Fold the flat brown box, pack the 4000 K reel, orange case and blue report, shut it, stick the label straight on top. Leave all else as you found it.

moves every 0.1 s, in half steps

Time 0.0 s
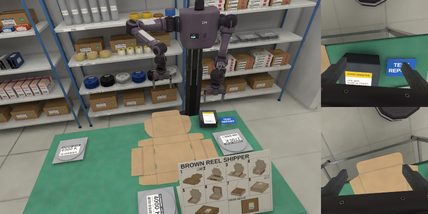C539 R493691547500600500600500494110e447594597 L583709521500600500600500494110e611674605

R502498502 L502498502
L502498500
L499494492496502499500
L497486479488506498500
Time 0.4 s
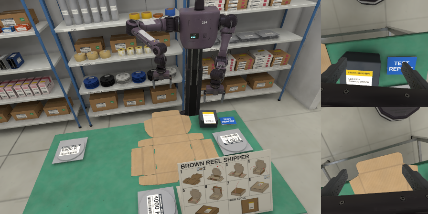C539 R493691547500600500600500494110e447594597 L582709519501600498600499493110e612673604

L493476467480510497500
L487466454474514496500
L483456441470518496500
L476448434464522495500
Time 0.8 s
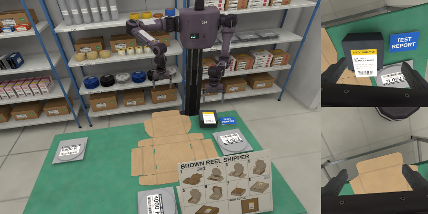C539 R493691547500600500600500494110e447594597 L578700507503597477598493482110e616672599

L470440431459526492500
L464434430455532491500
L458430433455536491500
L452432440455540489500
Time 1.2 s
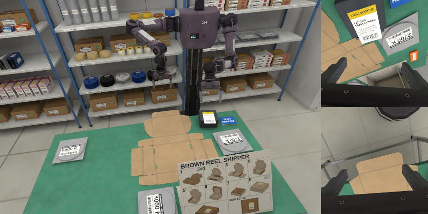C539 R493691547500600500600500494110e447594597 L569686492500584446590476463110e625667588

L451436450455544487500
L453446463458548486500e558452448
L457460473462552484500e562444449
L470480483468552481500e564438453
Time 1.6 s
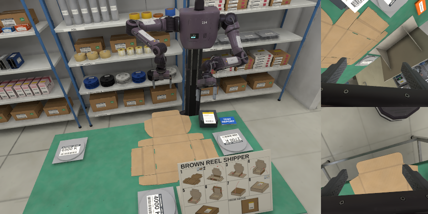C539 R493691547500600500600500494110e447594597 L559676484485565426567451444110e638657577

L485498492477552478500e563432459
L507514497484552475500e562424465
L531524495488548470500e559416469
L558528491495542465500e553412472
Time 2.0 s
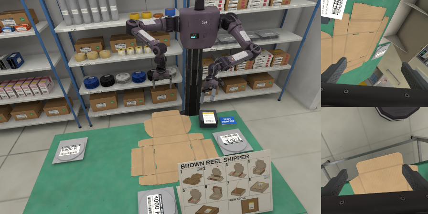C539 R493691547500600500600500494110e447594598 L562680482470561427531433432110e653640569

L584526482501534464500e546410477
L604520479505528464500e541414486
L620514480509520467500e537418494
L636510484513514468500e535420499
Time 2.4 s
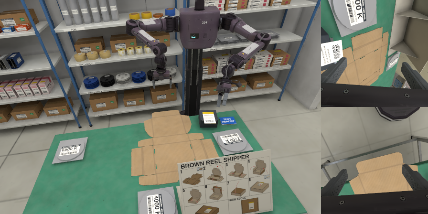C539 R493691547500600500600500494110e446594598 L586685477475572436499433425110e663621566

L647504490514510472500e533424507
L650496496516504476500e530430513
L649492506517498480500e532438517
L644488514519494485500e526448518
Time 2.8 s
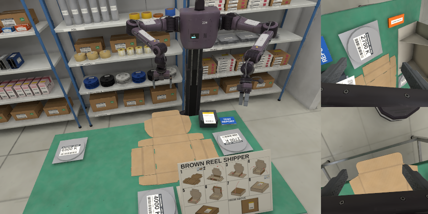C539 R493691547500600500600500494110e446594598 L619684477487583446486445418110e672605570

L637484519518492487500e523454522
L622482524518492491500e519458521
L607484528517492494500e515468519
L593484528515492496500e513474518
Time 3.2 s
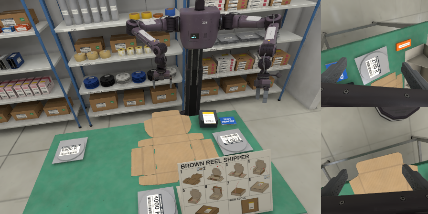C539 R493691547500600500600500494110e446594598 L645681482495590457489457410110e678595576

L577484528512492498500e510476516
L563488526510492500500e508482513
L547490523508492499500e505488509
L532492517e501490504
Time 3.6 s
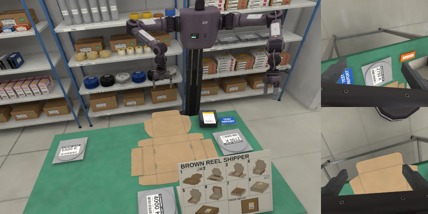C539 R493691547500600500600500494110e446594598 L658679487498593463494463407110e681591581

L517496511502498500500e498498498
L505496505502498500500
hold
hold
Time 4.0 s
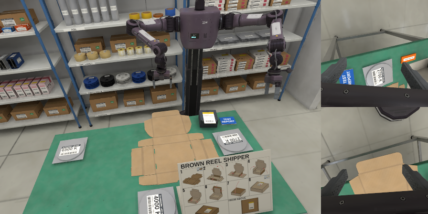C539 R493691547500600500600500494110e447594598 L660678487498593464495464407110e682591581

hold
L499498504
R502498500
R527494482497482504500
R559488458493462507500
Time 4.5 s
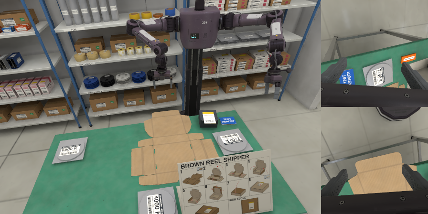C539 R496690546499600499600501500110e448593595 L660678488498593464495464407110e682591581

R577486443491452509500
R582484440490450511500e572476422
R582484442490452511500
R579482443491452509500
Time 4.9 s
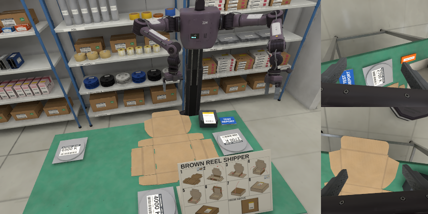C539 R513687532493599491593510536110e463589578 L660679487498593464495464407110e682591581

R579484445491450509500
R577484445491450509500
R577484443491450509500e583486458
R578484441491450509500e584484464
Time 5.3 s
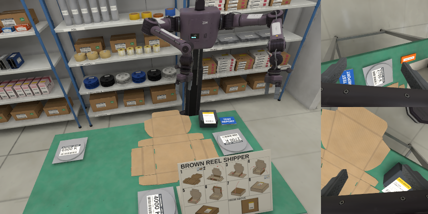C539 R531684519491598482572519567110e480586568 L660678488498593464495464407110e682591582

R580484441490450511500
R579484443490450511500
R579484443489450508500
R577484443489450508500
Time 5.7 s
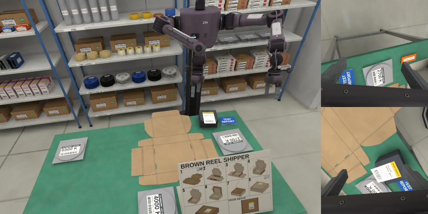C539 R550681505493596472539529587110e498584563 L660679488498593464495464407110e682591582

R578484441491450509500e582500490
R575484443491450509500e582500494
R550488463493466505500
R518494489
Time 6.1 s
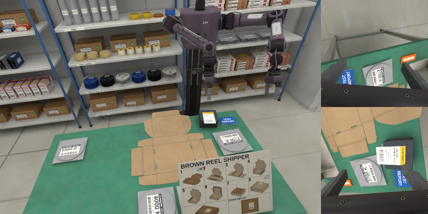C539 R566678494498593465506536593110e513583562 L660679488498593464495464407110e682590582

R498498502498498500500
hold
hold
R497504504e508512499 L500504502e495510493
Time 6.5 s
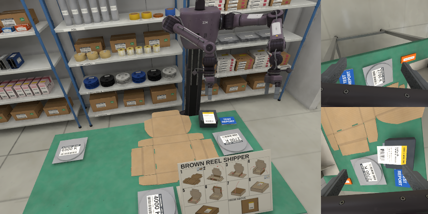C539 R566678493498593464505536593110e513583562 L660678488498593464495464407110e682590582

R499518504e508526499 L500520502e495522493
R500534502e506540499 L499534504e495536493
R498544502e507550497 L498544502e495544493
R495550503e507554497 L498550502e493546491
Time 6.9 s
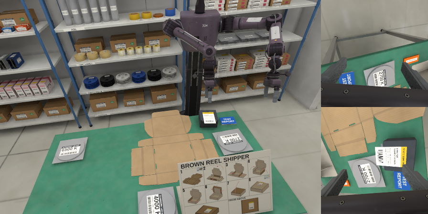C539 R566685493498593464505536593110e513591561 L660686488498593464495464407110e682597581

R495546503e506550499 L498544502e495546493
R497544504e506550499 L497540504e495546493
R497540504e506548499 L499538506e495544493
R497540504e506548499 L499540504e495544493
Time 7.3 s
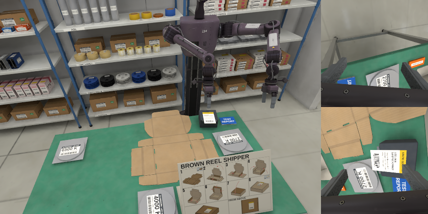C539 R566696493498593464505536593110e513601561 L660696488498593464495464407110e682607581

R498538502e506546499 L498536502e495544493
R498530502e506540499 L498528502e495538495
R497514504e506526501 L498514502e495524495
L497500504
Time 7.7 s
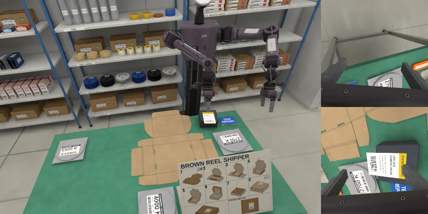C539 R566703493498593464505536593110e513608562 L660703487498593464495464407110e682615581

hold
hold
hold
hold
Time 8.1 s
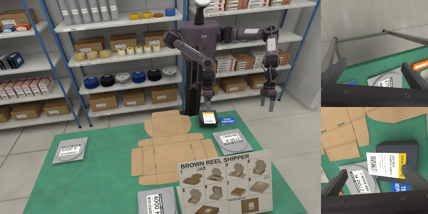C539 R566702494498593464505536593110e513608562 L660703488498593464495464407110e682615582

B501498501
B502492502
B504485503
B507478504
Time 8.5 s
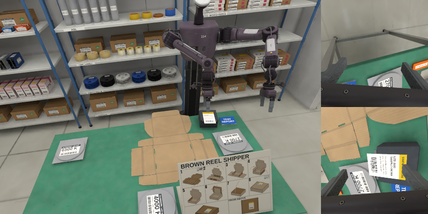C539 R564702493498593464504536593110e510608561 L658703488498593464495464407110e679615581

B509471506
B511464508
B513459509
B515454510
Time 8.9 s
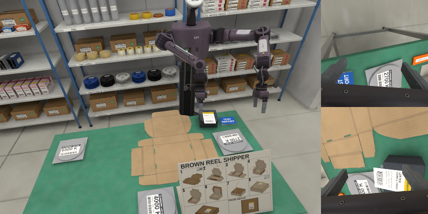C539 R551702489499593464502536593110e496608555 L646703485499593464497464407110e665615580

B516449511
B517444513
B519441513
B520438513
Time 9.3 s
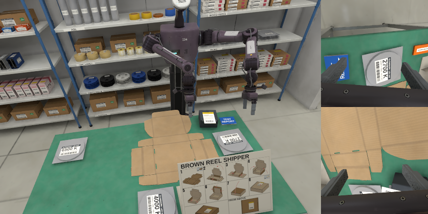C539 R533702482501593464499536593110e475608546 L627703482500593464501464407110e642615577

B520436514
B520434515
B521433515
B521433515
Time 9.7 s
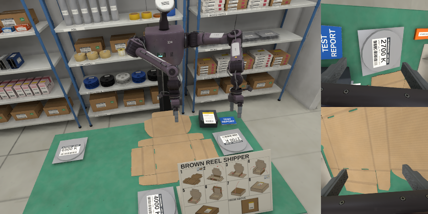C539 R510702472502593464495536593110e450608534 L605703477502593464505464407110e616615573

B521434514
B521436514
B520438514
B519441513
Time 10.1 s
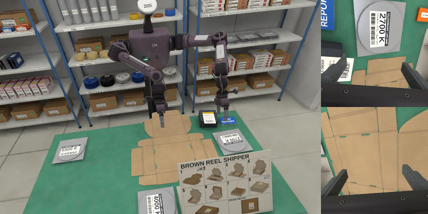C539 R489702462504593464490536593110e426608521 L583703471504593465509464407110e590615567

B517444512
B516448511
B515453511
B513459509
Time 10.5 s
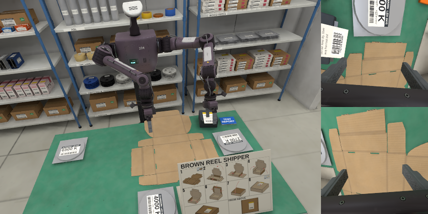C539 R472702453505593464487536592110e407608510 L565703466505593465513464407110e569615562

B511465508
B509471507
B507477505
B505484503
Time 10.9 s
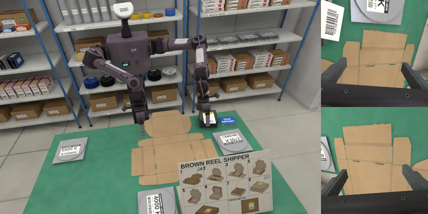C539 R462702448506593464485536592110e396608503 L555703462506593465515464408110e557615559

B503491502
hold
hold
hold
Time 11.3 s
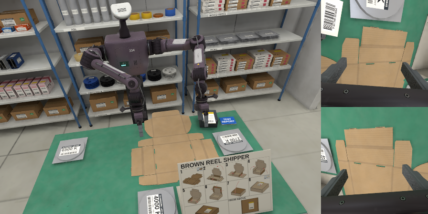C539 R461702447506593464485536592110e394608502 L554703461506593465515464408110e555615558

hold
hold
hold
hold
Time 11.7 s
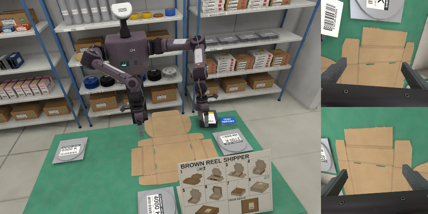C539 R461702447506593464485536592110e394608502 L554703461506593465515464408110e555615558

hold
hold
L479512489500524490500
L461528476501548480500e483514465
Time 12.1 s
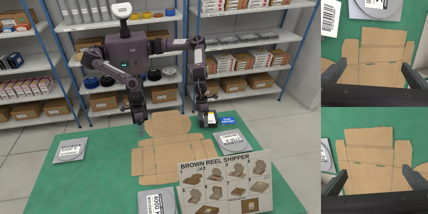C539 R461702447506593464485536592110e394608502 L553704460506593464507464407110e554615556

L454536473502554476500
L454534473500554476500
L456532473500554476500
R495498505500500500490 L456532473499554478500e476524460
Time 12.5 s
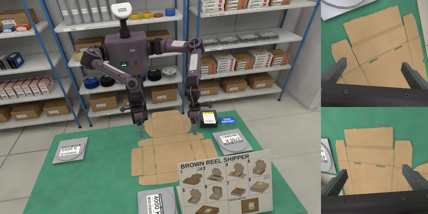C539 R461702447506593464485536592110e394608502 L543712453507592462462468413110e550617548

R485500508502500500500 L455534475499556478500e479538464
R472504512504500501500 L455534475499554478500
R466504513506500501500 L451534474500554476500
R462504512508500501500 L451534474500554476500e467526461
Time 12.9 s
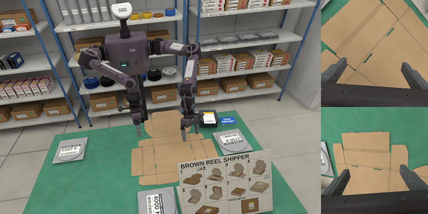C539 R456703448505594467485534593100e390607501 L533721447507591460425478438110e545622541

R463506515508500501500 L451534474499554478500
R465506515506502501500 L455538477499554478490
R467506515506502501500e490504497 L460550484500556476500e468538471
R465504515506500501500e478502499 L469562491499552478500e473550478
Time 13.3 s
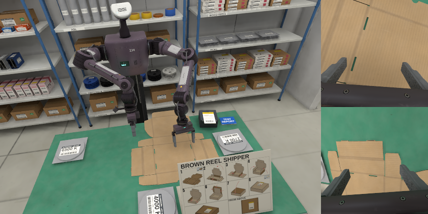C539 R449705451504596472485529595100e384606501 L523730442506590457403494475110e538629534

R465504515506500501500e474504498 L482550497500530488500
R466504513506500501500e478502499 L494530501499510496500
R466504513506500501500 L497520504
R465506515506500501500 L493518507500500500500
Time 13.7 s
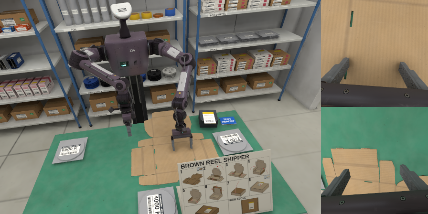C539 R441706454504597476485524596100e378606501 L521739441505590456401500489100e536634532

R466506513508500501500 L463516519510498501500
R466508511508502501500 L428518534520498503500
R464508509506502501500 L408518545526500504500
R466506511506500501500 L407520551530500504500
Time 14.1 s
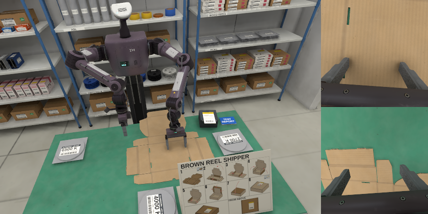C539 R434708456503598481485519597100e372607501 L510739445504594465401500488100e531633529

R468504513506500501500 L411520555534500505500
R468504513506500501500 L412520562536500505500
R468506513506500501500 L415520566536500505500
R468506511508500501500 L420520573536500505500
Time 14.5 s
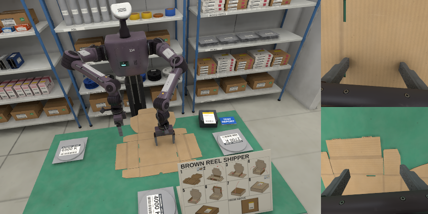C539 R427709459502599486485515598100e367607501 L492739456502599487401500488100e521634523

R468506513508500501500e483498504 L426518576526498504500
R466506513506502501500e483498504 L430518578514498502500
R468504513506502501500 L437518582508500501500
R467504515506500501500 L443516584
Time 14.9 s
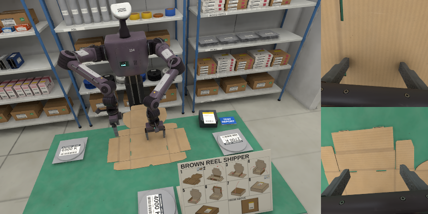C539 R419711462501600491486509599100e362606502 L477740470500600499401500487100e518635522

R468506513506500501500 L446516587
R468506511506500501500e479512503 L450516588e503510505
R470506514506500501500e475520502 L454516590e501510504
R468506513508500501500e477518503 L458516591e503514505
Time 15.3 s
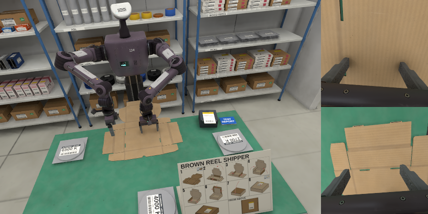C539 R412712464501600495486505599100e356608503 L466740486500600499401500487100e520635523

R468504513508500501500 L460516593504498501500e500518502
R470504512506502501500 L465516588
R483502508 L481516560502500500500
L496516530
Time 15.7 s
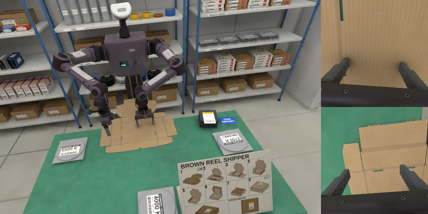C539 R406713466500600500487500599100e352610505 L459740501500600499401500486100e521636523

hold
L502516512
hold
hold
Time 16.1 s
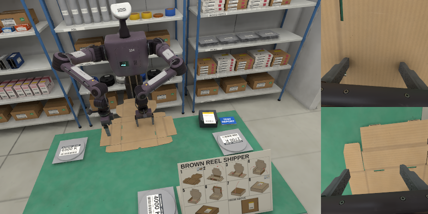C539 R406713466500600500487500599100e352610504 L459740501500600499401500486100e521637523

R501498504
R501496504
hold
hold
hold
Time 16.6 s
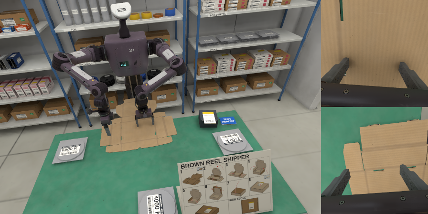C539 R406713467500600500487500599100e351609505 L459740501500600499401500486100e521637523

R531520533500498486500
R561540564500498474500
R568546575499498469500
R570546573499498467500e471544506
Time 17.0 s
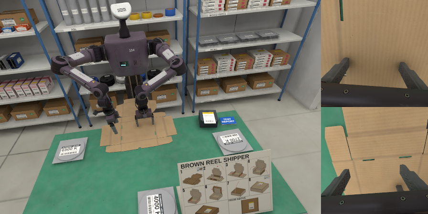C539 R417720477516599499485503599100e346616505 L459740501500600499401500486100e521637523

R570546573499498465500e479544505
R568546571499498467500
R568546571499498467500
R565544568499498469500
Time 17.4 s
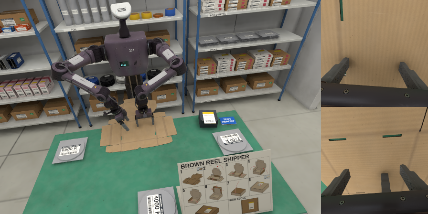C539 R432731493540592500485507599100e342627506 L459740501500600499401500486100e521636523

R538536542499498480500
R512530516
R502528502
R500528500 L503512509502496500510
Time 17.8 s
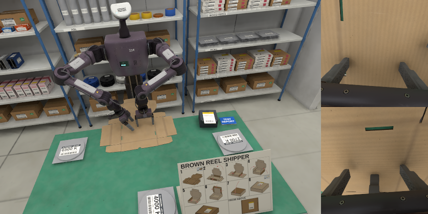C539 R437737498548588500485509598100e342634507 L459740501500600499401500486100e521636523

R500520500 L505486493504472501500
L506462471506444499500
L509460443505430497500
L505476438505428497500
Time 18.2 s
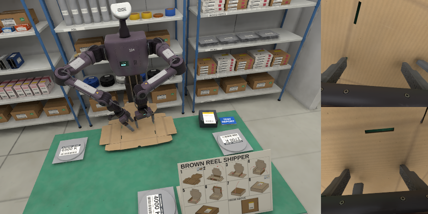C539 R437738498548588501485507599099e342634507 L460734495501600502412502453110e520636523

L505488438505428497500e470500487
L505490438503430496500e460484482
L506488436503430496500e458476484
Re511504496 L506488436502430498500e454480481
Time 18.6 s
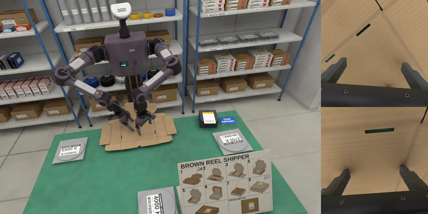C539 R437738498548587501485507599099e342635507 L461732481501600506449506414110e512633519

L506490434502430498500e451486487
L502492434502432498500
L491506436503440496500
L483520439503450496500e398522493
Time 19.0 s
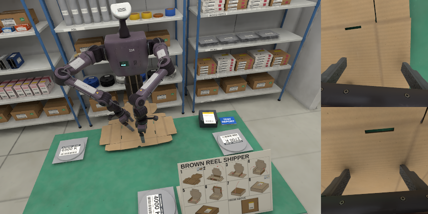C539 R437738498548588501485507599099e342634507 L460731466499600508498508400110e499634516

L483524453500464498500e406520496
L491526478498482500500
L499528506
L503518523
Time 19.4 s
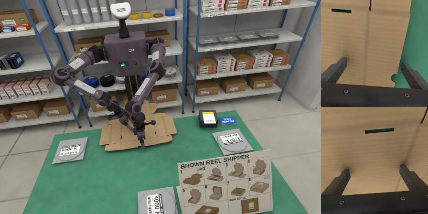C539 R437738498549587501485507599099e342634506 L457737460499600509516509402110e488638516

L501504522
L500500514
R500518500502502502500 L500498512
R500522498516502504500 L498496516498502500500e509488497
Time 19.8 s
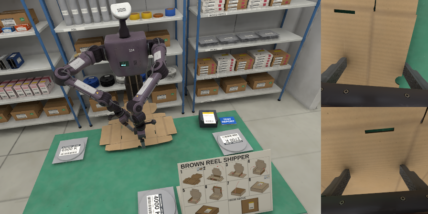C539 R437738498548588503484505599099e343634506 L457738462499600508516508402110e492637516

R500524498519502505500 L497488520496502499500e520484499
R500520498510502503500 L496476526496500499500e532484503
L495470534496500499500e538478504
L494470540496502501500
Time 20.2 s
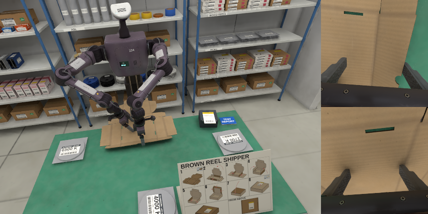C539 R437738498548588509485499599098e344634506 L457733465500600502516502401110e499632516

L493474547496502501500
L492482553494502499500
L493502549496502499500
L494528538500502500500
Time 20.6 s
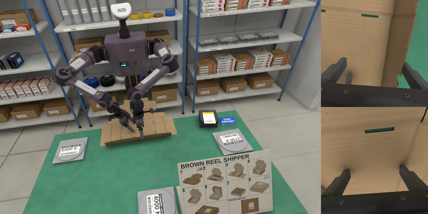C539 R437739498548588508485500599098e344634506 L455728473501600494516494401110e509629518

L498548526502502500500
L501554518
L500548510
L501538508
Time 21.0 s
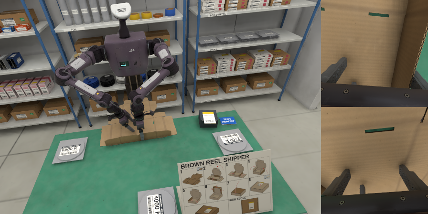C539 R437739498548588508485500599098e344634506 L455738477501600494515494401110e508634518

L501526506
hold
L503516507
hold
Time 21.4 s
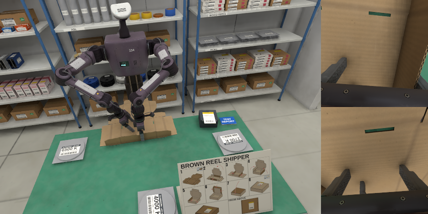C539 R437739498548588508485500599098e344634506 L455739477500600496516496401110e507636518

hold
R478488487
R456456471507500505500
R447436462e465448517
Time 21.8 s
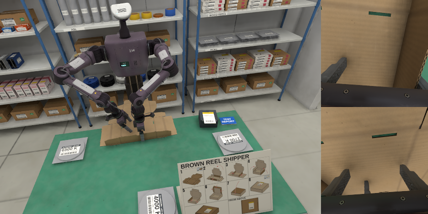C539 R432734494546588509485497599100e340631507 L455739477500600497516497401110e507636518

R441438459499498504500e469450520
R438446452497498506500 Le502514502
R437456446495500505500
R439466438495500505500
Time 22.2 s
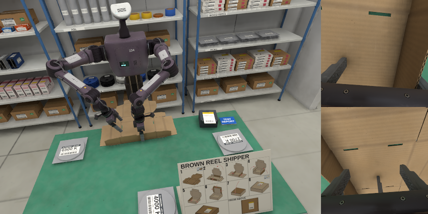C539 R418723483544590508485499599100e332622513 L455739477500600497516497401110e508636518

R441476434
R444490429500500502500
R450510430
R462542454e517528484
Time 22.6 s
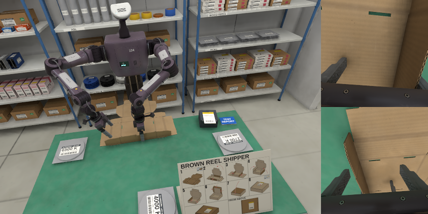C539 R406720467543590507485500599100e332621513 L455739477500600497516497401110e508636518

R474568486498500502500
R483554532
R492524568
R506506582
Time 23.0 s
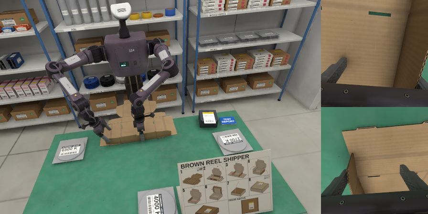C539 R401731472542591506485500599100e329627515 L455739477500600497516498401110e508636518

R520500580
R542498569
R560500558e517500484
R573500541
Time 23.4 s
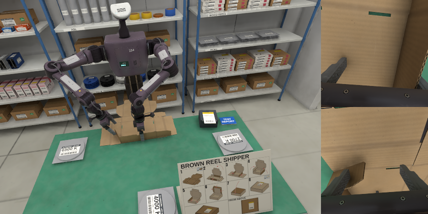C539 R409731487542591506485501599100e327627517 L455739477500600497515497401110e508636518

R577498524
R578498504
R575498485
R563500473
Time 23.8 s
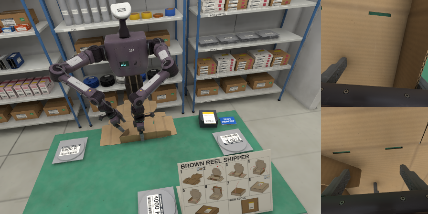C539 R426731488542591506485500599100e338629509 L455739477500600497515497401110e508636518

R549500467
R532498473
R510498487
R472498522498500498500e474492512
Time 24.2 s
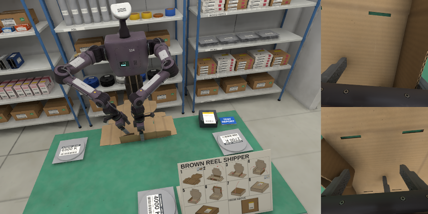C539 R433731483542591506485500599100e344630505 L455739477500600498515498401110e508636518

R437498553497502495500
R417496554490504484500
R411492539484506473500
R412490531481508467500
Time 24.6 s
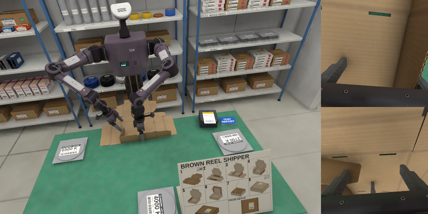C539 R416730493552585499488509599100e323630521 L455739477500600498515498401110e508636518

R411492529479508463500
R409494527477510462500
R409496525477510464500
R410506521481508467500
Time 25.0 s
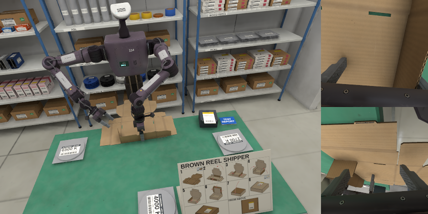C539 R396729498573566481500527596100e305632552 L455739477500600498515498401110e508636518

R412522517482508469500
R435544514484506475500
R467558515489504482500e512532459 Le500506502
R516536513
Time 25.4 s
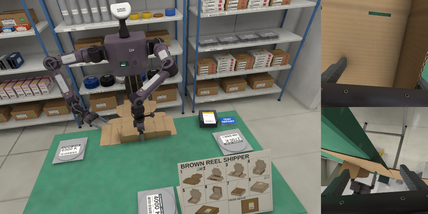C539 R382738502583548472510537592100e305635554 L455739477500600498515498401110e508636518

R555500512498502498500
R559466509
R545444509
R538430506
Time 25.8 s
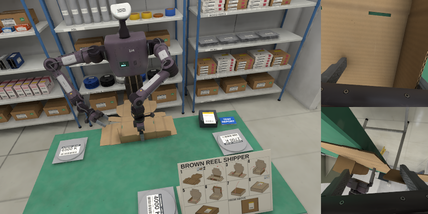C539 R392732504583547470512538592100e305635555 L455739477500600498515498401110e508636518

R539428508
R553436508
R569448510
R581470512
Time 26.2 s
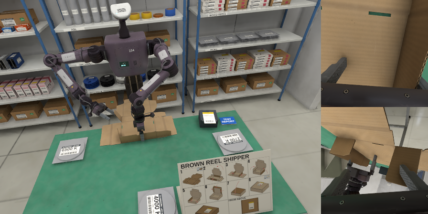C539 R403719506583547470511538592100e304632560 L455739477500600498515498401110e508636518

R585492515
R577512514
R563524512
R543524509
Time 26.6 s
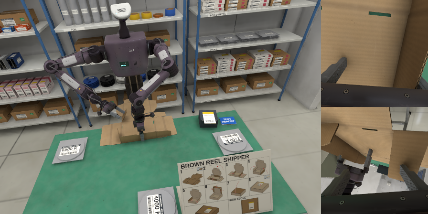C539 R420720508583547471511537592100e308639547 L455739477500600498515498401110e508636518

R523518506
R510508503
hold
hold
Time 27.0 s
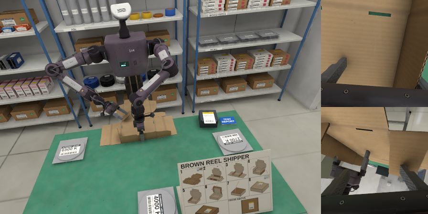C539 R423723508583547470512537592100e309641544 L455739477500600498515498401110e508636518

hold
hold
R502500500
hold
hold
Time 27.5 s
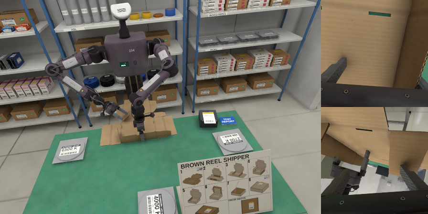C539 R423723508583547471512537592100e309641544 L455739477500600498515498401110e508636518

R455494501497506491500
R412490505497512481500
R395492510497514477500
R401496515496516473500
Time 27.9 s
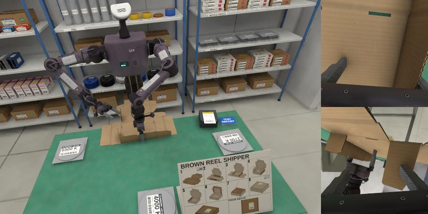C539 R405721509586535462525537590100e305636555 L455739477500600498515498401110e508636518

R417516526495520469500
R434534537493524465500
R441540544494526463500
R447544545494524463500
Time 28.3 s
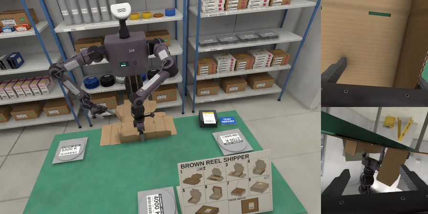C539 R389729517584511447549530582100e308646551 L455739477500600498515498401110e508636518

R472560538494516471500e551630508
R506580529496510483500e553620536
R537580512499506492500e548596542
R560568493e541572535
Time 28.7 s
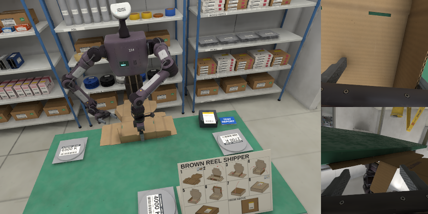C539 R392745521581499441557526578100e319671556 L455739477500600498515498401110e507636518

R577540475e530542519
R588510465e519520497
R568470468
R536434479
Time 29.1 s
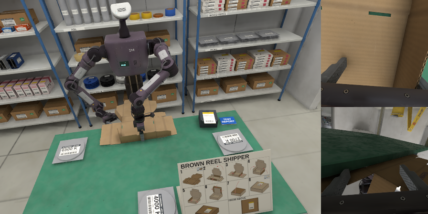C539 R407744515581499441557526578100e323676557 L455739477500600498515498401110e507636518

R512416490
R505412493
R513424482498500500500
R521446467
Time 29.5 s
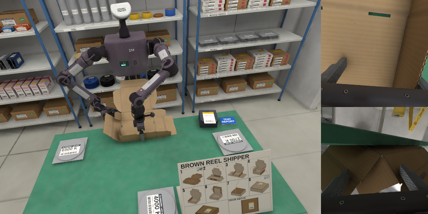C539 R408729511580502441557526578100e314664554 L455739477499600499515499401110e508636518

R527462456502500498500 L502518500490500497500
R532468448508498503500 L502518502
R533466456516482504500
R531462470520462503500
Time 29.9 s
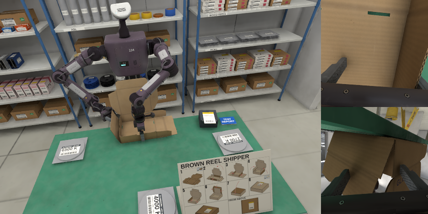C539 R414722503586509450547521586100e311656551 L455739477500600498515498401110e508636518

R523466483526450504500
R517464482526446504500
R514474486521450507500
R513486492517456511500
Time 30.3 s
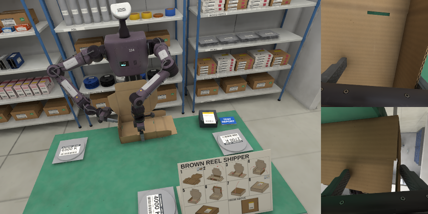C539 R418716500597520489510508599100e309646547 L455739477500600497516497401110e508636518

R513494496515458510500e519498454
R513494494513458510500
R513500496506460513500
R514510500500462514500
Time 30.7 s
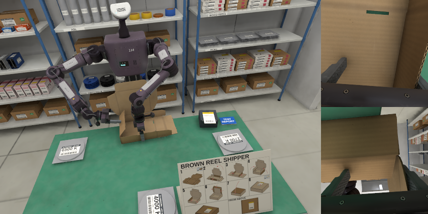C539 R419716499594529519480501598100e313645538 L455739477501600497516497401110e508636518

R512516502498462516500
R512520504498464516500
R505518507493462519500
R494514511486460524500
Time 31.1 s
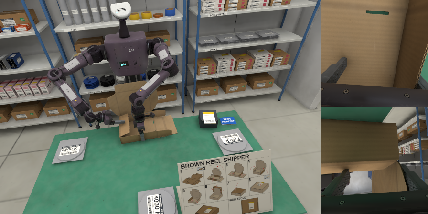C539 R420718501581542541453503588100e321643525 L455739477501600497516497401110e508636518

R484510510484458528500
R481508507484458528500e556452438
R483508506484460528500e559452442
R485506506482460528500
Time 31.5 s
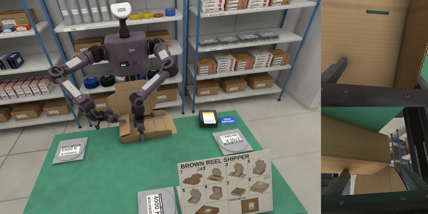C539 R416719502556562555429503570101e331634514 L455739477501600497516497401110e508636518

R486506500476458527500
R487508492470458524500
R490508488466458521500
R492508485465458519500
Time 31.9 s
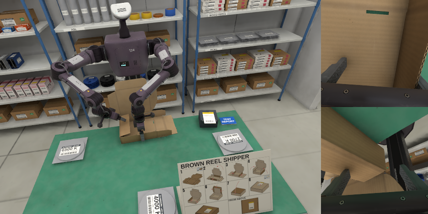C539 R414720500528582551410504543100e342625507 L455739477501600497516497401110e508636518

R494506483465458519500
R497504481465458519500
R500506474459458514500
R504508462452456507500
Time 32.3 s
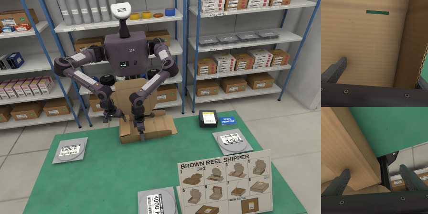C539 R413721495505596529401502511099e351617503 L455739477500600497516497401110e508636518

R507508455449456502500e529468496
R507506455451458503460
R513502468465472501460
R521502483486490500460
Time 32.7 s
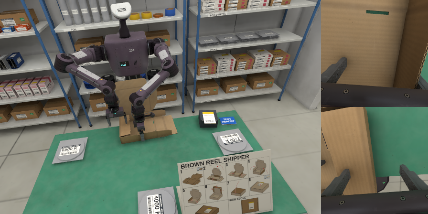C539 R415722487501600501401501484099e355611503 L455739477500600497516497401110e507636518

R526502492
R525502494
R515518494500502502474
R504538499
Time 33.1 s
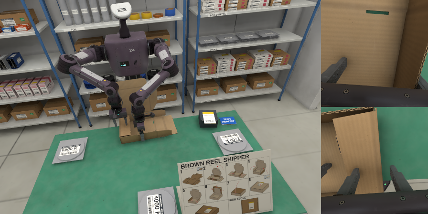C539 R420724485500600500401501484060e360612501 L455739477500600497516497401110e507636518

R498548502
R498550502500502500486
R496548501
R490544502500502502484
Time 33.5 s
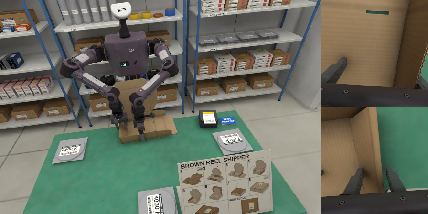C539 R420734485501600500401501484039e362618500 L455739477500600497516497401110e508636518

R488534502
R486526502502500502483
R482518501502500502500
R478518501502502502490
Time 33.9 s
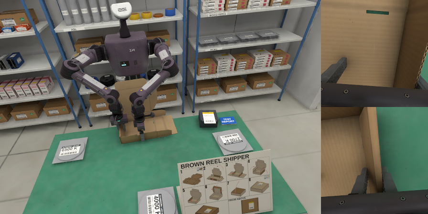C539 R419736485503600500401503484025e361620500 L455739477500600497516497401110e507636518

R478518501501502504490
R480516501501502506490
R475510502501502506490e498514500
R469502501501502506490e488512502
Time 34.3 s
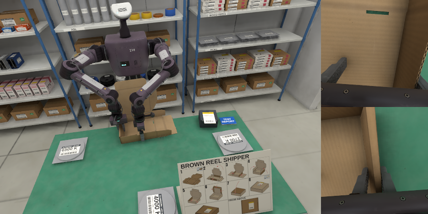C539 R418736485503600500401503483022e359621500 L455739477500600497516497401110e507636518

R472500500e494508501
R480502501501504506490e504504499
R486502500501504506491e504504499
R488502500499502506491
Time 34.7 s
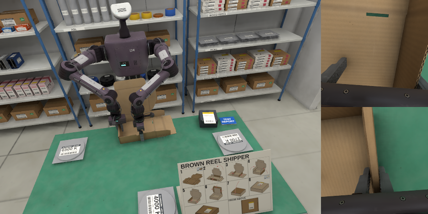C539 R417736485502600500401502484016e358622500 L454739477500600497516497401110e507636518

R488502500499502506492
R490502500501504504492
R490502500501504504493
R490502500501502504493
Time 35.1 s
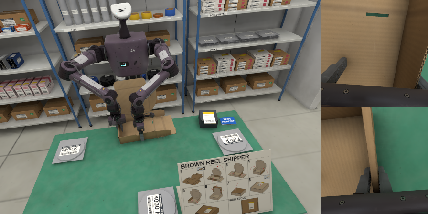C539 R416736485502600500401502484014e357622501 L454739477500600497516497401110e507636518

hold
hold
hold
hold
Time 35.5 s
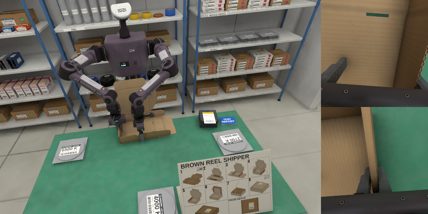C539 R416736485502600500401502484013e357622501 L454739477500600497516497401110e507636518

hold
hold
hold
hold
R490502500
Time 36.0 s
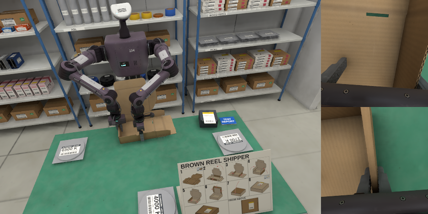C539 R416736484502600500401502484012e357622501 L454739477500600497516497401110e507636518

R490500500
hold
R490500500
R490500500499502504490
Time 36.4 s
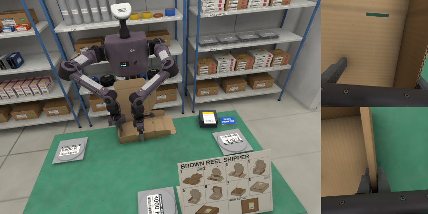C539 R416736484502600500401502483010e357622501 L454739477500600497516497401110e507636518

hold
hold
hold
hold
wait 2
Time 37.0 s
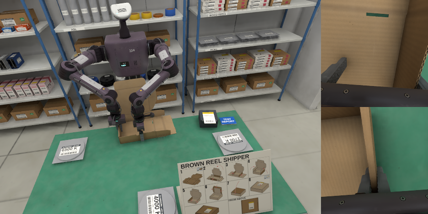C539 R416736484501600500401501483009e358622500 L454739477500600497516497401110e507636518

R500512502
R506522503e515524494
R508528503e505536497
R508532503e500538498
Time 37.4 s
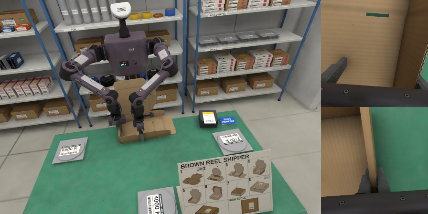C539 R416736484500600499401499483010e358624500 L454739477500600497516497401110e507636518

R507534505
R507534505502504498500
hold
hold
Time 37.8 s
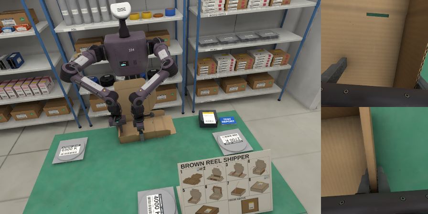C539 R416738484500600499401499483010e358626500 L454739477500600497516497401110e507636518

hold
R503514505
R501506504502504498527
R501502504
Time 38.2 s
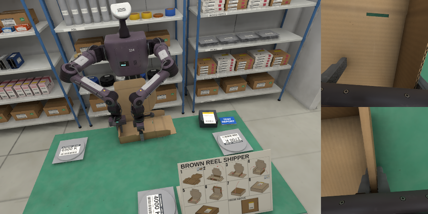C539 R416738484500600499401500483009e358626500 L454739477500600497516497401110e507636518

R503492505
R503458505
R503420505
R506406503
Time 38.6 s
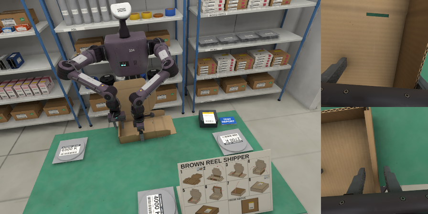C539 R416727485501600500401501485036e355621501 L454739477500600497516497401110e508636518

R515412508502500500524 L508510503
R544444519e527468496 L509502497
R569484529 L513488494496502499490
R560530529 L541470494501500506500
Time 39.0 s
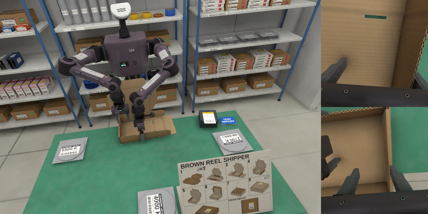C539 R427718488501600500401501484060e360615501 L456738476499600497515497401110e509635518

R539566524500498502500 L571458501504498513500
R517584519 L586468509503498523500
R506586515 L591486514498500530500
R499564508498498498500 L593492516495500532500
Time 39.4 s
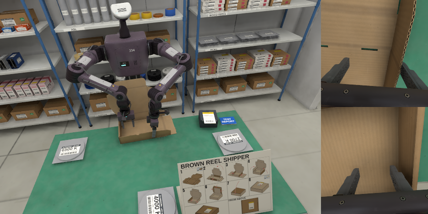C539 R430736492499600501401500484060e368625498 L476732478481598497517500401100e531632528

R497536504 L591492516495500532500
R498524502 L591494514495500534500
R498524502500500500500 L584496519495500532500e562504574
R498514502 L544500541497500518500e542500559
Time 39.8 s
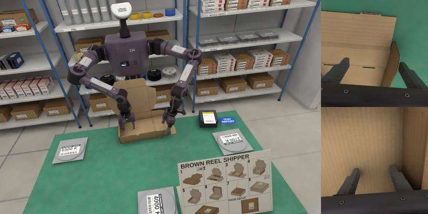C539 R430740492500600500401500483060e368629498 L494731482459591493517500401100e549633547

L500506567e529502547
L469508570500500500500e521502537
L456504564
L442502552
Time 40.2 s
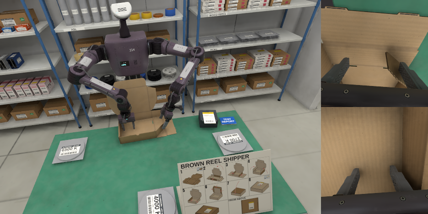C539 R430740492500600500401500483060e369629498 L487732496458591493517500401100e555634556

L428500538
L418498518
L417498498
L423500476
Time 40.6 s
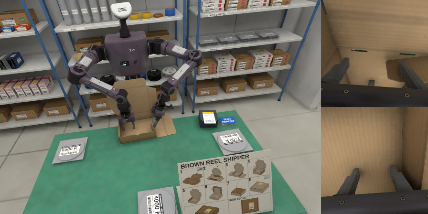C539 R430740492500600500401500483060e369629498 L470732499458591493517500401100e551637550

L433500462e454506441
L450500456e455502447
L465498452
L479498464
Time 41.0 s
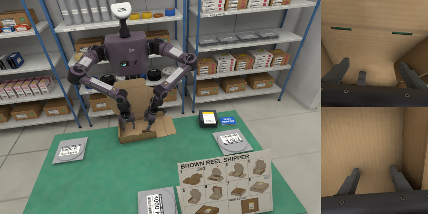C539 R430740492500600500401500483060e369629498 L460732489458591493517500401100e542638538

L496498483
L534494515
L569490541
L583484553
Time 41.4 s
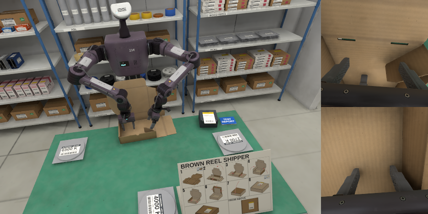C539 R430740492500600500401500483060e369629498 L470730493458591493517500401100e546637543

L583476553
L577462550e548470574
L568454549
L549464564
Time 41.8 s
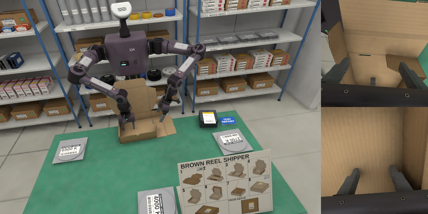C539 R430740492500600500401500483060e369629498 L486722505458591492517499401100e558631561

L529488577
L513532559
L504564525
L504552474
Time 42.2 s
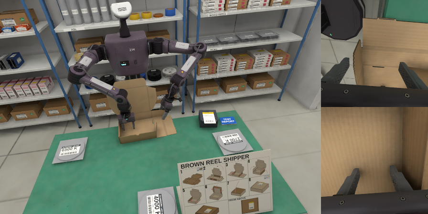C539 R430740492500600500401500483060e369629498 L489730515458591493517500401100e561633571

L506522432
L496502420e476502434
L479496424e470498429
L460494431e467502434
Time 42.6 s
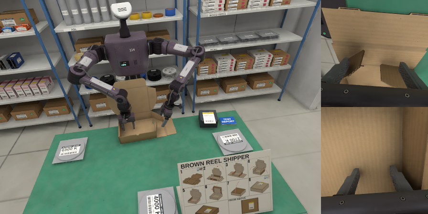C539 R430740492500600500401500483060e369629498 L487731498458591493516500401100e556634558

L444496443e463506436
L431496459e461510439
L423498476e463510450
L421500500e468508459
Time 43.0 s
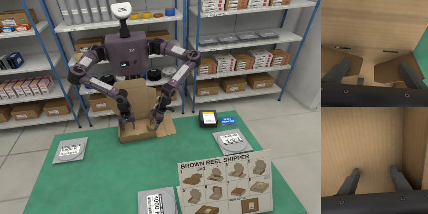C539 R430740492500600500401500483060e369629498 L472731490458591493517500401100e548635545

Re506506499 L423500517
L435500529
L450500535
L469502530
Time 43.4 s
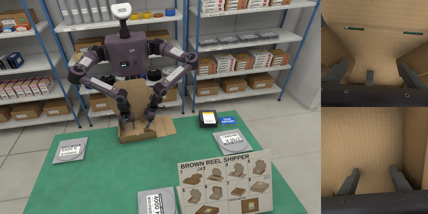C539 R430740492500600500401500483060e369628498 L459731496459591493517500401100e544638540

L483502520
L493500509
hold
hold
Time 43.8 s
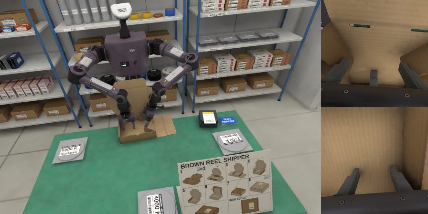C539 R430740492500600500401500483060e369628498 L458731498458591493517500401100e544638540

L544496501
L589492501500500500490
L608488508494506499460
L602486519488516498460e548474572
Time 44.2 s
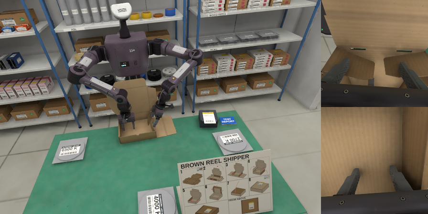C539 R430740492500600500401500483060e369628498 L476729499458591491513497401100e552636551

L594486534480528497460e546474584
L588484546473538494500e544478598
L581490551467544493472
L575500552464548495500
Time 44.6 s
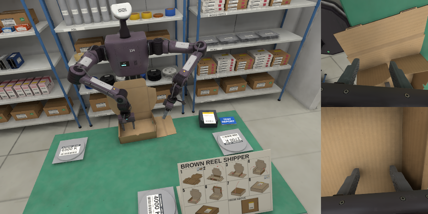C539 R430740492500600500401500483060e369628498 L496726509458589484483475405060e562631573

L567510551464552495500
L560516547463552492500
L556518547461552492500
L555520549461552492500
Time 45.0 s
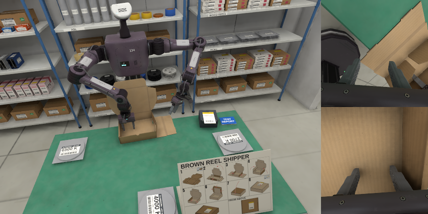C539 R430740492500600500401500483060e369628498 L509730520455586475448452430056e564631595

L555528549463552492500
L546538543467548493500
L520564529478532497500
L488586514490512499500
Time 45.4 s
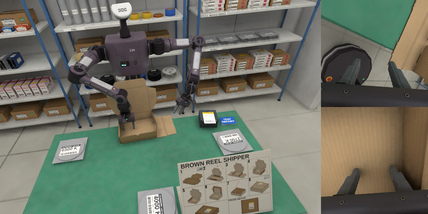C539 R430740492500600500401500483060e369629498 L517742528450582472430442459056e563631602

L458590498
L443572489
L459516492500500498500
L482458497
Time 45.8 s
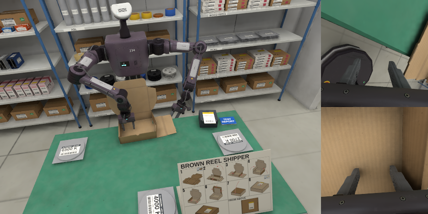C539 R430740492500600500401500483060e369628498 L508751527450582472429443459056e563636589

L488430498
L488428498
L482434495
L475440494
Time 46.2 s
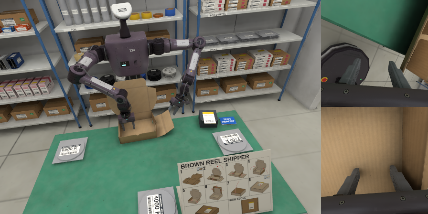C539 R430740492500600500401500483060e369628498 L505737526451582471429443459056e563632599

L471442494
L471444494
L467452489503506494500
L464458484506510489500
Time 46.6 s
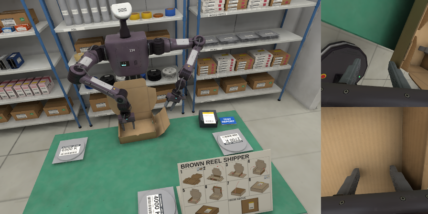C539 R430740492500600500401500483060e369629498 L498725525452584474426446461056e563631601

L460460482508510487500
L461462478508512485500
L463468464509516481500
L465474448510520475500
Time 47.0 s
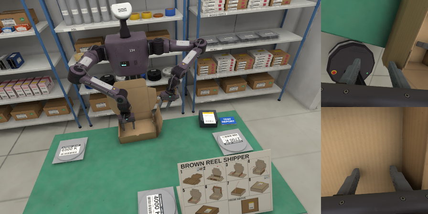C539 R430740492500600500401500483060e369629498 L491718518461591485416459466056e564631586

L467478440508522471500
L467478438508522473500
L469484439508518477500
L471492439505512481500e449478395
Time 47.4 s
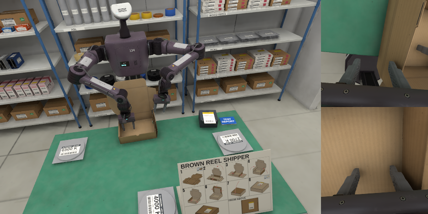C539 R430740492500600500401500483060e369628498 L484714505478597495405477478056e556628557

L472498441502510484500e441482410
L472500445502510484500e441488420
L465508462503506482500e436492426
L461520480503502480500e432488431
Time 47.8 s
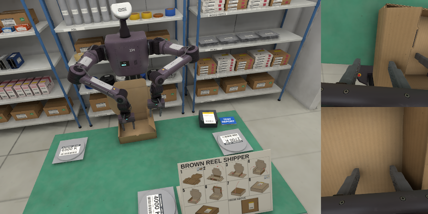C539 R430740492500600500401500484060e369628498 L478715496491600499402491483056e543624539

L465534491501500480500e430488439
L473538494500498484503e446500455
L480530497e462508472
L484522498e482512487
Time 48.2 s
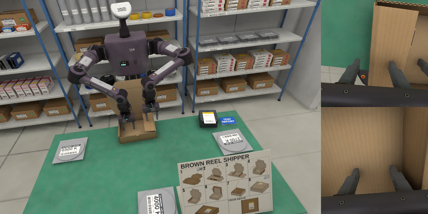C539 R430740492500600500401500484060e369628498 L473722494500600500401500483058e531624529

L490530500
L496544501500500500500
L498548502
L500550502500500500487
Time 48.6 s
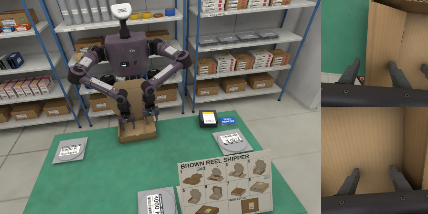C539 R430740492500600500401500484060e369629498 L472730494500600500401500483059e529628527

L505548505
L509542505500500500471
L511534506
L511524506500500498460
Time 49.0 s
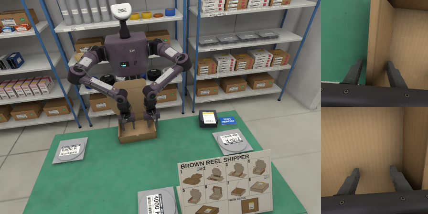C539 R430740492500600500401500484060e369629498 L473738494499600499401499483041e529632527

L514514504500500498467
L515508506502500498465
hold
L515508506
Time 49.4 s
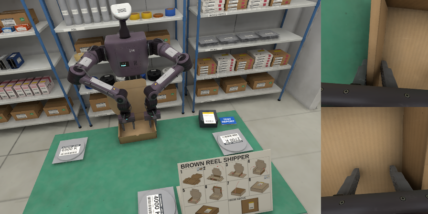C539 R430740492500600500401500484060e369629498 L473738494497600499401497483024e530633528

L515500506
L517492507
L514492504
hold
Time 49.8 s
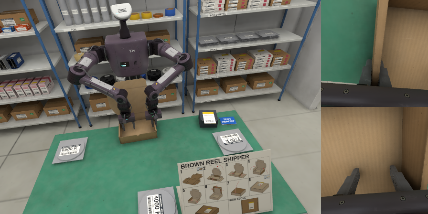C539 R430740492500600500401500483060e369629498 L476738495499600500401499483009e531632529

hold
hold
L498506502
L496516501
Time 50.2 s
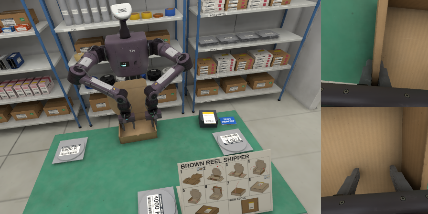C539 R430740492500600500401500483060e369629498 L476738495500600500401500483009e531632528

L494520501
L494524501
L494528501
L494530501
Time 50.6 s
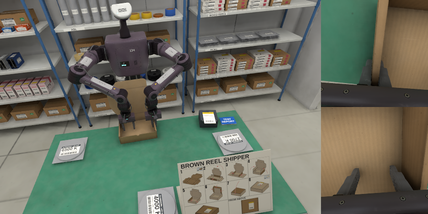C539 R430740492500600499401500483060e369629498 L476738495501600500401501483010e530633528

L494530501
hold
hold
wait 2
L496514501
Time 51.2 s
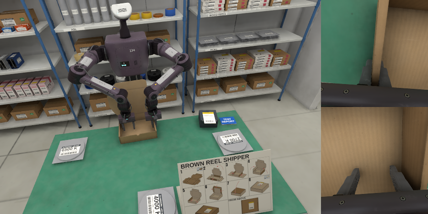C539 R430740492500600499401500483060e369629498 L476739495501600499401501483009e530633528

L500506500502500502527
L498502500
L498492500
L496456499e502472500
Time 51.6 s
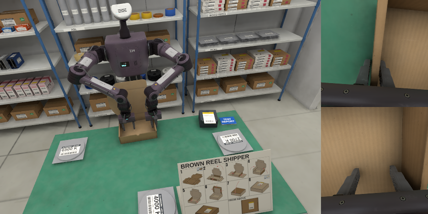C539 R430740492500600500401500483060e369629498 L476738494500600499401500483025e530633528

R494512499 L497418504e511450506
R499512478 L497402504
R503512452 L497410504e509446509
R505512438 L498446498
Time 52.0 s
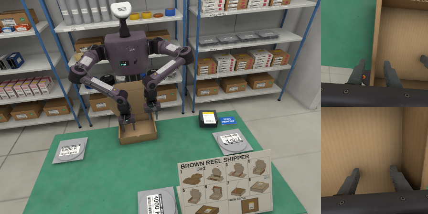C539 R431740487500600500401500483060e371628498 L475719495500600500401500483036e533621530

R505508440 L498484498
R502480462
R500444488 L502496500500500500534
R500414502 L518468501496498497500
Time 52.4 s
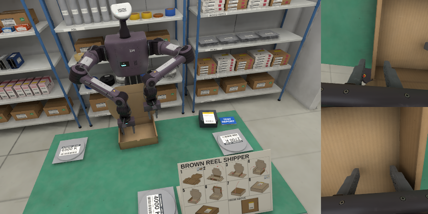C539 R432735478500600501401500483060e372625498 L476717494500600500401500483036e533620531

R497402504 L539442498492494497500e520450525
R496402497 L566454490487490494500e533452537
R490410484498500502540 L590478481483488491500e540480542
R480428461497500506540 L601492477483486491500e545496547
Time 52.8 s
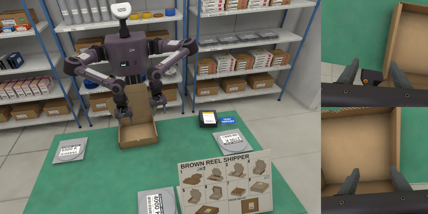C539 R431713477500600499401500483060e367614500 L489708491504600491403502476069e541612539

R471446437495502507540 L603492477483486491500e543500549
R463462424493502509540 L600492479483486491500e539502548
R460472419493502509529 L598488478483486491500
R458476419493502509500 L598488478483486491500
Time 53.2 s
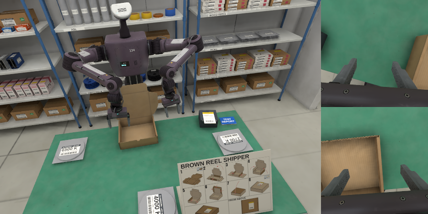C539 R424704461494600495401493484109e369608501 L512706486512597479406504465070e551612551

R456476418491500509500 L600490479481484491500
R456476416491500509500e533492499 L598488478481484491500
R461478423491502509500e539496498 L598488480483486491500
R477484454 L598490480483486491500
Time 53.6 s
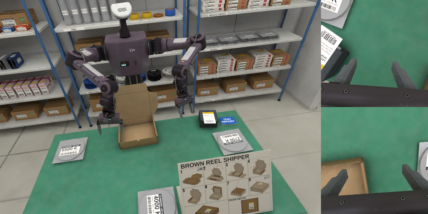C539 R415699442487598489402485486110e374606501 L535704481521593469411504454070e557614562

R490494486 L598488478481486491500e519530537
L598486478481486491500e515524535
L600488481481486491500
L598486478481486491500
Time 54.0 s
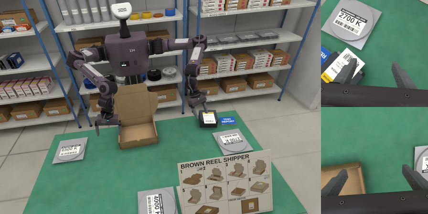C539 R414698440486598488402485486110e375606501 L558701476530586459417503444070e561619572

L598490478483484489500
L598488478481484489500
L590488481483488491500
L554490490489492494500
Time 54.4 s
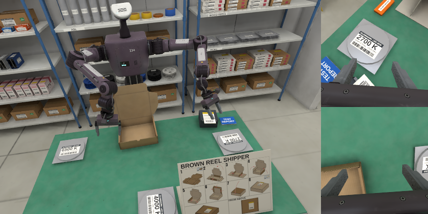C539 R414698440486598488402485486110e375606501 L580699471541578453424501435070e562622576

L514494498
hold
hold
hold
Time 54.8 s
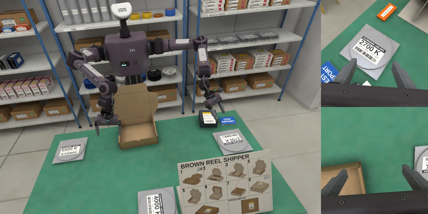C539 R414698440486598488402485486110e374606501 L582699470543576452425500434070e562622576

hold
R497500504
R495500505 L495498503
hold
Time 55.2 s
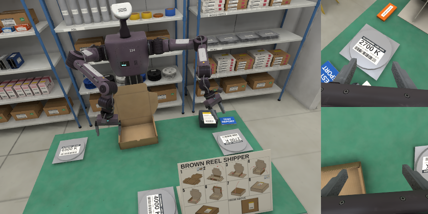C539 R414698440486598488402485486110e374606501 L582699470542576452425500434070e562622576

hold
hold
hold
R498504502 L498502502
R498516502e510522498 L498514502e498512490
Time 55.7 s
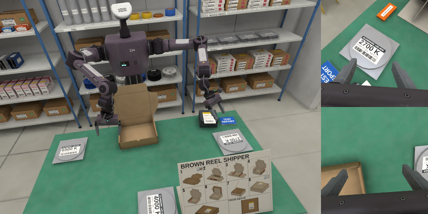C539 R414699440486598488402485486110e374607501 L582699470542576451425500434070e562622576

R497530504e510536500 L498528502e497528491
R497536504e508542499 L498534502e497536491
R498526502e508534499 L496526501e499528494
R498512502 Le499516492
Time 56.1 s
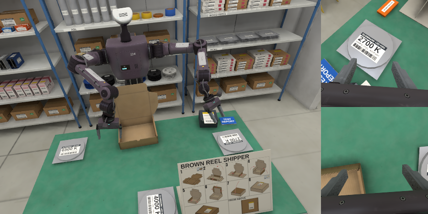C539 R414706440486598488402485486110e374614501 L582706470542576451425500434070e562629576

hold
hold
hold
hold
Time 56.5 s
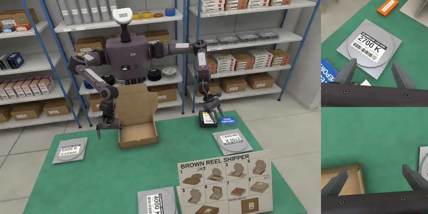C539 R414706440486598488402485486110e374614501 L582706470543576452425500434070e562630576

hold
B500501495
B501503485
B503506472
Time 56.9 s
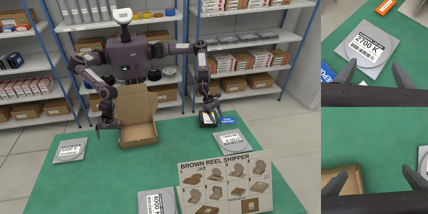C539 R411706441486598488402485488110e373614502 L580706468542576451423500436070e562630573

B504509461
L498500500 B504511452
B505512443
B506514436
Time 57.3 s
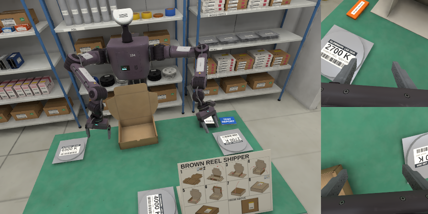C539 R394706444484598490401485502110e365614510 L564707446534577445415500447070e562630553

L497496504500500500500 B507515430
B507516427
B507516425
B507516424
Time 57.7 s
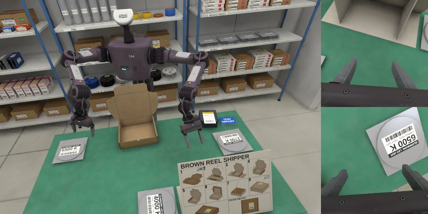C539 R367706454483598494404485525110e353614525 L534707417521577439405500468070e556630523

B507516425
B507515429
B506514435
B506512442
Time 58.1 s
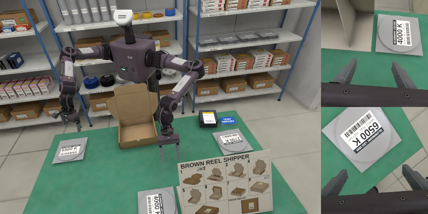C539 R344706469482598498412485545110e346614541 L498707397507577436401500489070e543630495

B505511450
B503509460
B502506470
B502504481
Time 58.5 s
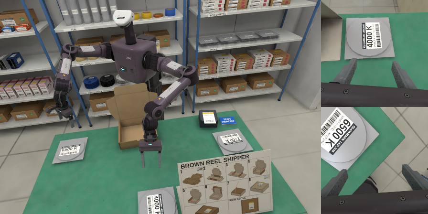C539 R332706480482598500419485556110e343614552 L476707389499577436400500502070e533630480

hold
hold
hold
hold
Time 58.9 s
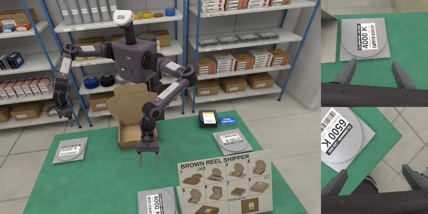C539 R331706481482598500419485557110e343614552 L474707388498577436400500504070e532630479

hold
hold
L510518475
L522540449
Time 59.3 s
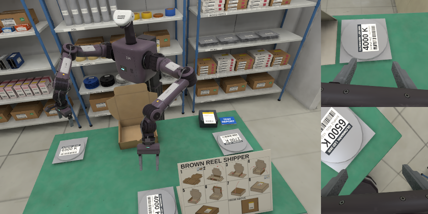C539 R331706481482598500419485557110e343614552 L475710384498577436400500503070e531630478

L526548437
L526546437e458526471
L525546441e453526475
L525550443e445530474
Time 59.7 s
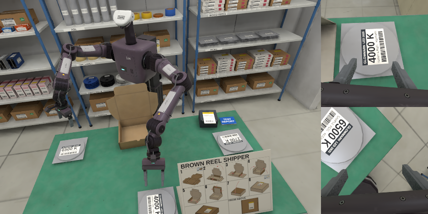C539 R331706481482598500419485557110e343614552 L481721370498577436400500504070e522634473

L518554450e437536472
L510560461
L503546478
L503530496
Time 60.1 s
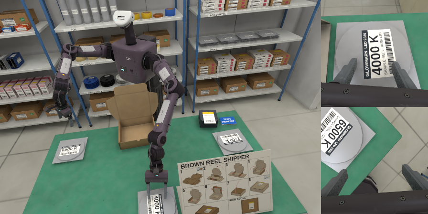C539 R331706481482598500419485557110e343614552 L483733362498577436400500504070e512641468

L501518504
L501512506
L496504514
L492504527502498500500
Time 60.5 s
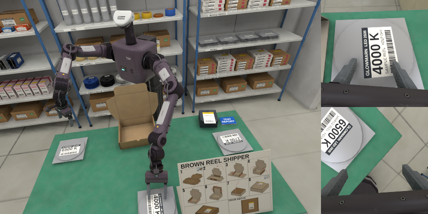C539 R331706481482598500419485557110e343614552 L483735364498576435400500503071e511643468

L482504552510498500500
L475504573520500499500
L474504579524500500500
L472504581522498499500
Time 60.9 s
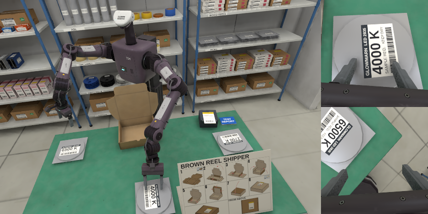C539 R331706481482598500419485557110e343614552 L477735378499584446400500502071e516639470

L472504581520498499500
L472504581520498499500
L474504581520498499500e498488498
L473504583522500501500
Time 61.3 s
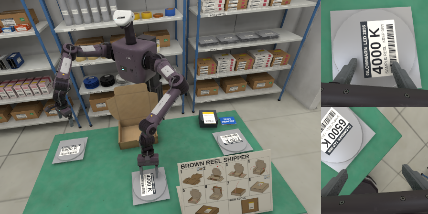C539 R331706481482598500419485557110e343614552 L471736394500591458400500501071e518637471

L474504581522500501500
L474506581520498499500
L472506581520498499500
L471504583520498501500
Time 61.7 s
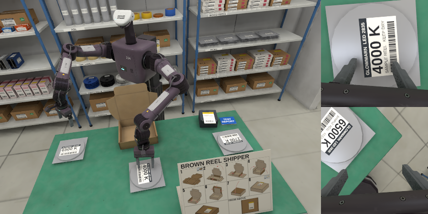C539 R331706481482598500419485557110e343614552 L465736411500596471400500500071e519636471

L473504583520498501500
L474504581520500501500
L472504581522500499500
L472500577520498501500e483498491
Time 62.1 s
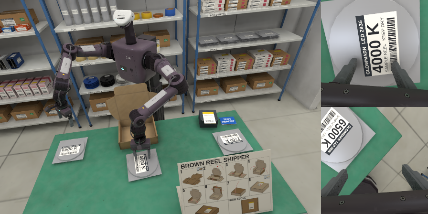C539 R331706481482598500419485557110e343614552 L459736427500599486400500499070e518636470

L482476550512498500500e494488497
L495444519504500501500e502476502
L499418506e509468505
L495410503500502500540e500470502
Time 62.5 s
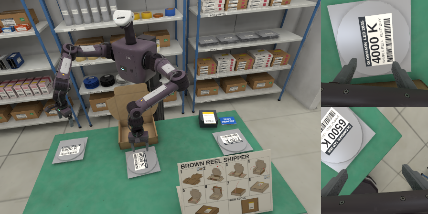C539 R331706481482598500419485557110e343614552 L457723431500599489400499499070e520631471

L471418502498510498500e475468492
L445436500497520493500e442460481
L424458497497526491500e422460478
L412476495495530493500
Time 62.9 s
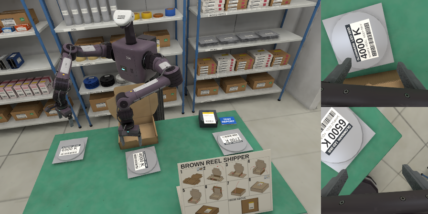C539 R330706481482598500419485557110e343614552 L444711430502599487401504515099e510623469

L410486496495532493500e403476483
L410486496495532493500e396468490
L410484496493532493500
L408484496493532493500
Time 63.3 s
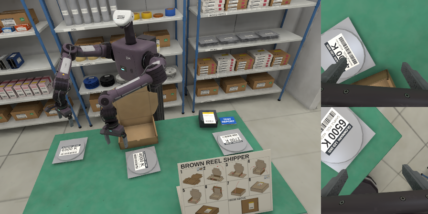C539 R331706481482598500419485557110e343614552 L424708429504598482408511538110e490617467

L408486496495532493500
L414486495495530493500
L449492500497518495500
L485496504498506500500
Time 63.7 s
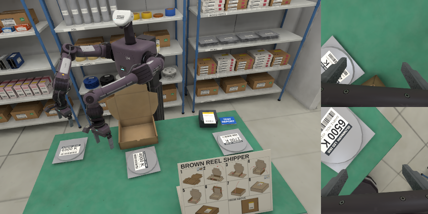C539 R330706481482598500419485557110e343614552 L409707428505598479417516553110e472616468

hold
L506498501
hold
hold
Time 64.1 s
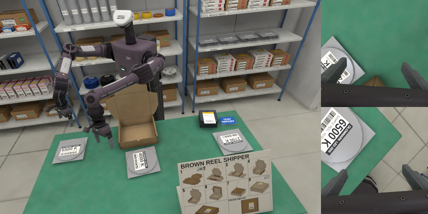C539 R331706481482598500419485557110e343614552 L409706428504598478417515553110e473616468

L502500500
hold
hold
hold
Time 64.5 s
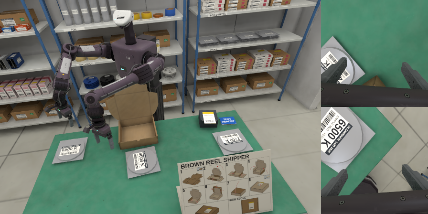C539 R330706481482598500419485557110e343614552 L410707427504598478417515553110e473616468

B500499503
L502498502 B500498511
B501496522
B502494534
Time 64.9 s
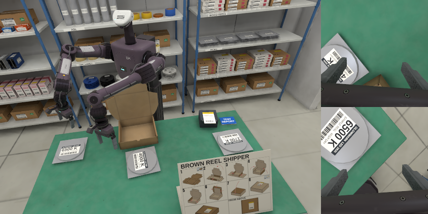C539 R334706476482598499417485553110e344614549 L416706426505598478414515549110e476616469

B503491544
B503489553
B503488561
B503487568
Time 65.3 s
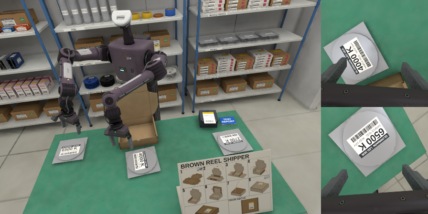C539 R350706459482598496409485538110e346614534 L439707424509598480407515534110e490616476

B504487572
B504486575
B504486576
B504486575
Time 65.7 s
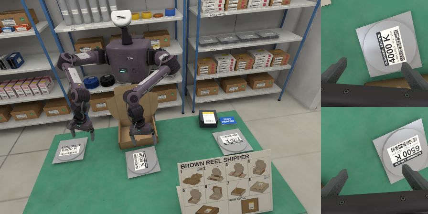C539 R376706441483598492402485516110e355614513 L471707427513598482402515511110e508616490

B505486572
B504487568
B503488562
B503490554
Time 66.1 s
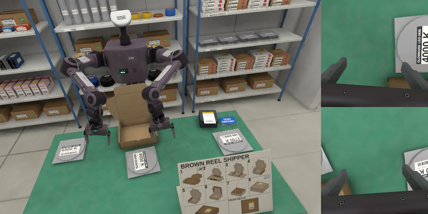C539 R401706430485598489401485496110e366614496 L497707436516598485402515491110e521616505

B503491545
B502493535
B501495525
B500498513
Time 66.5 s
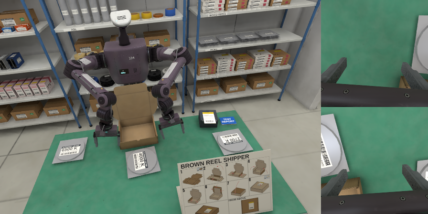C539 R414706427486598488402485486110e374614487 L509707442518598487403515481110e526616515

hold
hold
hold
hold
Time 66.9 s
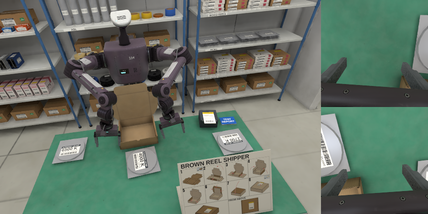C539 R414706427487598488402485486110e375614487 L509706442518598487403515481110e527616515

R504518486496496499500 L479518493500496500500
R510536471492492499500 L458536484498494500500
R510544463490492499500 L449542478498492500500
R507538465490494499500 L452538481498492500500
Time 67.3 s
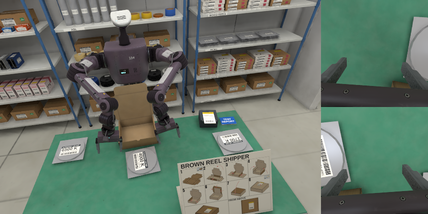C539 R416714420488598482403485482110e378618486 L500714438519597487404515476110e520621511

R505522482494496499500 L469522491
R502504498 L490504500
L499496504498500500500
hold
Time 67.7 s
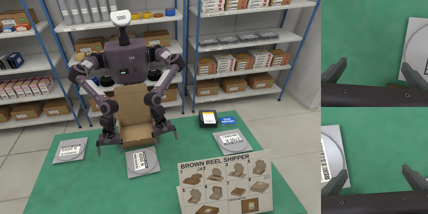C539 R417716418488597480403485481110e379620485 L498716437519597487404515475110e517623509

hold
hold
R502534488500498500500e523542493 L504534488
R506566477e540570492 L508566477
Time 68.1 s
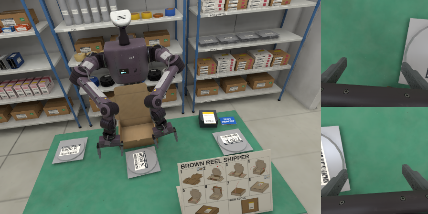C539 R418721417489597480403485480110e380623485 L498721435519597487404515475110e515625508

R506582477e545584495 L508582477
R503576482e542578500 L505576482500500500500
R501554496 L501554494
R499528504 L497528504
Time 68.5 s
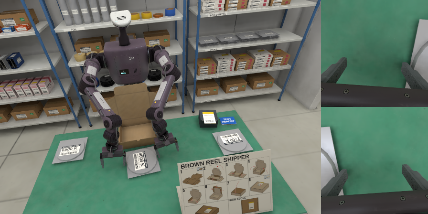C539 R419736412489597480403485480110e387638484 L499736431519597487404515475110e509636505

R501512506 L495512505
R503508509500500500500 L495506503
R507502505 L492502501
R511500506 L488500500
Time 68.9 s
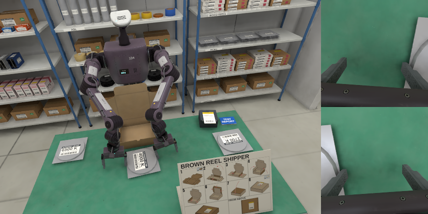C539 R420737413489597480403485480110e389640485 L498738431519597487404515475110e507638504

R515498508 L484498500
R515496510 L482496501
R515490508 L482490501
R513478508 L486478502
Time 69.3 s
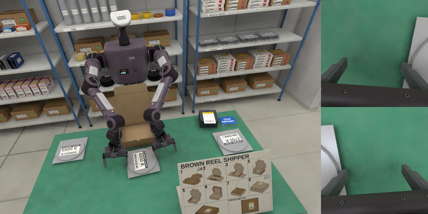C539 R421736413487597480403483480108e391640485 L497737431520597488405517475108e505638504

R511450508 L488450502
R509424507 L490424502
R507414509 L489412504
R506414515 L489414508
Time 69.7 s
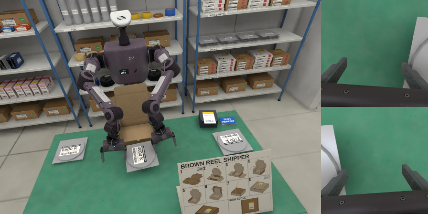C539 R422721414487597479403483480108e387631485 L496721431520597487405517475109e508629505

R501420531 L486420524
R496430550501502496500e459444504 L484430542500502502500
R494446570500504498500 L481446558500504502500e533452521
R489460583500504498500 L480460568499504504500e535450525
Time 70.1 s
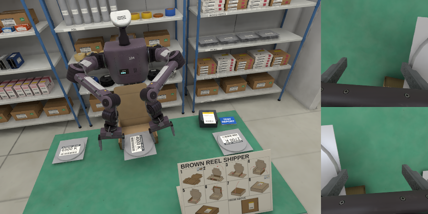C539 R419708425487597479403483482108e377618486 L494708441520597487404517477109e516618509

R489468587501504496500e450460513 L479468574499504504500e534460527
R489472587503504496500e457462516 L478470576500504502500e530462529
R489474587502504498500e461466518 L480472576500504502500e524460528
R490474581e469462520 L481474570502504502500e522468526
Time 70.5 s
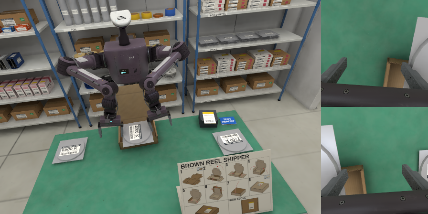C539 R416702443487597480403484485109e365610489 L491703457520597486403517480109e523609516

R494484554500502498500e486476512 L485484544
L491492517
R504498503
R504498501502500498500
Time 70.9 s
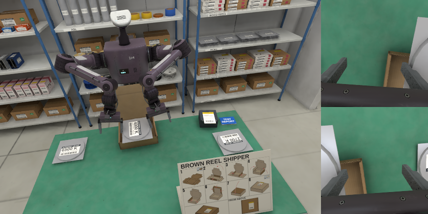C539 R415701447487597480402484486109e363606491 L490701460519597487403517480109e525607518

hold
hold
R498508538 L489508535
R492522568 L482522566
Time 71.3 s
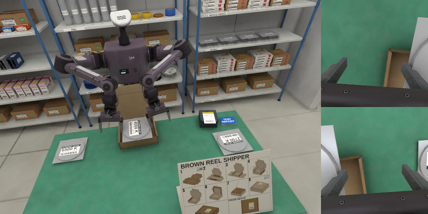C539 R414703452486597481402483486109e361606491 L489703465519597487403517480109e526607519

R490526581 L480526580
R490524581 L480524578
R491534573e486512500 L481534572
R493546562e495518495 L485548560e505518495
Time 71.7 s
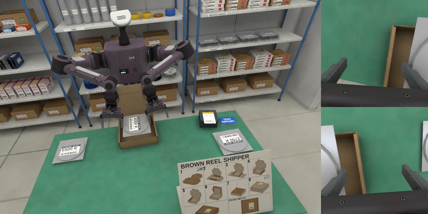C539 R411710468487597480402484486109e356609492 L486711481520597486403517480109e530610520

R498564538e506530487 L489564535
R502576516 L492576515
R503580505 L493580503
R504578503 L496576501
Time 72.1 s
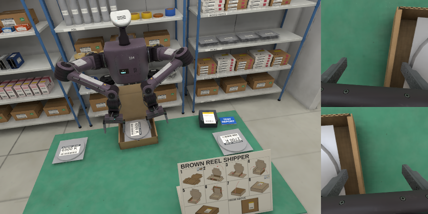C539 R411727471486597481402483486109e359617489 L485728484520597487403517480109e529618516

R503558505 L495558503
R503538507e503534492 L495538503
R503524507e495534495 L495524503
R504518503e494528497 L495518503
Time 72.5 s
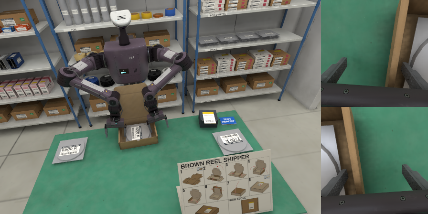C539 R411736471486597481402484485109e360625487 L485736484520597487403517480109e527624514

R498510500e490514500 L502508502
R492502501 L508500503
R488496500 L512498504498500502500
R488488500 L514490504e519508511
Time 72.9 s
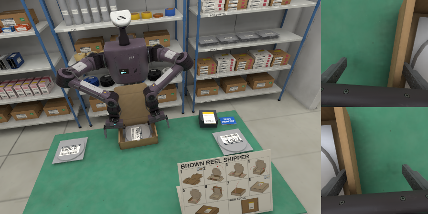C539 R409736471487597481402484485110e358626487 L487736484518597486403516481110e529624515

R492448501 L510452503e524494518
R498410500500498500488 L504414501500500500464
R506396487502490498500 L509400493496496499500
R515406468506480499500 L523408483490490499500
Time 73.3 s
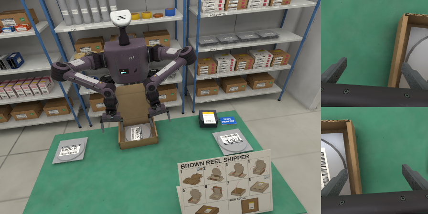C539 R409718468489598481403486480102e353617490 L489719483519597484404515478110e534618520

R530436438512462498500 L548434463478480499500
R541466415516448498500 L573462442470472498500
R545482406518442499500e555492486 L585480432466468497500e528498529
R547486406517440496500e571496482 L585484432464468497500
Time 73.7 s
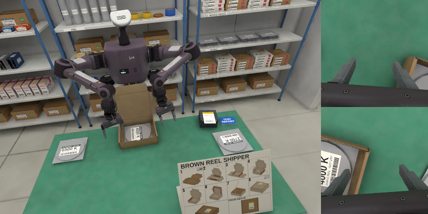C539 R418710449496600492418492443098e359613490 L506711470526591467411509455074e542615528

R542486409517442496500e586502483 L583484436464468497500
R537486417515446496500e599510485 L575484443464470497500
R524488447509466497500 L548490465476480496500
R509494483502488498500
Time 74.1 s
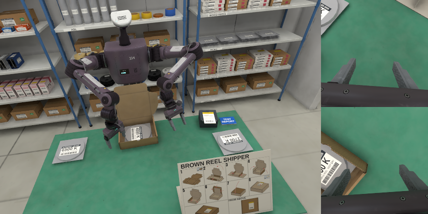C539 R426708434499600501441500419098e376614487 L519709459535582455421500439074e546617533

hold
L493496503
hold
hold
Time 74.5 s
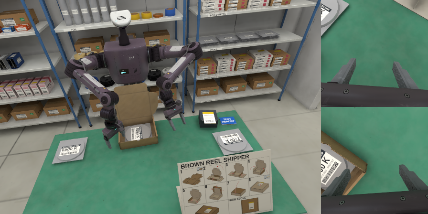C539 R425708435500600500441500419098e376614487 L519708460535582455421500439074e546617532

B500502502
B501508508
B503516518
B504525528
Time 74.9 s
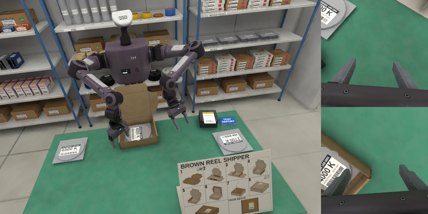C539 R434708434500600500444500417098e382614486 L527708463537582456423501436074e550617535

B504534537
R508498503 B505542545
B506548552
B506552558
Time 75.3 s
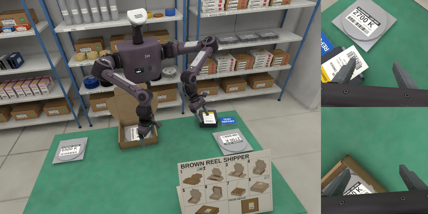C539 R477708438500600500456500410098e414614481 L565709480543582462434500425074e574617554

B506556562
B506558564
B506559565
B506559565
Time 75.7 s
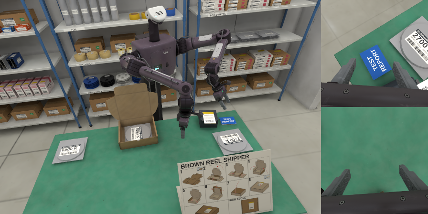C539 R532708453500600500475500403098e460614483 L609709512549582471450500414074e603616585

B506557563
B506554559
B505549554
B505544548
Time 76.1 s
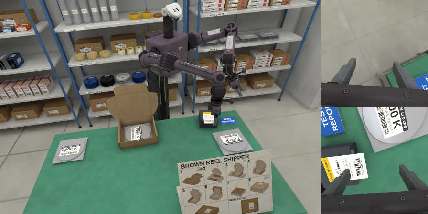C539 R577708476499600500493500400098e503614492 L643709547553582480466500406074e625616619

B504536540
B504529532
B503520523
B502511513
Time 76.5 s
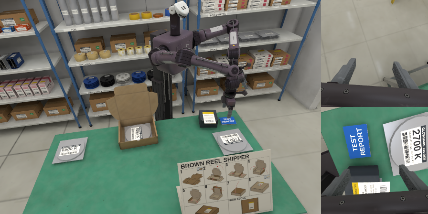C539 R598708490499600500502500400098e526614501 L657709567555582485474500403074e633616639

hold
hold
hold
hold
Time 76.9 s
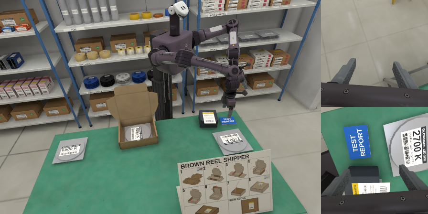C539 R598708489500600500502500400098e527614502 L656708566555582486474500403074e634616641

hold
hold
hold
hold
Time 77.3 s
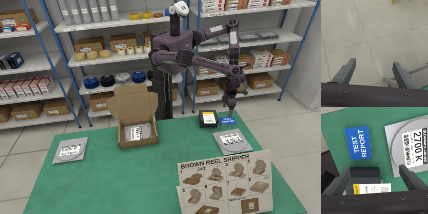C539 R599708490500600500502500400098e527614502 L657709567555582486475500403074e634617641

hold
R513526520
R530554541
R535566550
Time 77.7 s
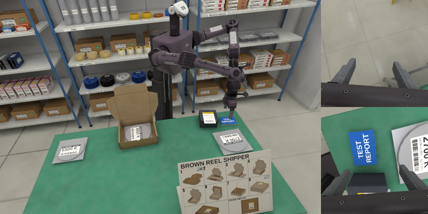C539 R603716495499600500502500400098e532618504 L657708567555582486475500403074e634617641

R532560545
R518536529
hold
hold
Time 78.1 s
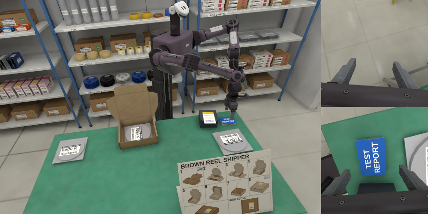C539 R607723500499600500502500400098e537623507 L657709567555582486475500403074e634617641

hold
hold
hold
R503528509
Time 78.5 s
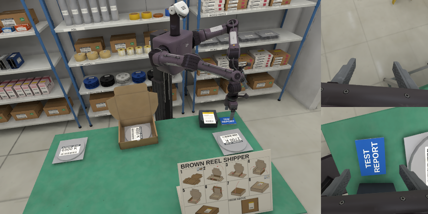C539 R607723500500600500502500400098e537623507 L657708567555582486475500403074e634617641

R506558513500498498500
R502570510
R499564504
R498546502500498500500
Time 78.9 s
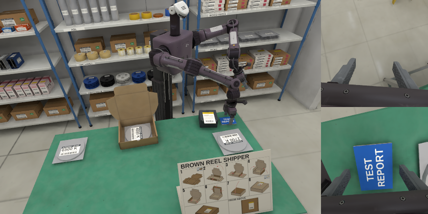C539 R608738502500600500503500400098e540632509 L657709567555582486475500403074e634617641

R496524499
R496508501
R496502501
hold
R496498499500500500473
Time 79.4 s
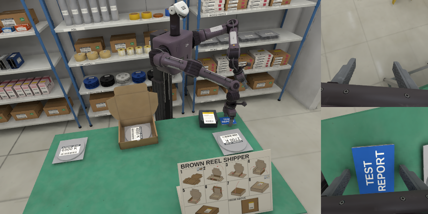C539 R608740502500600500504500400098e541635510 L657708567555582486475500403074e634617641

hold
hold
hold
hold
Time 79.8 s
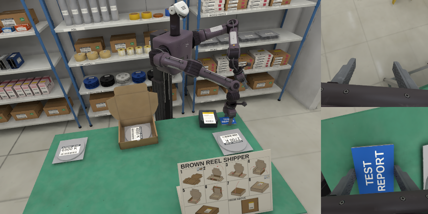C539 R608740502500600500504500400074e541635510 L657708567555582486475500403074e634617641

R496498499500500500495
hold
hold
R496496501 L501498504
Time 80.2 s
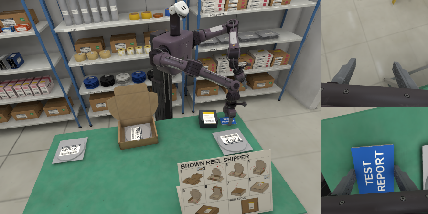C539 R608740502500600500504500400073e541635510 L657709567555582486475500403074e634617641

R496486501 L527498524
R496470499 L552498544e504530567
R496438499 L564498556e501534575
R490410497500498500500 L566498559
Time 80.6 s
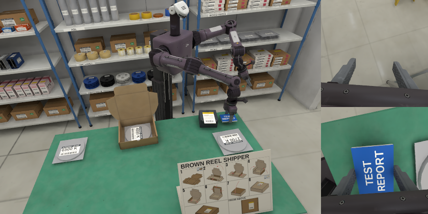C539 R608730502500600500504500400073e540630509 L669709577555582486475500403074e634621653

R469408475500492500500 L563494554e490524565
R446424453500486500500 L561496552e489528557
R434438441500484500500 L561498552e486520551
R431446437502482500500 L559496549
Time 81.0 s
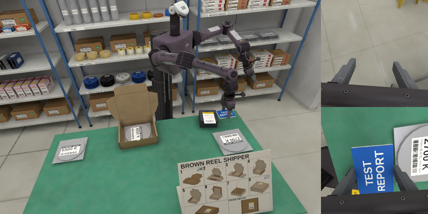C539 R597714492500600500515500401073e528617501 L684708589555582486475500403074e631626667

R429448437502482500500 L536496532
R431448437500482500500 L510498512
R429448437500480500500
R429448437500480500500
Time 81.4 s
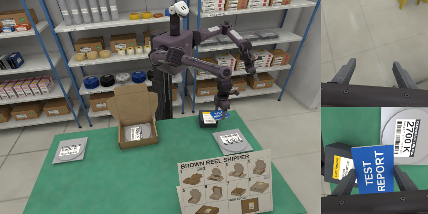C539 R582703477501600500530500404073e513608496 L687708591555582486475500403074e630627671

R429452437500480500500e447486486
R427458436500480502500e450498484
R425474432500480502500
R424492430500480500500
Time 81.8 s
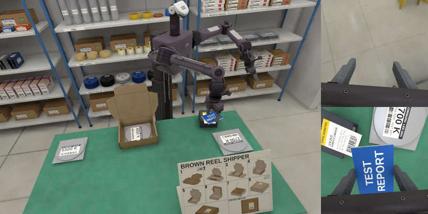C539 R566696462500600501544500410073e500606492 L687708591555582486475500403074e630627671

R422508428500478500500
R422520430498478500500e468524485
R423526432498478500500
R423528432500480500500e478530487
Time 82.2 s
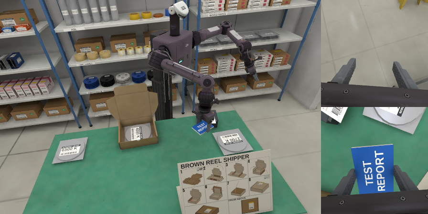C539 R549700446500600500559500419073e491609489 L687708591555582486475500403074e630627671

R423526432500480500500e486530488
R423528432500478500500e491528491
R425528432498478500500e503522492
R431524437498480500500e507524493
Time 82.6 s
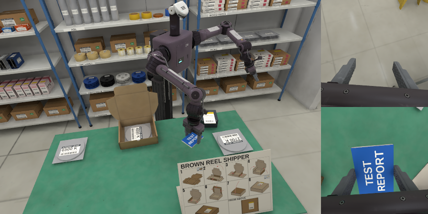C539 R533707431500600501571500429073e487615487 L687708591555582486475500403074e630627671

R457512463498488500500e507518495
R485502490e509510497
hold
hold
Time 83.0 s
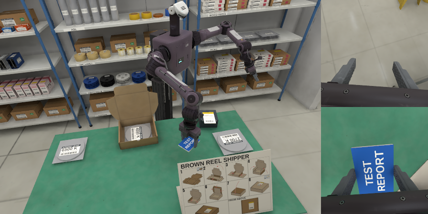C539 R529708427500600500573500432073e486617487 L687708591555582486475500403074e630627671

hold
hold
R499498504
hold
hold
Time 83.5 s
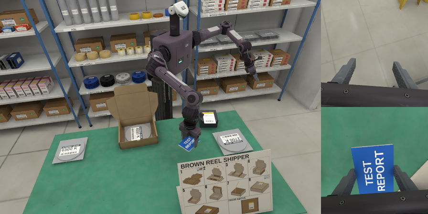C539 R529708427501600500573500432073e486617487 L687708591555582486475500403074e630627671

R499498504
B501500493
B503501481
B505502468
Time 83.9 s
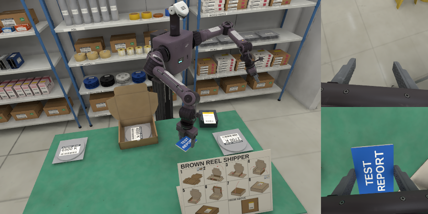C539 R523708427500600500570500429073e484617487 L687708584555582483471500404074e632627667

B507503456
B509503445
B510503437
B511503432
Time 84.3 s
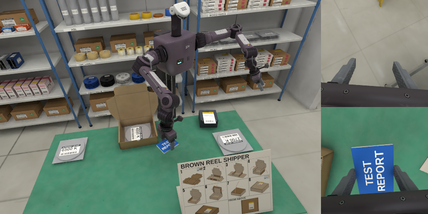C539 R494708425500600500557500418073e467617491 L683708551551582474455500411074e643627645

B512503428
B512504427
B511504428
B511503433
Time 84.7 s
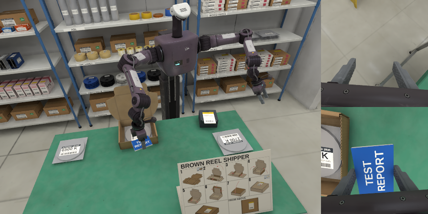C539 R458708431501600500537500407073e446617502 L670708512544582463436500423074e652627612

B510503439
B508503447
B506502457
B505501470
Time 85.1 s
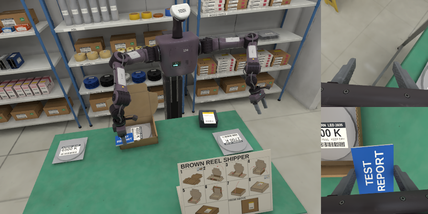C539 R434708439501600500523500403073e431617512 L655708487538582457425500434074e653627587

B503501483
B501501493
B501501490
B502503478
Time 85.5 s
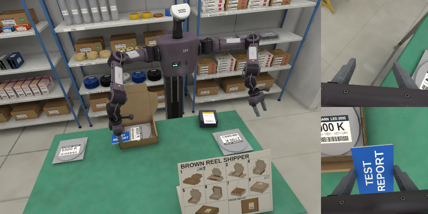C539 R428708442500600500519500402073e429617515 L652708482536582456422500437074e653627580

B504505464
B505506453
B506507443
B507509436
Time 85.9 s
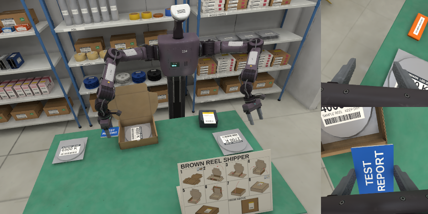C539 R408708457500600500503500400073e420617527 L634708461529582451414500450074e651627561

B507510431
B507509428
B507509427
B508509429
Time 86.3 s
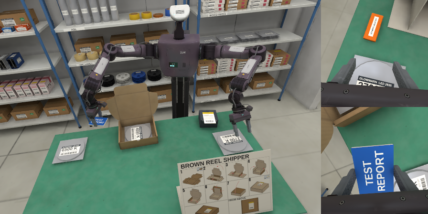C539 R383708483500600499481500402073e411617549 L605708437517582445405500470074e643627531

B507509434
B506508441
B505506450
B504505460
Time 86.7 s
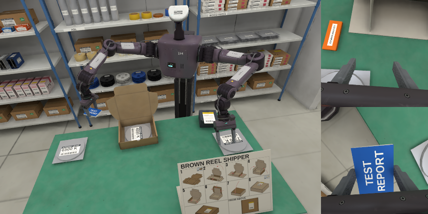C539 R368708507500600499464500407073e406617568 L578708423508582443401500487074e632627507

B503504473
R502498502502500500500 B501502486
hold
hold
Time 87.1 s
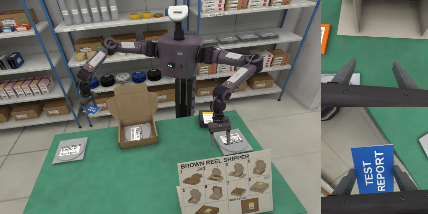C539 R365708513500600500461500408073e406617573 L572708420505582443400500491074e628627501

hold
hold
hold
L541510486
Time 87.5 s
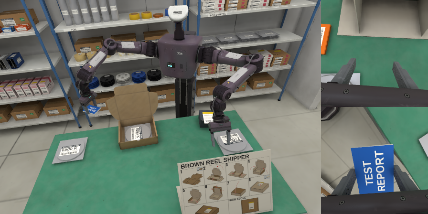C539 R365708513500600500461500408073e406617573 L573708420505582443400500491074e628627501

L580520468
L599524462
L596522464
L594522464
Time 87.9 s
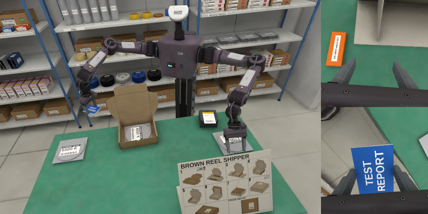C539 R365708513500600500461500408073e406617573 L594714412505582443400500491074e634631507

L592522463
L591522463
L591522463
L592520463
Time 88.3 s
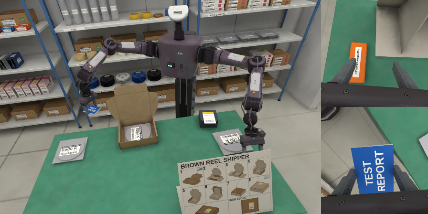C539 R365708513500600500461500408073e406617573 L614719403505582443400500491074e636634509

L586518468
L551510481
hold
hold
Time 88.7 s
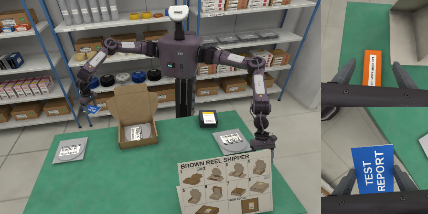C539 R365708512500600500461500408073e406617573 L624722399505582443400500491074e634635507

L497496504
L499502504
L501528508498498500500
L502554514498496500500
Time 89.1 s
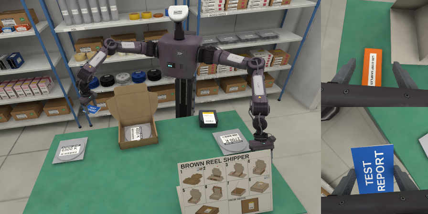C539 R365708513500600500461500408073e406617573 L624726400506582443401500490074e634635507

L502568514
L501564508
L499544504
L497522504500500500473
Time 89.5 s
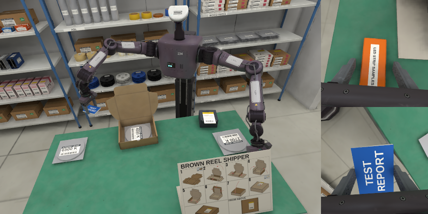C539 R365708512500600500461500408073e406617573 L624738401506582443401500489074e631639504

L499506504
hold
hold
hold
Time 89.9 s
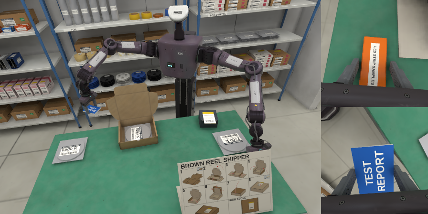C539 R365708513500600500461500408073e406617573 L624739401506582443401500489055e631640503

hold
L500498502
L500498502500500500495
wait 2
R503496505 L500496502
R512490512 L500486502
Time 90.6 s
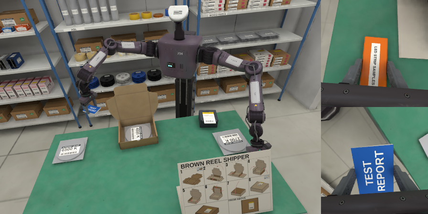C539 R365708513500600500461500408073e406617573 L624739401507582443401500489050e631639503

R519482519 L500470502
R515486519 L497438508500502500500
L486412512500508500500
L454428525500522500500
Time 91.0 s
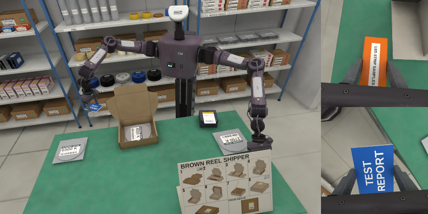C539 R368705515500600500461500408073e405615578 L623727402505582443400500492050e635636508

L421458541500538500500
L406476548500548500500
L403480552500550502500
L403484554500550502500
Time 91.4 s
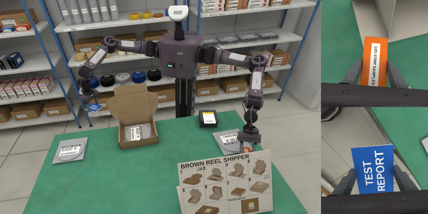C539 R368706515500600500461500408073e405615577 L603720412486582444403500525050e641636516

L403484554500550500500
L401484554500550500500
L401484554502550500500
L403484552502550500500
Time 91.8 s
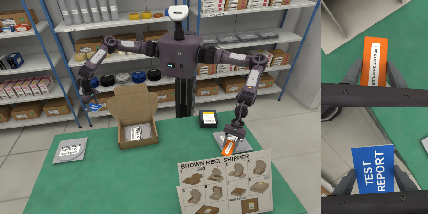C539 R368705515500600500461500408073e405615577 L581717423466582454420500559050e642636517

L403484552500550502500
R502498502 L403486554500550502500
L403484554500548500500e477486466
L405484552500548500500e467480461
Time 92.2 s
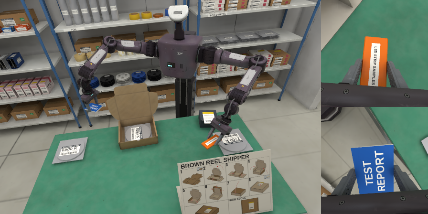C539 R368705515500600500461500408073e405615577 L559714435451582470448500585050e639635513

L405482550500548500500
L405482552500548500500
L405484552502548500500
L407486551502548500500
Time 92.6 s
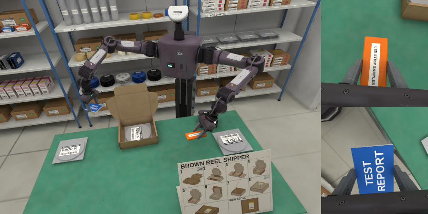C539 R368705515500600500461500408073e405615578 L538711446444582490483500598050e630631503

L407484551500548502500
L407484551500548502500
L409484551500548500500e419476449
L409484551500546500500e412474452
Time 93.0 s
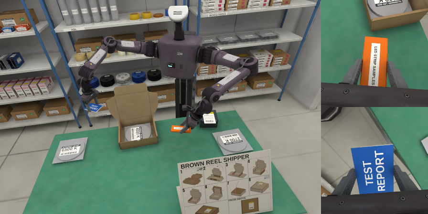C539 R368705515500600500461500408073e405615578 L517708456444582512520499598050e616627492

L416484546500542500500
L451490529500526502500
L488498510
hold
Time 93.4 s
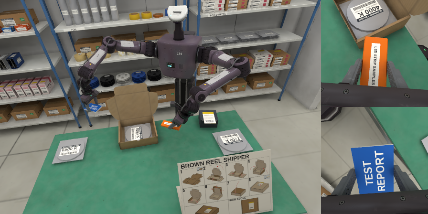C539 R367706515500600500461500408073e405615578 L505706463447582523540500592050e605624487

L506498501500500500500
hold
hold
hold
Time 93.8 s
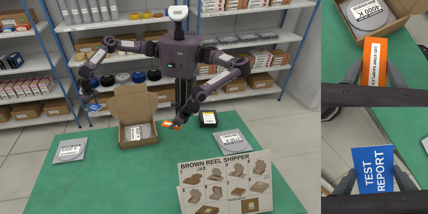C539 R368706515500600500461500408073e405615578 L505706463447582523540500592050e604624487

hold
hold
R503496505 L506496501
hold
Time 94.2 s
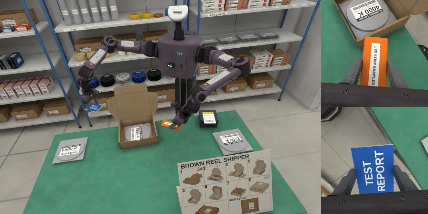C539 R368706515500600500461500408073e405615578 L505706462447582523540500592050e604624487

hold
L502500502
hold
B500498501
B500493505
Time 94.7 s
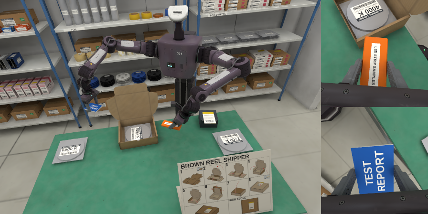C539 R368705515500600500461500408073e405615578 L505706463447582523540500592050e604624487

B500485512
B501477518
B501470523
B502464527
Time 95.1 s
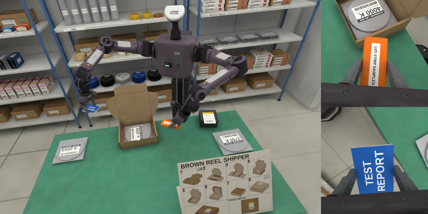C539 R364705510500600500466500406073e397615575 L504706465446582520535500594050e601624494

B502458532
B502453536
B502448540
B503445543
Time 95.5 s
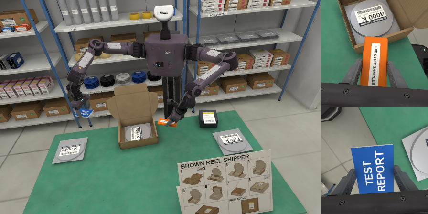C539 R354705499500600500476500403073e380615567 L498706469444582514524500597050e592624509

B504442545
B504440546
B504439547
B504440546
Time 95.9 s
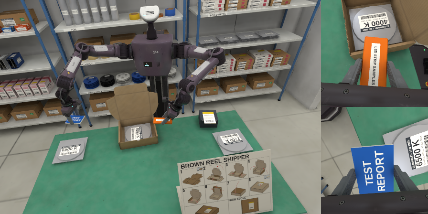C539 R344706483500600500490500400073e361615553 L491706474443582506510500599050e578624527

B503441546
B503443544
B503446542
B503449539
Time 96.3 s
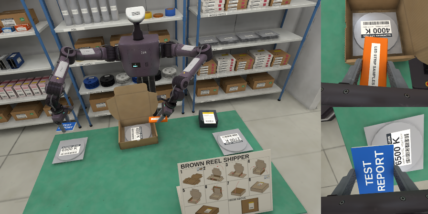C539 R336706466500600500504500400073e343615538 L483705477442582498496500600050e563624542

B502454535
B502460531
B502466526
B501473521
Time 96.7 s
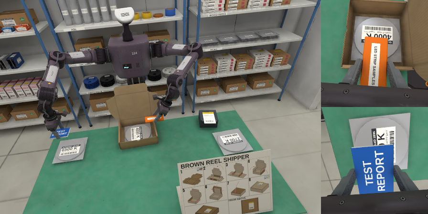C539 R332706453500600500514500401073e332615526 L477706479443582492487500599050e550624551

B500480516
B500487510
B500495504
hold
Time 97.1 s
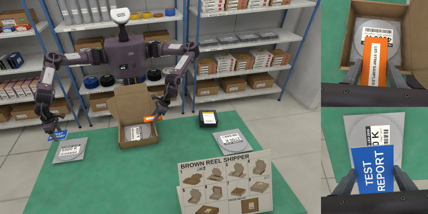C539 R331706449500600500517500402073e329615522 L476706479443582491483500599050e546624554

hold
hold
hold
hold
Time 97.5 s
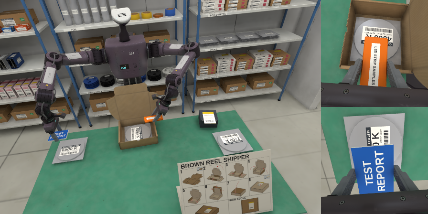C539 R332705449500600500517500401073e329615522 L476706480443582491483500599050e546624554

hold
hold
hold
R547496511
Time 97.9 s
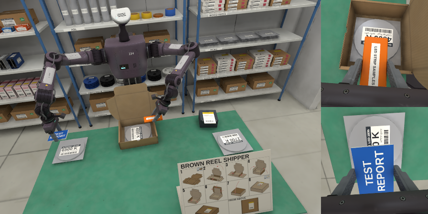C539 R332706449500600500517500401073e329615522 L476706479443582491483500599050e546624554

R592498520
R606496522
R606496522
R606498522
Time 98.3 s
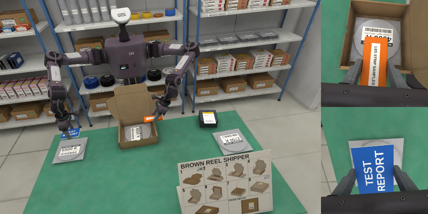C539 R353705453500600500517500401073e330613521 L476706480443582491483500599050e546624554

R604498524
R604498522
R604496522
R604498522e549494473
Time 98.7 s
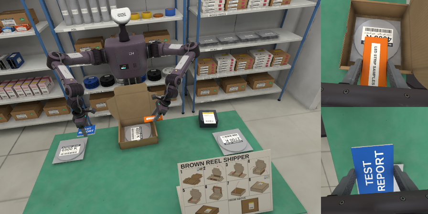C539 R376705457500600500517500401073e337613517 L476706479443582491483500599050e546624554

R598498521e551496473
R559498513e535498483
R517498507
hold
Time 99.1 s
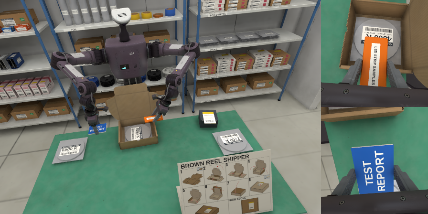C539 R390705460500600500517500401073e344612514 L477706480443582491483500599050e546624554

R496498501
L497498506
L496498526
L493498544
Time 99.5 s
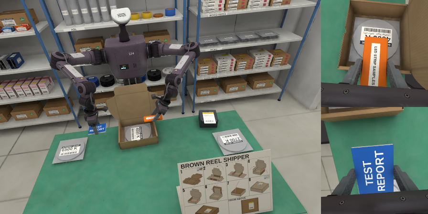C539 R390705460500600500517500401073e343612514 L476706482443582491483500599050e547625555

L495498534
L498498514
hold
hold
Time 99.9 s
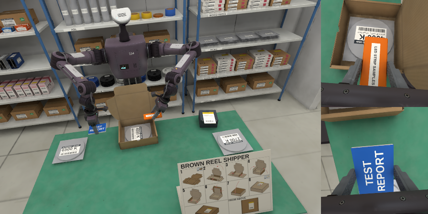C539 R390705460500600500517500401073e343612514 L475705486443582491483500599050e549625558

hold
hold
L472508482
L444520457
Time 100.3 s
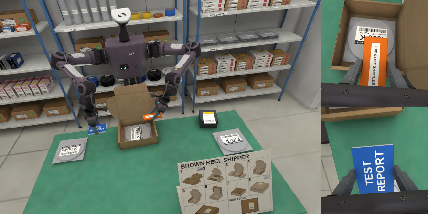C539 R390705460500600500517500401073e343612514 L473706484443582490483500599050e547625555

L431526447
L431526447
L433524449498498500500
L436526454
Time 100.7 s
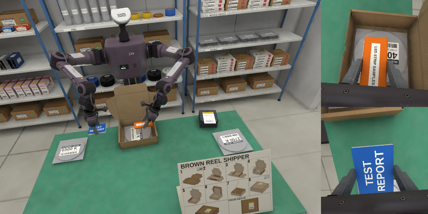C539 R390706460500600501517500401073e343612514 L458713471443582491483499599050e535629541

L449540462
L460558470
L478574483500498500500
L494578497
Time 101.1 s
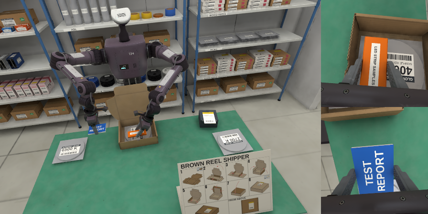C539 R390705460500600500517500401073e343612514 L448725464443582491483499598050e524637532

L504558503
L503530505498500500512
L501512504
hold
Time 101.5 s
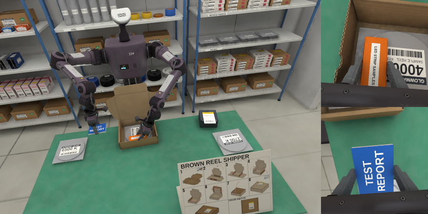C539 R390705460500600500517500401073e343612514 L449734464443582490482500598050e522642532

hold
hold
hold
hold
hold
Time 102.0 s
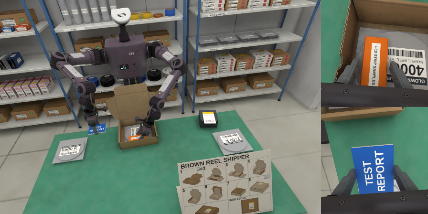C539 R390705460500600500517500401073e343612514 L449734464444582490482500598062e522642532

L501452504
L503406505500500502479
L513390510499500508500
L523396522498500516500
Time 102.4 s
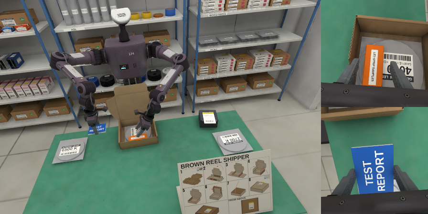C539 R390705460500600500517500401073e343612514 L450718465442580489482500598062e528634535

L540404532496500526500e571474555
R509498505 L552414542495500534500e580490573
R543508521 L558418545494502538500e579508581
R577518538 L560420547494502538500
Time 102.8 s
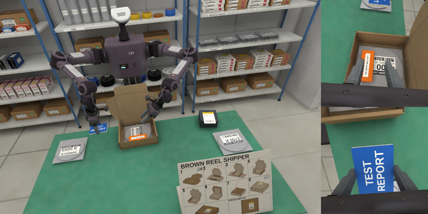C539 R394706462500600500517500401073e345611513 L460699473425565486482500598041e545631551

R594520545498498502500 L560418547494500540500
R596518547 L557418549494500542500
R594520547 L550420556491502543500
R592520544500500498500 L545422565491502545500
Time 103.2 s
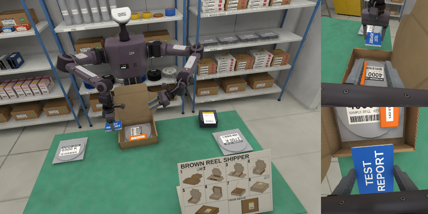C539 R415711471499600500518500402073e356614508 L473681484409538483482500598041e557635573

R592520544 L537424574493500547500
R590522544 L528428583493500547500
R585534541 L505440590494502538500
R574548535 L483456584496502526500
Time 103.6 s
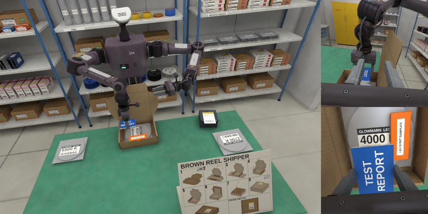C539 R436717481499600500518500402073e371619504 L479665502402506482482500598041e561638595

R543574521 L480476552
R513590508 L489492517499500504500
R500568500
R496534499498500500512 L496500499
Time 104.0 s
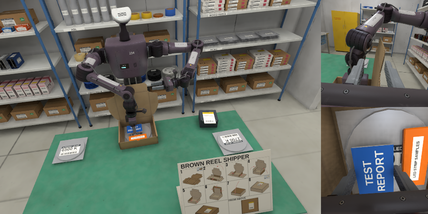C539 R442734483500600500518500402073e379629503 L477662508402500482482500598041e561638600

R497512504
hold
hold
R496498499
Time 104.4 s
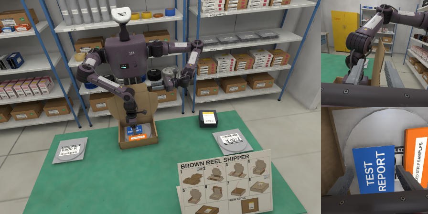C539 R442735484500600499518499402085e379630503 L477662508402500482482500598041e561638601

hold
hold
hold
hold
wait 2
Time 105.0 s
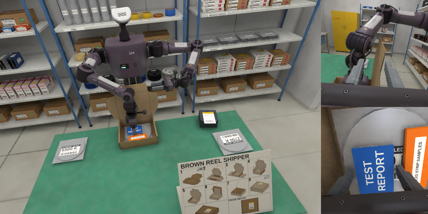C539 R442735484500600499518499402085e379629503 L477662508402500482482500598041e561638601

R496500499 L494498501
hold
R496498501
hold
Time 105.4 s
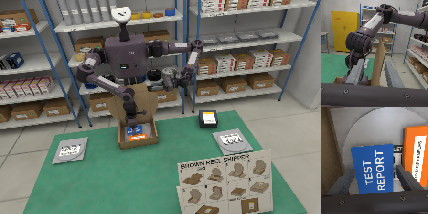C539 R441735483500600499518499402085e379630503 L476662508402500482482500598041e561638600

hold
R499456496
R498412488500500498465
R488398484501500490500
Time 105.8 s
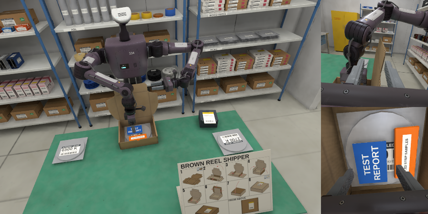C539 R441723481501600499518499402085e377624503 L476662508402500482482500598041e561638600

R472410486505500481500
R448428482507500465500
R430446481510500449500e340504539
R420460482511500443500
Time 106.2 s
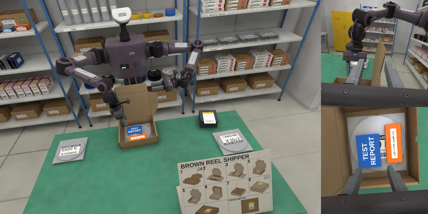C539 R429708477531595505518499402050e350620508 L476662508402500482482500598041e561638600

R418462484511500441500 L495498503500500500512
R420462484511500441500 L497498510
R421462484511500443500 L493500517
R427462491511500443500 L489500519
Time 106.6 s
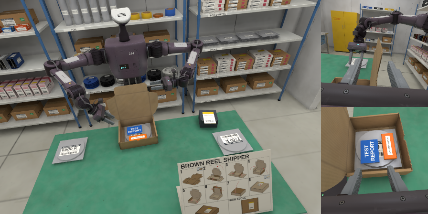C539 R412700473569571512518500402050e322628525 L475662510402500482482500598053e560638602

R433460502511500441500 L483500516
R442456520511500441500 L455500505
R451454533511500441500 L429498491
R455452544511500441500 L430498481
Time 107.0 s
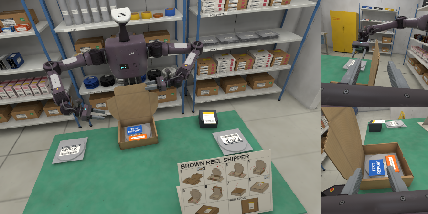C539 R399690478593533516517499401050e310636539 L463662510402500482482500598053e561639598

R459452555511500443500 L447500478e497506441
R467456574509500453500 L457498477
R476462593507500465500 L463498478
R488474603505500481500 L477500489
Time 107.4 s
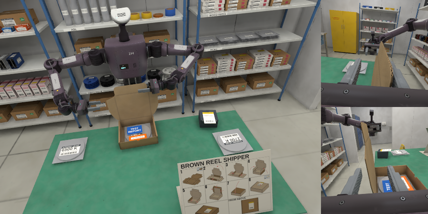C539 R392682494599502516516499401050e303639556 L454662504402500482482500598053e560641586

R499486599 L494498499500500500460
R505492561500498498500 L504498503500500500460
L504500503500500500460
R504502501
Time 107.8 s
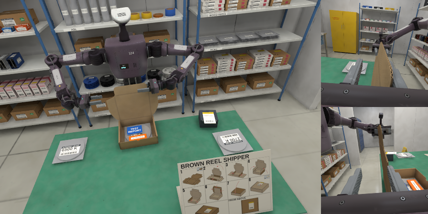C539 R392680505599500517517499401050e300636566 L454662504402500482482500598040e560641585

L500500500500500500460
L500498502500500500467
hold
hold
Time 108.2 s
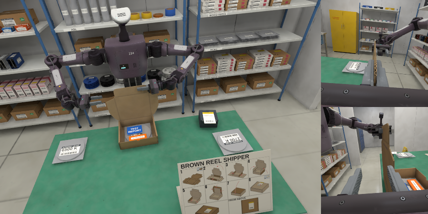C539 R392680505598500517517499402050e300636566 L454662504402500483483500598003e560641585

R508498503
R539498508
R569498510
R556498492
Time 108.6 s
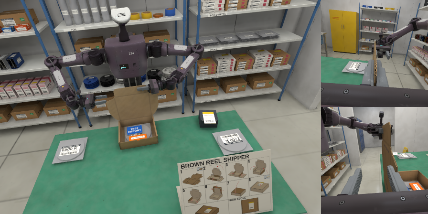C539 R401680506598500518518500402050e301637563 L454662504402500483483500598003e560641585

R527498470
R516500458
R521500457
R532498462
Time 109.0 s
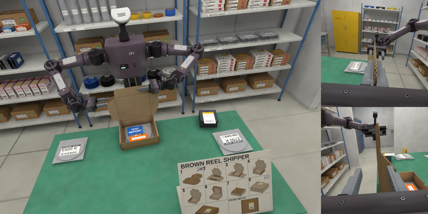C539 R406680497598500518518499402050e303640554 L454662503402500480480500598003e560641586

R541498468
R550498479e519510454
R554498490e518506458
R554498502
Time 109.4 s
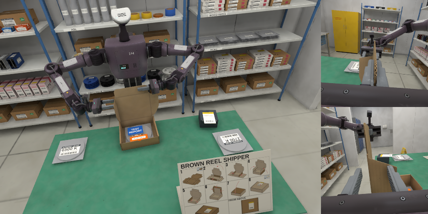C539 R417680492598500517517500402050e307643546 L454662503402500480480500598003e560641586

R553498514
R551498522
R550498528500500500490
R544500531
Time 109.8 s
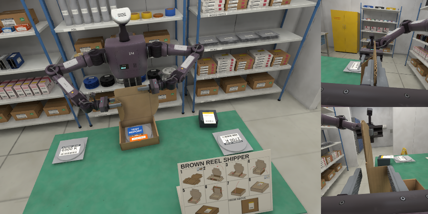C539 R427680496599500517517500401050e309644542 L454662504402500481481500598003e560641586

R534500527500500500460
R519498519500498500460
R505498509500498500460
R499498504
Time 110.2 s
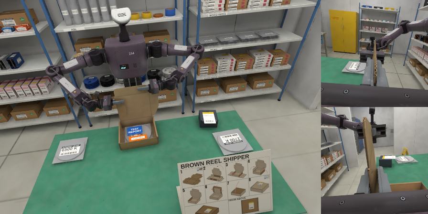C539 R431680499599500517517500401011e310645540 L454662504401500483483499599003e560641585

hold
hold
hold
hold
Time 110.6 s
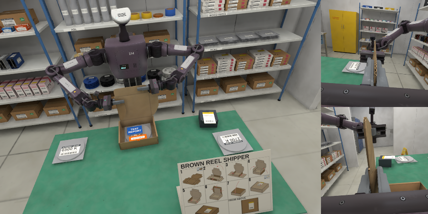C539 R431680499599501517517499401010e310645540 L454662504402500483483499598003e560641585

hold
hold
hold
L500498502498500500520
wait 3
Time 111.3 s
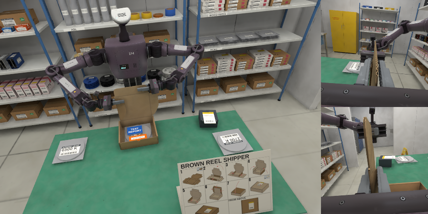C539 R431680499599500517517499401010e310645541 L454662504402500483483500598022e560641585

hold
L499500504
L507500505500500500528
L543500511
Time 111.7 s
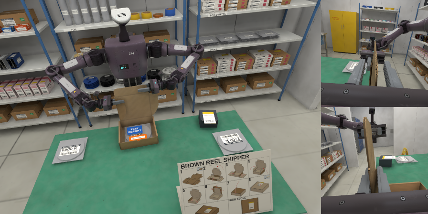C539 R430680499599500517517500401010e310645540 L455662504402500483483500598044e560641586

L580502518
L593506530
L587512541
L566528557
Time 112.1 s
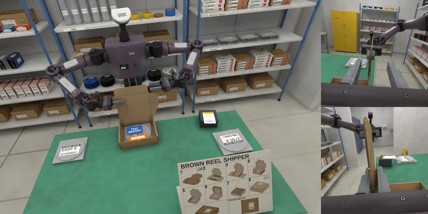C539 R431680499599501517517500401010e310645541 L475665512402500482482500598051e561639601

L544546567
L532566555
L527576532
L506554511
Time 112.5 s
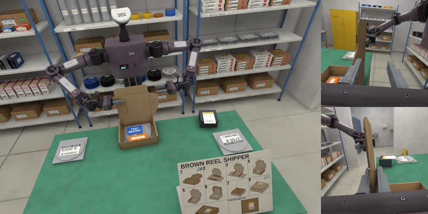C539 R431680499599501517517500401010e310645540 L482679521402500482482500598051e560637609

L484522498
L485504480
L495500463
L499498455
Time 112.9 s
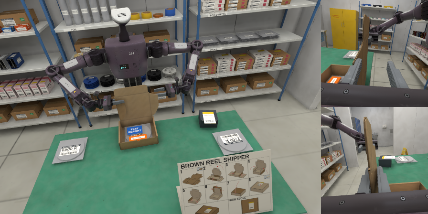C539 R431680499599501516516500401010e310645540 L480681515401500483483500599050e560640603

L495498453
L483498453
L470498455e498512447
L461498462e496510449
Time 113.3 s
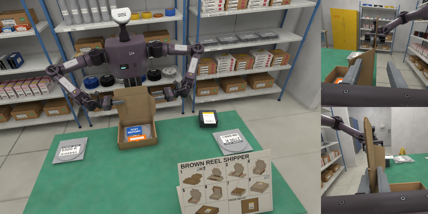C539 R430680498599501514514499401010e309645541 L476681505401500483483500599050e560642593

L454498471e495510455
L448498482500498500500e495508463
L445498492
L443496502
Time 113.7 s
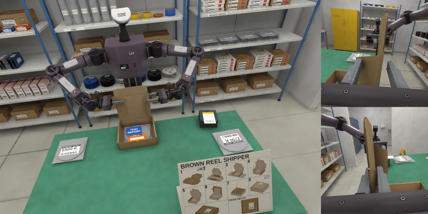C539 R430680498599501515515499401010e309644541 L465681502402500482482500598051e559644585

L442498509500500500490
L449498515
L459498516
L478498511
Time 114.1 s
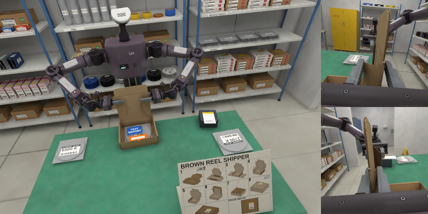C539 R430680499598500518518500402010e310645540 L455681504402500482482500598041e559645582

hold
hold
L499498504500500500460
hold
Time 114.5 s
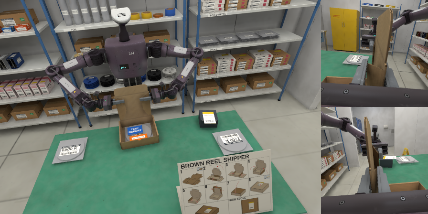C539 R431680499598500518518500402010e310645540 L455680504402500482482500598021e558646582

hold
hold
hold
hold
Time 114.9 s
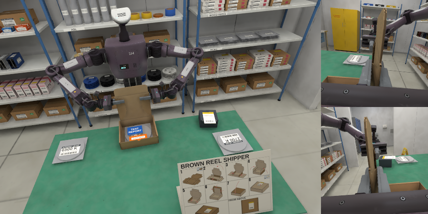C539 R431680499599500517517500401010e310645540 L455680504402500481481500598010e559646582

R504502472520500503500 L506502475520502503500
R508506445540500506500 L510506445539502508500
R510512431545500507500 L512512433545502509500
R510516433545500509500 L512518435545502509500
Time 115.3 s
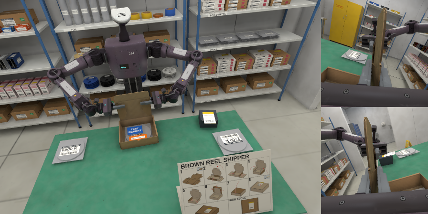C539 R433682487598500517517528405010e314648534 L457683492402500482482472594010e556648575

R509522439543500509500 L511522441545502509500
R509528443543500509500 L511528443545502507500
R508532447545500509500 L510534447543502509500
R508538449545500507500 L510538449545502509500
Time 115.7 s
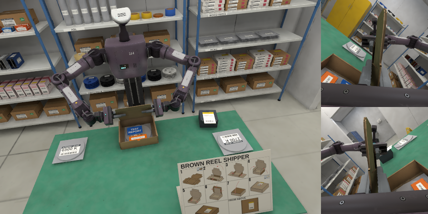C539 R435689474598501518514560421010e322653527 L459689479402500482485440579010e551654566

R507542453544500507500 L509544453545500509500
R507546455543500509500 L509546457543500509500
R506550460545500509500 L508552461545500509500
R505550468542502506500 L507550467541502508515
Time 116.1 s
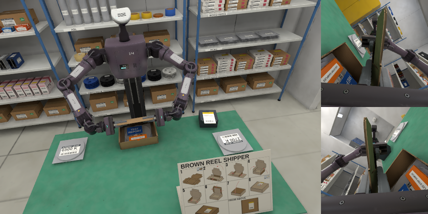C539 R437701464598501518509584446010e332661521 L461701469402500482490416554010e544662558

R503530482524502504500 L505532482526502504500
R501506496508500501500 L502508498508500501500
hold
L505496505498500500520
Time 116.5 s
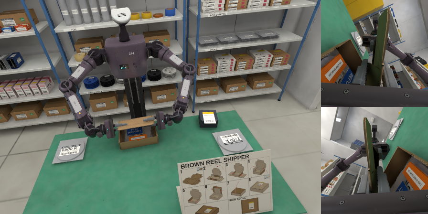C539 R437703462598501518508587452010e335663520 L462703467402500482491412547033e542664556

L545496509
L586496517498502498540
L598486519494506487540
L581478514490514474540
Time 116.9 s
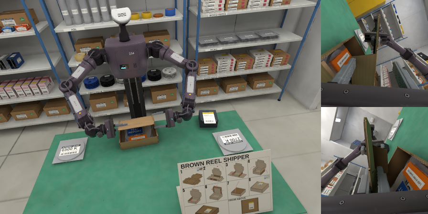C539 R438703462598501518507587452010e335663520 L479702470401507485487415550082e546659559

L545466507485522463500
L516460502483526453500
L500458500481528449500
L496458499480528446500
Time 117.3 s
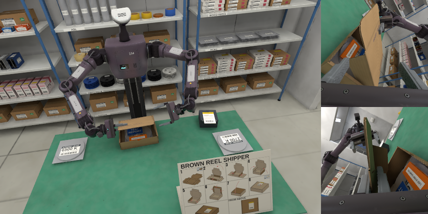C539 R438703462598501518508587452010e335663520 L483694470408540501471430565100e546636552

L494460499480530446500
L490460497480530446500
L483466493480528446500
L473472494480528446500e417420463
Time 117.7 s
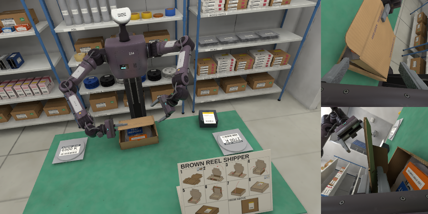C539 R438703462598501518508587452010e335663520 L481686469433574510463455581100e534611545

L457484491482528447500e407440460
L441492487481528449500e395454456
L432500484479528448500e385468456
L428502483480528446500e377482459
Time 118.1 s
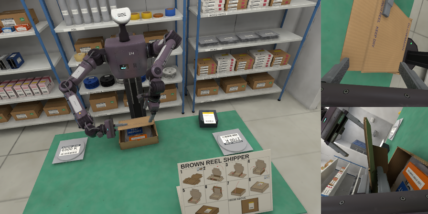C539 R437703462598501518508587452010e335663520 L468685465470595508469482594100e513599537

L427502485482528447500e370494464
L431506488481528451500e369506470
L445536488489518468500e405538470
L463568488496506489500
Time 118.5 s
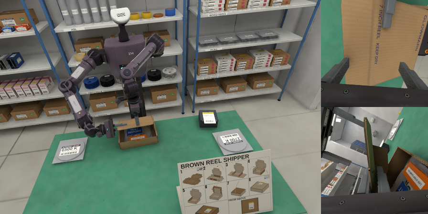C539 R437703463598501518508587452010e335663520 L453691462501600500482500598100e488601531

L487570492
L498554500e495546481
L498544512e502540484
L495542521
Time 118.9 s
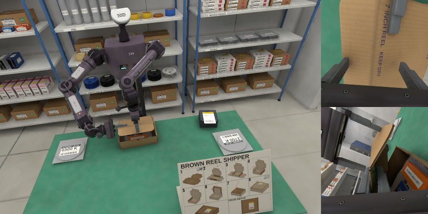C539 R437704463598502517507588453010e335663520 L453702460501600498482502598101e488609527

L494540529
L493534535
L494526538
L494520538
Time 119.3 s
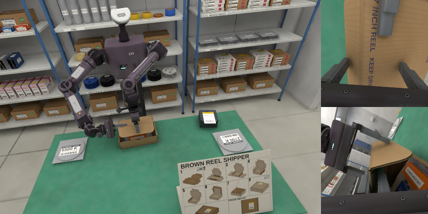C539 R437704463598501519508588452010e335663520 L452708466501600498482502598102e491611526

R507498495502502498500 L495516536508502503500
R505504493506502499500 L493516533512500504500
R505512491512504500500 L494518523512500504500
R506518489516504500500 L498522514512502504500
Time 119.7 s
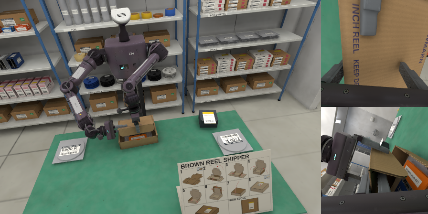C539 R437706462598501519507591458010e337664519 L451712470500600504482496598101e492613526

R506522489518502503500 L499524506512502504500
R506522489518502503500 L500522500510500503500
R505520491516504502500 L500518498508500503500
R505518493514504502500 L500514498
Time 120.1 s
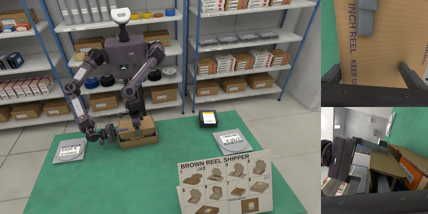C539 R437711460598501519505595470010e341667518 L451717469499599511482489598102e488618524

R505516495512502502500 L501510496
R505514495512502502500 L501508496
R505510497 L501504496
hold
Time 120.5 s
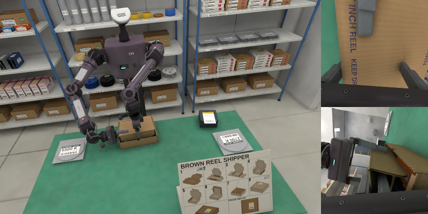C539 R438714459598501519504597476010e344668517 L451719468499599512482488598103e485620523

R504500501502502498500 L500498500496500501507
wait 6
R502498502500500500500
hold
hold
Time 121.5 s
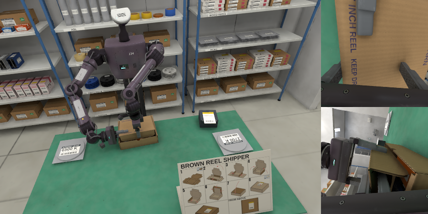C539 R438714459598501519504597476010e344668517 L451719468499599512482488598103e485620523

hold
R502498502500500500500
hold
hold
hold
R502498502500500500518
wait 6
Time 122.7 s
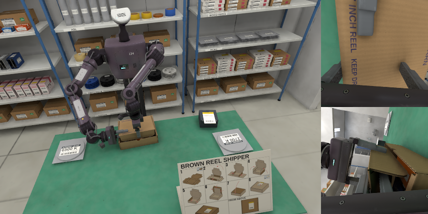C539 R437714458598501519504597476022e344668517 L451718467498599512482488598103e486620523

hold
R501496504500500500517
R493490503502502500500
R482486501
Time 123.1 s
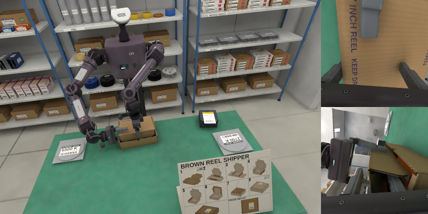C539 R437713459598501518503597476046e343668517 L451718467498599511482488598102e486619524

R460490496
R443494491
R436498492
R440498493
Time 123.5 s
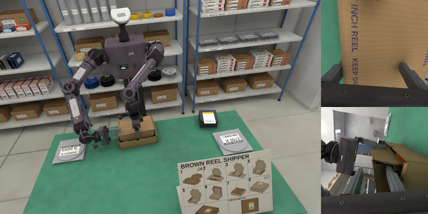C539 R426712457598501518503597477045e339666519 L451718467498599511483488598102e486619524

R440498493
R442494493500500500481 L506504503496500499510
R452474495 L507506497488500498500
R464452497 L507512491478500497500
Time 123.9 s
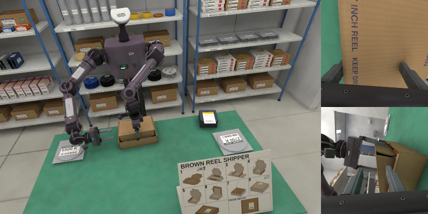C539 R413710454598501518503597477043e335664520 L451719467498600509482491598103e487619524

R470442498 L507514493474500496500
R472446498 L506514499475500494500
R484466500 L504512503477500494500
R495488503 L502512502480500497500
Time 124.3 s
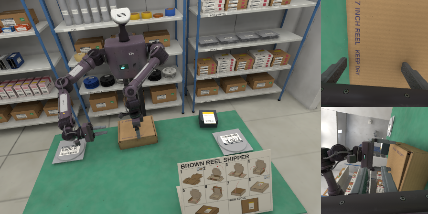C539 R407700453598501518503597477026e330658522 L452721466502600492482509598110e493617524

L502508502488500500500
hold
hold
hold
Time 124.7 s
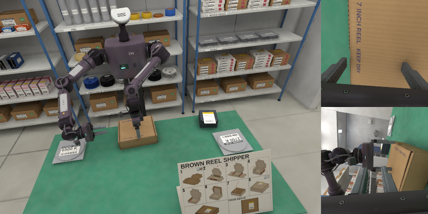C539 R407699453598501518503597477026e330658522 L452721466502599488482512598110e495617525

hold
hold
R504498503
R506498503
hold
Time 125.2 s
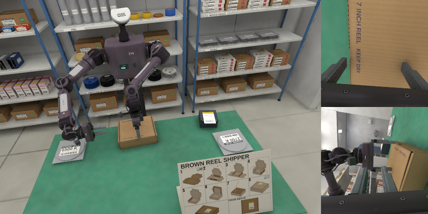C539 R407699454598501518503597477026e330659522 L452721466502599488482512598110e495617525

hold
hold
R550502493507516507500 L519474507496492499460
R597506486514532512500 L541442512498480500460
R613504489516538515500 L572442517498464502460
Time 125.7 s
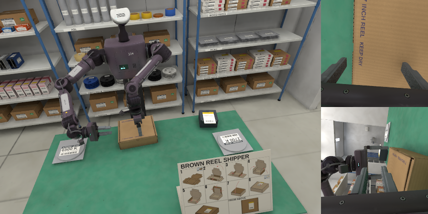C539 R417701451600505507497598482026e328661524 L455715466503599488475512596110e499613527

R611502490518538517500 L599470525501452504500
R609504488518538517500 L609484527503446507460
R608508484518540517500 L610488525503444505460
R606508484516538517500 L606488524504446503460
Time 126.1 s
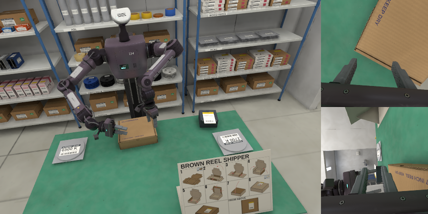C539 R442702448596518480481598499026e331665524 L478710472504599490439510579068e518611534

R597506486514536514500 L605488526503446505462
R559502495509522509500 L607486526503444505500
R520498501504508503500 L607486528505446505500
L603486526503446505500e545502537
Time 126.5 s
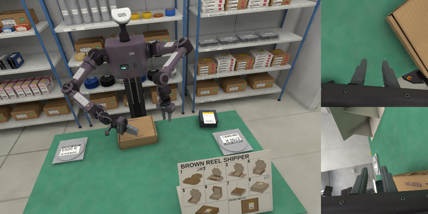C539 R455703446590526466475596509026e337668521 L502707477503600495412505547030e532612543

L603488526504446503500
R500500502 L604486524504446503500
L605488526503446505500
L605488526503446505500
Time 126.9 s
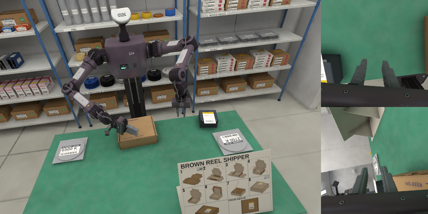C539 R455703446590526466476597509026e337668521 L525705482501600498400501507030e542613553

L597488525504450503500
L556490515502470500500
L515496506
L498498502
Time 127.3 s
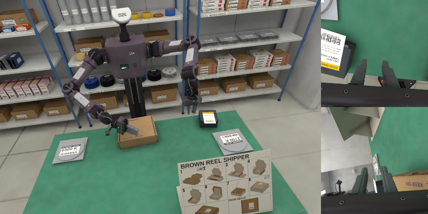C539 R455703446590526466475597509026e337668521 L539703486500600500402500482030e546615558

R496498501
L498498502500500500500
hold
hold
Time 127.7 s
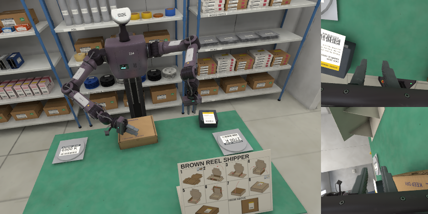C539 R455703446590526466476597509026e337668521 L539703486500600500402500482030e546615558

R498498502
hold
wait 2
B500503502
B499511510
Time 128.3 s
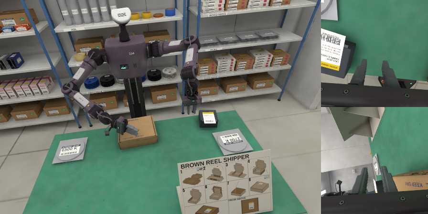C539 R455703446590526466476597509026e337668521 L539703486500600500402500482030e547615558

B499523520
R507498505500500502500 B498535530
B497544537
B496551543
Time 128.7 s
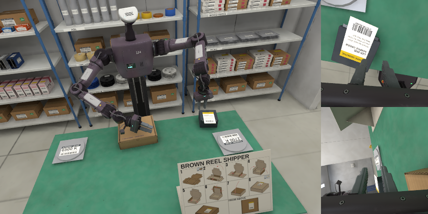C539 R482703453593526474475596507026e358668517 L563703499500600500403500474030e564615572

B495554546
B495554547
B495552545
B496547541
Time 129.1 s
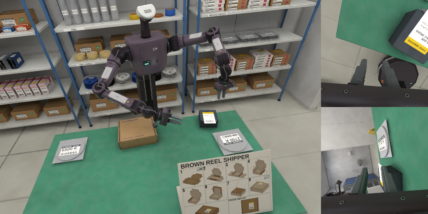C539 R527703470596527487474596503026e394668515 L600703527500600500408500460030e590615599

B497540535
B498530527
B499519517
hold
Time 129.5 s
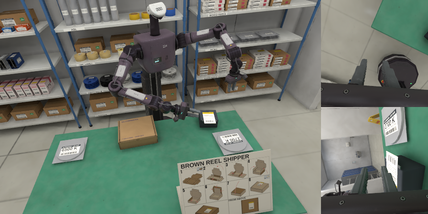C539 R553703483596527495473596501026e416668516 L620704546499600500412499453030e604615616

hold
hold
hold
hold
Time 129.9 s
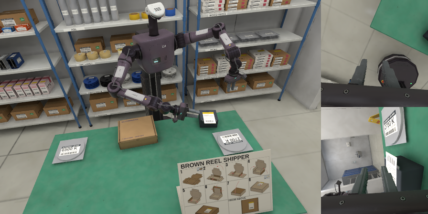C539 R550703481596526495474596501026e416668516 L618703545500600500412500453030e603615616

hold
hold
hold
hold
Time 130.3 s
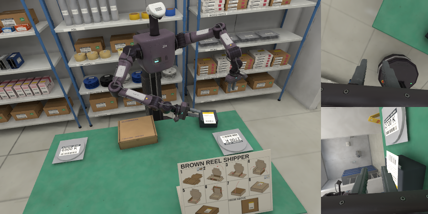C539 R552703482596527496473596501026e416668516 L620703546500600500412500453030e604615616

R500530500501500496500
R504562503499502494500
R505576505499502494500
R512568502499502492500
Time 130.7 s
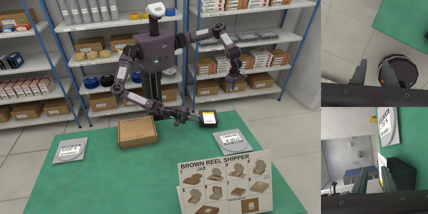C539 R553714482597523495477597501026e419674518 L620703545500600500412500453030e604615616

R535548499
R555526498
R559510499
R549502499
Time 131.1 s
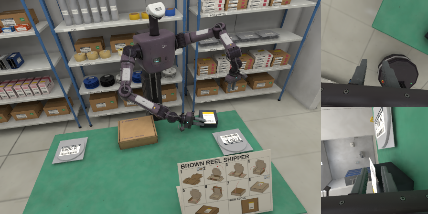C539 R563722481598521494479598501026e432679520 L620703545500600500412500453030e604615616

R524496500
hold
hold
R496498501500500498474
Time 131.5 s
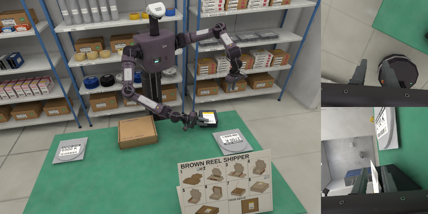C539 R567721481598521494479598501026e435679520 L620703546500600500412500453030e604615616

hold
hold
hold
hold
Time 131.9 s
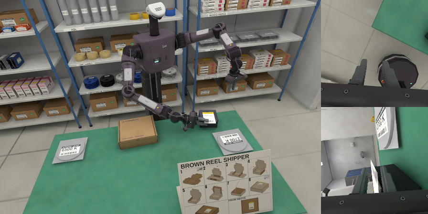C539 R567722481598520494480598501016e435679520 L620703545500600500412500453030e604615616

hold
hold
hold
R496496499
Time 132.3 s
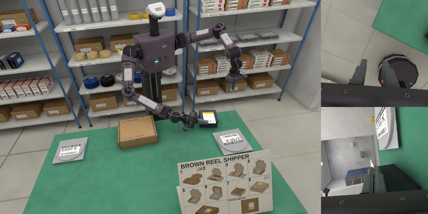C539 R567722481598520494480598501000e435679520 L620703545500600500412500453030e604615616

R496484499
R496464499 L492498497
R488436500500498500500 L464496472
R474414500500494498500 L431494445
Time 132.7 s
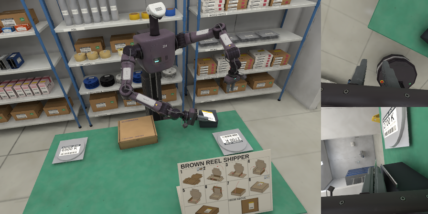C539 R566711481598520495480598501000e432676518 L615703541500600500412500453030e603615614

R439430501501486494500 L417494435
R409458502501478490500 L417496435
R396470505504474488500 L419494435
R396474507504472488500 L421494435
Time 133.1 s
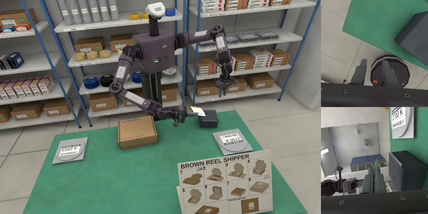C539 R546702481598514511486599500000e417670517 L597702526500600500412500453030e597615600

R396476507501470490500 L421496435e452498428
R394474506501470490500 L421496435e444496427
R392474506502470488500 L421494435e436492430
R392476506504470488500 L420494437e432498431
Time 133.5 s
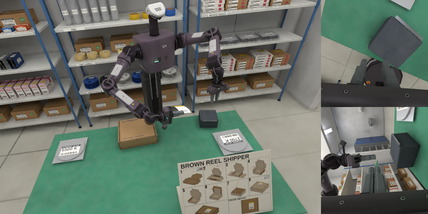C539 R523697482594506533494600499000e406664518 L579702511500600500412500453030e586613585

R394476506504472488500 L423494436e427508432
R402476505501474490500 L423496436
R439484505501482492500 L424496438
L430496443
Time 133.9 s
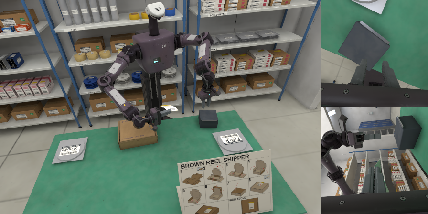C539 R506693482589499546500600501000e401658518 L562701496500600501412500453030e569615571

R501500506500498500500 L458498467
L489498492
hold
hold
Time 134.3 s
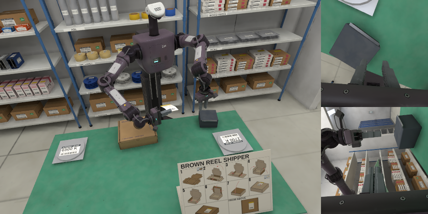C539 R506693482588500547500600500000e401658518 L559701493500600500412500453030e562617567

hold
hold
R500500502 L499500506
L503500509
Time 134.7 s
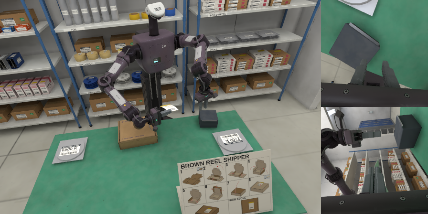C539 R506693482588500547500600501000e401658518 L559701493500600500412500453030e562617567

hold
R501498504
hold
L499498506
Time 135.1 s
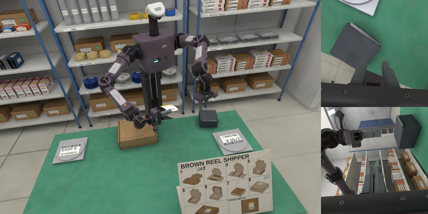C539 R506693482588500547500600500000e401658518 L559701493500600500412500453030e562617568

B500498499
B500491493
B501480486
B501470479
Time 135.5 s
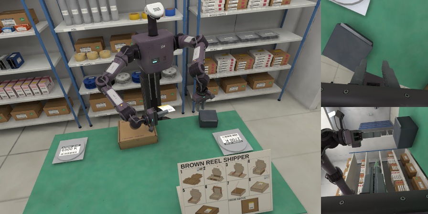C539 R499693479590500544500600500000e396658518 L551701488499600500411499455030e558617564

B501461472
B501454467
B502450464
B501448463
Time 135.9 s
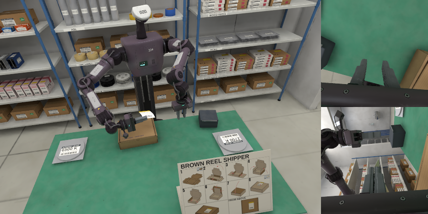C539 R463693467594499534500600501000e368658517 L517701471500600500406500465030e534617547

B501447462
B501449463
B501452465
B501457469
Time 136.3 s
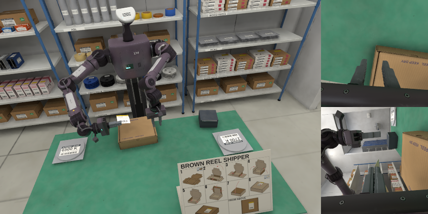C539 R426693459597499524500600500000e337658519 L480701456500600500403500476030e505617530

B501464474
B501474480
B500483487
hold
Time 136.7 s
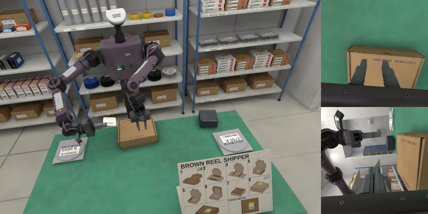C539 R408693457598499518500600500000e319658522 L461701451500600500402500481030e488617522

hold
hold
hold
hold
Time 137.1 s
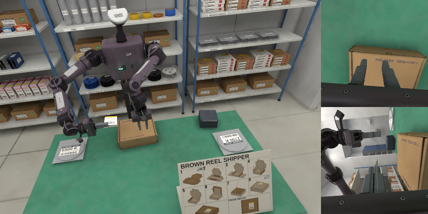C539 R410693457598500519500600500000e319658522 L463701452500600500402500481030e488617522

hold
hold
hold
hold
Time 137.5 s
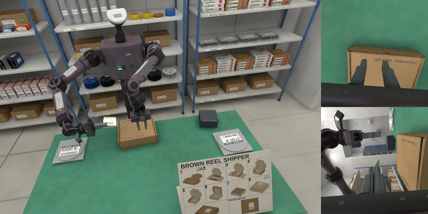C539 R409693457598500519500600500000e319658522 L462701452500600500402500481030e488617522

R537512510 L480500525
R568526516 L457504546e511484506
R580532520 L451506553e511482508
R580530520 L453504554
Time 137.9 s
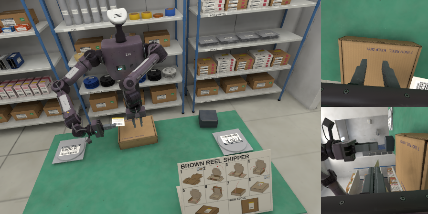C539 R423699460598499519500600500000e323662520 L453702460500600500402500481030e491614523

R580534520500500502500 L453504554
R576538518 L454504552
R559554513 L452504549
R539564510 L454504548e488488502
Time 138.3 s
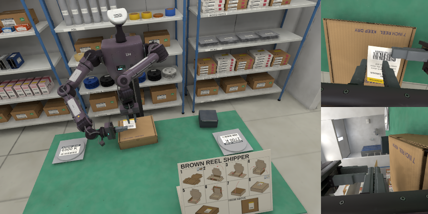C539 R437710463598500519500600500000e332669517 L443703471500600500402500481030e492613524

R519542507 L473502532e488486502
L492500513e494496501
hold
R502498502
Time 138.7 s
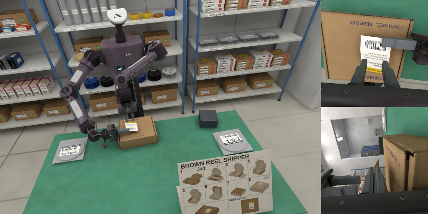C539 R439713463598500519500600500000e335671516 L440703474500600500402500481030e491611524

hold
hold
L502498502
R502496502 L502498500
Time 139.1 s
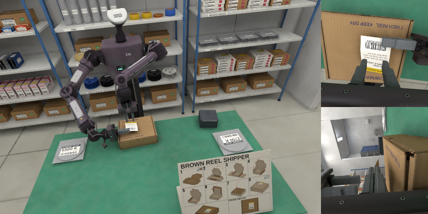C539 R439713463598500519500600500000e335671516 L440703473500600500402500481030e491611524

hold
hold
hold
R501504504494500499500 L497522536
R501510504488500498500 L490548567
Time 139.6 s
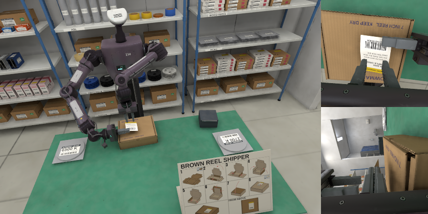C539 R439714463598500519500600499000e335671516 L440705476500600500402500481030e492612524

R501512504486500498500 L491568561
R502512502486500498500 L494576540
L497560520
L499536506
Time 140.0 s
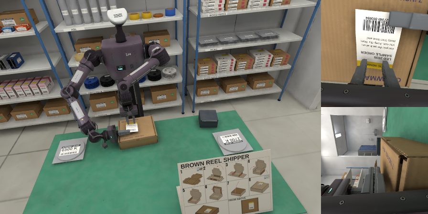C539 R439716463598500519501599490000e337672516 L438720485500600500402500481030e495619522

L502520502
R501498504498500500500 L501514504
R501496504
R502496502500500500514
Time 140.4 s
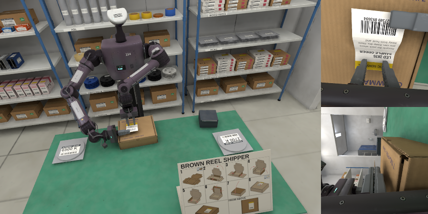C539 R439716463598500519502599489000e336671516 L438723485500600499402500481030e494621522

hold
hold
hold
hold
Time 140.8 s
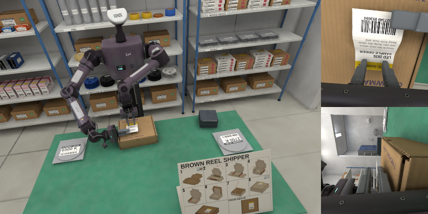C539 R439716463598500519502599489014e336671516 L438723485500600499402500481030e494621522

R502498502
R500498502500500502500
R482496497498500516500
R458496494496500530500
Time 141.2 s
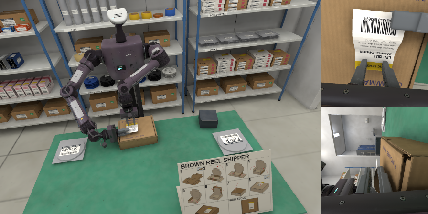C539 R437716463598505519497599489014e335669515 L438723485500600499402500481030e494621522

R437490490493500535500 L503508505
R429482489493500535500 L503506505
R429468487494500525500 L503490505
R435458490497498518500 L504476499
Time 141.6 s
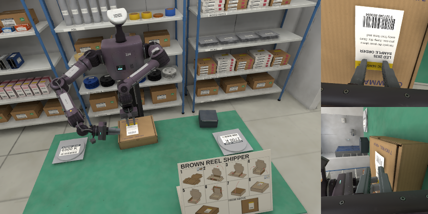C539 R422712460594529517474595484014e325655516 L438722485500600500402500481030e495621522

R436454492498498514500 L509474469
R437452490498500514500 L512486445
R437454490498500514500 L508506459
R441458491498498512500 L504520486
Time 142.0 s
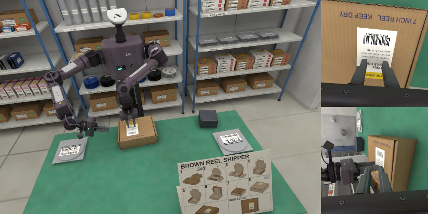C539 R407702457590539517463591483014e318644519 L439720476500600500402500481030e491620522

R464472497499498508500 L504522503
L503518505e492508497
hold
L503506505
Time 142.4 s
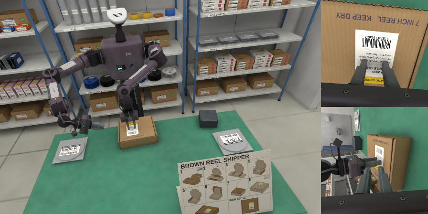C539 R403698457589543517461590482014e317640519 L439722476500600499402500481030e491621521

L503492505
L504478499
L509476469
L512486445
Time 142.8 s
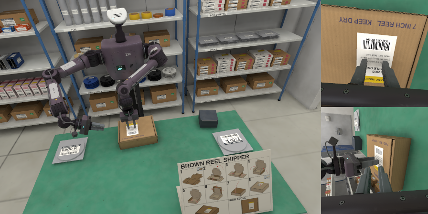C539 R403699456589542518461590482014e317640519 L440719473500600500402500481030e490620521

L508504459
L504520486
L502522502
L501516504
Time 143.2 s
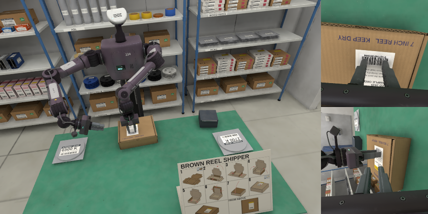C539 R403699456589542517461590482014e317640519 L441722467500600500402500481030e486623521

L501512504
hold
hold
hold
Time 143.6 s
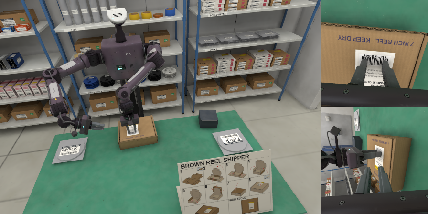C539 R403698456589542517461590482014e318640519 L441722467500600500402500481030e486623520

hold
L503470505
L510432501500500502540
L527414494500500502540
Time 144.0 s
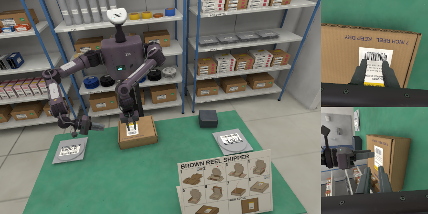C539 R403699456589542518461590482014e318640519 L443713466499600500402499481030e488619521

L548420491500500500540
L561428485500500500540
R502498502 L561438483500500500540
L540464490500500500532
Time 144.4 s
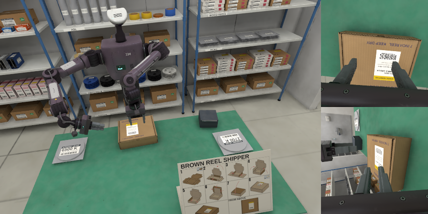C539 R403698456589542517461590482014e317640519 L455698463499600499402499481070e494610525

L514488498
hold
hold
hold
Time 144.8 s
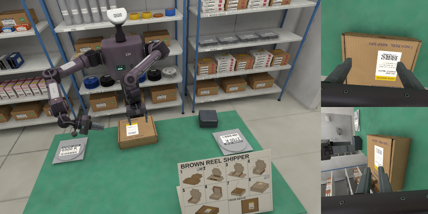C539 R403699456589542517461590482014e317640519 L455698462500600500402499481090e495610525

hold
hold
L501500504
hold
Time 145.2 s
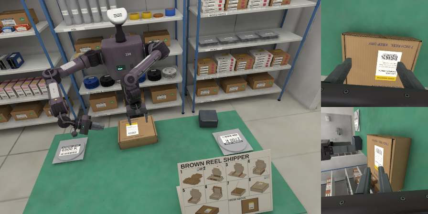C539 R403698456589542517461590482014e317640519 L455698463500600500402499481090e495610525

hold
hold
hold
hold
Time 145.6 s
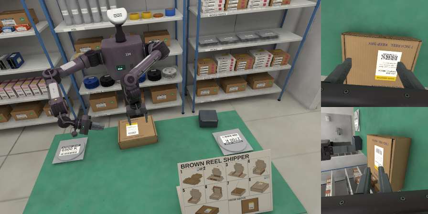C539 R403699456589542517461590482014e317640519 L455698463500600500402499481090e495610525

done
